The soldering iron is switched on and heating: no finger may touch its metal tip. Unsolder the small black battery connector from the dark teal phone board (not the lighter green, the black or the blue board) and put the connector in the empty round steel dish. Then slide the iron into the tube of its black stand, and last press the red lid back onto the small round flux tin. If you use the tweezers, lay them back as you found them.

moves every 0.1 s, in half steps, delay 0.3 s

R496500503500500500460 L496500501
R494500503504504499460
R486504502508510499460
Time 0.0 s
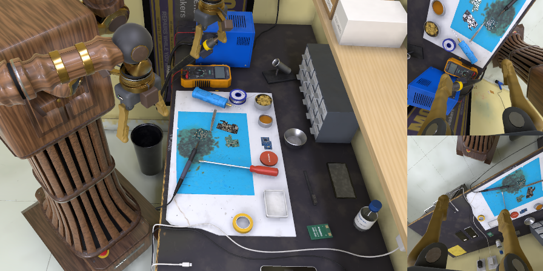C549 R467652387500600500571500571100e395602360 L504660473499600500429499429100e439567458

R478508499514518498460
R469510497520526497460
R467512497524532498460
R465514497526534498469
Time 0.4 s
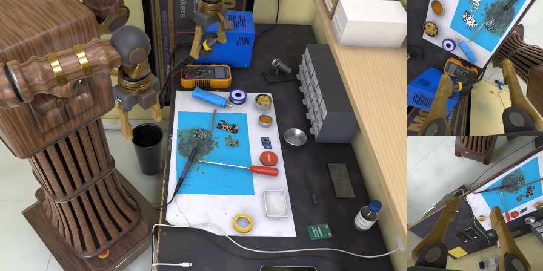C549 R466653387500600503574498568055e394602358 L504660472499600500429499429100e439567458

R463514497526536498500
R463514497526536498500
R463514497526534498500
R465514497526534498500
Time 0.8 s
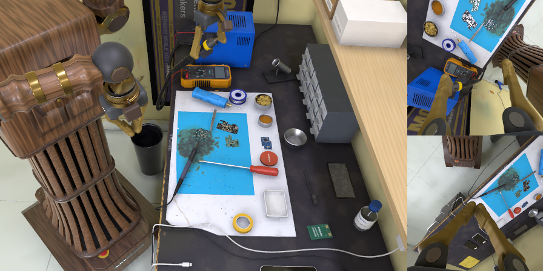C549 R460655386504598517585488551000e388604350 L504660472499600500429499429100e439567458

R465514497526534496500
R465514497526534496500
R465514497526534498500
R467514495526534498500
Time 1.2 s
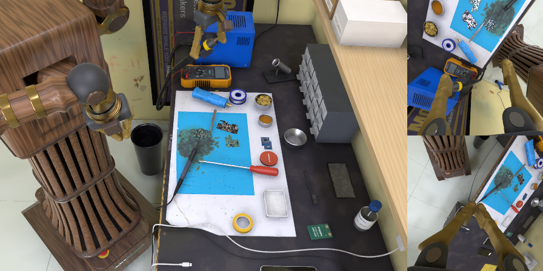C549 R454658385511594531594480528000e378609341 L504660472499600500429499429100e439567458

R467512495526534498500
R465512495526534498500
R465512495526534498500
R467514495526534498500
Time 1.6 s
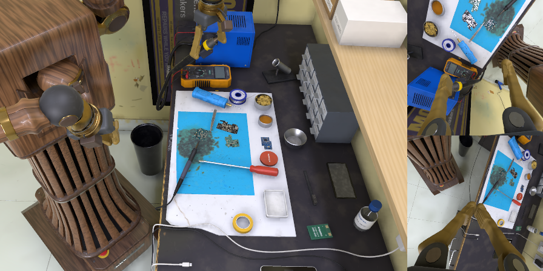C549 R448661384521588543597475503000e366613334 L504660472499600500429499429100e439567458

R467514497526534496500
R467514495526534496500
R465512495526536498500
R465512495526534498500
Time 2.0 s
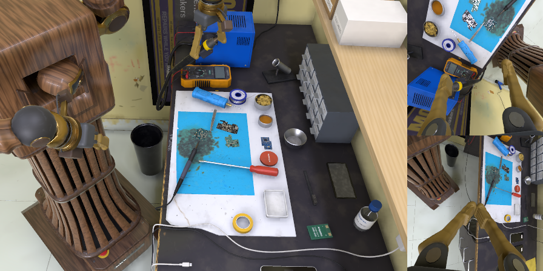C549 R443663383531581550595475481000e354618329 L504660472499600500429499429100e439567458

R467512495526534498500
R467512495524534496500
R467514493524534498500
R467514493524534498500
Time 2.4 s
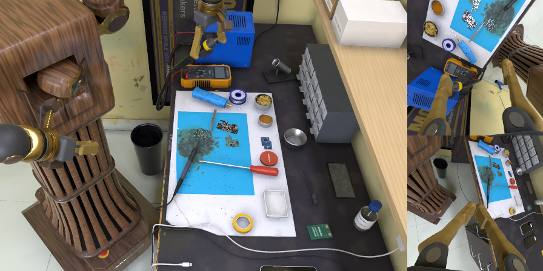C549 R437666382544572554588479457000e340624327 L504660472499600500429499429100e439567458

R467514493526534498500
R467512495526534496500
R467512497524532496500
R471510496522530499500
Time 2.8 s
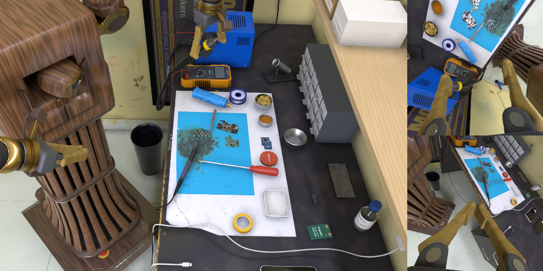C549 R431669380559561553574487434000e326628328 L504660472499600500429499429100e439567458

R477508497516524500500
R484506500512516500500
R488504504506508499500
hold
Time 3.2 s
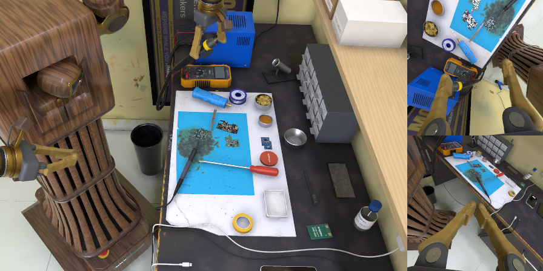C549 R425671378570552549559497419000e314633331 L504660472499600500429499429100e439567458

hold
hold
hold
hold
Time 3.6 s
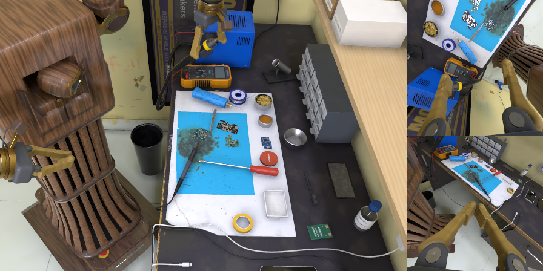C549 R424672378573550547554500416000e310635333 L504660472499600500429499429100e439567458

hold
R497498507
hold
hold
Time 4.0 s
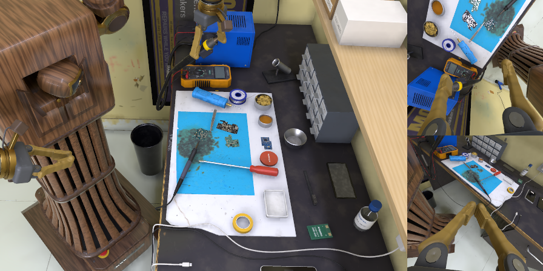C549 R424672378573550547555500416000e309635333 L504660472499600500429499429100e439567458

hold
hold
hold
L498500500502498502500
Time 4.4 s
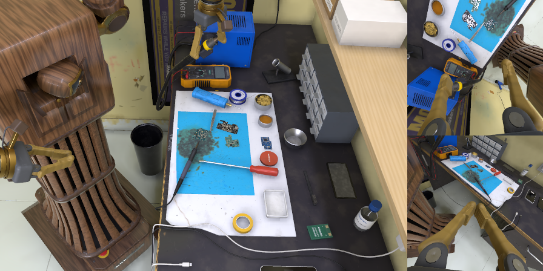C549 R424672378573550547555500416000e309634333 L504660472499600500429499429100e439567458

L500504498504494501500e527514480
L499506494507490503500
L499508492507486505500e531516479
L497510490511484504500e533518477
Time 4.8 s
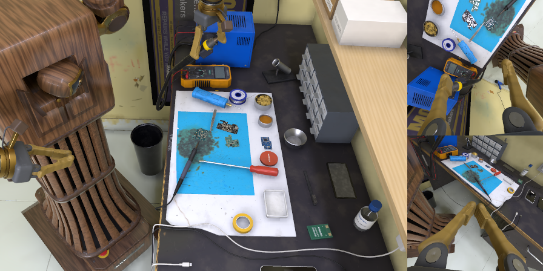C549 R424672378573550547555500416000e309634333 L504661472498600501430499429100e439567458

L498514486513480506500e535520477
L498518484515478506500e538524470
L499520480517474506500e540526468
L499522478521472503500e539528466
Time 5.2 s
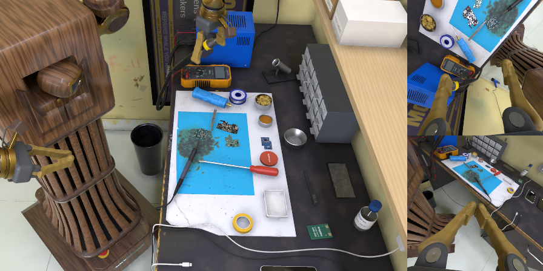C549 R424672378573550547555500416000e309634333 L504662470495600506436502423100e440568457

L498524476522470501500e541530465
L496526472524468498500e543534463
L497528470526466496500e545536463
L497532466527464494500e545538463
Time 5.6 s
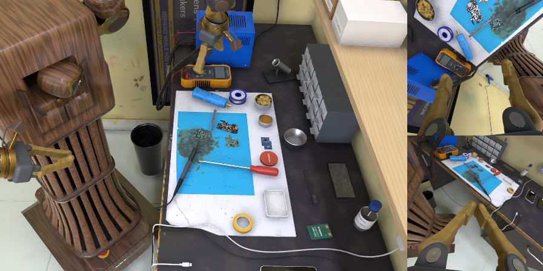C549 R424672378573550547555500416000e309635333 L504666466490598517450510414100e443570453

L496534462527464490500e547540463
L496536460526462486500e545542461
L495536456528462482500e545544461
L495538452527462478500e545548463
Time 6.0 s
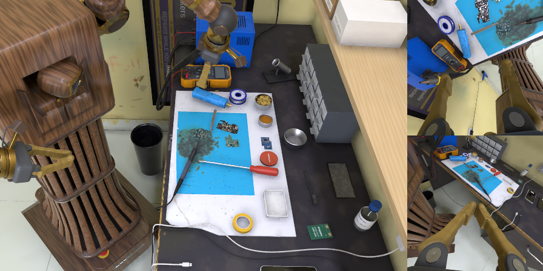C549 R424672378573550547555500416000e309634333 L504672460487594531469526408100e447574449

L494540450524462474500e545550463
L492542449522462470500e543550463
L490542445517462467500e543552465
L487542441515464465500e541552465
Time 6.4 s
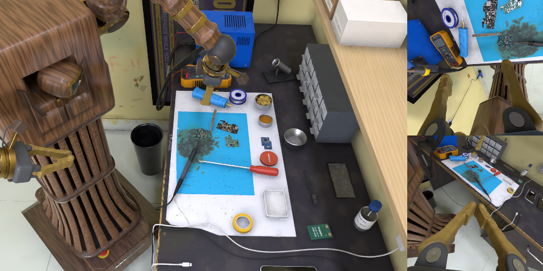C549 R424672378573550547555500416000e309634333 L504678452489590543492542410100e451579444

L485544440513464464500e540554468
L483542440508464462500e540556468
L481542440504464461500e538556470
L481540438502464461500e534554471
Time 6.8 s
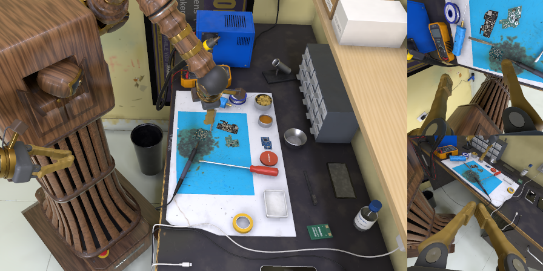C549 R424672378573550547555500416000e309635333 L503686442494585552521552417100e455584440

L479538439498466462500e534556471
L477536439494466462500e532554473
L475534443493468465500e531554475
L475532445491468467500e529554477
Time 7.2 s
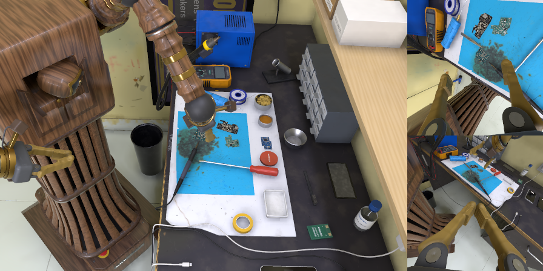C549 R424672378573550547555500416000e309635333 L499695429503583556554546430100e458590436

L474530447489468469500e527554478
L474526449488470472500e525550480
L475522455488472474500e524548482
L478518461488474477500e522546483
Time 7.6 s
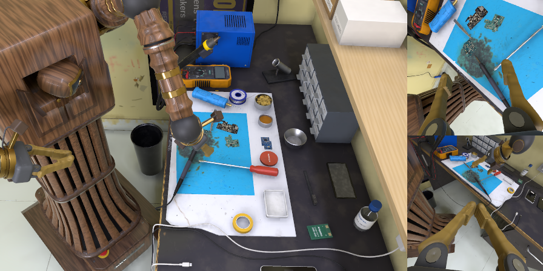C549 R424672378573550547555500416000e309634333 L496701419509583555574531440100e461595432

L480516465489478479500e522544485
L481512468489480483500e520542485
L484510474490484485500e518540485
L487508480492486489500e516538487
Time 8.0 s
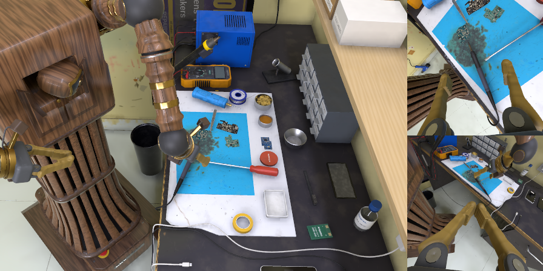C549 R424672378573550547555500416000e309635333 L491706410514585551588512455100e462600430

L490506485495490493500e514536488
L493502493495492495500e515534490
L495500497
hold
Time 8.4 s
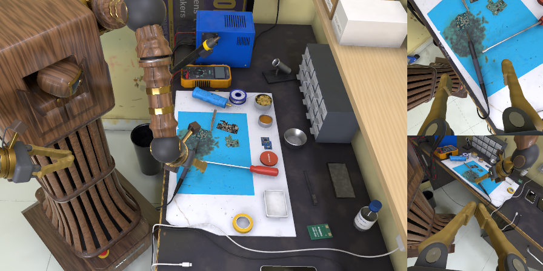C549 R424672378573550547555500416000e309634333 L489708405517586548593502464100e463602429

hold
hold
hold
L497498505
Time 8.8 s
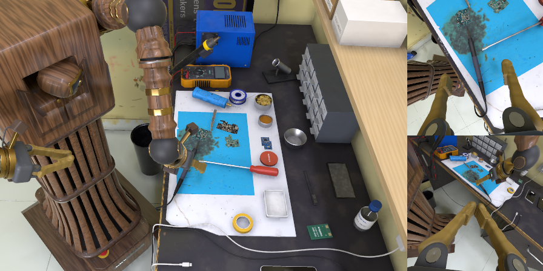C549 R424672378573550547555500416000e309635333 L489708404517587547594500467100e464603429

L495496505
hold
hold
hold
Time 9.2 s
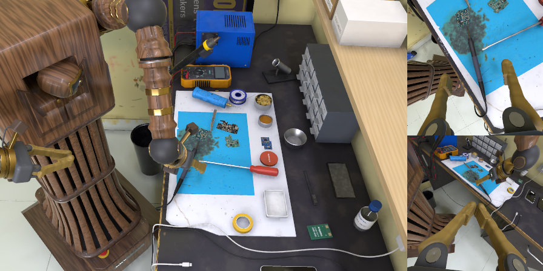C549 R424672378573550547555500416000e309635333 L488708404517587547594500466100e464603429

L497514505500500500460
L497530505500500500460
L499542504500502500460
L498544502500502500460
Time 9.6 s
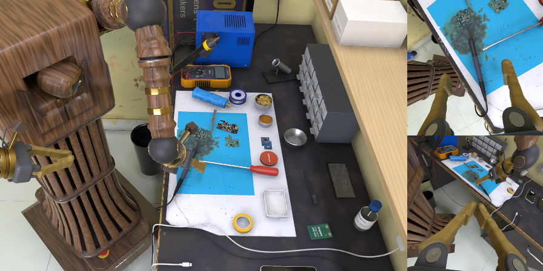C549 R424672378573550547555500416000e309635333 L488708404517587547594500466100e463602429

L498540502500500500461
L496536503500500500500
L497522505
L498510502
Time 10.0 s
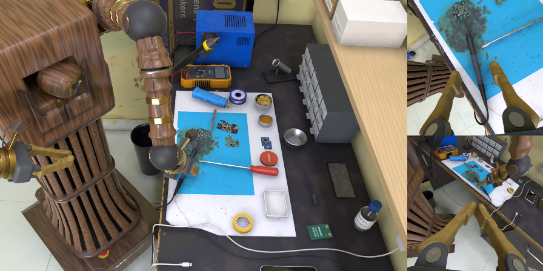C549 R424672378573550547555500416000e309635333 L488714404517587547594500466060e464607427

hold
hold
hold
hold
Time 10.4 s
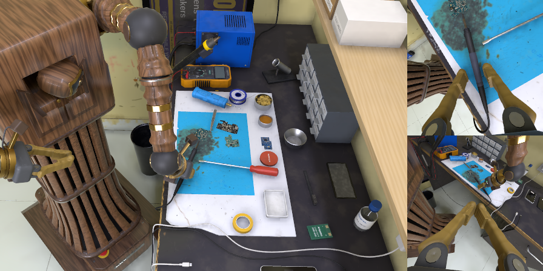C549 R424672378573550547555500416000e309635333 L488719404517586547594500466032e464611425

hold
L496500503
L496504503
L496506503
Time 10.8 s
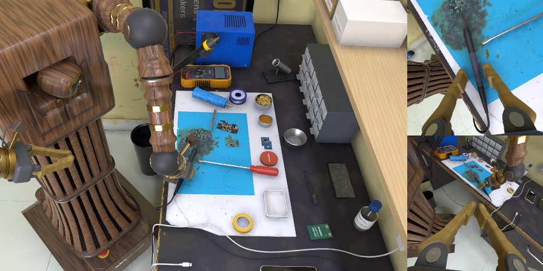C549 R424672378573550547555500416000e309635333 L488720404517587547594500466032e464611425

L498508502
L499498504
hold
hold
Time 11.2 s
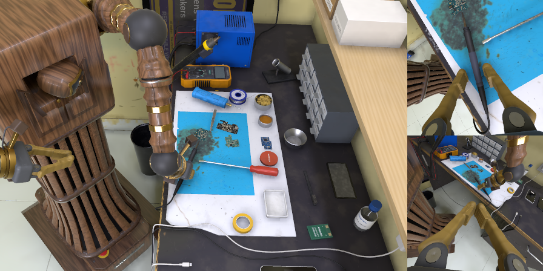C549 R424672378573550547555500416000e309635333 L488720404517586547594500466032e464611425

hold
hold
hold
L498498502500500500468
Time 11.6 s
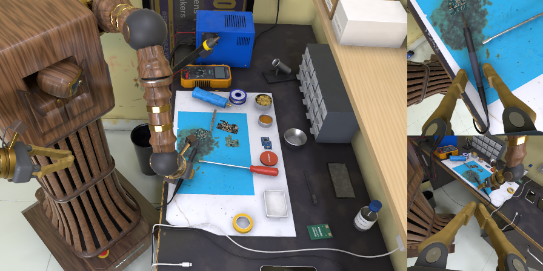C549 R424672378573550547555500416000e309635333 L488720404517587547594500466032e464611425

hold
hold
hold
hold
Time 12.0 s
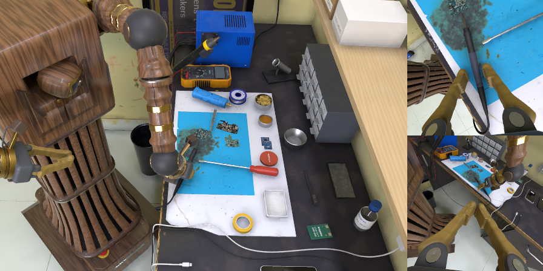C549 R424672378573550547555500416000e309635333 L488720404517587547594500466024e464611425

hold
L496466503
L499432504
L514404510492502503500
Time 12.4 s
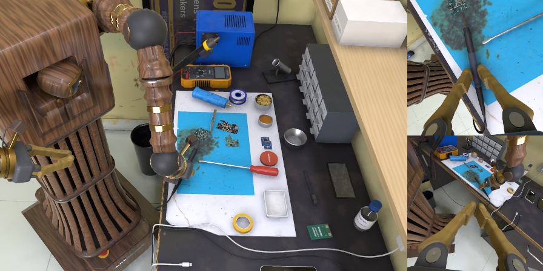C549 R424672378573550547555500416000e309635333 L488720404517586547594500466012e464611425

L529398520487504506500e535442557
L557416532475506512500
L577438541468506515500
L588458549464508518500
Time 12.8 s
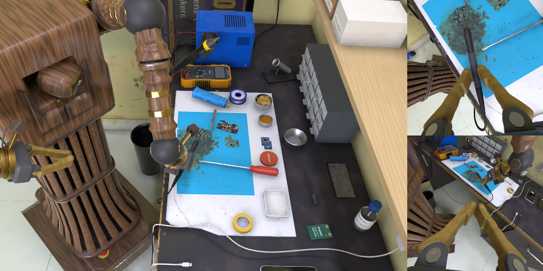C549 R424672378573550547555500416000e309635333 L489711405517587546594500465012e463603428

L591464551462508518500
L591466551462510516500e594514623
L593464551462510516500
L593464551462510516500
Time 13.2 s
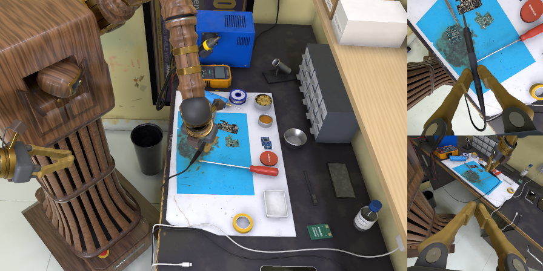C549 R424672378573550547555500416000e309635333 L504697412509596526592502461012e474590447

L593464551462508516500
L591466551462508516500
L589468553464508516500
L575484557472506512500e549578567
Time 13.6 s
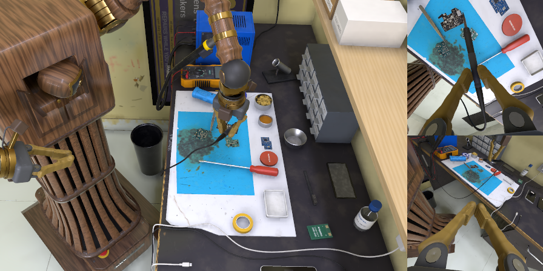C549 R424672378573550547555500416000e309635333 L519692419500600504589502455012e488590474

L560500560481504509500
L543514558
L530518552
L515514534
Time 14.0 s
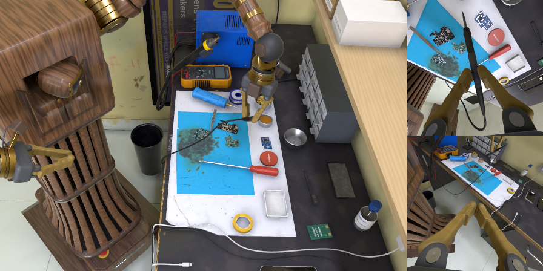C549 R424672378573550547555500416000e309635333 L535687428490598482587500450011e496599496

L505506519
hold
hold
hold
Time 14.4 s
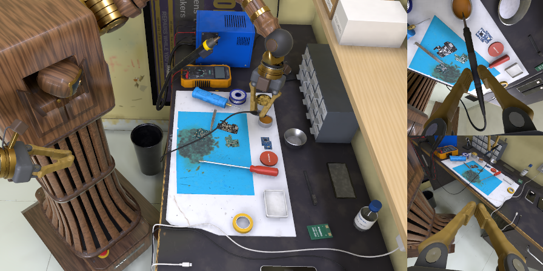C549 R424672378573550547555500416000e309635333 L542690437487597478586500450011e499605503

hold
hold
hold
hold
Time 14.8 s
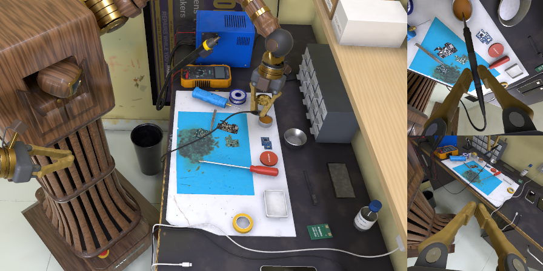C549 R424672378573550547555500416000e309635333 L542691438488597479586500450011e499605503

hold
hold
hold
hold
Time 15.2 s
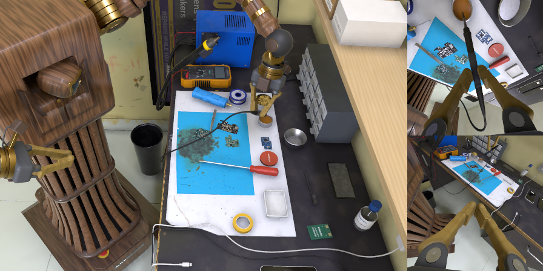C549 R424672378573550547555500416000e309635333 L542691437488597479586500450011e499605503

hold
R518510528 L497510505
R540522551 L495524505
R557534572e636478465 L497530507498500500500
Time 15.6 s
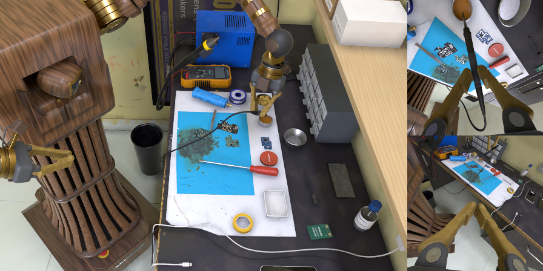C549 R424672378573550547555500416000e309635333 L542691437488597479586500450011e499605503

R565538581e643508466 L497528507
R568540587500500500500e650548475 L495520507
R574540588e649574483 L495512505
R578540587e646584500 L497506505e511518468
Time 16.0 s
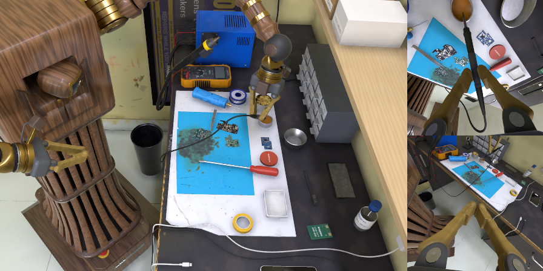C549 R430675384572550547555500416000e321631329 L542694437488597479586500450011e499607502

R580540589 Le513520468
R578538589
R578542589500502498500
R578542587
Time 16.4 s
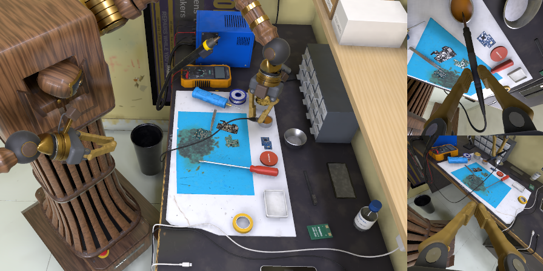C549 R443683398572551547555500417000e345643326 L542698438488597478586500450011e500609502

R578542587
R578542587 L497496505
R578544585
R577544579
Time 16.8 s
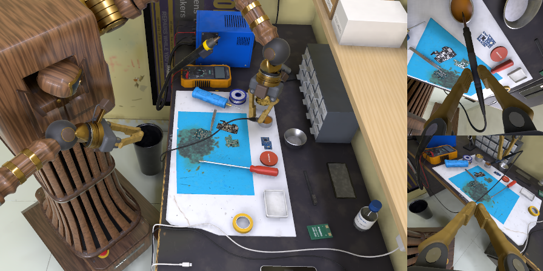C549 R460691415572550547555500416000e369657332 L542698438488597478586500450011e500609502

R576544571e571538570
R572544564 L497484505
R573546558 L497468505
R573546554 L497458505
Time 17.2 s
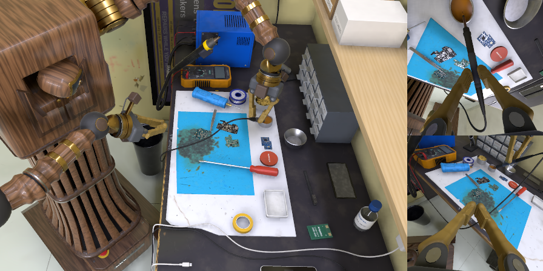C549 R475699430573550547555500416000e387666344 L542698438488597478586500450011e500609503

R573546552 L497458505502500500500
R565540545 L497470505
R554534536
R532522523 L497492505
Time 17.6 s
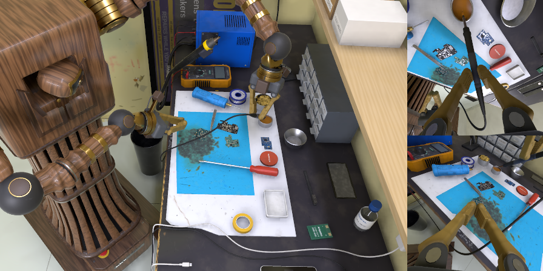C549 R489707441573550547555500416000e398672357 L542693438488597478586499449011e499607503

R514512512
hold
hold
hold
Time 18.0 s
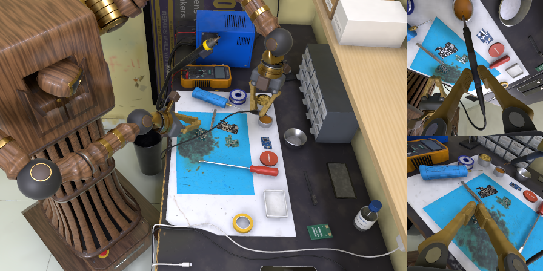C549 R498712446573550547555500416000e405673368 L542690438487597478586500449011e499605503

hold
hold
R494500501
hold
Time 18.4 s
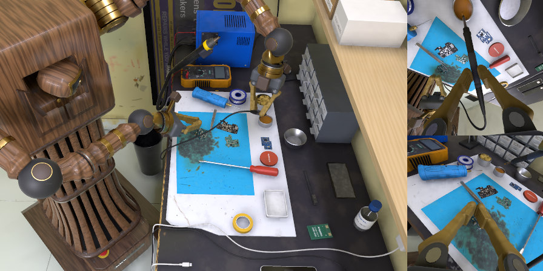C549 R498713446573550547554499416000e405674369 L542690438487597478586500449011e499605503

hold
R494502503
hold
hold
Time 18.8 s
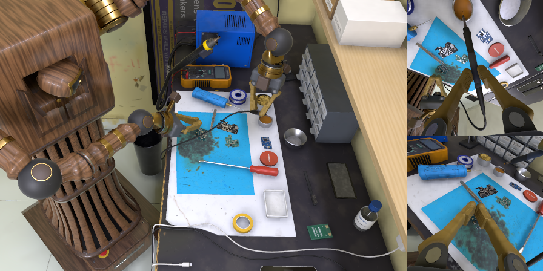C549 R498713446573550547554499416000e405674368 L542690438487597478586500449011e499605503

R499510506
R503520510
R506526511
R505526509
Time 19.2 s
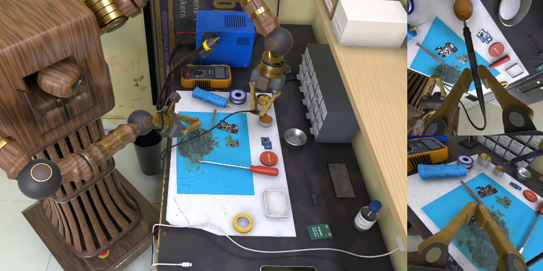C549 R498713446573550547554499416000e405674368 L542690438487597478586500449011e499605503

R501516508
hold
hold
hold
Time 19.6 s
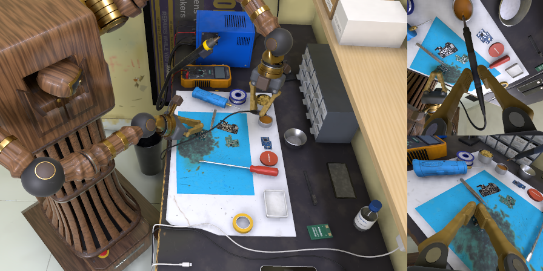C549 R500717447573550547554500416000e406676371 L542690438487597478586500449011e499605503

R496502503
R496504503
R494508503
R494510503
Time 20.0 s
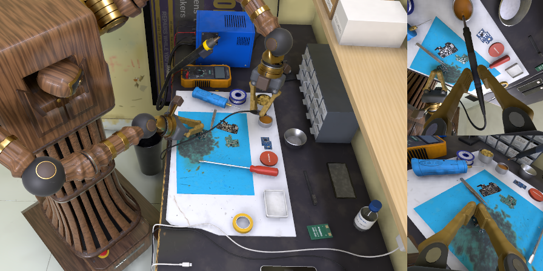C549 R500718448573550547554499416000e406676372 L542690438487597478586500449011e499605503

R494510503
R496510503
R494508503
R496498503 L496498503
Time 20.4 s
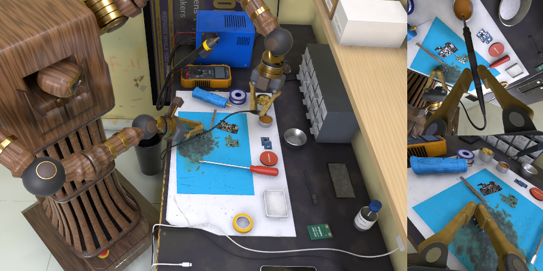C549 R500719447573550547554499416000e406677372 L542690438487597478586500449011e499605503

hold
hold
R494498503
hold
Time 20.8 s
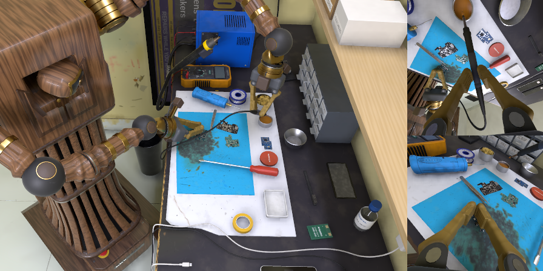C549 R500719447573550547554499416000e405677372 L542690438487597478586500449011e499605503

hold
R494502503
R495506505
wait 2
L489500492502490500500
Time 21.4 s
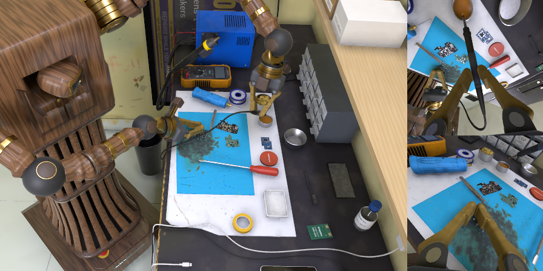C549 R500719447573550547554499416000e405677372 L542690438487597478586500449011e499605503

L481502479506480499500
L474502461510470497500
L470502452514464496500
L468504448514462496500
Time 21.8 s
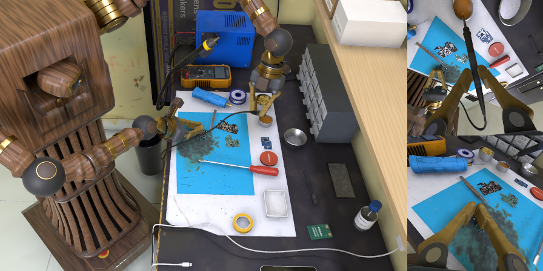C549 R500719447573550547554499416000e405677372 L541690437488597478587500451011e499605503

L466506449514462496500
L464506449514460496500e491498398
L464506449512460496500e488504397
L462508449512460498500e486508397
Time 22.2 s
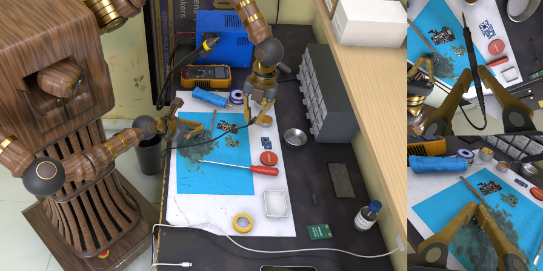C549 R500719447573550547554499416000e405677372 L537691428493598484595501470011e496598492

L458510452512460498500e482512395
L451514455512460498500
L443518460512460500500
L438522463510460500500e463516392
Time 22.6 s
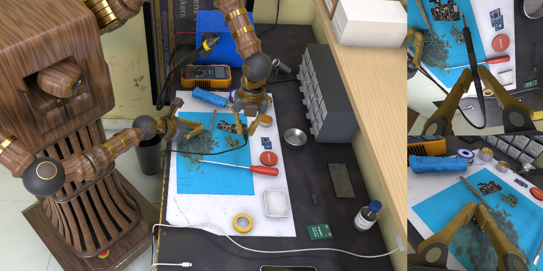C549 R500719447573550547554499416000e405677372 L531693419498600491600501495011e492594477

L432526466509460503500e455518388
L433528474508464501500e454522396
L439526483508470501500e461526413
L453522499504480501500e472526435
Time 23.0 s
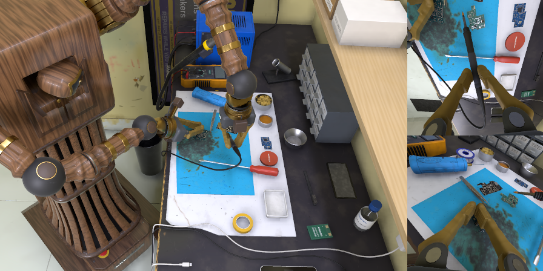C549 R500719448573550547554499416000e405677372 L521697410500600499598500520011e485592462

L466518515502488502500e483524456
L476516528e491522469
L481516533e496520476
L483514535e498520476
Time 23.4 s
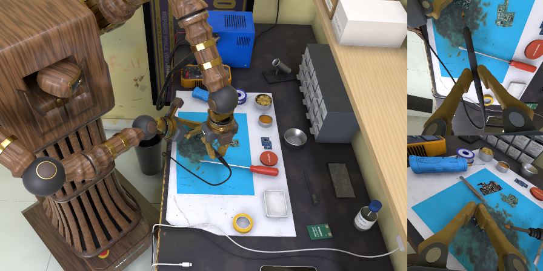C549 R500719448573550547554499416000e405677372 L510702407499600504592500539011e474591448

L485514533e501520478
L489508522
hold
hold
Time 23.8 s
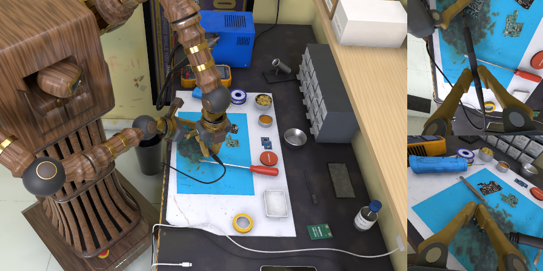C549 R500719448573550547554499416000e405677372 L507705412498600504591500541011e471590445

L499498504
hold
hold
hold
L501500504
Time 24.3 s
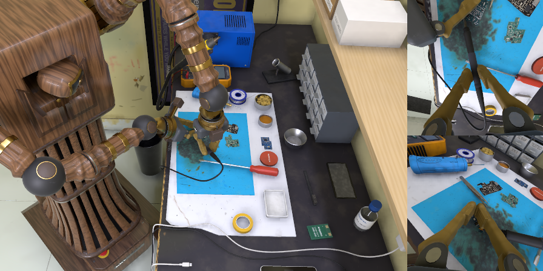C549 R500719448573550547554499416000e405677372 L506707414498600504591500541011e470589444

L503502506e509528480
L505504507e509530476
Le507530477
L501502504
L499502504
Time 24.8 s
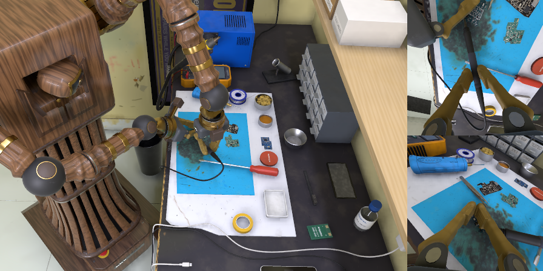C549 R500719448573550547554499416000e405677372 L506707415498600504591500541011e470590444

hold
L498500502
hold
hold
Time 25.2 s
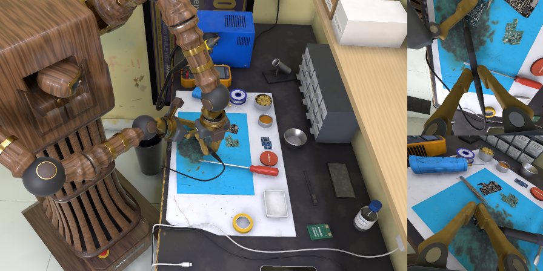C549 R500719448573550547554499416000e405677372 L507708415498600504591500541011e469590443

hold
hold
hold
hold
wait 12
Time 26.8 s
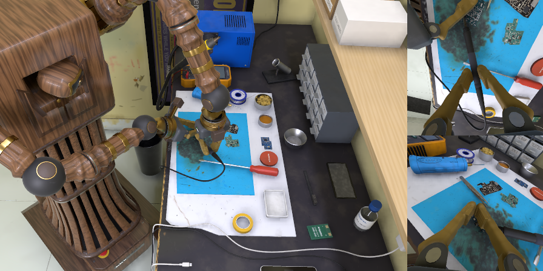C549 R500719448573550547554499416000e405677372 L507708415498600504591500541011e469591443

hold
hold
hold
hold
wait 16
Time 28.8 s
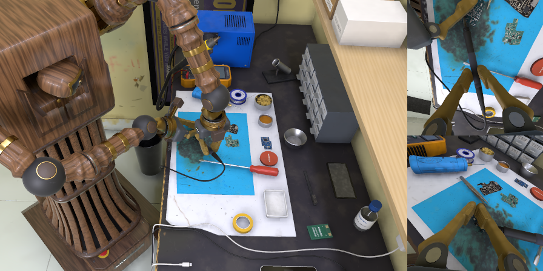C549 R500719448573550547554499416000e405677372 L507708415498600504591500541011e469591443

hold
hold
hold
hold
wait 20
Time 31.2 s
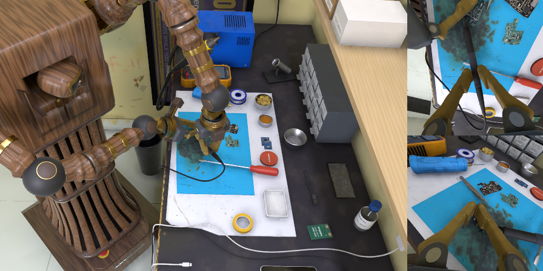C549 R500719448573550547554499416000e405677372 L507708415498600504591500541011e469591443

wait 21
L499498504
hold
L499498506
L499498506
L499498506
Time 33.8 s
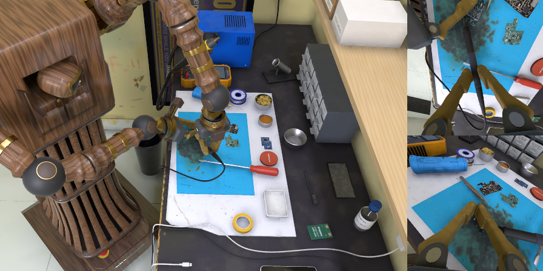C549 R500719448573550547554499416000e405677372 L507708415498600504591500541011e469591443

hold
hold
hold
hold
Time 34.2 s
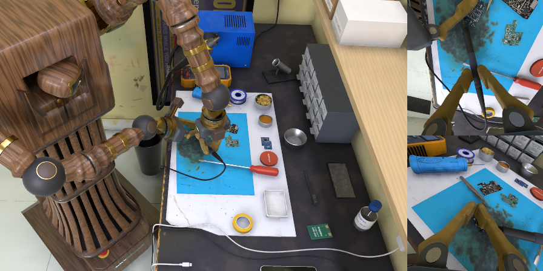C549 R500719448573550547554499416000e405677372 L507708416498600504591500542011e470590443

L498498500
L498500498
hold
L496498499
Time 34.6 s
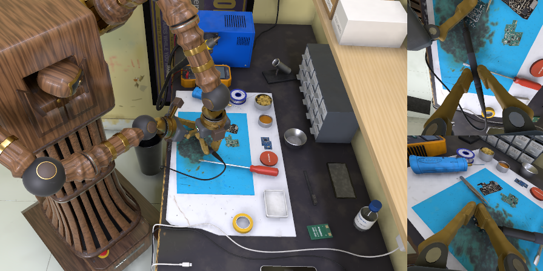C549 R500719448573550547554499416000e405677372 L507708416498600504591500542011e470590444

L496498501
hold
hold
L498498502
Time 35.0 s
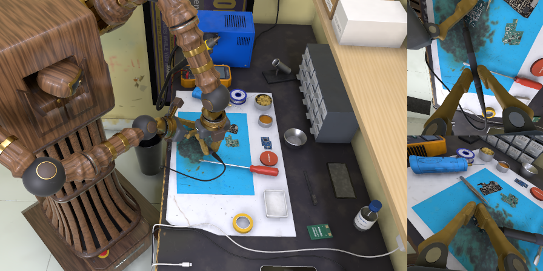C549 R500719448573550547554499416000e405677372 L507708415498600504591500541011e469591443

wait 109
L500496502
hold
L501498504
L501500504
hold
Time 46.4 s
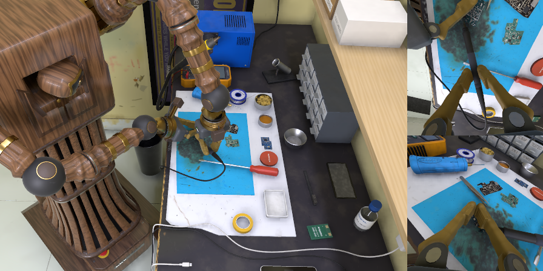C549 R500719448573550547554499416000e405677372 L507708415498600504591500541011e469591443

hold
hold
hold
hold
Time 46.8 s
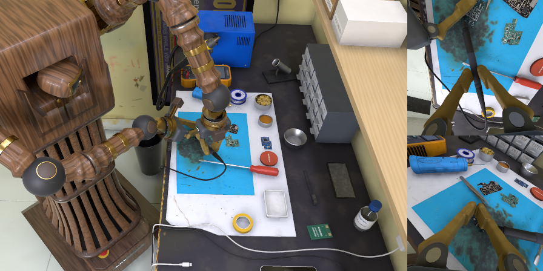C549 R500719448573550547554499416000e405677372 L507708415498600504591500541011e470591443

hold
L498500502
hold
hold
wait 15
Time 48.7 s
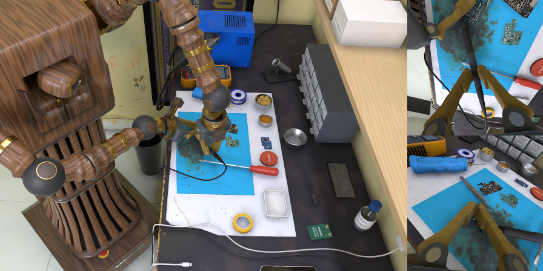C549 R500719448573550547554499416000e405677372 L508708415498600504591500541011e470591443

hold
hold
hold
hold
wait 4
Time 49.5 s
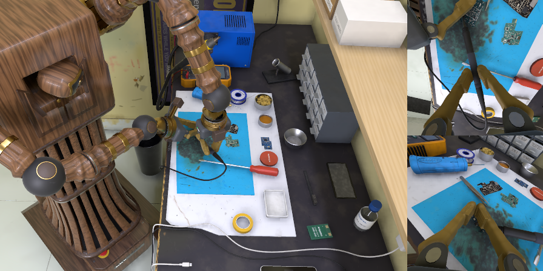C549 R500719448573550547554499416000e405677372 L508708415498600504591500541011e470591443

hold
hold
hold
hold
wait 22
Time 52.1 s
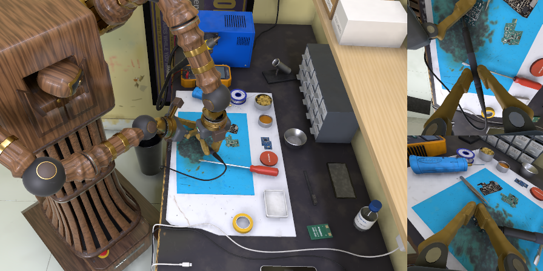C549 R500719448573550547554499416000e405677372 L508708415498600504591500541011e470591443

hold
hold
hold
hold
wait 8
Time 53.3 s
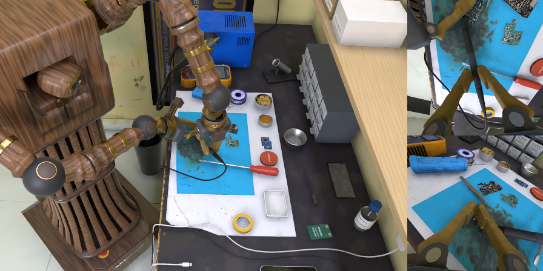C549 R500719448573550547554499416000e405677372 L508708415498600504591500541011e470591443

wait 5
L499498504
L499498506
L501498508
hold
hold
L499500504
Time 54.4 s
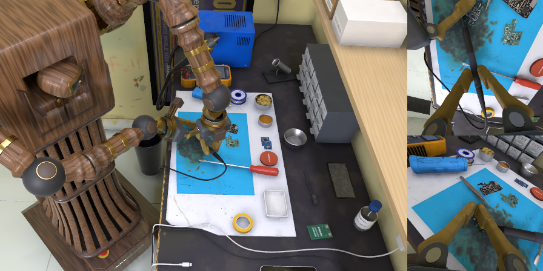C549 R500719448573550547554500416000e405677372 L508708415498600504591500541011e470591443

hold
hold
L501498504
L501498506
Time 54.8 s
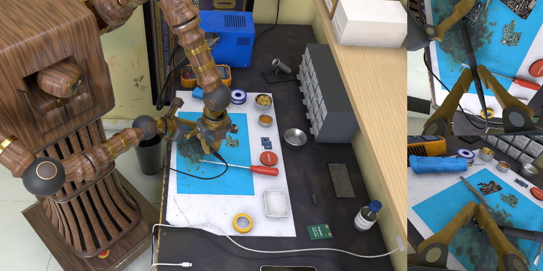C549 R500719448573550547554500416000e405677372 L508708416498600504591500542011e470591444

L503498506
L503498506
hold
hold
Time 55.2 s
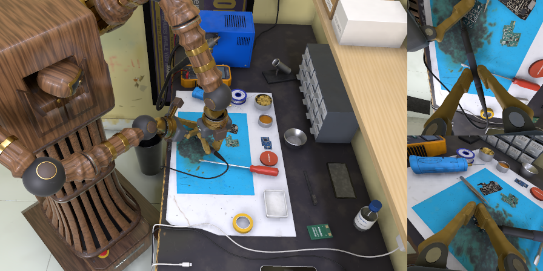C549 R500719448573550547554500416000e405677372 L508708416498600504591500542011e470591444

hold
hold
L496496499
L495494493
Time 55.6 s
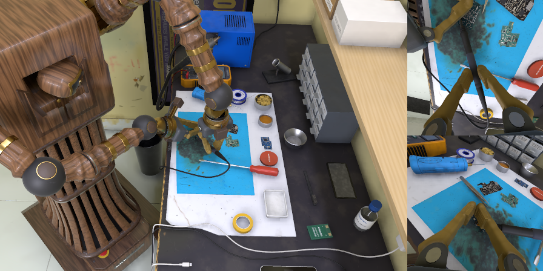C549 R500719448573550547554499416000e405677372 L509708417498600504591500541011e471591444

L488494490500506500500
L484496488502514500500
L478498487502522502500
L474500486502528502500
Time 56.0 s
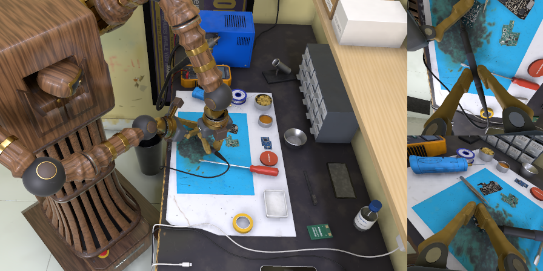C549 R500719448573550547554499416000e405677372 L508708416498600504591500541011e470591444

L472500486502530502500
L470502488502530502500
L468502491502530502500
L469502493504530501500
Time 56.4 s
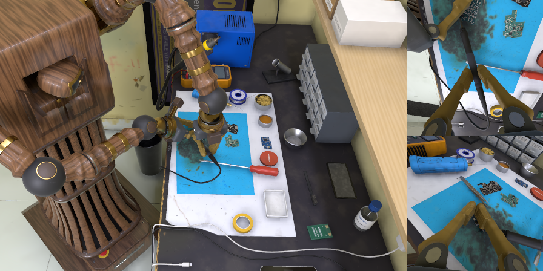C549 R500719448573550547554500416000e405677372 L505708413498600506596500528011e468591442

L467502495504530499500
L467502497504530499500
L467502499502530500500
L469502499502528502500
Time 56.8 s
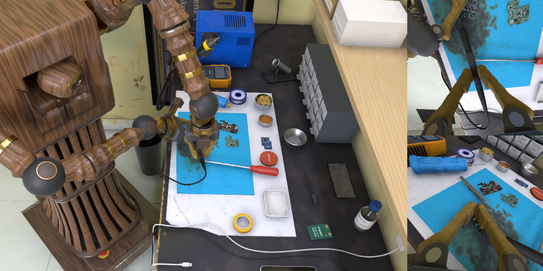C549 R500719448573550547554499416000e405677372 L499708411499600508600500509011e466591440

L474500500502524502500
L480500501502516502500
L488498502502510500500
hold
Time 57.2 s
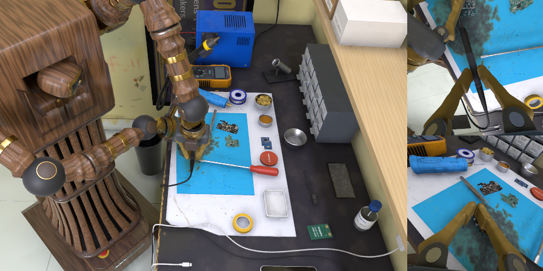C549 R500719448573550547554499416000e405677372 L495709410501600510600500492011e463590438

hold
hold
R492494501
R490484500
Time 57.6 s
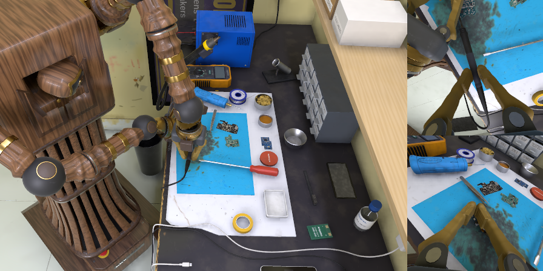C549 R500719448573550547554499416000e405677372 L492709410501599511599501484011e461590438

R485474496
R483470494
R485478496 L499500504
L501502508
R494498503 L502504512e528524496
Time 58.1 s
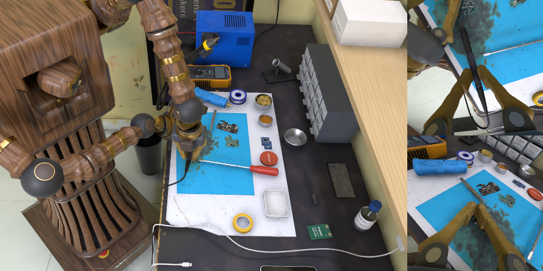C549 R499717447573550547554499416000e405676371 L492709410501599511599501484011e461590438

L502502512
L501502510
L501500508
L499500508
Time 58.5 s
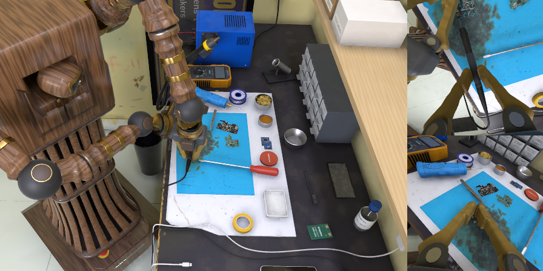C549 R498714446573550547554499416000e405675369 L493710411501599511599501484011e462590438

L499500508
L499498506
L499498506
hold
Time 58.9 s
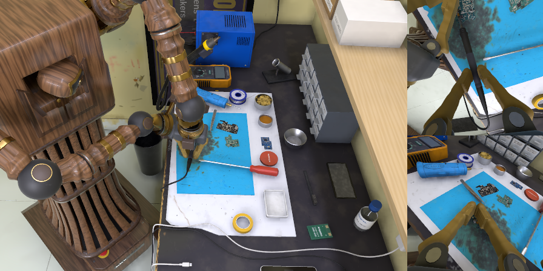C549 R498714446573550547554499416000e405675369 L493710412501599511599501484011e463590439

hold
L498498502
hold
hold
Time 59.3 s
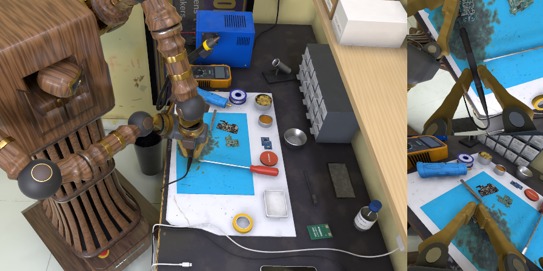C549 R498714446573550547554499416000e405675369 L494710413501599511599501484011e463590439

R476482491
R456462476 L496498501
R437442461 L495494491
R433440458 L493490483
R449456471 L496490486e519522493
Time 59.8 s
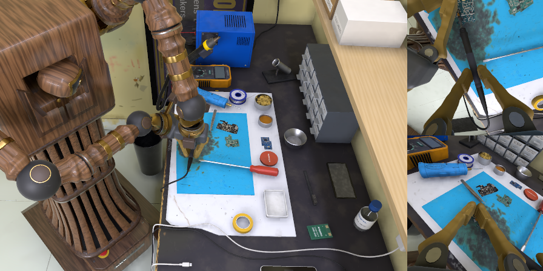C549 R496712445573550547554499416000e404674368 L494710413501599511599501484011e464590439

Le535522505
L500496502500500500500e546524513
R494498501500500500532 L498498502502502500500e548526513
R471484480 L493500495510506497500e526534488
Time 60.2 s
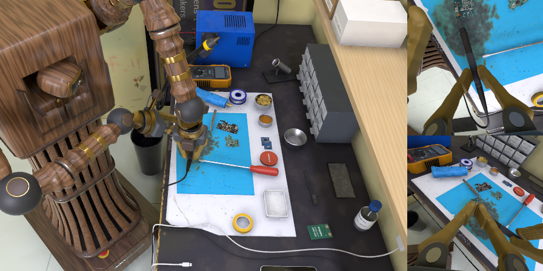C549 R486703438573550547554499416000e398670356 L493709411501599511599500484011e463590439

R444468454 L488504488519512493500
R425458434 L481508483529516492500
R419456429 L479510481533520491500e475566431
R419458429 L479512481535522489500e475572431
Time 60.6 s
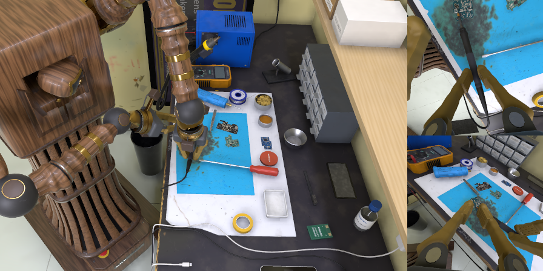C549 R485702437573550547554500416010e397669354 L493709411502599513599500483011e468590442

R419460429 L481512481535522489500e476578435
R418460427 L481516483531520489500e487580443
R418460427 L484524488525516492500e503582455
R420460429500498502500 L489532496516508496500e516574469
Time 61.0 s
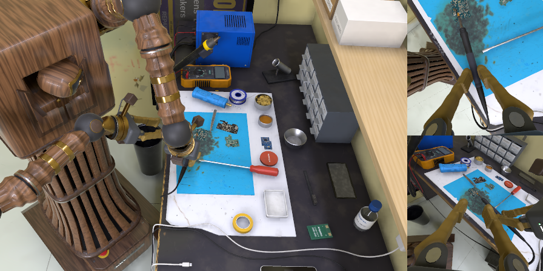C549 R470693422573549546554499416032e384663341 L490711406511593534595499470011e461597431

R421462433 L494536499e519566477
R433468443 L496526501502502500500e518552485
R447474459
R468486478
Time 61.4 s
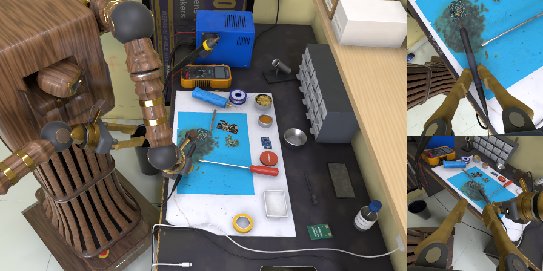C549 R456686408573550547554499416032e366653330 L488716404518587546593501462011e457606424

hold
R494500503
hold
hold
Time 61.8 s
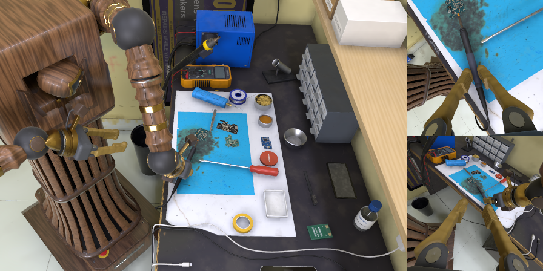C549 R447682401573550547554500416032e351645326 L488719404519586547592501462011e458609423

hold
hold
hold
R499502508
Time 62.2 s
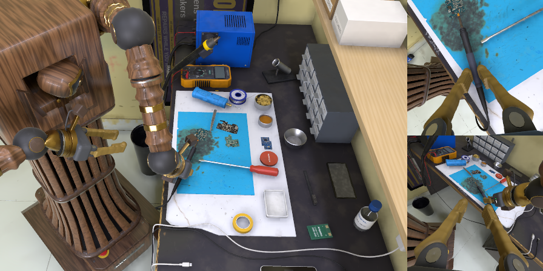C549 R447682400573550547554500416032e350644326 L488719404519587546592501462011e458609423

hold
hold
hold
hold
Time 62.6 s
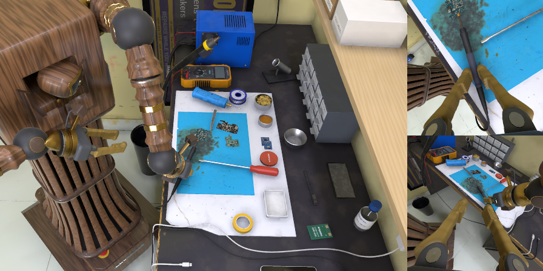C549 R447682400573550547554500416032e351644326 L488719404519587546592501462011e458609423

L499500504
L499504504
L498506502
L496506503
L496506503
L496506503
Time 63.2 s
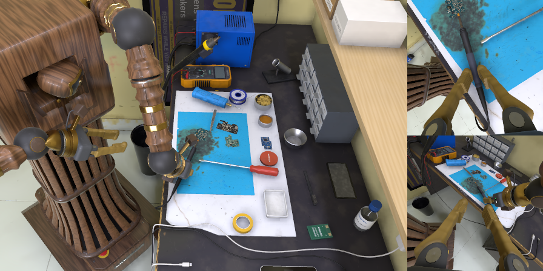C549 R447682401573550547554500416032e351644326 L488719404519587546592501462011e458609423

R497500505 L499498504
R499500504 L496498503
hold
hold
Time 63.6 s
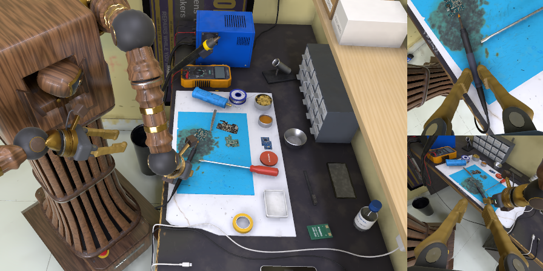C549 R447682401573550547554500416032e351644326 L488720404519586546592500462011e458610422

hold
L498498502
L498498502500500500521
hold
hold
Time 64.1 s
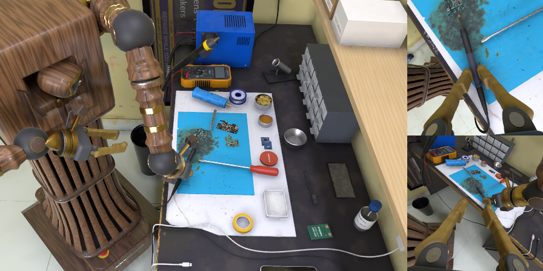C549 R448682400573550547554500416032e351644326 L488720404519587546592501462011e458610422

hold
hold
hold
hold
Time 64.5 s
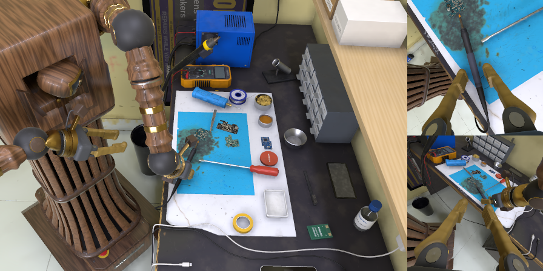C549 R448682400573550547554500416032e351644326 L488720404519586547592501462032e458610422

hold
R496500503495498495500 L496466503
R494498499488496488500 L499434504500502500488
R491496493481494481500 L501412508498512502500
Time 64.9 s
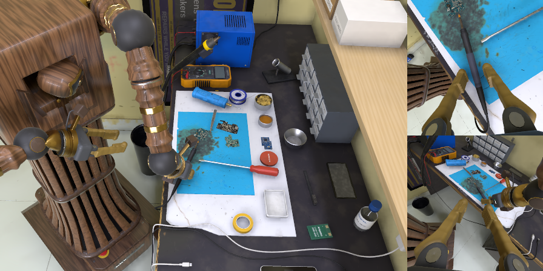C549 R448682400573550547554500416032e351644326 L488720404519586547592501462032e458610422

R491496491474492476500 L504414516497522505500
R492496489471490472500 L509434521495532509500e520458535
R492496487469490470500 L512456525495538509500e527470534
R492494487469490470500 L512476526496542511500
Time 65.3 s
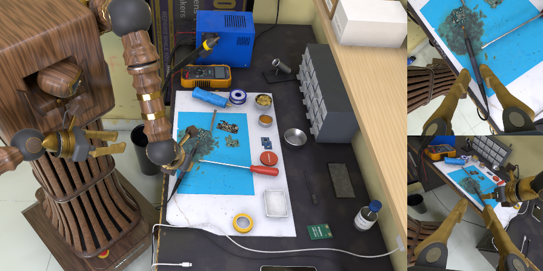C549 R447681399575548545556491417032e349645326 L488711404520587546591501459020e456603425

R490494487471490470500 L512484526495542509500
R490494487471490470500 L512488526496542511500
R492494487471490470500 L512490526496542511500
R492494487469490470500 L512492525495542509500
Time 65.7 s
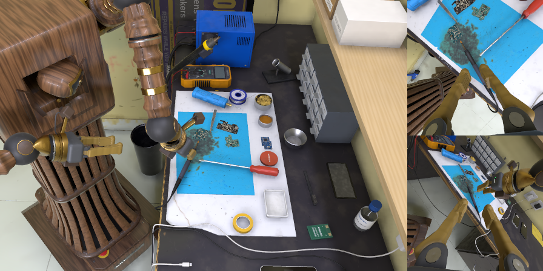C549 R446680396581541541556463426032e344647326 L491702409525590537578504437020e457592433

R492494487469490470500 L514492524495542509500
R490494487469490470500 L512492525495542509500e546500534
R490494485471490470500 L512492526496542511500
R492494487471490470500 L512494526494542511500
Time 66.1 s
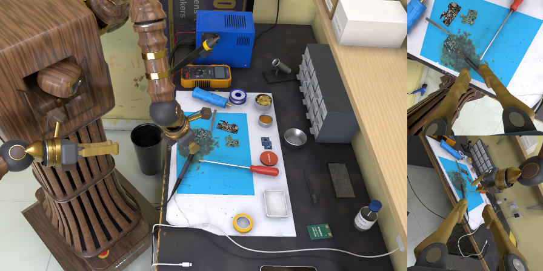C549 R445679393586533540551440439032e338650326 L494700413528592527558506419020e459586440

R492494485471490470500 L510492527495542509500
R492494485469492470500 L510494527495544509500
R490494485469492470500 L510494527497544509500
R490492487471490470500 L510496527497542509500
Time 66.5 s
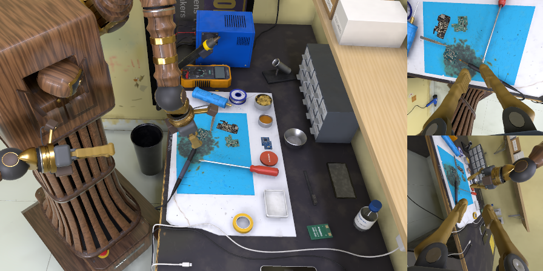C549 R443678390588524540542421455032e332653327 L496699417527595516534507406020e464582448

R490492487471490470500 L510496527497542509500
R492494485471490470500 L508498529497542509500e562520551
R492494485469490470500 L508500529499542508500e565526555
R490494487469490470500 L509502531499542508500e563530553
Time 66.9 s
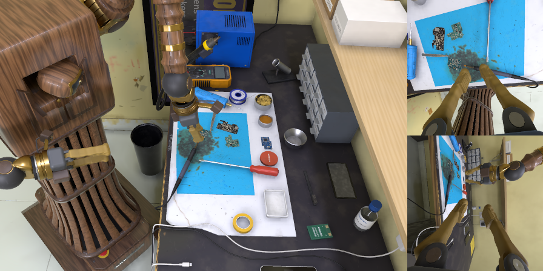C549 R442677387590516541529409472032e326657329 L498698421525596508510506401020e468580457

R490494487471490470500 L511502531499542508500e558532552
R490494487474492474500 L509502531501544508500e556534552
R492496489478494477500 L509504531501544506500e554538550
R493496493483496482500 L509506531501544506500e552540549
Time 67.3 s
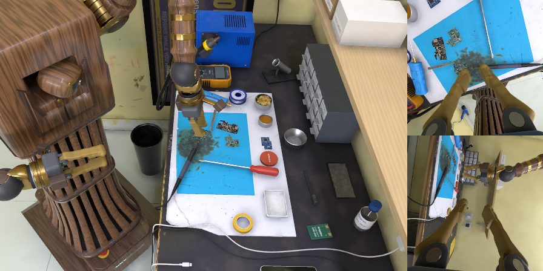C549 R440676384589506546510401494032e321663332 L501698427520598500479504402020e475580468

R495496497490496487500 L507506533503542506500e550542547
R496496501495498493500 L507508535503542506500
R498498502 L507508533503542506500
L507510535503544504500
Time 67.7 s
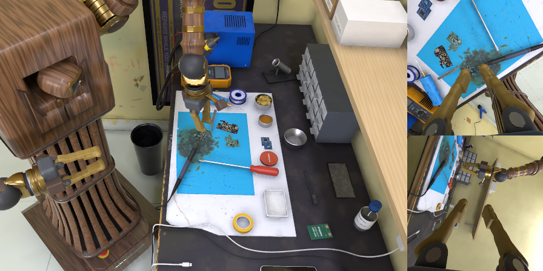C549 R439675381587501549497400507032e317669335 L503699432515599496453503412020e482582480

L507510535505544503500
L507512535505544503500
L507512535507542503500e535546529
L507514535505542503500e532546525
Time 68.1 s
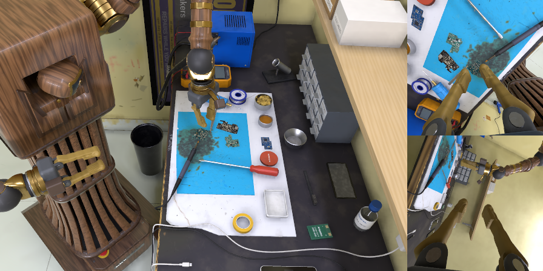C549 R439675381587500549495401509032e317670336 L504701438510599494431503428020e487587491

L506514538505542503500e528542522
L506514538507544503500e525540518
L508512537506544501500
L508512537506544501500
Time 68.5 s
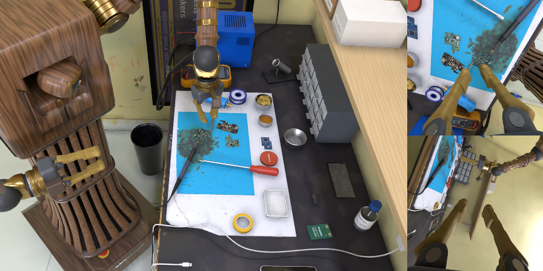C549 R439675381587500549495401509032e317670336 L506704444506600495414502449020e491592500

L508512537505542503500
L508512537505542503500
L508514537505542503500
L507520533504544501500
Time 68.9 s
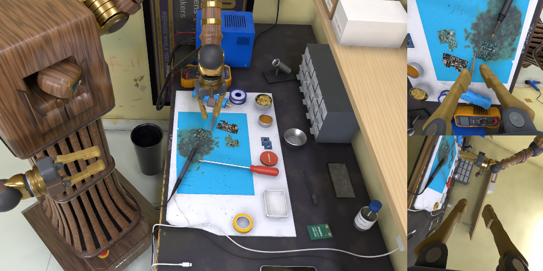C549 R439675381587500549495401509032e317670336 L508706450503600497403502475020e493597507

L504524526504542501500e523532488
L500528516504536499500e525534478
L500524510502526500500e524528472
L497516507500516500500e520520471
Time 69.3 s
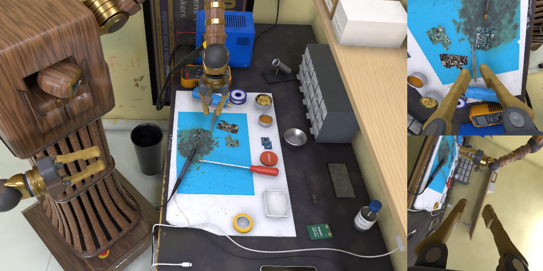C549 R439675381587500549495401509032e317670336 L509710455500600499400500502020e494601512

Le514514474
hold
hold
hold
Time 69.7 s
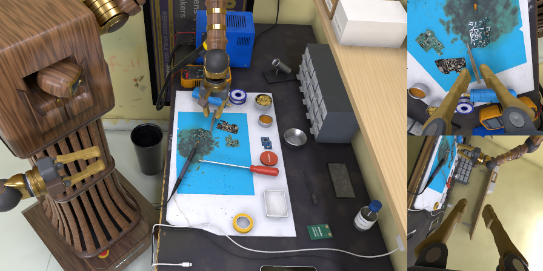C549 R439675381587500549495401509032e317670336 L510714457500600500402500518020e496605512

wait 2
R498498500
hold
L499498504
hold
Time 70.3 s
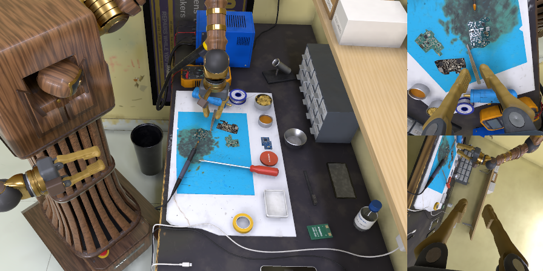C549 R439675381587500549495401509032e317670336 L510714457500600499402500518020e496605512

hold
L499512504
L499524504
L499532504
L499530504
L499520504
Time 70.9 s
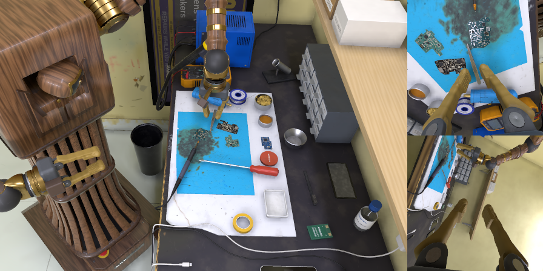C549 R439675381587500549495401509032e317670336 L510715457500600499402500518020e496605512

hold
hold
hold
hold
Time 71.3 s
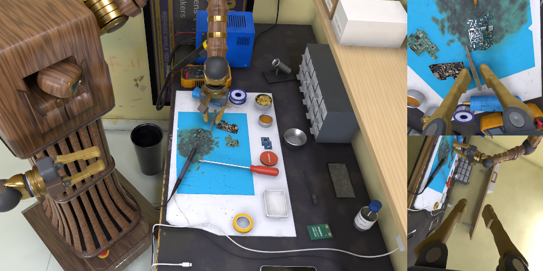C549 R439675381587500549495400509032e317670336 L510720457500600500402500518020e498607508

L499502504
L499506504
L499508504
L497508505e515520476
R498498502 L496498503e509510480
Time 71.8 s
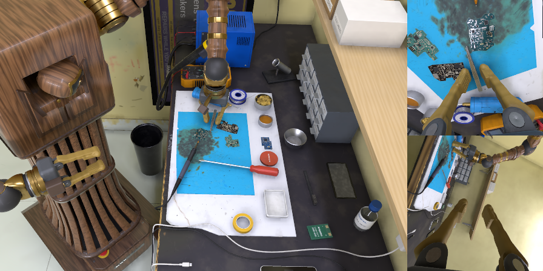C549 R439675381587500549495401509032e317670336 L510721457500600499402500518020e499607508

Le509510476
hold
hold
hold
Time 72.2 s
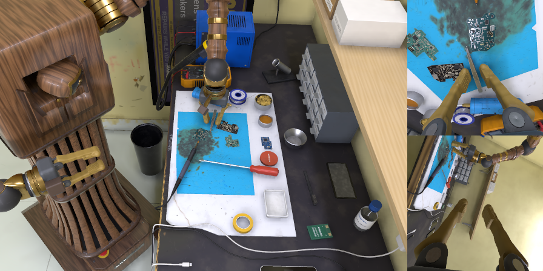C549 R439675381587500549495401509032e317670336 L510721457500600499402500518020e499608508

hold
L499498506500500498487
hold
hold
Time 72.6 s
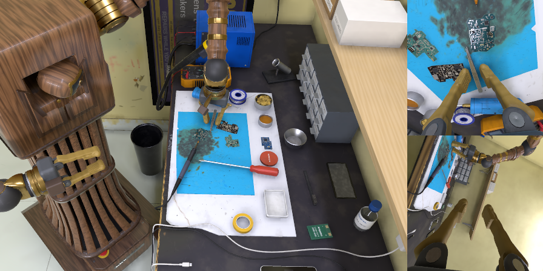C549 R439675381587500549495400509032e317670335 L510721456500600499402500518020e499608507

L497498505502500500500
hold
L496498503500500500497
hold
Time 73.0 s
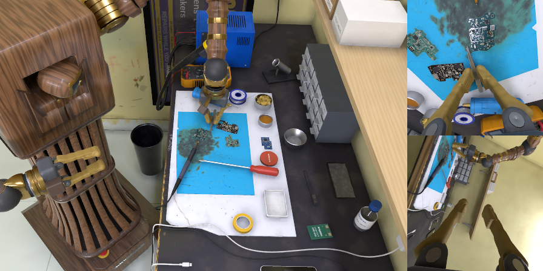C549 R439675381587500549495401509032e317670335 L510721457500600499402501518007e499607508

hold
R515506518 L499466504
R533512533 L496434501502498500500
R554518552 L482408487502490500500e482464501
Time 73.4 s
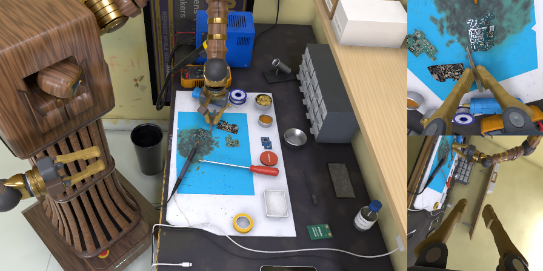C549 R439675381587500549495401509032e317670335 L510721456500600499402500518006e499607507

R566524563 L465406469502482500500
R573526570 L446420450500470500500
R576526571 L434438435500462500500
R573526570 L426450426500458500500e491460402
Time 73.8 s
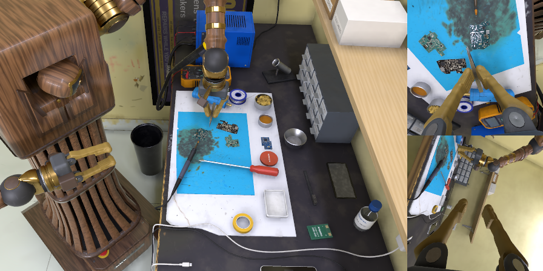C549 R445677386587499549494401508032e324673334 L509712456500600500401500516006e495603511

R569524566498500500500 L424456423500456500500e488464397
R555520554 L422456425500456502500e484468397
R541514540 L422456423500456502500e478472398
R522508523 L422456423500458502500e475476403
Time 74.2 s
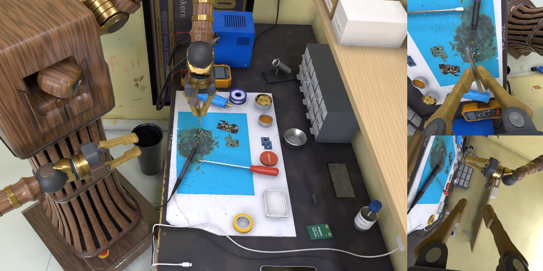C549 R459681398587499549494401508032e344678335 L499699444501600500400501495006e490592502

L424460425498458500500e472480407
L436466437498464500500
L450472451498474500500
L471484472498484502500
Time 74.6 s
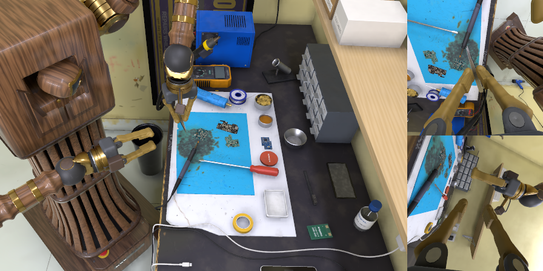C549 R468685406587499550494401509032e355682338 L483691429501600501406501465006e484583487

L486492488
R498498502
hold
hold
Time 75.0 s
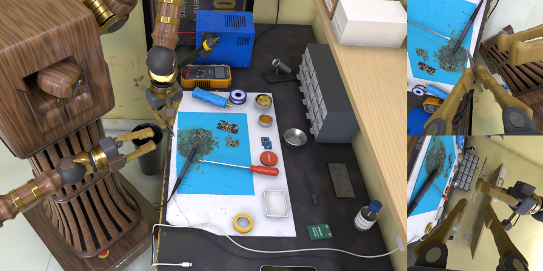C549 R467685406587500549494401509032e356682338 L476687420500600501413501450006e477579478

R512498510
R525498518
R534498523
R536498525
R536498525
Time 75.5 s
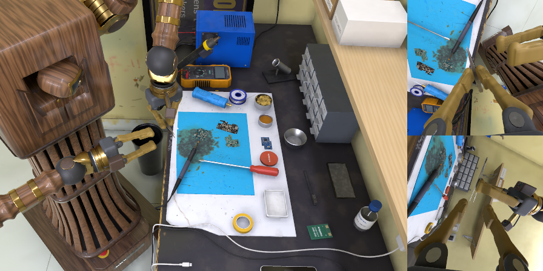C549 R468685406587500549494401509032e356682338 L475686420500600500413500450006e478579478

R534498525
R532498523498498502500
R527498520
R518498513
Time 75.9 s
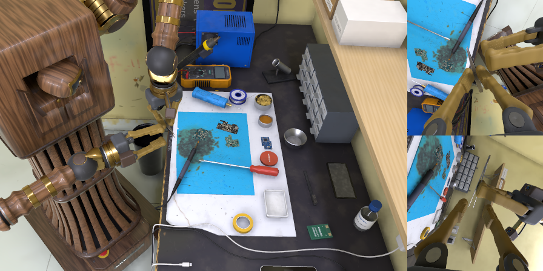C549 R475685410587499550494401509032e364682341 L476686420500600500413500450006e478579478

hold
hold
hold
R498498502500500500468
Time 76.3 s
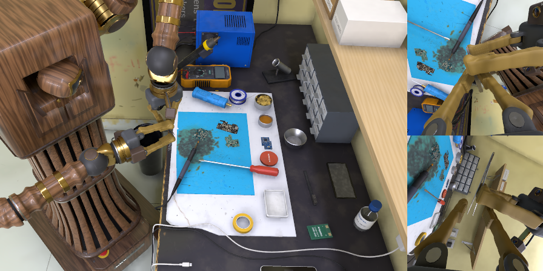C549 R480685413586501550495401509032e371681343 L476686420500600500413500450006e478579478

hold
hold
hold
hold
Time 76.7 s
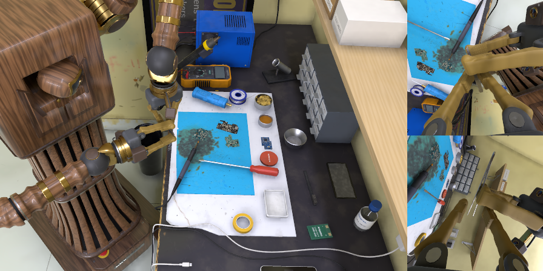C549 R481685413586501550495401509031e371681343 L476686420500600500413500450006e478579478

hold
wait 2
L498498502500500500514
hold
hold
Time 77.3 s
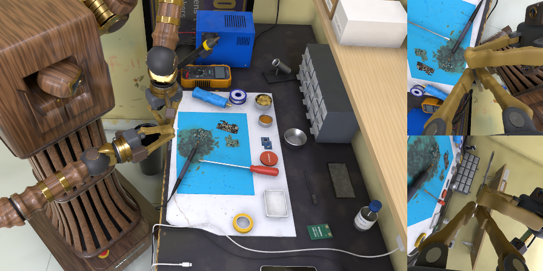C549 R481685413586501550495401509000e371681343 L476686420500600500413500450006e478579478

hold
hold
hold
L496468503
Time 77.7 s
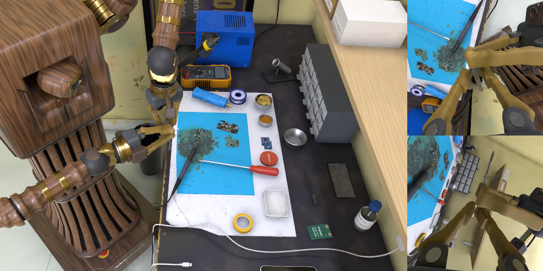C549 R481685413586501550495401509000e371681343 L476686420500600500413500450020e478579478

L496434503
L498410500500490498500
L500410498500478500500e493492519
R498498502507502503500 L501430494500468500500e494496501
R498498502513502508500 L503452493500460500500e496498484
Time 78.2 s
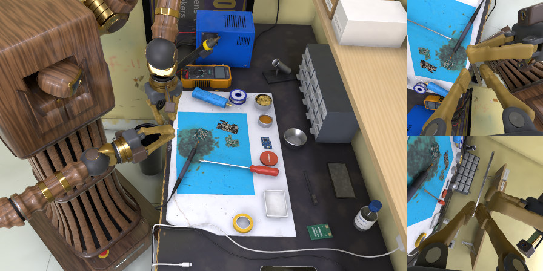C549 R481685413586501550495401509000e371681343 L476679420500600500414500450020e477577481

R499498504524500513500 L503472493500458500500e494498471
R498496502531500518500 L501480494500456500500e495500464
R498498502535500519500 L503484493500456500500e494502462
R498498502536500521500 L503486493500456500500e496502462
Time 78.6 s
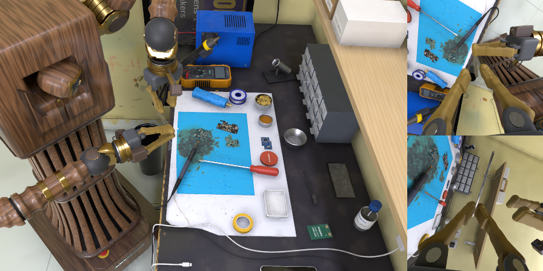C549 R481685413587501550498400504000e371681343 L476668419500600500426500433020e472574487

R496498503536500521500 L503486493500458500500e496502460
R498498502536500521500 L503486493500458500500e496502460
R496498503536500521500 L503486493500456498500e496502460
R498498502538500521500 L503486493500456498500
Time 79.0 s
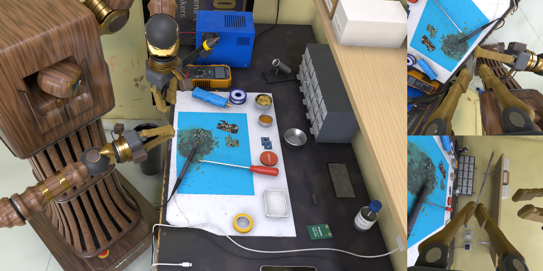C549 R481685413587500550511402482000e370683344 L477665417500600500447500415020e468571486

R498498502538500521500 L501486494500456500500
R498500502538500521500 L503486493500458500500
R498498502536500521500 L503486493500458500500
R498498502536500521500 L503486493500458498500
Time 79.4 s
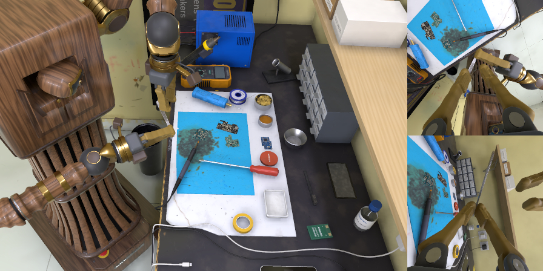C549 R481685413587500550523411460000e370685345 L478663416500600500472500404020e464569484

R496498503536500521500 L501486494500458498500
R497500505536500521500 L501488494498462500500
R496500503536502521500 L501490496498472500500
R498498502536502521500 L502492498500482500500
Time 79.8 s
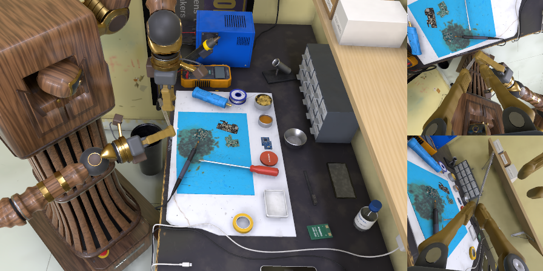C549 R481685413587500550534427441000e369687346 L479660414501600500499500400020e460567481

R498498502538500521500 L498496500500490500500
R499498504538500521500
R499500504538500521500
R499498504536500521500
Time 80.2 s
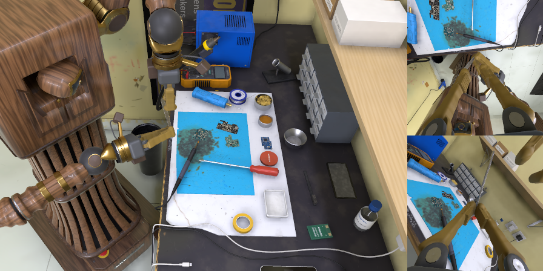C549 R481685413587500549542447426000e368689347 L480659413500600500516500401020e457566479

R496500503536500521500 L498498502
R496500503536500521500
R497500505533500517500
R499498504526500514500
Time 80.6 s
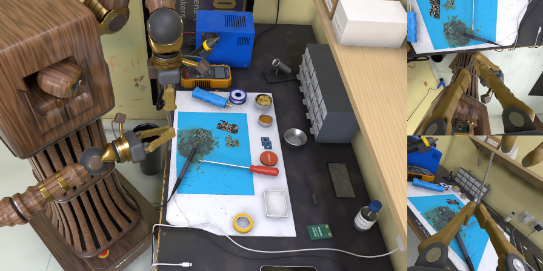C549 R481685413587500549547472416000e368691348 L479659413500600500517500401020e456566479

R498500502520500511500
R498500502513500508500
hold
R497498505502500502500
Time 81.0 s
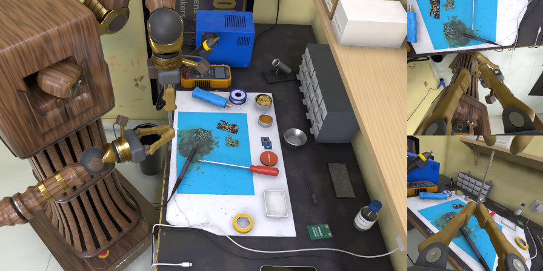C549 R481685413587499549549494413000e367692350 L480659413500600500517500401020e456566479

hold
hold
hold
hold
hold
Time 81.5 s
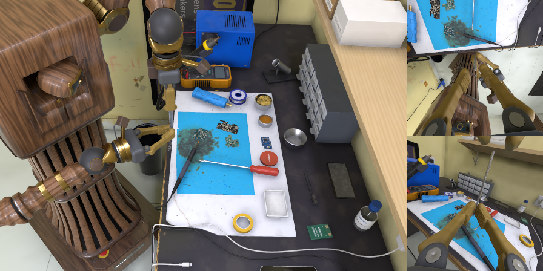C549 R481685413587500549549500413000e367693350 L480659413500600500517500401020e456566479

hold
R497500505
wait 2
L496498503500492500500
L496498503500484500500
L496500503500474498500
L498502502500466498500e508510462
L498504500500462500500
L498508500500462500500
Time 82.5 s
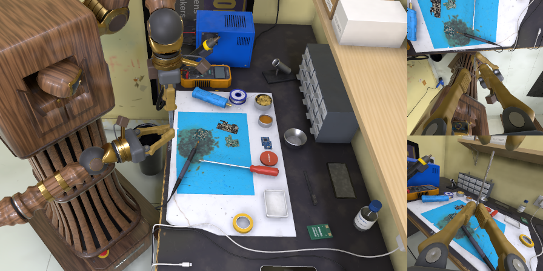C549 R481685414587500549549500413000e367693350 L480659413500600500521500402020e456566479

L496522503500472500500
L496536503500482500500
L496550503
L498554502
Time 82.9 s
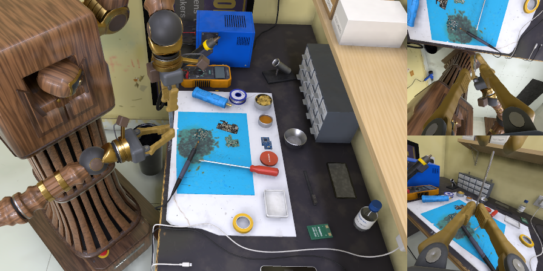C549 R481685414587500549549500413000e367693350 L480660413501600500542500409020e453565476

L498552502
L498546502
L496530503
hold
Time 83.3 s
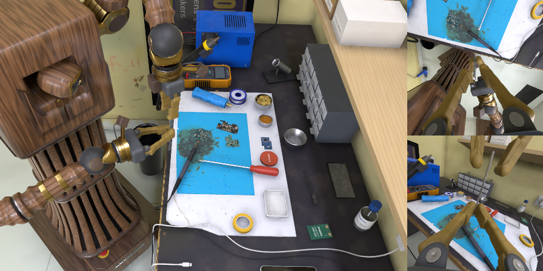C549 R481685414587500549549500413000e367693350 L479668413500600501549501413020e453566471

hold
hold
L498498502
hold
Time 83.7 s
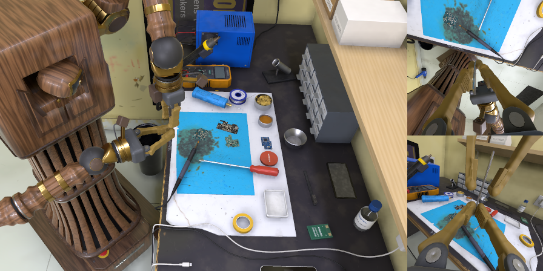C549 R481685414587500549549500413000e367693350 L479675413500600501549500413020e455568468

hold
L498498502498500500487
hold
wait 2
L496498503
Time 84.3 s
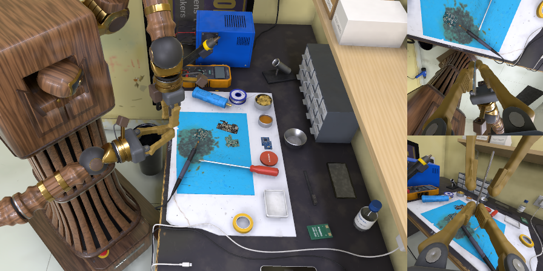C549 R481685414587500549549500413000e367693350 L479675413500600500549500413019e455568468

hold
hold
R499500504500500500529
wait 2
R496498503
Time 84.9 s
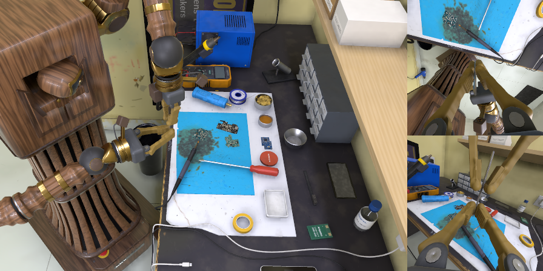C549 R481685414587500549549500413000e367693350 L479675413500600500549500413004e455568468

hold
hold
hold
hold
R474500490
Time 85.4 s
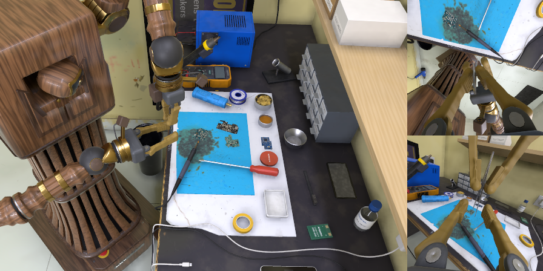C549 R481685413587500549549500413030e367693350 L479675413500600500549500413005e455568468

R448500476
R421500459
R410498455 L498498502
R419498460 L503504510500508500500
R439498471 L509510519500520500500
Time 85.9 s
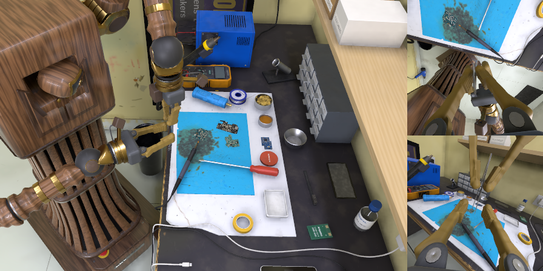C549 R477685411587500549549500413030e363692348 L480675413500600500549500413005e455568468

R465500485 L515516530500532500500
L520520537500538498500e557526505
R494500503 L520522541500542498500
L520522541500544500500
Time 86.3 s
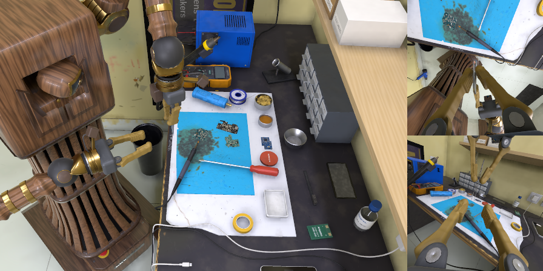C549 R463685403587500549549500413030e347689342 L480676414500600500545500411005e457568469

L522522541500544500500
L522522541502544500500
L522522541502544500500
L520522541500544500500
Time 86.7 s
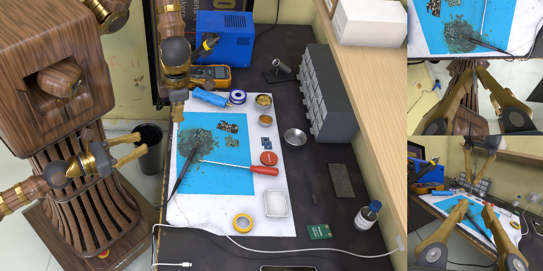C549 R461685402587500549549500413030e345688341 L484679420500600500524500403005e463570474

L520522541500544500500
L520524539500544498500
L518524536500544498500e550538511
L515524534500544500500e550538511
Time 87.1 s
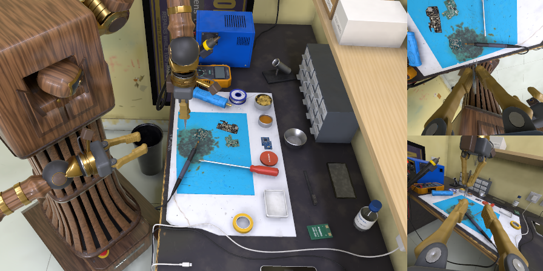C549 R461685402587500549549500413030e345688341 L489684428500600500493500400005e470573480

L515524532500542500500e550540509
L513524530502542500500e545538503
L510524527502544498500e543538502
L508524527500544498500
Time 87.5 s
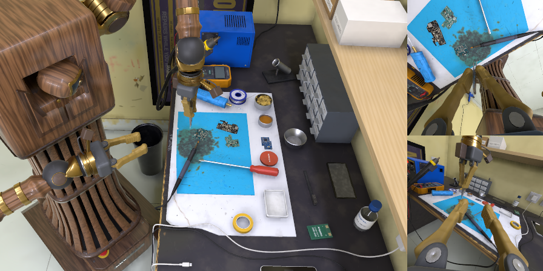C549 R461685402587500549549500413030e345688341 L492689434500600500465500406005e476576486

L508526527500544498500
L508526525500542500500
L507528521500538500500
L507530517500532500500
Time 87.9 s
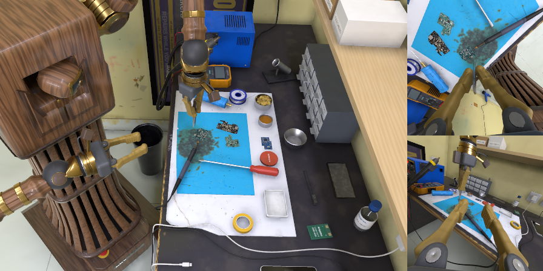C549 R461685402587500549549500413030e345688341 L495694439500600500441500419005e481580490

L504536514500522498500
L501536508
L499524504
hold
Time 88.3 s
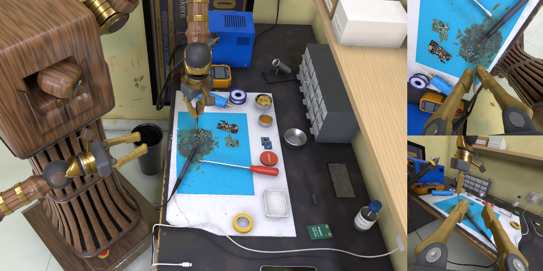C549 R461685402587500549549500413030e345688341 L497699442500600500423500436005e485584492

L497500505500500500500
hold
hold
L499504504
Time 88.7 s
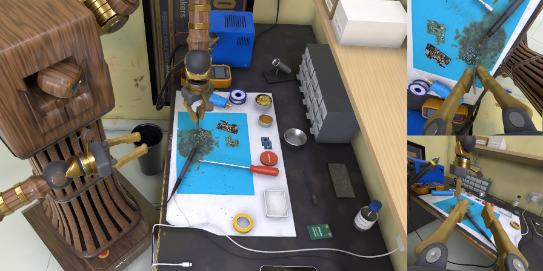C549 R461685402587500549549500413030e345688341 L497704443500600500420500440005e486586489

L499508506
L499510506
L497508505
L496506503
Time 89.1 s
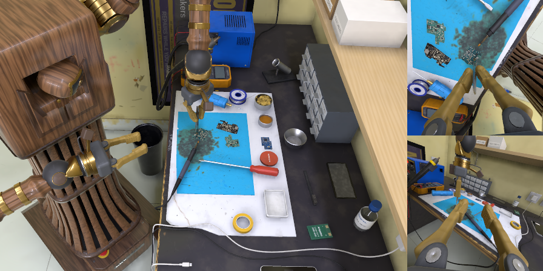C549 R461685402587500549549500413030e345688341 L497704443500600500420500440005e486586489

L496506503
L498506502
L498506502
hold
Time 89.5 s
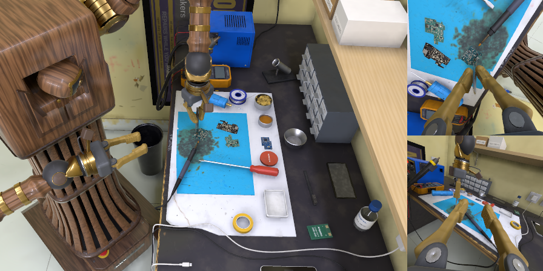C549 R461685402587500549549500413030e345688341 L497706444500600500420500440005e487587488

hold
hold
L496498503500500500495
hold
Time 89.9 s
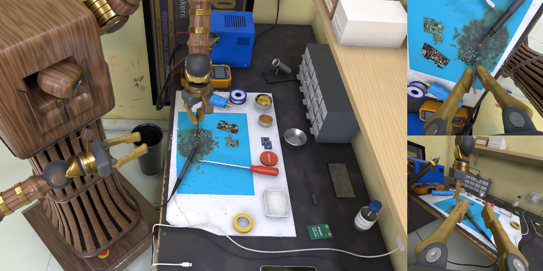C549 R461685402587500549549500413030e345688341 L497707444500600500420500440005e487587486

hold
L498500502
hold
hold
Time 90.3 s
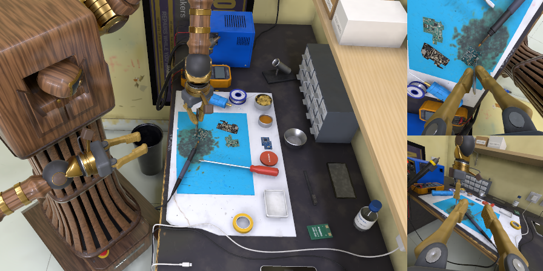C549 R461685402587500549549500413030e345688341 L497707444500600500420500440002e487587487

hold
L497494505
L497488505
L496480503e513514506
L498474502e512512510
L498468502e508508513
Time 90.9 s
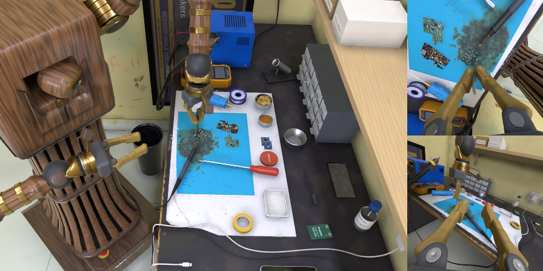C549 R461685402587500549549500413030e345688341 L497707444500600500420500440002e487587487

L498466502e506506511
L498474502e509510503
Le513514492
L498496502
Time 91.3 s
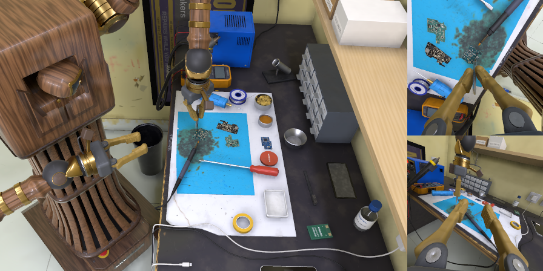C549 R461685402587500549549500413030e345688341 L497703444500600500420500440002e486586491

hold
hold
L516496502499492494500
L536494499497480490500
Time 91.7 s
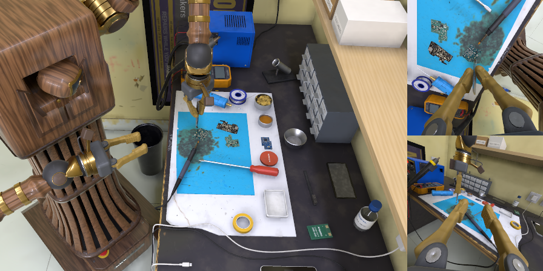C549 R461685402587500549549500413030e345688341 L497699444500600500420500440002e485585493

L554490496494470489500
L564488494494464487500e513514478
L572486493494460485500e514514472
L574486493493458483500e513514466
L572486493491458483500e512512460
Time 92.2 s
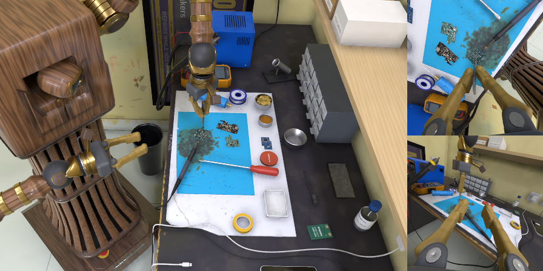C549 R461685402587500549549500413030e345688341 L501699443503600499425501434002e484584492

L572486493491460483500
L572486495492460485500
L572486493494460485500
L572488493494458485500
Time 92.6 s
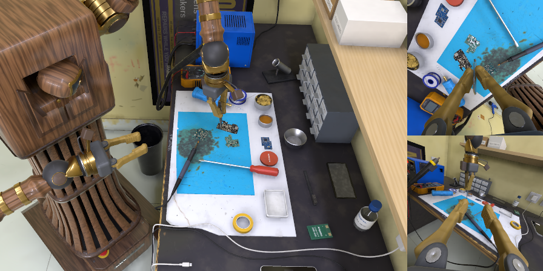C549 R461685402587500549549500413030e345688341 L516697441514599496447504415002e484583490

L574486493493458483500
L582488494491460483500
L594492496494462485500
L609502498494470487500e554570468
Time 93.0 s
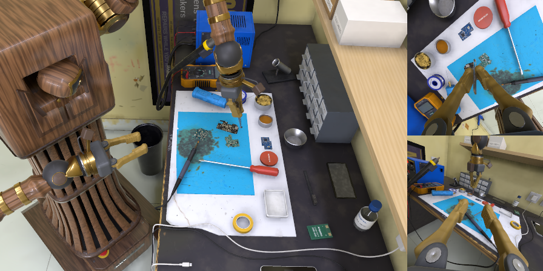C549 R461685402587500549549500413030e345688341 L530694440523597497471504404002e483583484

L615512499497478490500
L611520499498488498500
L598524503499496506500
L572528505499500520500
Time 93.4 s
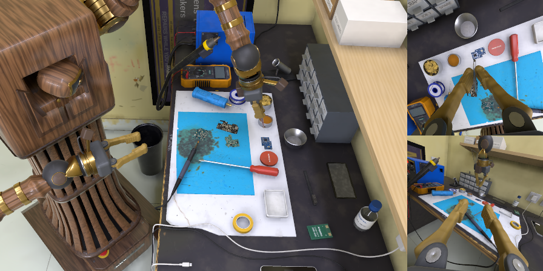C549 R461685402587500549549500413030e345688341 L544693438531595499493502400002e486587478

L546532507499500531500
L528532508499500536500
L517530507500500538500
L507522507499500533500
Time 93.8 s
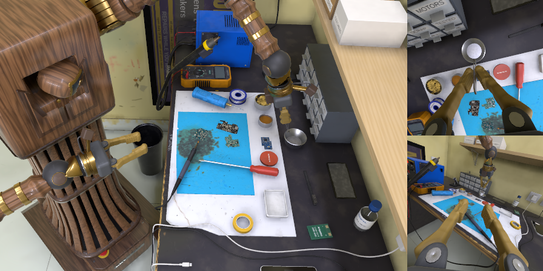C549 R461685402587500549549500413030e345688341 L566698437528596501500501400002e497602479

L497516509499500522500
L491506507500500510500
L489500506501500504500
hold
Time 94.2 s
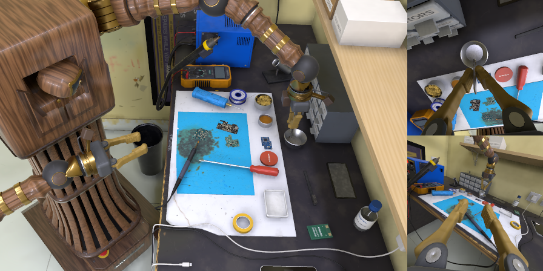C549 R461685402587500549549500413030e345688341 L571704438505600501500501400002e504621476

L491496505500500500500
hold
hold
L487496508
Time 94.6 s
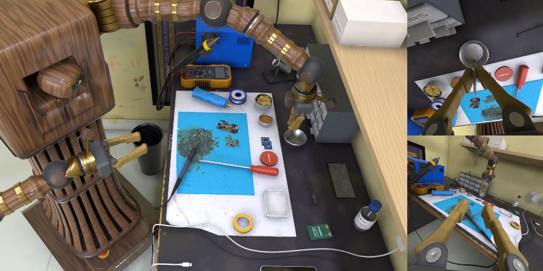C549 R461685402587500549549500413030e345688341 L571705438499600501500501400002e505626474

hold
L489498508
L489502508
L489506506
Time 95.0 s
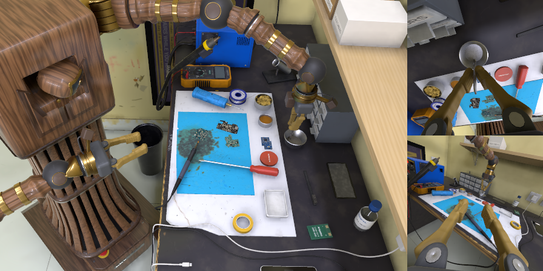C549 R461685402587500549549500413030e345688341 L571705438499600500500500400002e505627474

L489506508
L489506508
L487506508
L487506508
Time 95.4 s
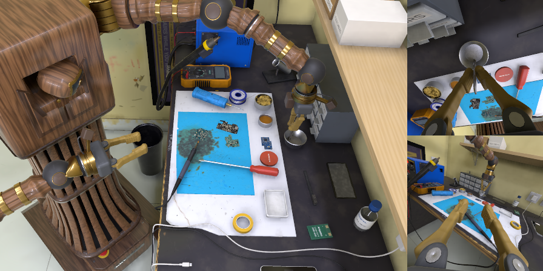C549 R461685402587500549549500413030e345688341 L571706438499600500500500400002e505627474

L487506508
L487506508
R498498502 L487496508
hold
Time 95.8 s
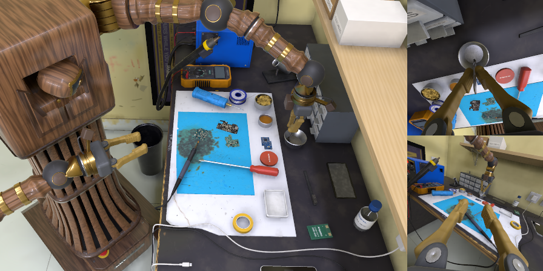C549 R461685402587500549549500413030e345688341 L571708438499600500500500400002e505628474

hold
hold
L489496508
hold
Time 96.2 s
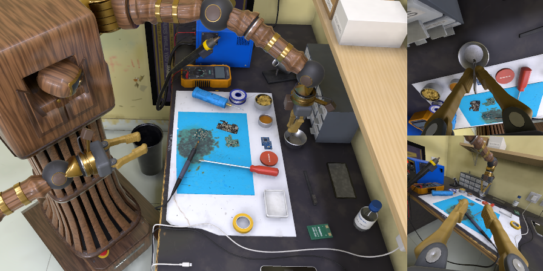C549 R461685402587500549549500413030e345688341 L571708438500600500500500400002e505628474

L489496506500500498510
L487496506500500498505
hold
hold
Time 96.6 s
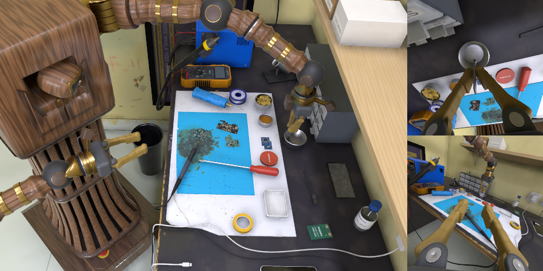C549 R461684402587500549549500413030e345688341 L571708438499600500500500400002e505628474

L489496508502500500497
hold
L489496506500500500505
hold
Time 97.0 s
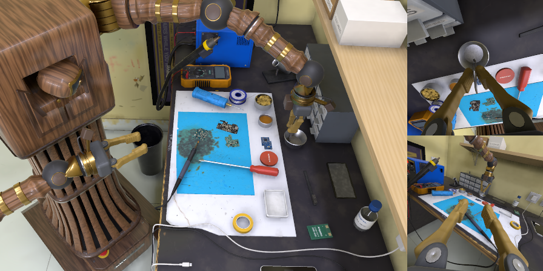C549 R461684402587500549549500413030e345688341 L571708438500600500500500400005e505628474

L489496508500500498497
hold
L489494508502500500503
hold
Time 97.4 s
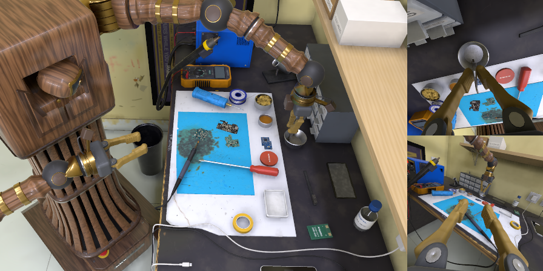C549 R461684402587500549549500413030e345688341 L571708438499600500500500400007e505628473

L487496506
L487496508500500498500
hold
hold
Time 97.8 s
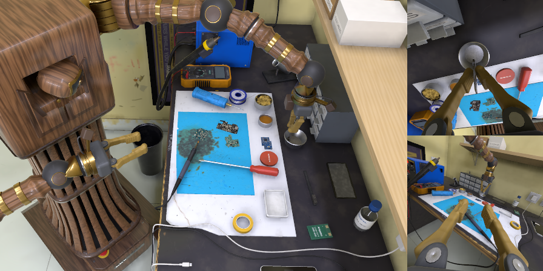C549 R461684402587500549549500413030e345688341 L572708438499600501500501400004e505629473

hold
L487492506
L487488506
L489484508
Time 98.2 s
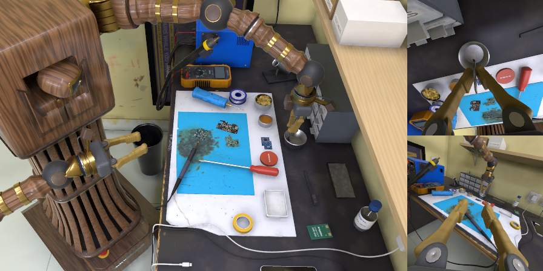C549 R461684402587500549549500413030e345688341 L571708438500600500500500400004e505628474

L489486508
L489488508
hold
hold
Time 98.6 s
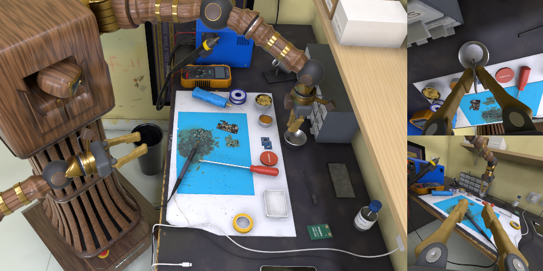C549 R461684402587500549549500413030e345688341 L571707438500600500500500400004e505627474

hold
L489496506500500500495
hold
hold
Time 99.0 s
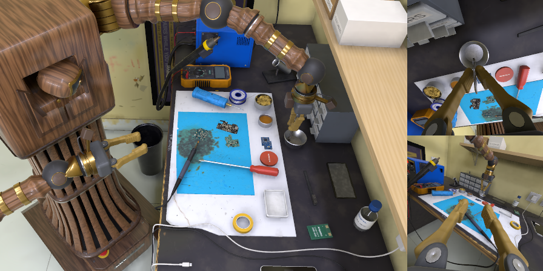C549 R461684402587500549549500413030e345688341 L571706438500600500500500400004e505627474

hold
hold
hold
L487488506500498488500
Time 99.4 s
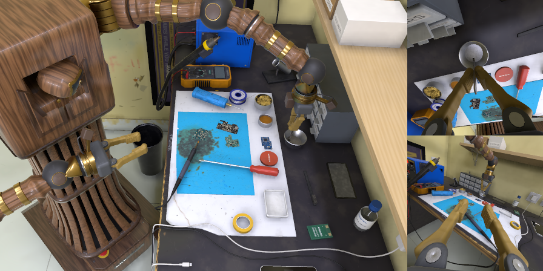C549 R461685402587500549549500413030e345688341 L571706438499600500499500400001e505627474

L483480505501498478500
L477468506501500465500
L472462504500500460500
L460456500500502458500
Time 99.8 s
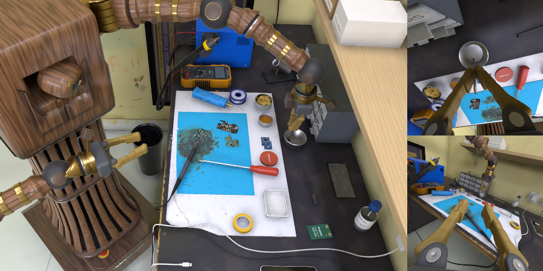C549 R461685402587500549549500413030e345688341 L571706438501600500500500400001e505625475

L441454499498502462500
L413454501500500474500
L389458501500498490500
L376462495500494500500e447442468
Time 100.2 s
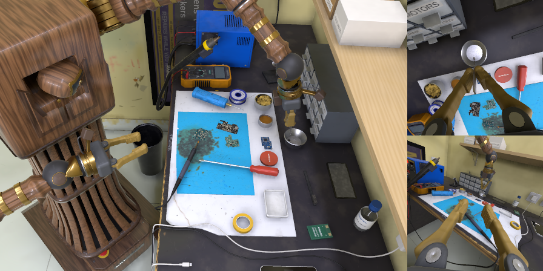C549 R461685402587500549549500413030e345688341 L567700438524597500500500400001e499606480

L373464487499490508500e453456473
L375466474498482512500e461468471
L375466464496478517500
L376466456495474519500
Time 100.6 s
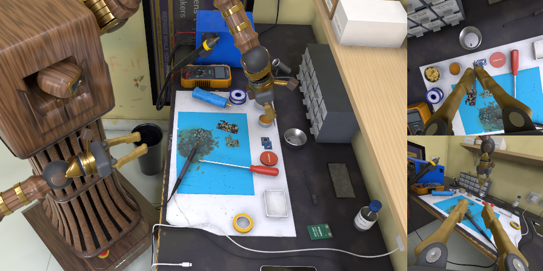C549 R461685402587500549549500413030e345688341 L549692437535594499501499400000e486587475

R499498504 L376466454495474521500
R510494511 L376466454495474521500
R523488517 L376466454495474521500
R527486520 L375466452495474521500e483498478
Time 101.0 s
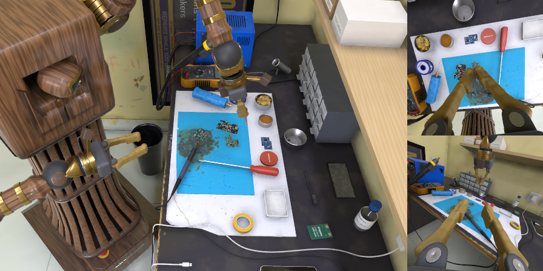C549 R461684402587500549549500413030e345688341 L528686432528596501514497401001e474577473

R523486519 L375466452495474521500e487500480
R512492512 L375466452495474521500
R505494507 L378466454495474521500
L395470459495478519500
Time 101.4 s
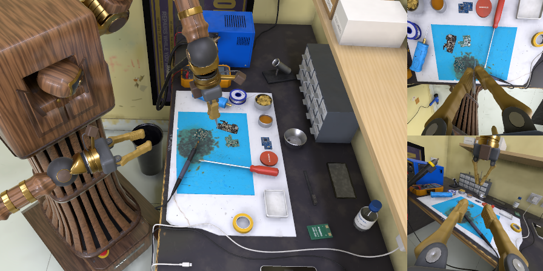C549 R464683404587499549549500413030e350689342 L509681424518598502529497404001e465572471

L418476468494484515500
L449484481496492511500
hold
R497500505
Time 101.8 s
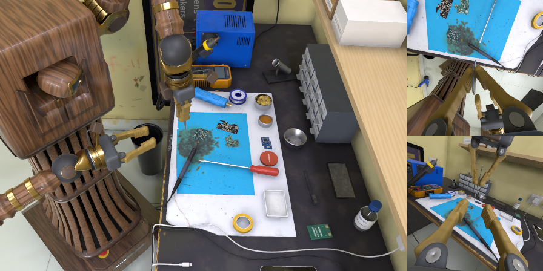C549 R467682405587500549549500413030e352689342 L486675416506600501546498411001e457568470

L496498501500500502500
hold
R501500504500500502495
R512500512
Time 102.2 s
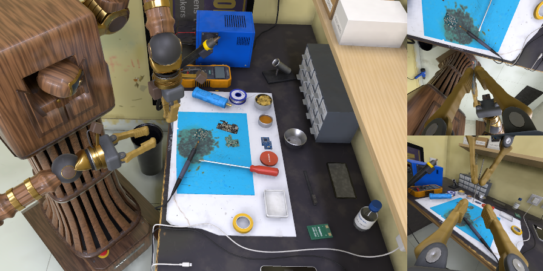C549 R467682405587500549549500413030e352689342 L480673413502600500549499413001e455568470

R528500522
R537500529500498500500
R539500529
R539500529
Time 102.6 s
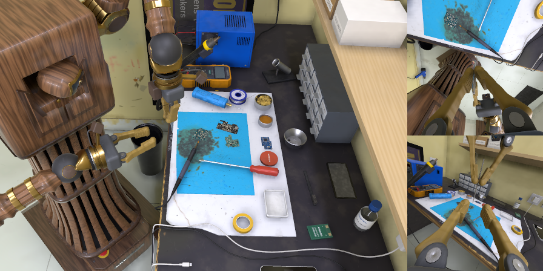C549 R467682405587500549549500413025e353689343 L479673413501600500549500413001e456568470

R539500529
R537500529
R532500525
R521500517
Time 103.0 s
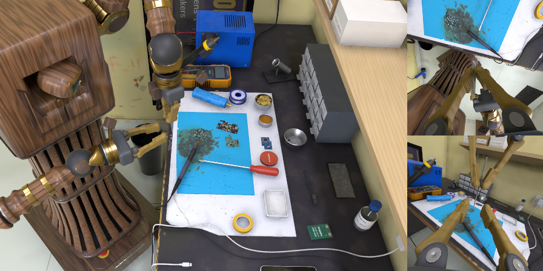C549 R475682410587500550550500413025e362690346 L479673413501600500549500413001e456568470

hold
hold
R497500505
hold
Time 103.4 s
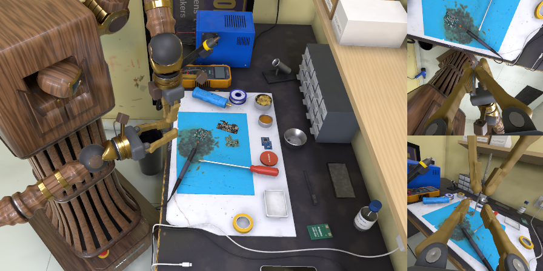C549 R481682414587500550550500413025e368691349 L479673413501600500549500413001e456568470

hold
hold
R497498505500500500475
hold
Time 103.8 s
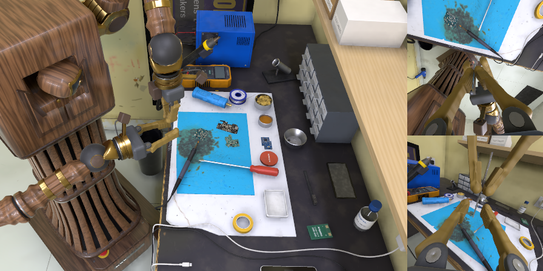C549 R482682414587500550550500413025e369691349 L479673413501600500549500413001e456568470

hold
hold
hold
hold
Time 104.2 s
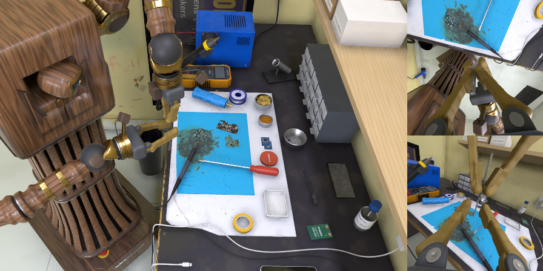C549 R482682414587500550550500413011e369691349 L479673413501600500549500413001e456568470

hold
hold
L498498502500500500519
hold
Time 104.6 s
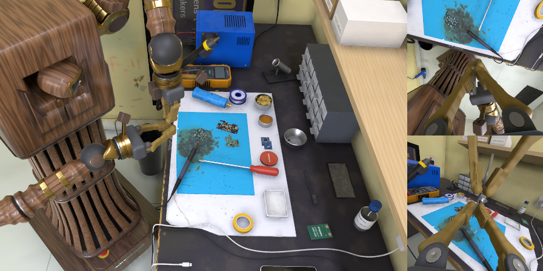C549 R482682414587500550550500413000e369691349 L479673413501600500549500413001e456568470

R496500503
hold
hold
hold
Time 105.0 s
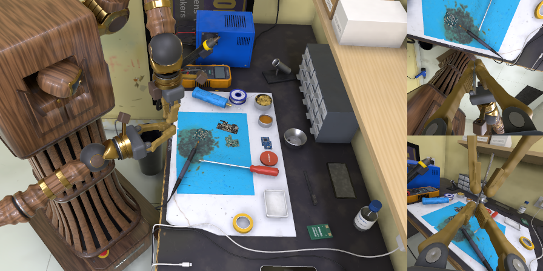C549 R482682414587500550550500413000e369691349 L479673413501600500549500413011e456568470

hold
hold
L496466501
L496434501
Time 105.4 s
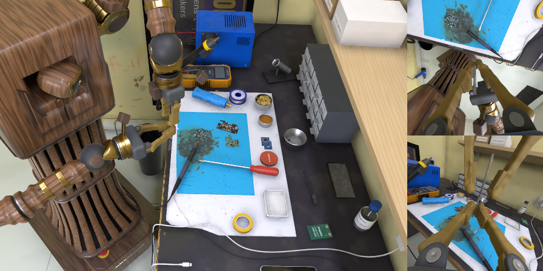C549 R481682414587500550550500413000e369691349 L480673413501600500549500413020e456568470

L496408503498506500500e508496525
L497408507500514500500e514500526
L497434507500526500500
R499500504498500500500 L495466509500534500500
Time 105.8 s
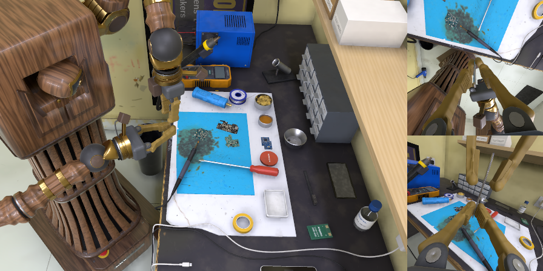C549 R481682414587500550550500413000e369691349 L479668413501600500549500413020e454566473

R498498502493500497500 L493490509500540500500
R499498504485500492500 L494500511502544500500
R497500505476500487500 L493502509502544500500
R497500505469500482500 L493502509500544500500
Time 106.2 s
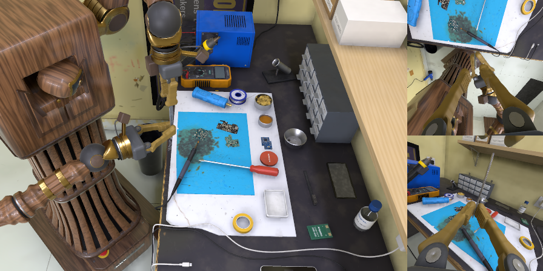C549 R481682414587500550550500413000e369691349 L479656413501600499540499408020e454565481

R496500503466498479500 L495502509500544500500
R498500502464498479500 L494502511500544500500
R498500502462500479500 L493502509500544500500e549524487
R497500505462500479500 L493502509500542500500
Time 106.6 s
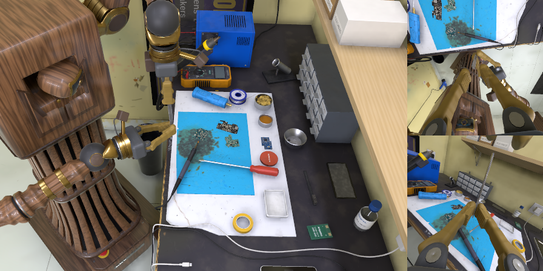C549 R481682414587501549549485414000e369690349 L478656415501600500510500401020e457566484

R497498505462500479500 L493502509500542500500
R498498502464500479500 L494502511500542500500
R498498502464500479500 L493502509500544500500
R499500504462500479500 L495502509500544500500
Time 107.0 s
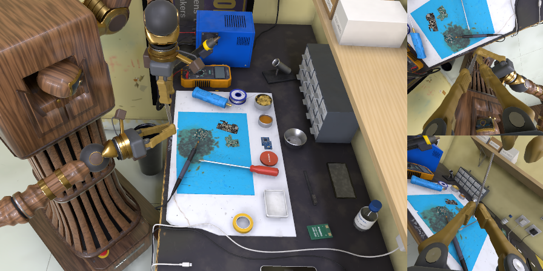C549 R481682414587501550546463419000e370688347 L478656416501600499486499401020e462568487

R499500504462500479500 L495502509500544500500
R496498503462498479500 L493502509500544500500
R496498503464498479500 L494502511500542500500e542526486
R498498502464500477500 L494502511500542500500
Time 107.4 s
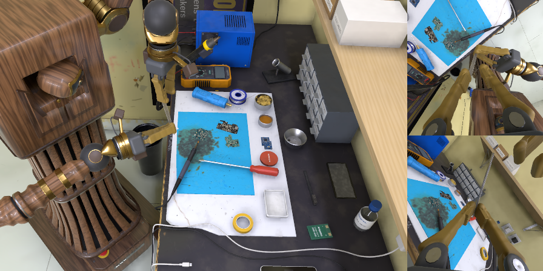C549 R482682414587501549539437433000e370686346 L477657418501600499456500410020e466570490

R498500502462500477500 L494502511500542500500
R499500504462500479500 L493506509500544500500
R496498503462500479500 L493516509502542500500
R498498502464500479500 L493532509502538500500
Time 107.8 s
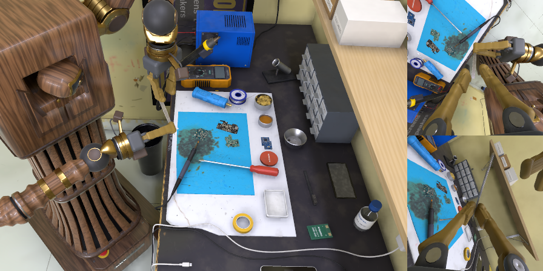C549 R481682414587500550529418450000e371684345 L476658419500600499433500425020e470572492

R498500502464500479500 L495550507500526500500
R498498502462500479500 L496564503e537530452
R498498502462500479500 L498566502
R498498502464500479500 L498558502
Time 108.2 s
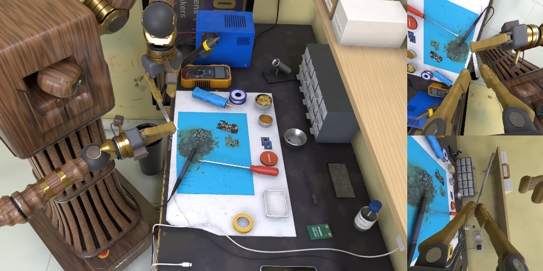C549 R481682414587500550517406471000e372682344 L476661420500600500416500446020e474575493

R498498502467500481500 L496536503
R498498502471500484500 L496516503
R498498502480500489500
R496498503487500492500
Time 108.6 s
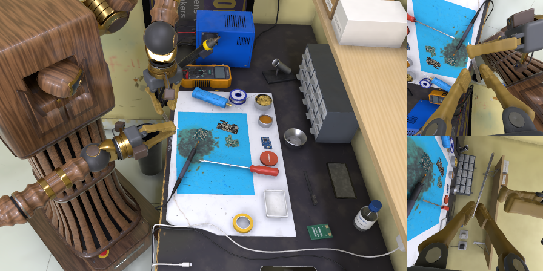C549 R481682414587500550504400494000e373680343 L476673420500600500413500450020e477577488

hold
hold
hold
hold
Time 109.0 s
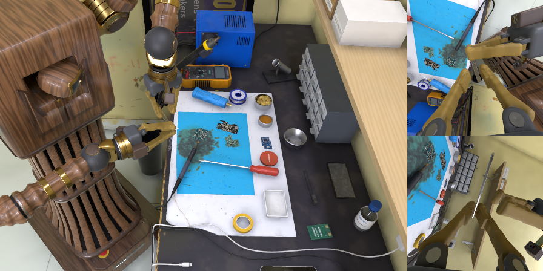C549 R481683414587500549496400508000e373678342 L476675420500600500413500450020e478578487

hold
hold
R500496502
hold
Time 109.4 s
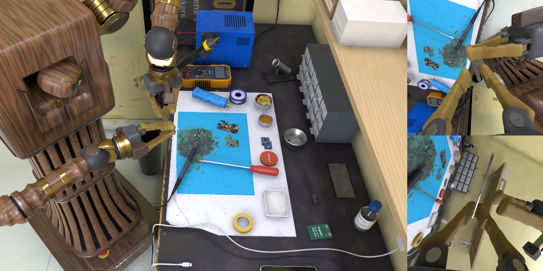C549 R481682414587500549495401509000e373678342 L476675420500600500413500450020e478578487

hold
hold
L498514502
L498528502500500502500
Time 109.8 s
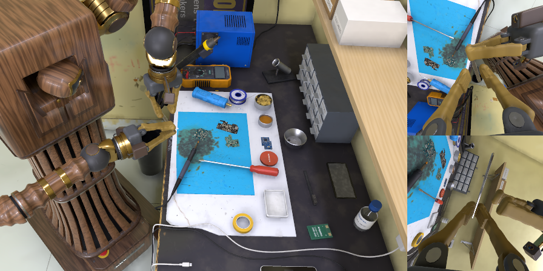C549 R481682414587500549495401509000e373678342 L476675420500600500413500450020e478578487

L498534502
L498530502
L496528503
L496524503
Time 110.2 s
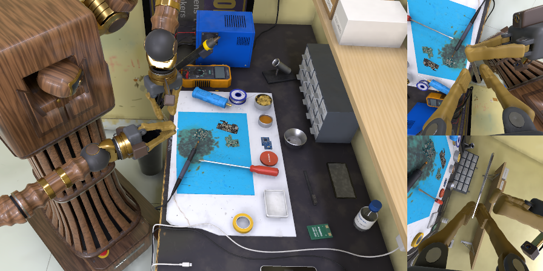C549 R482682414587500549495401509000e373678342 L476677420500600500413500450020e478578485

L498516502
hold
hold
hold
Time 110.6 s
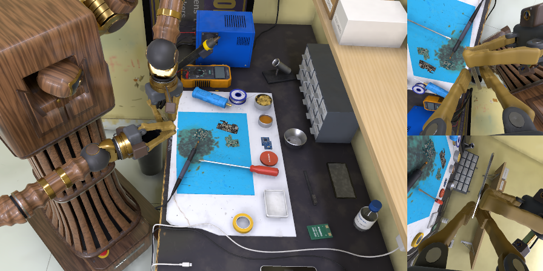C549 R482682414587500549495401509000e373678342 L476682421499600500413499450020e479579482

L496498503500500500487
hold
hold
hold
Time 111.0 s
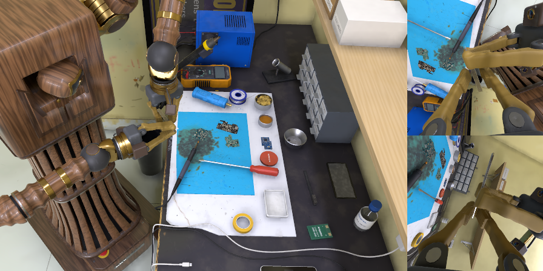C549 R482682414587500549495401509000e373678342 L476684421499600500413499450020e479579481

hold
L498498500500502498497
hold
hold
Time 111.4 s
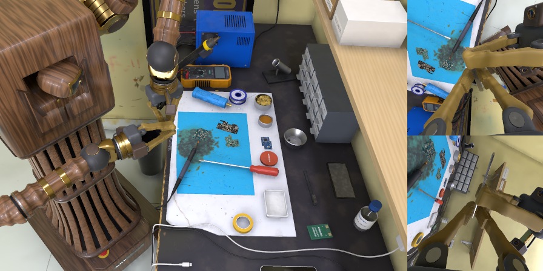C549 R482682414587500549495401509000e373678342 L476684421499600500413499450008e479579481

L496498503500500500500
hold
hold
hold
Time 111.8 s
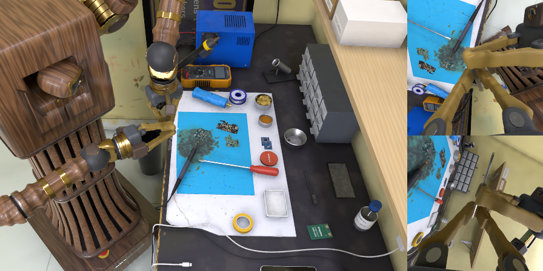C549 R482682414587500549495401509000e373678342 L476684420500600500413500450008e479579481

R498498502498498500531
hold
hold
hold
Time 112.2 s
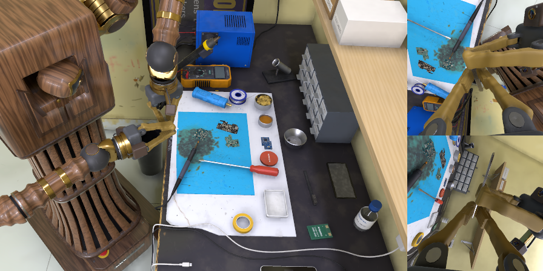C549 R481682414587500549495401509000e373678342 L476684421500600500414500450008e479579481

hold
hold
hold
hold
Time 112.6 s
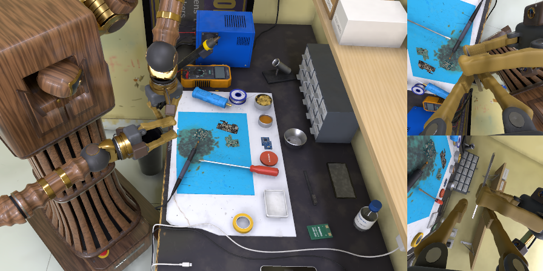C549 R482682414587501550495401510032e373677342 L475684421500600500413500450007e479579481

R470498488
R441498471 L503498504
R412498453 L525500516e531528503
R400496442 L549502533500504500500e540536524
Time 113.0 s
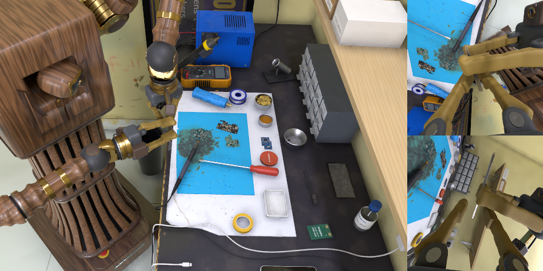C549 R481682414587501550495401510032e373677342 L475684421500600500413500450007e479579481

R397490437 L567516553500514500500e550544539
R399484432 L569532566500528498500e551550543
R400478428 L561544570500536498500e551554541
R400478428 L557550570500540498500e546558538
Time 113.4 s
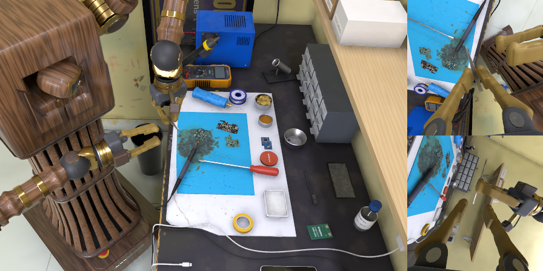C549 R468682406587501550496401510032e358677336 L480684423499600500413499451007e481581485

R402476428 L555550569500542498500e544558536
R404476430 L553552569502544498500e540558534
R420480439 L553550571502544498500
R439484455 L553552571502542498500
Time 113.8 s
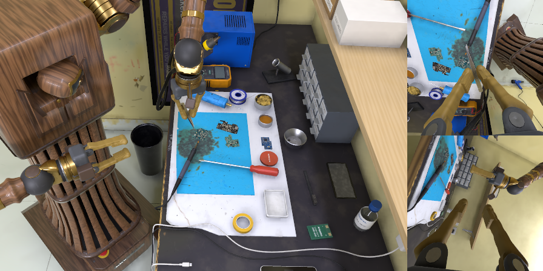C549 R450679393587501550496401510032e334673333 L492691434499600500405499469007e489589497

R464490473 L553550569500542498500
L548550565500540498500
L538548553500530498500
L526548537502520498500
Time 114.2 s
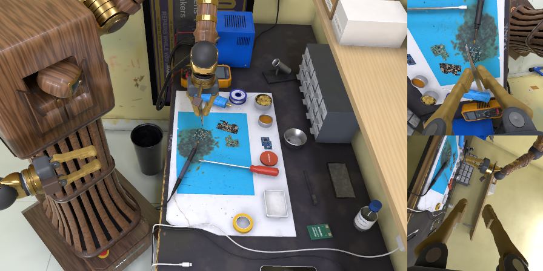C549 R436676382587501550496401510032e313669336 L500700444499600500400499492007e493598508

L513548520502512498500e528534470
L504548512e529534461
L499542508
L499534506
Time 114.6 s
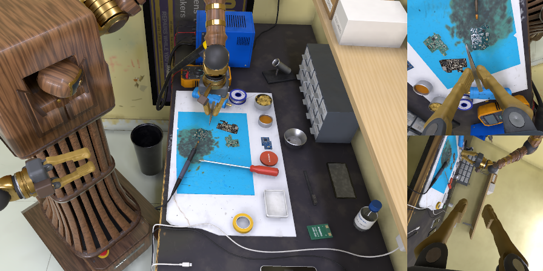C549 R434675380587501550496401510032e310668337 L509710455499600500401500516007e496605514

L498522502
L498514502
hold
L497502505
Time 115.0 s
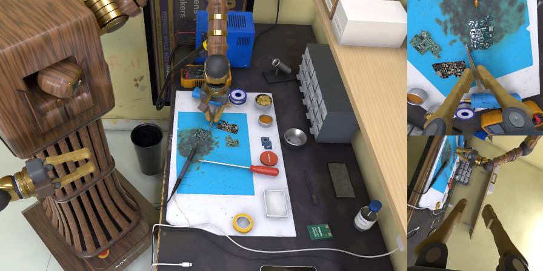C549 R434675380587501550495401510032e310669338 L510719456500600500402500518007e498609511

hold
hold
hold
L499496504
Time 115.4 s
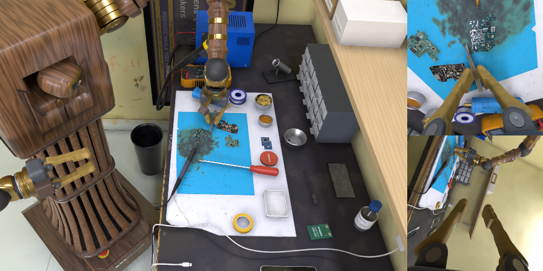C549 R434675380587501550495401510032e310669338 L510721456500600500402500518007e499610510

hold
hold
R496502501
hold
hold
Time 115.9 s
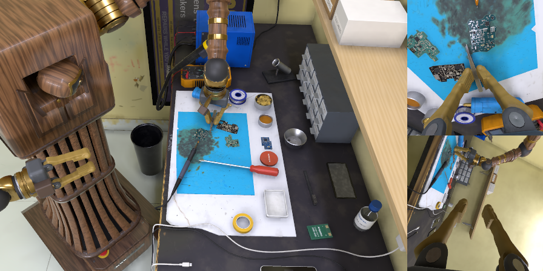C549 R434675380587501550495401510032e310669338 L510721456500600500402500518007e499610510

hold
L497500507
L497500509
L497500509
L497500509
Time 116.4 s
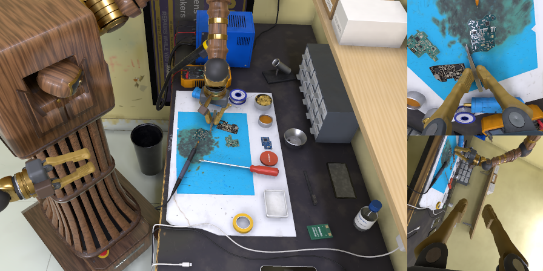C549 R433675380587501550495401510032e310669338 L510721456500600500402500518007e499610510

hold
hold
hold
L499498504500500500510
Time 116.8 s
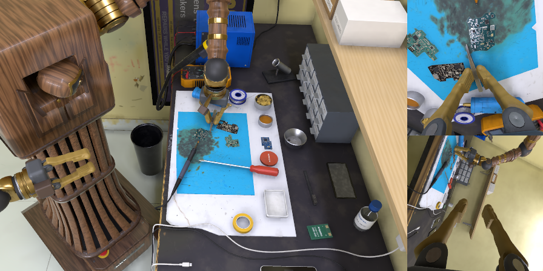C549 R433675380587501550495401510032e310669338 L510721457500600500402500518007e499610510

hold
hold
hold
hold
hold
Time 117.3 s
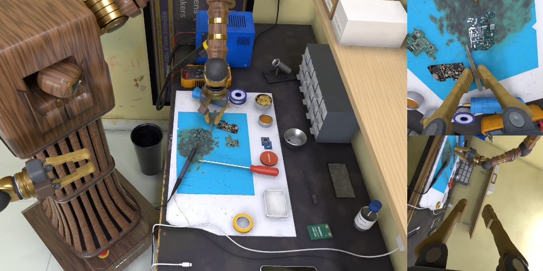C549 R433675380587501550495401510032e310669338 L510721457500600500402500518017e499610510

L497464505
L496432503500496498514
L493416495498486498500e484472504
L492424485498472498500e489474494
L490444477498462498500e496476476
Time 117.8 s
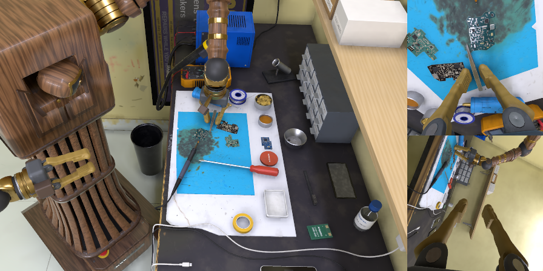C549 R434675380587501550495401510032e310669338 L510720457500600500402500518018e499610511

L490462473497458496500e504480457
L488478474495456497500
L488484474495456497500
L490488473495456497500
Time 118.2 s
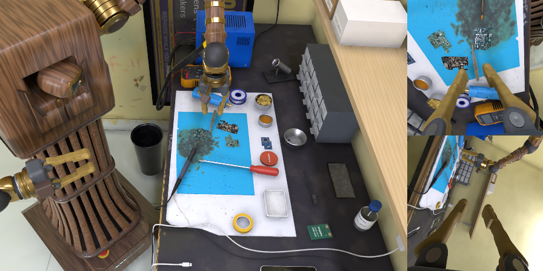C549 R434675380587501550495401510032e310669338 L509707454501600498400501504032e494603515

L490488473495456497500
L490488473495456497500
L490488473493456497500e506492445
L488488472493456497500e506492445
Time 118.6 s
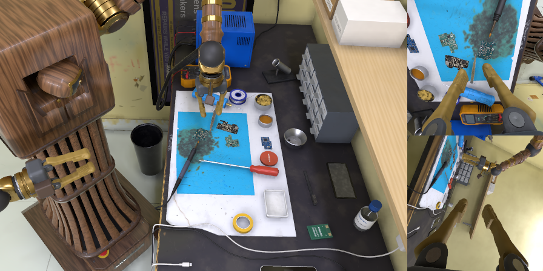C549 R433675380587501550495401510032e310669338 L508703448504600496403503476032e493598510

L488488472495456497500e503492443
L488488474495456497500
L488490474495456495500
L488490474495456495500
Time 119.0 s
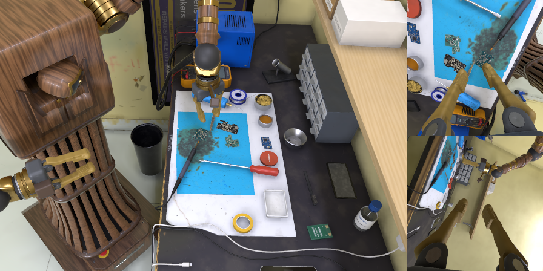C549 R433675380587501550495401510032e310669338 L506701443507600495413504450032e492594503

L488492474495456495500
L488494474495456495500e498496432
L488494474497456494500e497500430
L488494474497456494500e495500428
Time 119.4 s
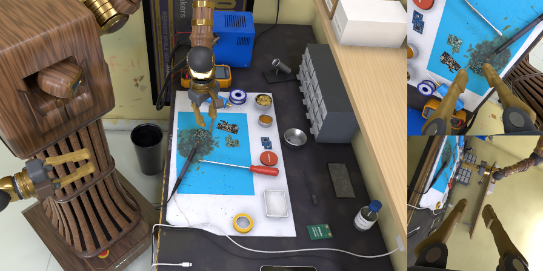C549 R433675380587501550495401510032e310669338 L504700437511599495431504428032e489589494

L488496474497458492500e491502425
L486498474499458492500e489504425
L486498474499456492500
L486498474499456492500
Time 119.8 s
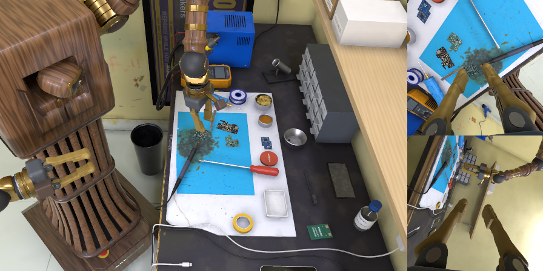C549 R433675380587501550495401510032e310669338 L503699432516599497454504412032e486585484

L486498474499456492500
L486500476501458492500
L486502476500458490500e491520429
L484504476500458490500
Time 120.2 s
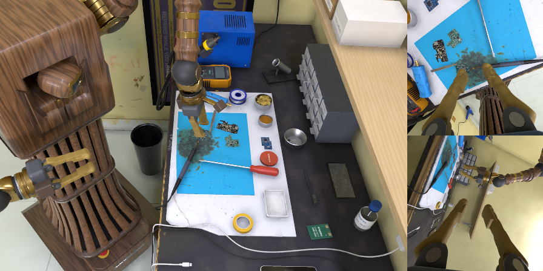C549 R433675380587501550495401510032e310669338 L501698426521598501480505402032e480582473

L484504476500456490500
L484504476503456491500
L484504476503458491500
L483506478502458490500
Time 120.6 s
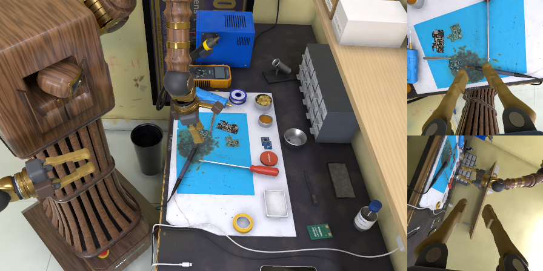C549 R433675380587501550495401510032e310669338 L498699422525596508507506400032e474582461

L483508478502458490500
L482508476504458489500e497546442
L482508476504458489500e502550445
L482508476504458489500
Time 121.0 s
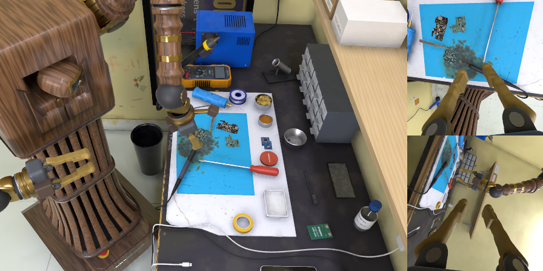C549 R434675380587501550495401510032e310669338 L496700417527595517535507406032e469584451

L481508479504458489500
L481508479505458491500
L483508478505458491500
L483508478504458489500
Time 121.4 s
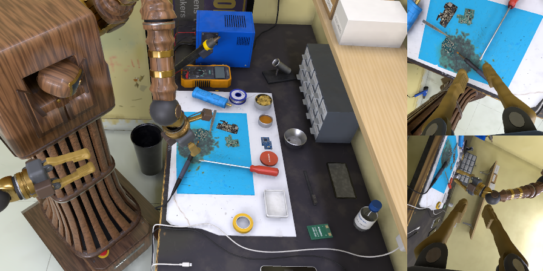C549 R434675380587501550495401510032e310669338 L493702413528592526556506418032e465588442

L483508478504458489500
L480508477504458489500
L483512478505460491500e510566460
L485526484503468493500e515570463
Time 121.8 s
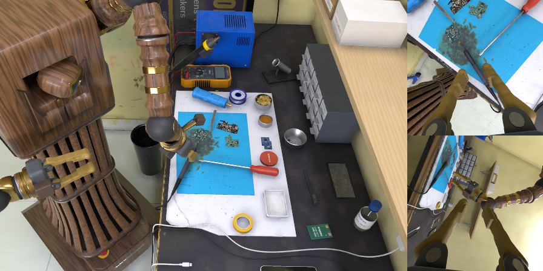C549 R433675380587501550495401510032e310669338 L490703408524589537579504439032e462593435

L491538491501478496500e520570469
L493530497e516556475
L496514501e514542484
L496502503500500498500e513530490
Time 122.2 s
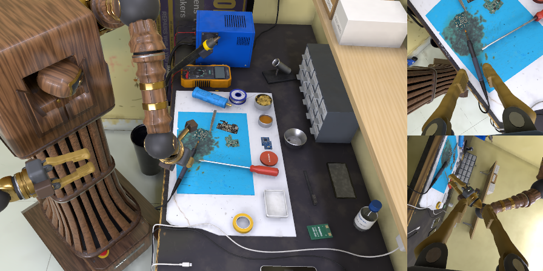C549 R433675380587501550495401510032e310669338 L487706404519587546592501460032e460600429

hold
hold
L498498502
L498500502
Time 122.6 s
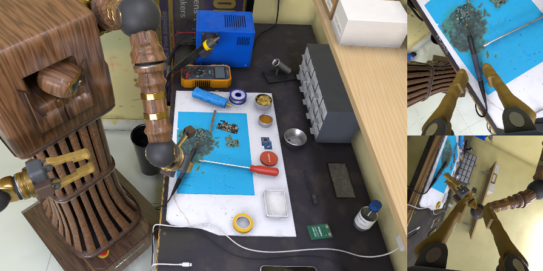C549 R433675380587501550495401510032e310669338 L487710403518586547594500465032e461604427

L498516502
L498534502
L498546502
L498542502
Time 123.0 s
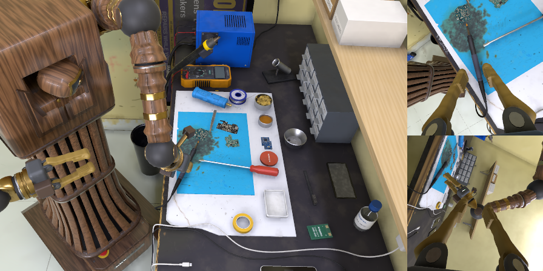C549 R433675380587501550495401510032e310669338 L487711403518586547594500465032e461604427

L498528502
hold
hold
hold
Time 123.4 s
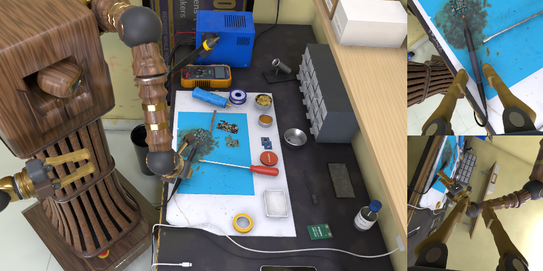C549 R433675380587501550495401510032e310669338 L487718403518586547594500465032e461609424

hold
L498502502
L498506502
L498508502
L496508503
L497498505
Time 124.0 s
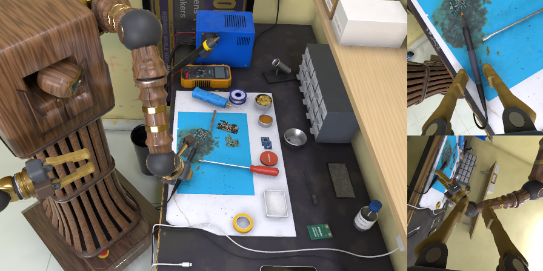C549 R433675380587501550495401510032e310669338 L487719403518586547593500465032e461611424

hold
hold
R496498503
hold
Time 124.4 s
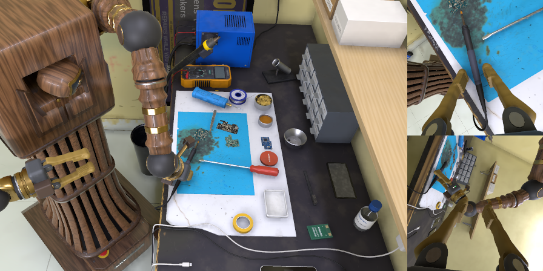C549 R433675380587501550495401510032e310669338 L487720403519586547594499465031e461611423

L498498502
L498498502500500500469
hold
hold
hold
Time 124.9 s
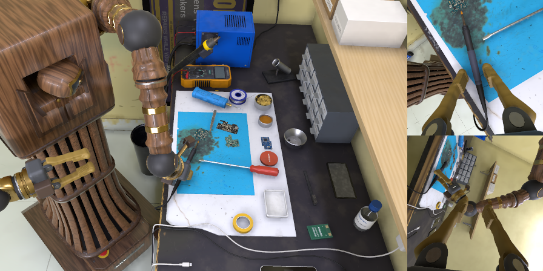C549 R433675380587501550495401510032e310669338 L487720403518586547593500464031e461611424

hold
hold
L496464503
L499430504498502500500
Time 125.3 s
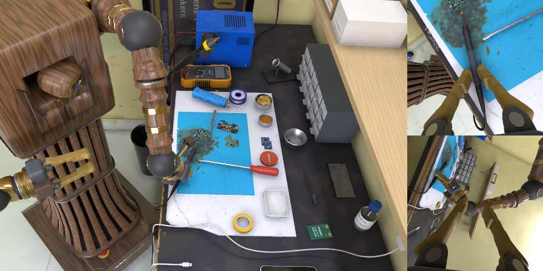C549 R433675380587501550495401510032e310669338 L487720403518586547593500465011e461611424

L510402515494504503500
L525398531493508505500e528438554
L549416555487514510500
L566438573482520513500
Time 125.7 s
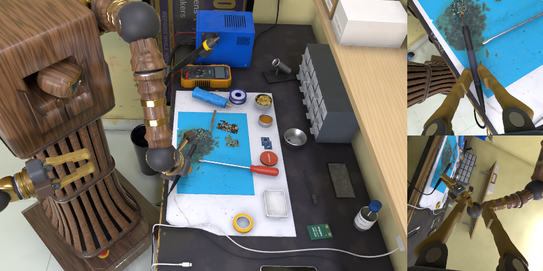C549 R433675380587501550495401510032e310669338 L487713403519587546593499464011e460607425

L576454586478524515500
L578460589476526516500e582470615
L578462589476526514500e584484625
L577464592478526513500e581496631
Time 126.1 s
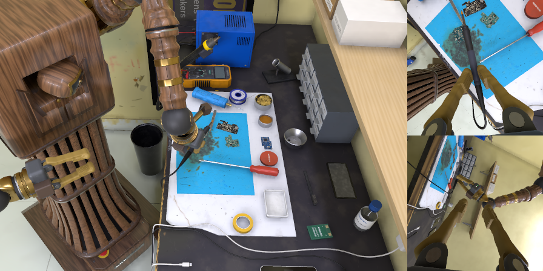C549 R433675380587501550495401510032e310669338 L497699413517592536589502455011e465591439

L575464594478526513500e571508637
L571464596478526513500e564520640
L568466601480526513500e556532641
L561470606482526513500e545542639
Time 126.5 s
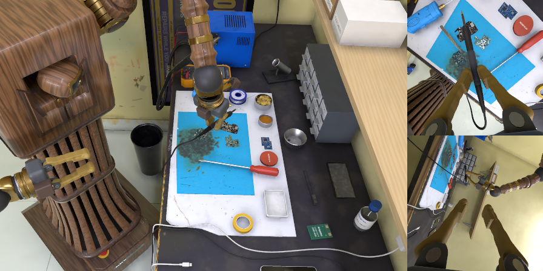C549 R433675380587501550495401510032e310669338 L511692429512597519580502440011e477583465

L555474611483528511500e534550632
L548476616485528510500e523556624
L541478621487528510500
L537480624487528508500
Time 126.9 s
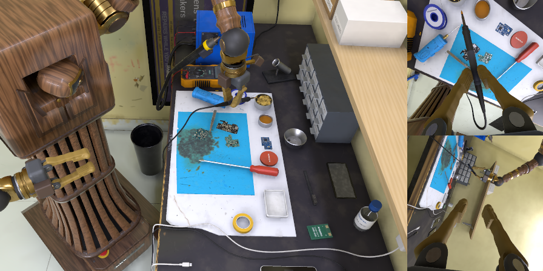C549 R433675380587501550495401510032e310669338 L523687444506600506570500429011e485584495

L531484623489528510500e494528555
L528484621489528510500e488484498
L532480621489528508500e490462461
L541464613484528502500e497470464
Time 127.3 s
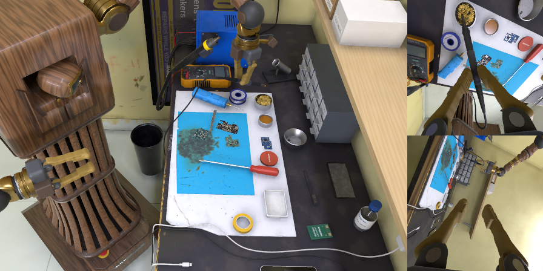C549 R433675380587501550495401510032e310669338 L532684468498600493554495416011e485594523

L536462604486522498500e505488477
L526472589490518498500e512502484
L517480574493510497500e514506488
L512486563493506497500e515508490
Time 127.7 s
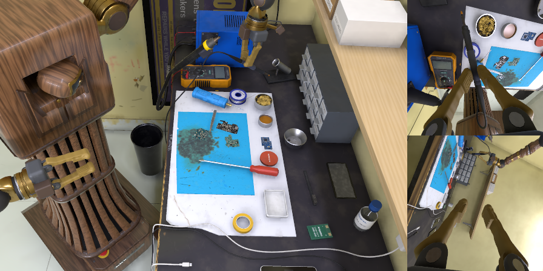C549 R433675380587501550495401510032e310669338 L537683490489599488540493408011e480590525

L507492558e515510490
L504496552e515512490
L501494534
hold
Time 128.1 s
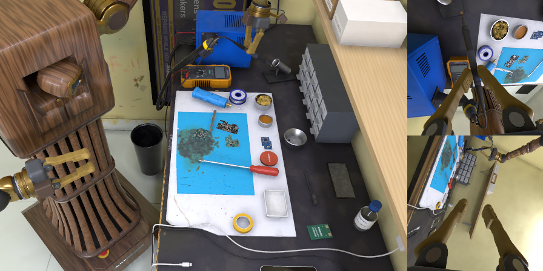C549 R433675380587501550495401510032e310669338 L539683504487598485534491407011e480589525

hold
hold
L502488498
hold
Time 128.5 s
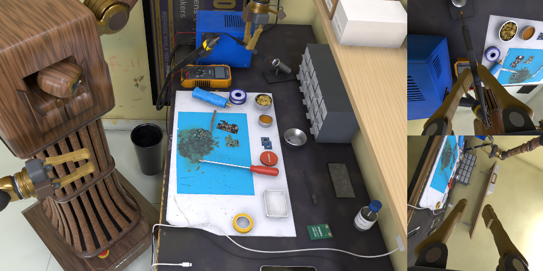C549 R433675380587501550495401510032e310669338 L539684510487598485534490406011e479590525

L502486498
L503484495
L505480493
hold
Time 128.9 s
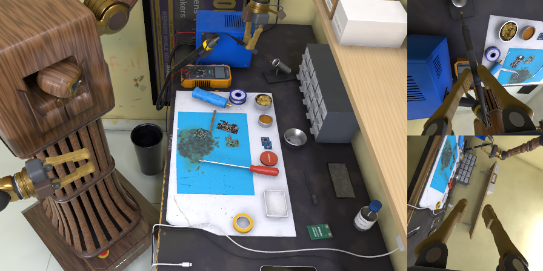C549 R433675380587501550495401510032e310669338 L539684510487598485534491406011e479590525

hold
L502488498
hold
hold
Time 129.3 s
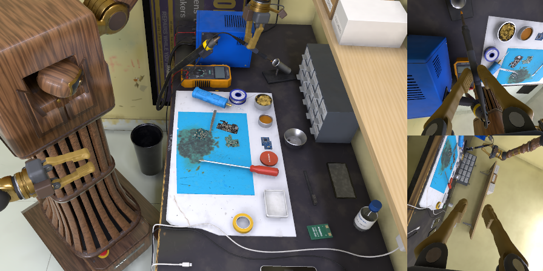C549 R433675380587501550495401510032e310669338 L540683509487598485534490406011e479589525

L509492503
L515496506e531518479
L520502509e537522474
L518512511e542524467
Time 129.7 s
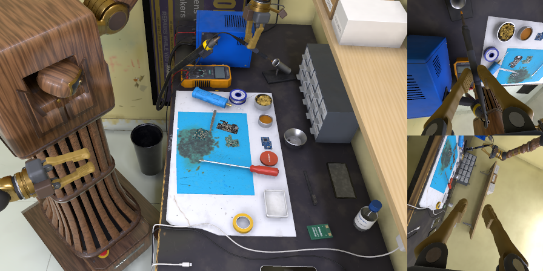C549 R433675380587501550495401510032e310669338 L540682509487598485534490406011e479589525

L518516509e543528465
L518514509e541528465
L515514508e539528466
L515514508e540528468
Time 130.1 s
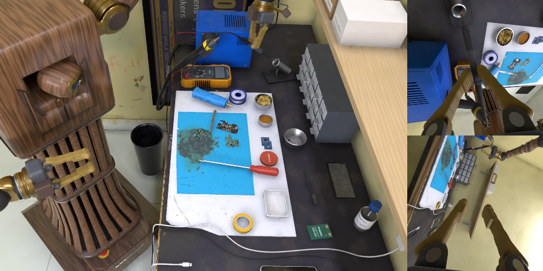C549 R433675380587501550495401510032e310669338 L544683510488598484534489407011e481591524

L515516508
L515514508
L509508507
L503502504
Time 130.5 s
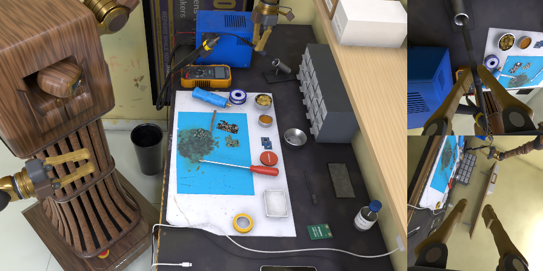C549 R433675380587501550495401510032e310669338 L547686511488598484534489407011e485594521

hold
hold
hold
hold
L494498503
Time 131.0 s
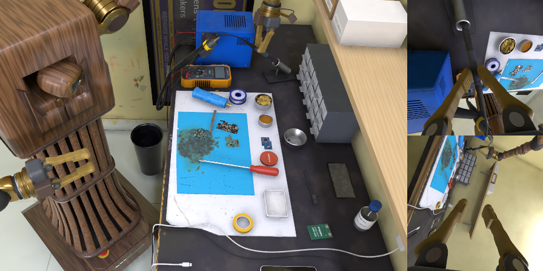C549 R433675380587501550495401510032e310669338 L550688512488598484534489407011e488596521

L494502503
L493504505
hold
hold
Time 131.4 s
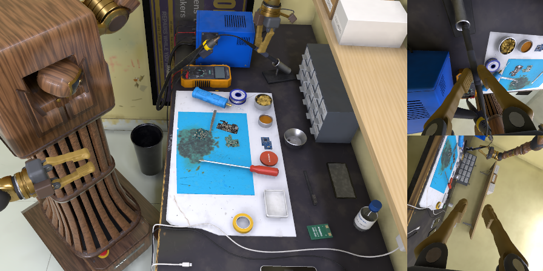C549 R433675380587501550495401510032e310669338 L550688512488598484534489407011e488596521

hold
L496498503
L500500502
L503504504
L505504505
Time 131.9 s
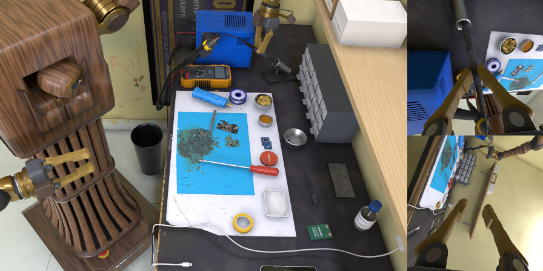C549 R433675380587501550495401510032e310669338 L549689512488598484534489407011e488596521

L507504505
L507504503
L507506503
L505506505
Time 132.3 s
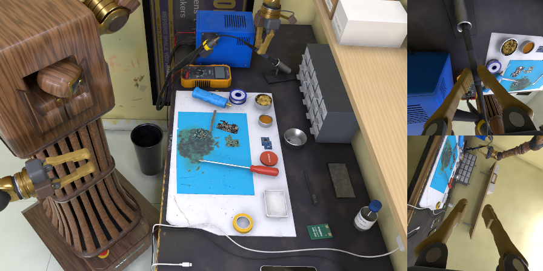C549 R433675380587501550495401510032e310669338 L551690512488598484534489407011e489598521

L505504505
L505504505
L507504503
L505506503
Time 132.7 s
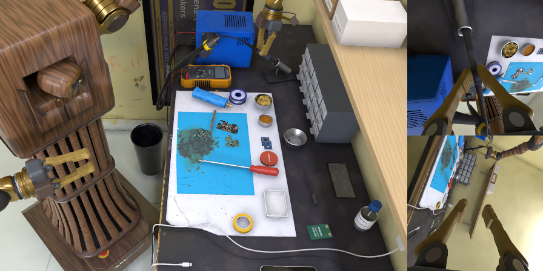C549 R433675380587501550495401510032e310669338 L552691513488598484534489407011e490600521

L507504505
L507504505
L494498501
L490496501
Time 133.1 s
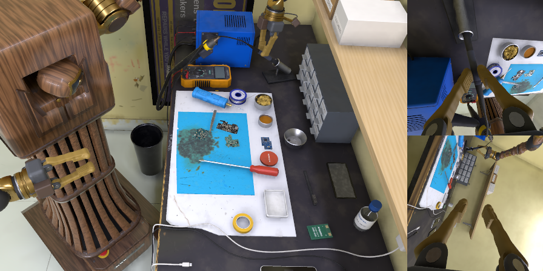C549 R433675380587501550495401510032e310669338 L554693513488598484534489407011e491602521

hold
L494494501
hold
hold
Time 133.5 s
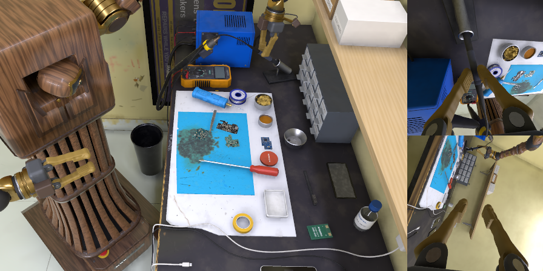C549 R433675380587501550495401510032e310669338 L554693513489598484534489407011e492602521

hold
L497496505
hold
L499498506
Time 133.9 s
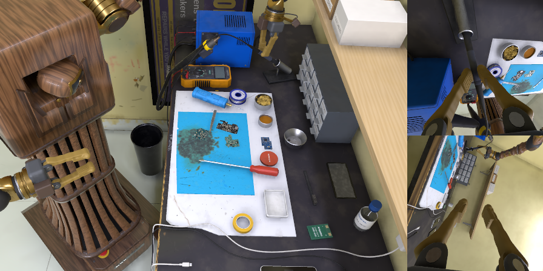C549 R433675380587501550495401510032e310669338 L554693513488598484534489407011e492602521

L501500506
L503502504
L503502504
L503504504
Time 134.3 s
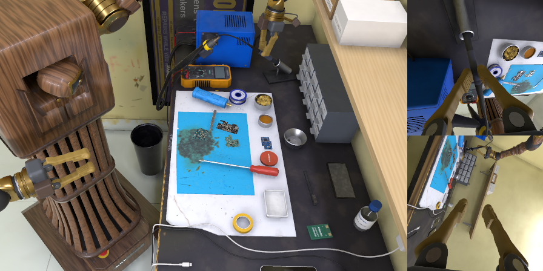C549 R433675380587501550495401510032e310669338 L554693514488598484534489407011e492602521

L503504506
L503504506
L503502504
L503502504
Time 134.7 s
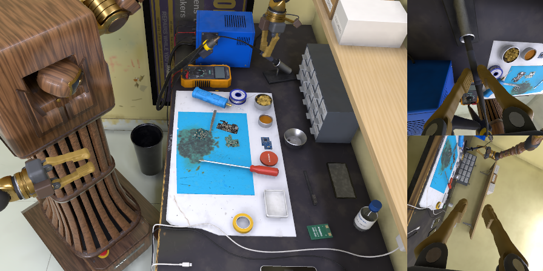C549 R433675380587501550495401510032e310669338 L556694514488598484534489407011e493604521

L503502504
L503504504
L503502504
L501500504
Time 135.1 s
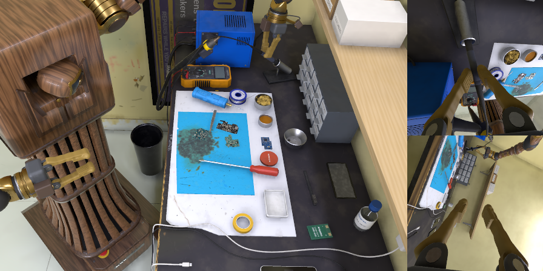C549 R433675380587501550495401510032e310669338 L557695514488598484534489407011e494606521

hold
hold
L494498503502500500519
hold
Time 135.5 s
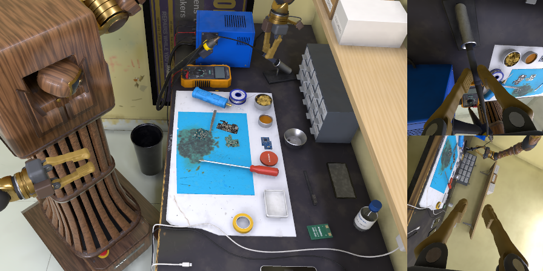C549 R433675380587501550495401510032e310669338 L558696515488598484534489407011e495608520

hold
hold
hold
hold
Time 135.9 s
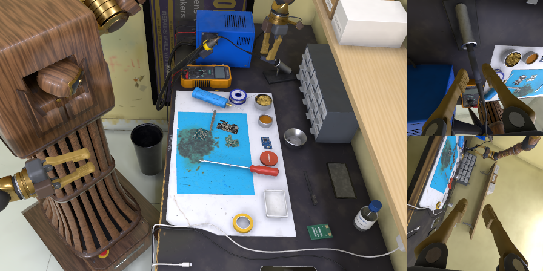C549 R433675380587501550495401510032e310669338 L558697515488598485534489407030e495608520

L490472500498500498500
L483446496
L479428493500502498500
L477428483504504497500
L484444458511512494500
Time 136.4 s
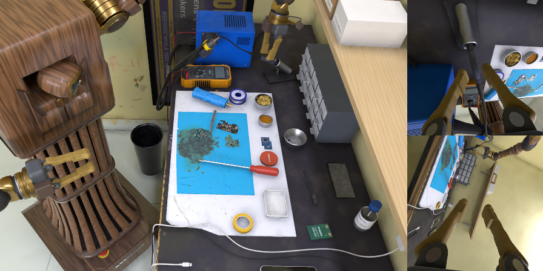C549 R433675380587501550495401510032e310669338 L558696515488598484534489407030e494607520

L490460431519520489534
L488474405520526487500
L485480389518528485500
L478486384512526484500
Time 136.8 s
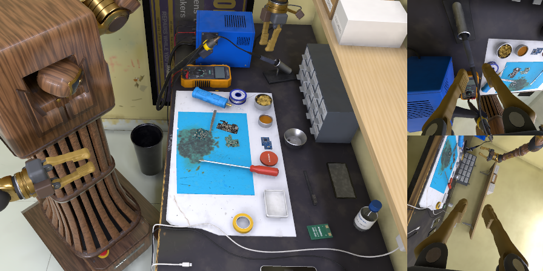C549 R433675380587501550495401510032e310669338 L556685512490598485532489406030e489597518

L472488381506522485500
L470490381502520486500e496484422
L470490385500518486500
L475492405498516488500
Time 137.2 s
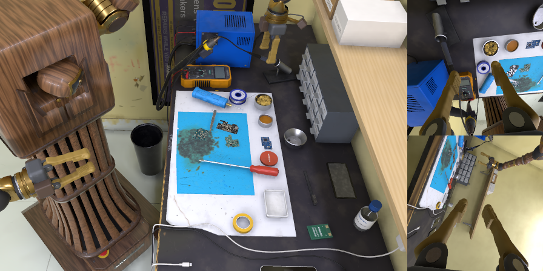C549 R433675380587501550495401510032e310669338 L554680495497600498516499401064e486587504

L481494428499512490500
L488496459
L492496485500504498500
L496498499
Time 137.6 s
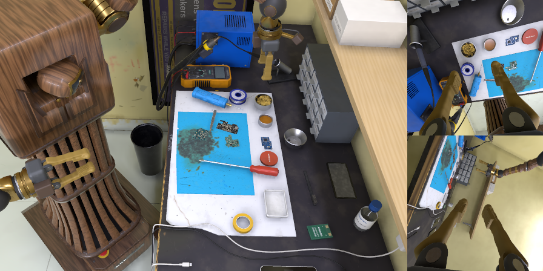C549 R433675380587501550495401510032e310669338 L549679471507600500503500400064e482581493

hold
hold
hold
hold
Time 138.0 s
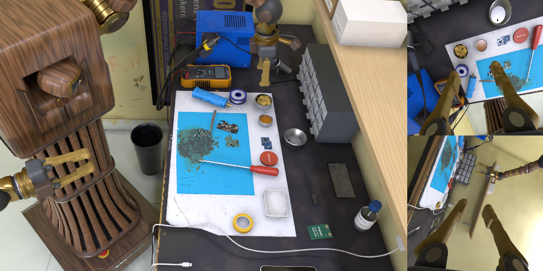C549 R433675380587501550495401510032e310669338 L547678465509600500499500400064e480580490

L499496504
L499496506
hold
hold
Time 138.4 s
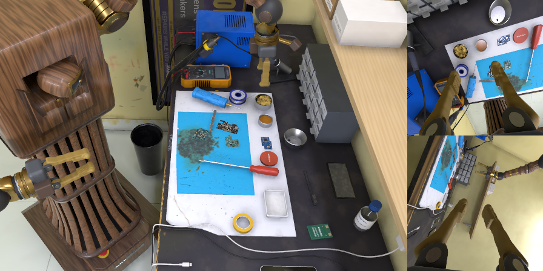C549 R433675380587501550495401510032e310669338 L547679465509600500499500400064e481580490

hold
hold
hold
L500502500500504498500
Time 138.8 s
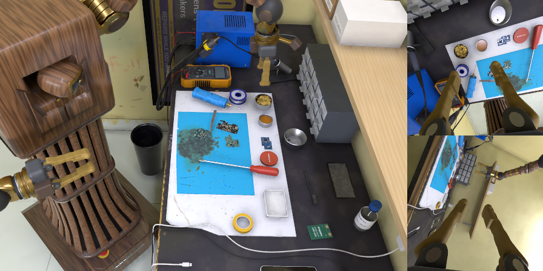C549 R433675380587501550495401510032e310669338 L547678466509600500499500400064e481580490

L504506499501510496500
L510510497503520491500e523524464
L515516492504528487500e523524454
L521520489506538485500e524526448
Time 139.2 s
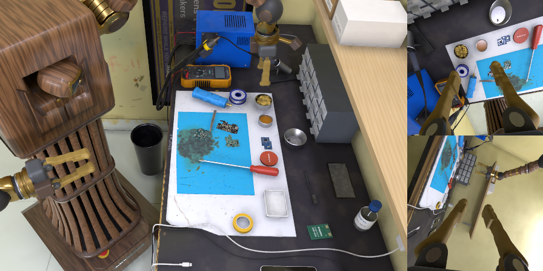C549 R433675380587501550495401510032e310669338 L548678466509600499499500400064e481580490

L524524486509548482500e526530443
L528528484513556478500e526532442
L530532481516564475500e525536436
L533534477518572473500e526538431
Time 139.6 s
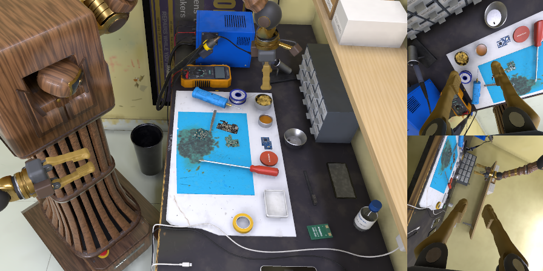C549 R433675380587501550495401510032e310668338 L550681464515599500486502401064e481581487

L535538475524578470500e525544427
L534538471527584468500e523548426
L531538467533588467500e521552424
L529538465537592464500e521556422
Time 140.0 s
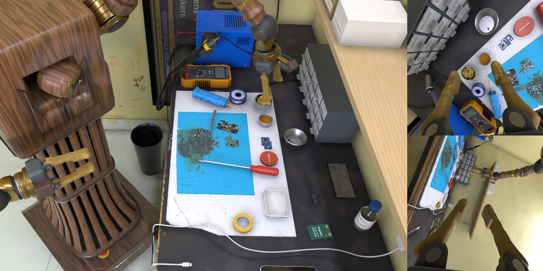C549 R433675380587501550495401510032e310669338 L555687461528596500452514413064e483583479

L525538462543596463500
L520538461547596461500
L513534455550596458500e513566423
L505532453554596457500e509568426
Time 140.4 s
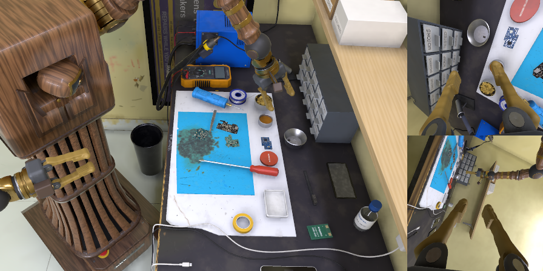C549 R433675380587501550495401510032e310669338 L563695454548588497419543460064e485588468

L501526451556594455500e506568430
L494522450558592453500e504568435
L488514449557590451500e501566439
L480510450555586449500e498564444
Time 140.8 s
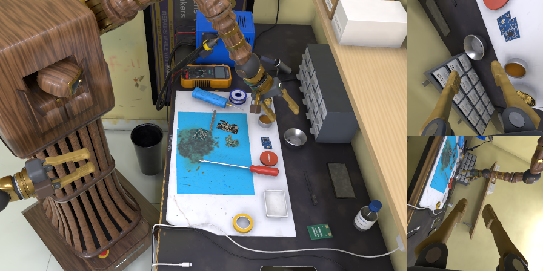C549 R433675380587501550495401510032e310668338 L566702446564576488429565527064e486596456

L474506451551580450500e496562450
L468502452549574450500e495558456
L467500454545566451500e496554462
L465500457539560454500e495552464
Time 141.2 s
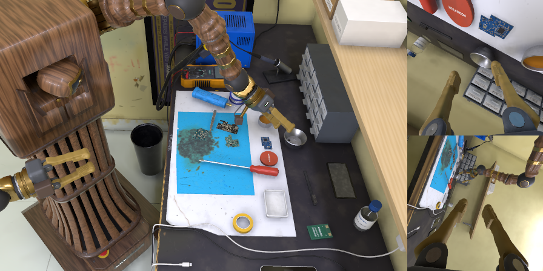C549 R433675380587501550495401510032e310668338 L565705436574561473479559578064e484605446

L464500463534552456500e496548470
L465498469529544461500e496544474
L468498475525536466500e494538477
L471498480520530473500e497534482
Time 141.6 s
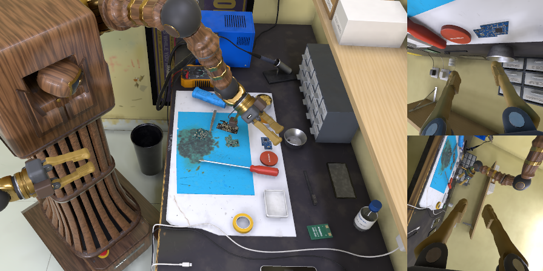C549 R433675380587501550495401510032e310668338 L559706427576548456531532589064e483612439

L478498485515524478500e500530488
L484498490508516485500e503524493
hold
L494498499
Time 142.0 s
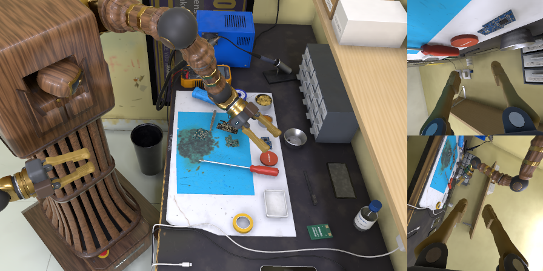C549 R433675380587501550495401510032e310669338 L553706422573540445557507582064e481616435

hold
L496498503500500500500
L498498502
hold
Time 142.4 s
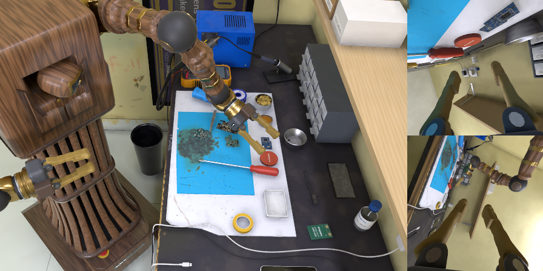C549 R433675380587501550495401510032e310669338 L552706420572537442563500578064e481618435

L502510500
L507530495
L509546493
L507548493
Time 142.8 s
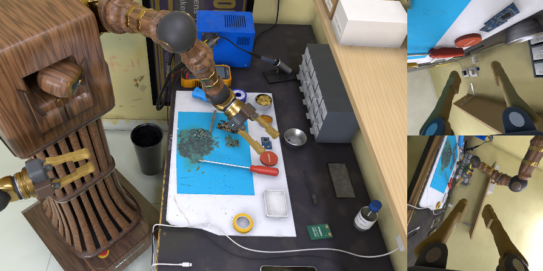C549 R433675380587501550495401510032e310669338 L551706420572537442563500578064e481618435

L504542497
R496498503 L500536500
L498528502
hold
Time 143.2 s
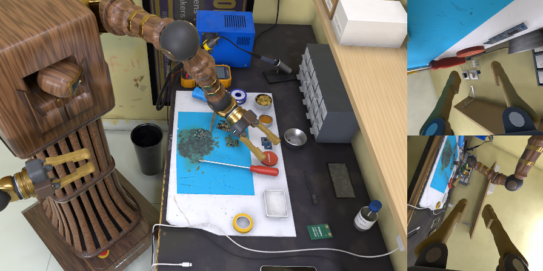C549 R433675380587501550495401510032e310669338 L553713419572537441563500578064e482624434

hold
L498498502
hold
hold
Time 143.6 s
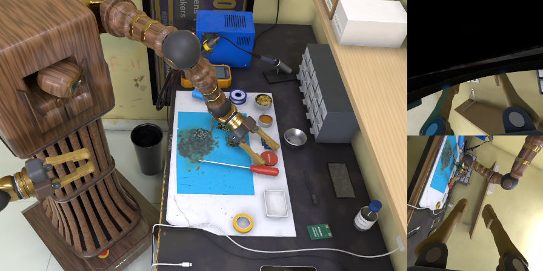C549 R433675380587501550495401510032e310668338 L553718419572537442563500578064e483629434

L498500502
L498504502
L498506502
L496508503
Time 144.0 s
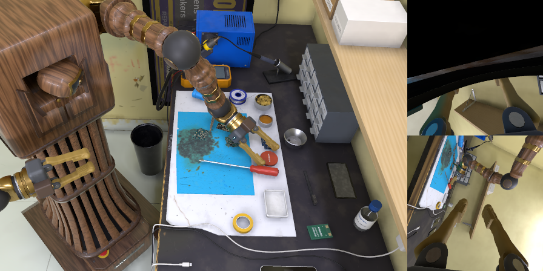C549 R433675380587501550495401510032e310668338 L554718419572537442563500578064e483630434

L496508503
L496510503
L496498503500500500497
L496498503502500502508
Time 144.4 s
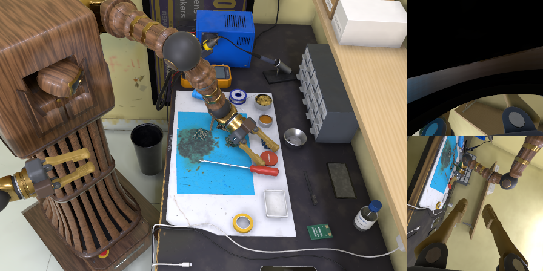C549 R433675380587501550495401510032e310668338 L554719419572537442563500578064e483631434

hold
R496498503 L498498502
hold
hold
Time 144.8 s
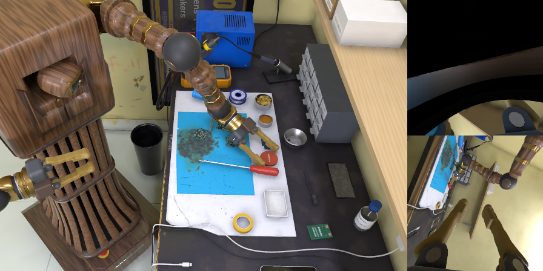C549 R433675380587501550495401510032e310669338 L554719419572537441563500578062e483631434

L498498502500502500486
hold
hold
hold
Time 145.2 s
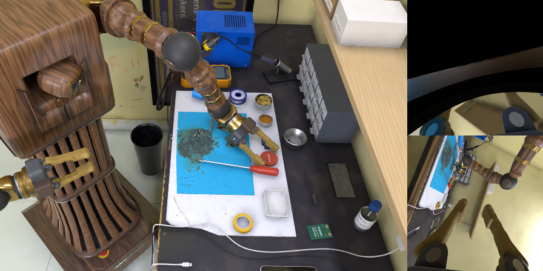C549 R433675380587501550495401510032e310668338 L554719419572538442563500578062e483630433

hold
hold
L498498502500500500490
hold
hold
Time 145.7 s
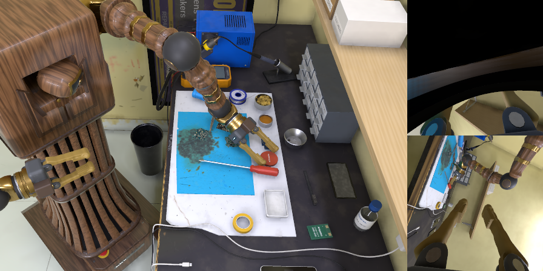C549 R433675380587501550495401510032e310668338 L554719419571538441564500577054e483630434

hold
hold
L496492503
L496484503
L496472501
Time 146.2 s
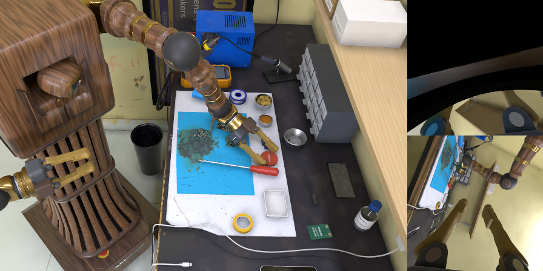C549 R433675380587501550495401510032e310668338 L554719419571538441564500577054e483630434

L498462500
L498460502
L498462502
L498476502
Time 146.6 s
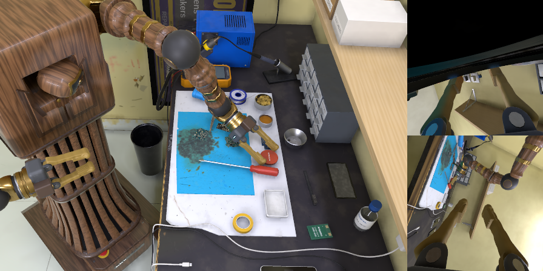C549 R433675380587501550495401510032e310668338 L553717419571538441564500577054e483628433

hold
L498496502
hold
hold
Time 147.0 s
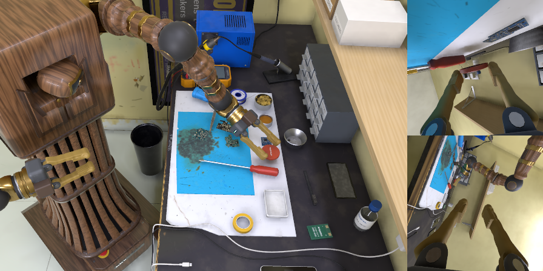C549 R433675380587501550495401510032e310668338 L554711419571538441564500577054e481623433

hold
hold
hold
L498500500
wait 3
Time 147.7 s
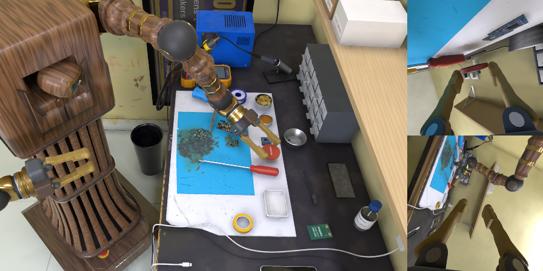C549 R433675380587501550495401510032e310668338 L554710419571538441564500577053e481623433

L499496518500490500500
L499494535500480500500
L500492551500470498500e498500498
L501492561500462498500
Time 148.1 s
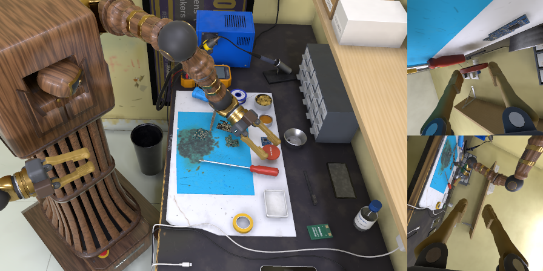C549 R433675380587501550495401510032e310668338 L554711418571538441564500577053e481623433

L502490568498458500500
L503490570500458500500
L503490570500458500500
L501492571500458498500
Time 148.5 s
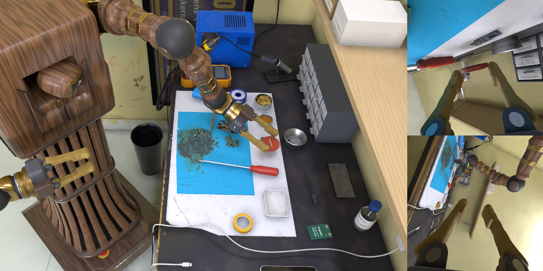C549 R433675380587501550495401510032e310669338 L554710427582538456547500588054e480621433

L501490571500458498500e495504493
L501490571500458500500
L501494573500456500500
L501498575500458500500
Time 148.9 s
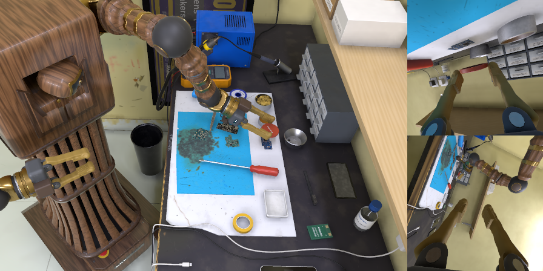C549 R433675380587501550495401510032e310668338 L555708440590537479523500597054e478619432

L502500564500466500500
L502500552500474500500
L501500532500484500500
hold
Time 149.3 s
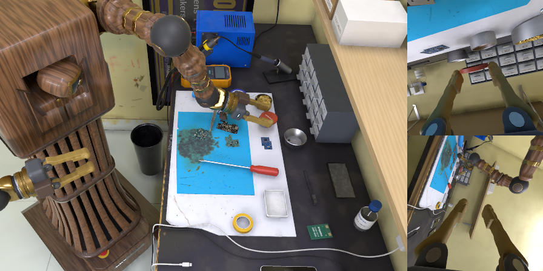C549 R433675380587501550495401510032e310668338 L555707453593537502497501600054e477618431

hold
L497498505
hold
L497500505
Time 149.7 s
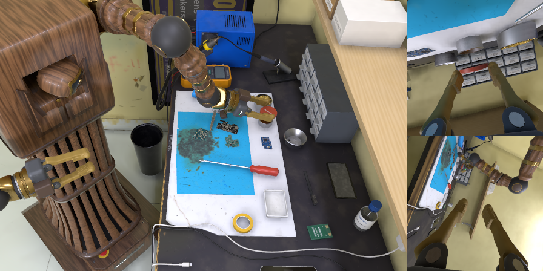C549 R433675380587501550495401510032e310668338 L556708457592538511488501599054e477619431

L497508505
L495516507
L495520507e508532497
L495520507e510532500
L497520505e510530500
L499516504
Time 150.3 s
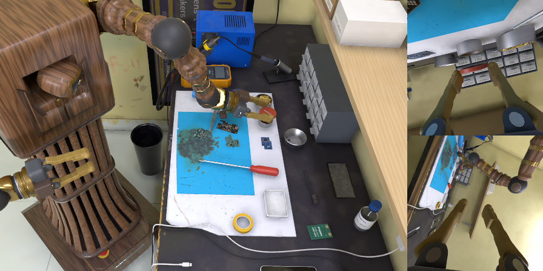C549 R433675380587501550495401510032e310668338 L555709458592538511488501599054e478620431

L498510502
hold
hold
hold
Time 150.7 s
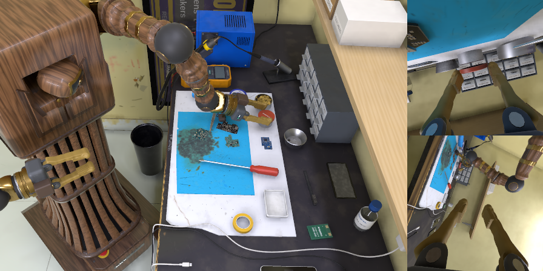C549 R433675380587501550495401510032e310668338 L555713458592538511488501599054e479623431

hold
L498500502
hold
L496502501
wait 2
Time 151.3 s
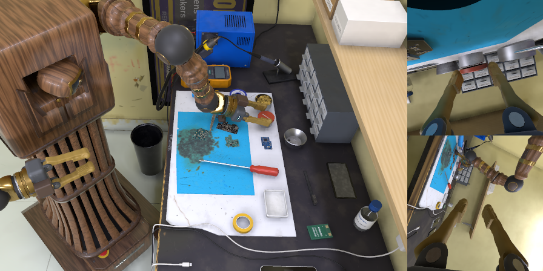C549 R433675380587501550495401510032e310668338 L555714458592538511488501599054e479624431

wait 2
L499500504
L499502504
L499504504
L499504504
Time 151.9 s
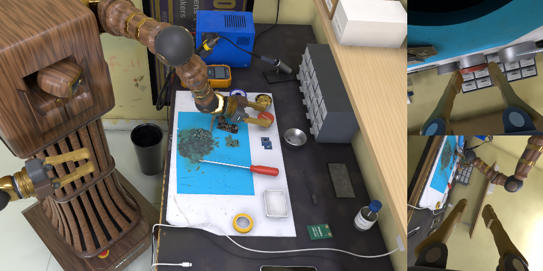C549 R433675380587501550495401510032e310668338 L555714458592538511488501599054e479625431

L498504502
L498506502
L498506502
L499506504
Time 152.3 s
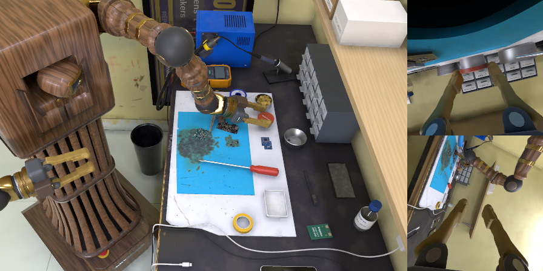C549 R433675380587501550495401510032e310668338 L555715458592537511488501599054e479625431

L499508504
L499510504
L497510505
L497512505
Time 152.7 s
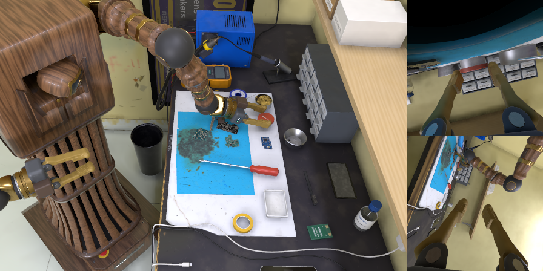C549 R433675380587501550495401510032e310668338 L555716458592537511488501599054e479626431

hold
hold
L499506504
L499500504
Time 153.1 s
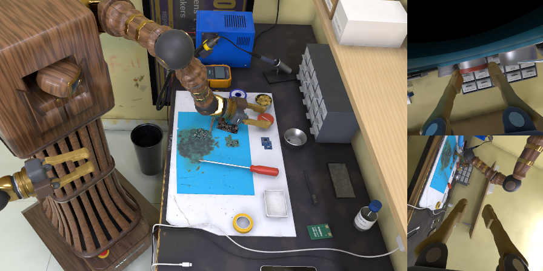C549 R433675380587501550495401510032e310668338 L555716458592537511488501599054e479627431

L499494504
L499490504
L499488504
hold
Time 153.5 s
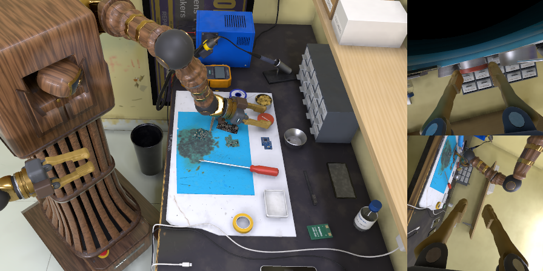C549 R433675380587501550495401510032e310668338 L555716458592537511488500599054e479627431

hold
hold
hold
hold
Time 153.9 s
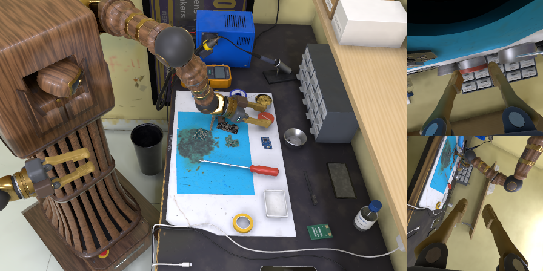C549 R433675380587501550495401510032e310668338 L555715458592538511488501599054e479625431

L496500503
L496504503
L498508502
L499508504
L499508504
L496498503
hold
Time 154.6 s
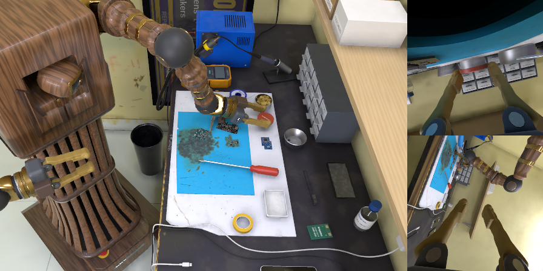C549 R433675380587501550495401510032e310668338 L555715458592538511488501599054e479626431

hold
hold
hold
hold
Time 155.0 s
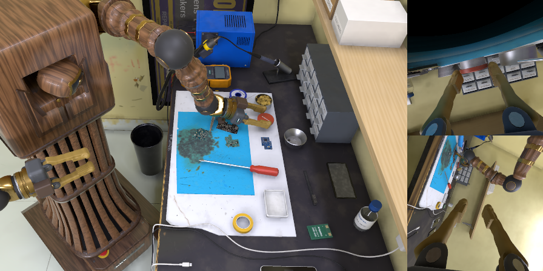C549 R433675380587501550495401510032e310668338 L555716458592537511488500599054e479627430

L499498504500500500510
hold
hold
hold
hold
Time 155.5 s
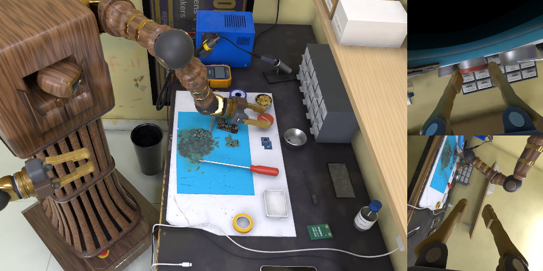C549 R433675380587501550495401510032e310668338 L555716458592538511488501599057e479626430

hold
L499474504
L496452503
L490432500
L481426497
L468418489e456438490
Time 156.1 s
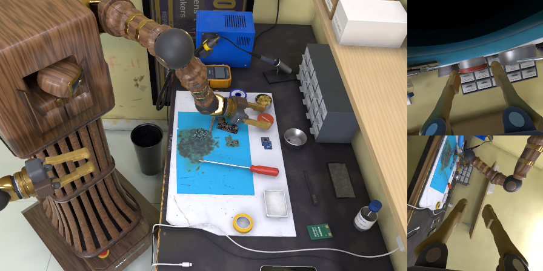C549 R433675380587501550495401510032e310668338 L555715458592538511488501599064e479625430

L453414483e439434485
L444410476e425432483
L442414478e421436486
L453428483e441446499
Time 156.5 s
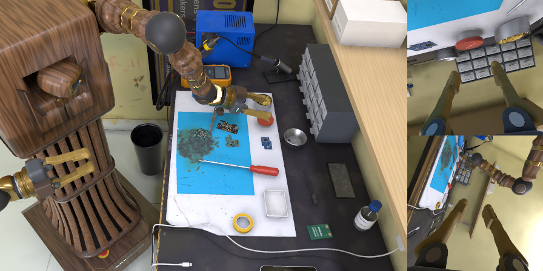C549 R433675380587501550495401510032e310668338 L552702457592538511488501599064e473613430

L464448489e465458509
L479470495e487480508
Le498498500
hold
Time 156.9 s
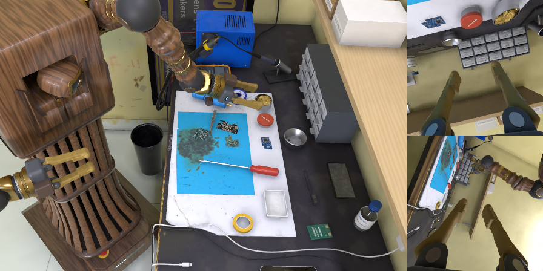C549 R433675380587501550495401510032e310668338 L542687452592538511488501599064e460599429

hold
hold
L498498502
hold
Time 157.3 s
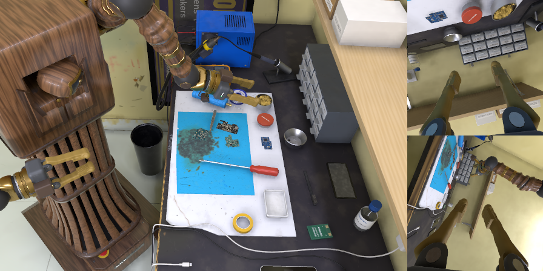C549 R433675380587501550495401510032e310668338 L540684451592538511488501599064e457594431

hold
hold
hold
hold
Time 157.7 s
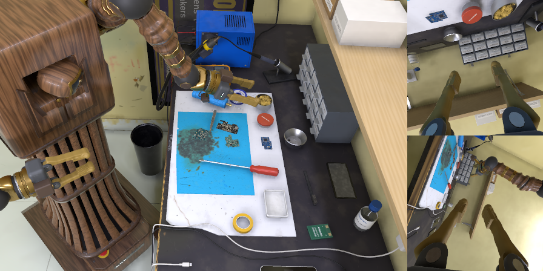C549 R433675380587501550495401510032e310668338 L540684451592538511488501599064e457594431

hold
hold
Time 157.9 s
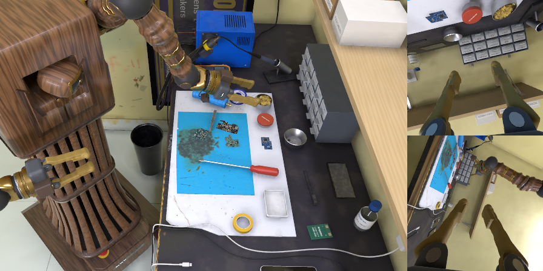C549 R433675380587501550495401510032e310668338 L540684451592538511488501599064e457594431

hold
L499498504
done
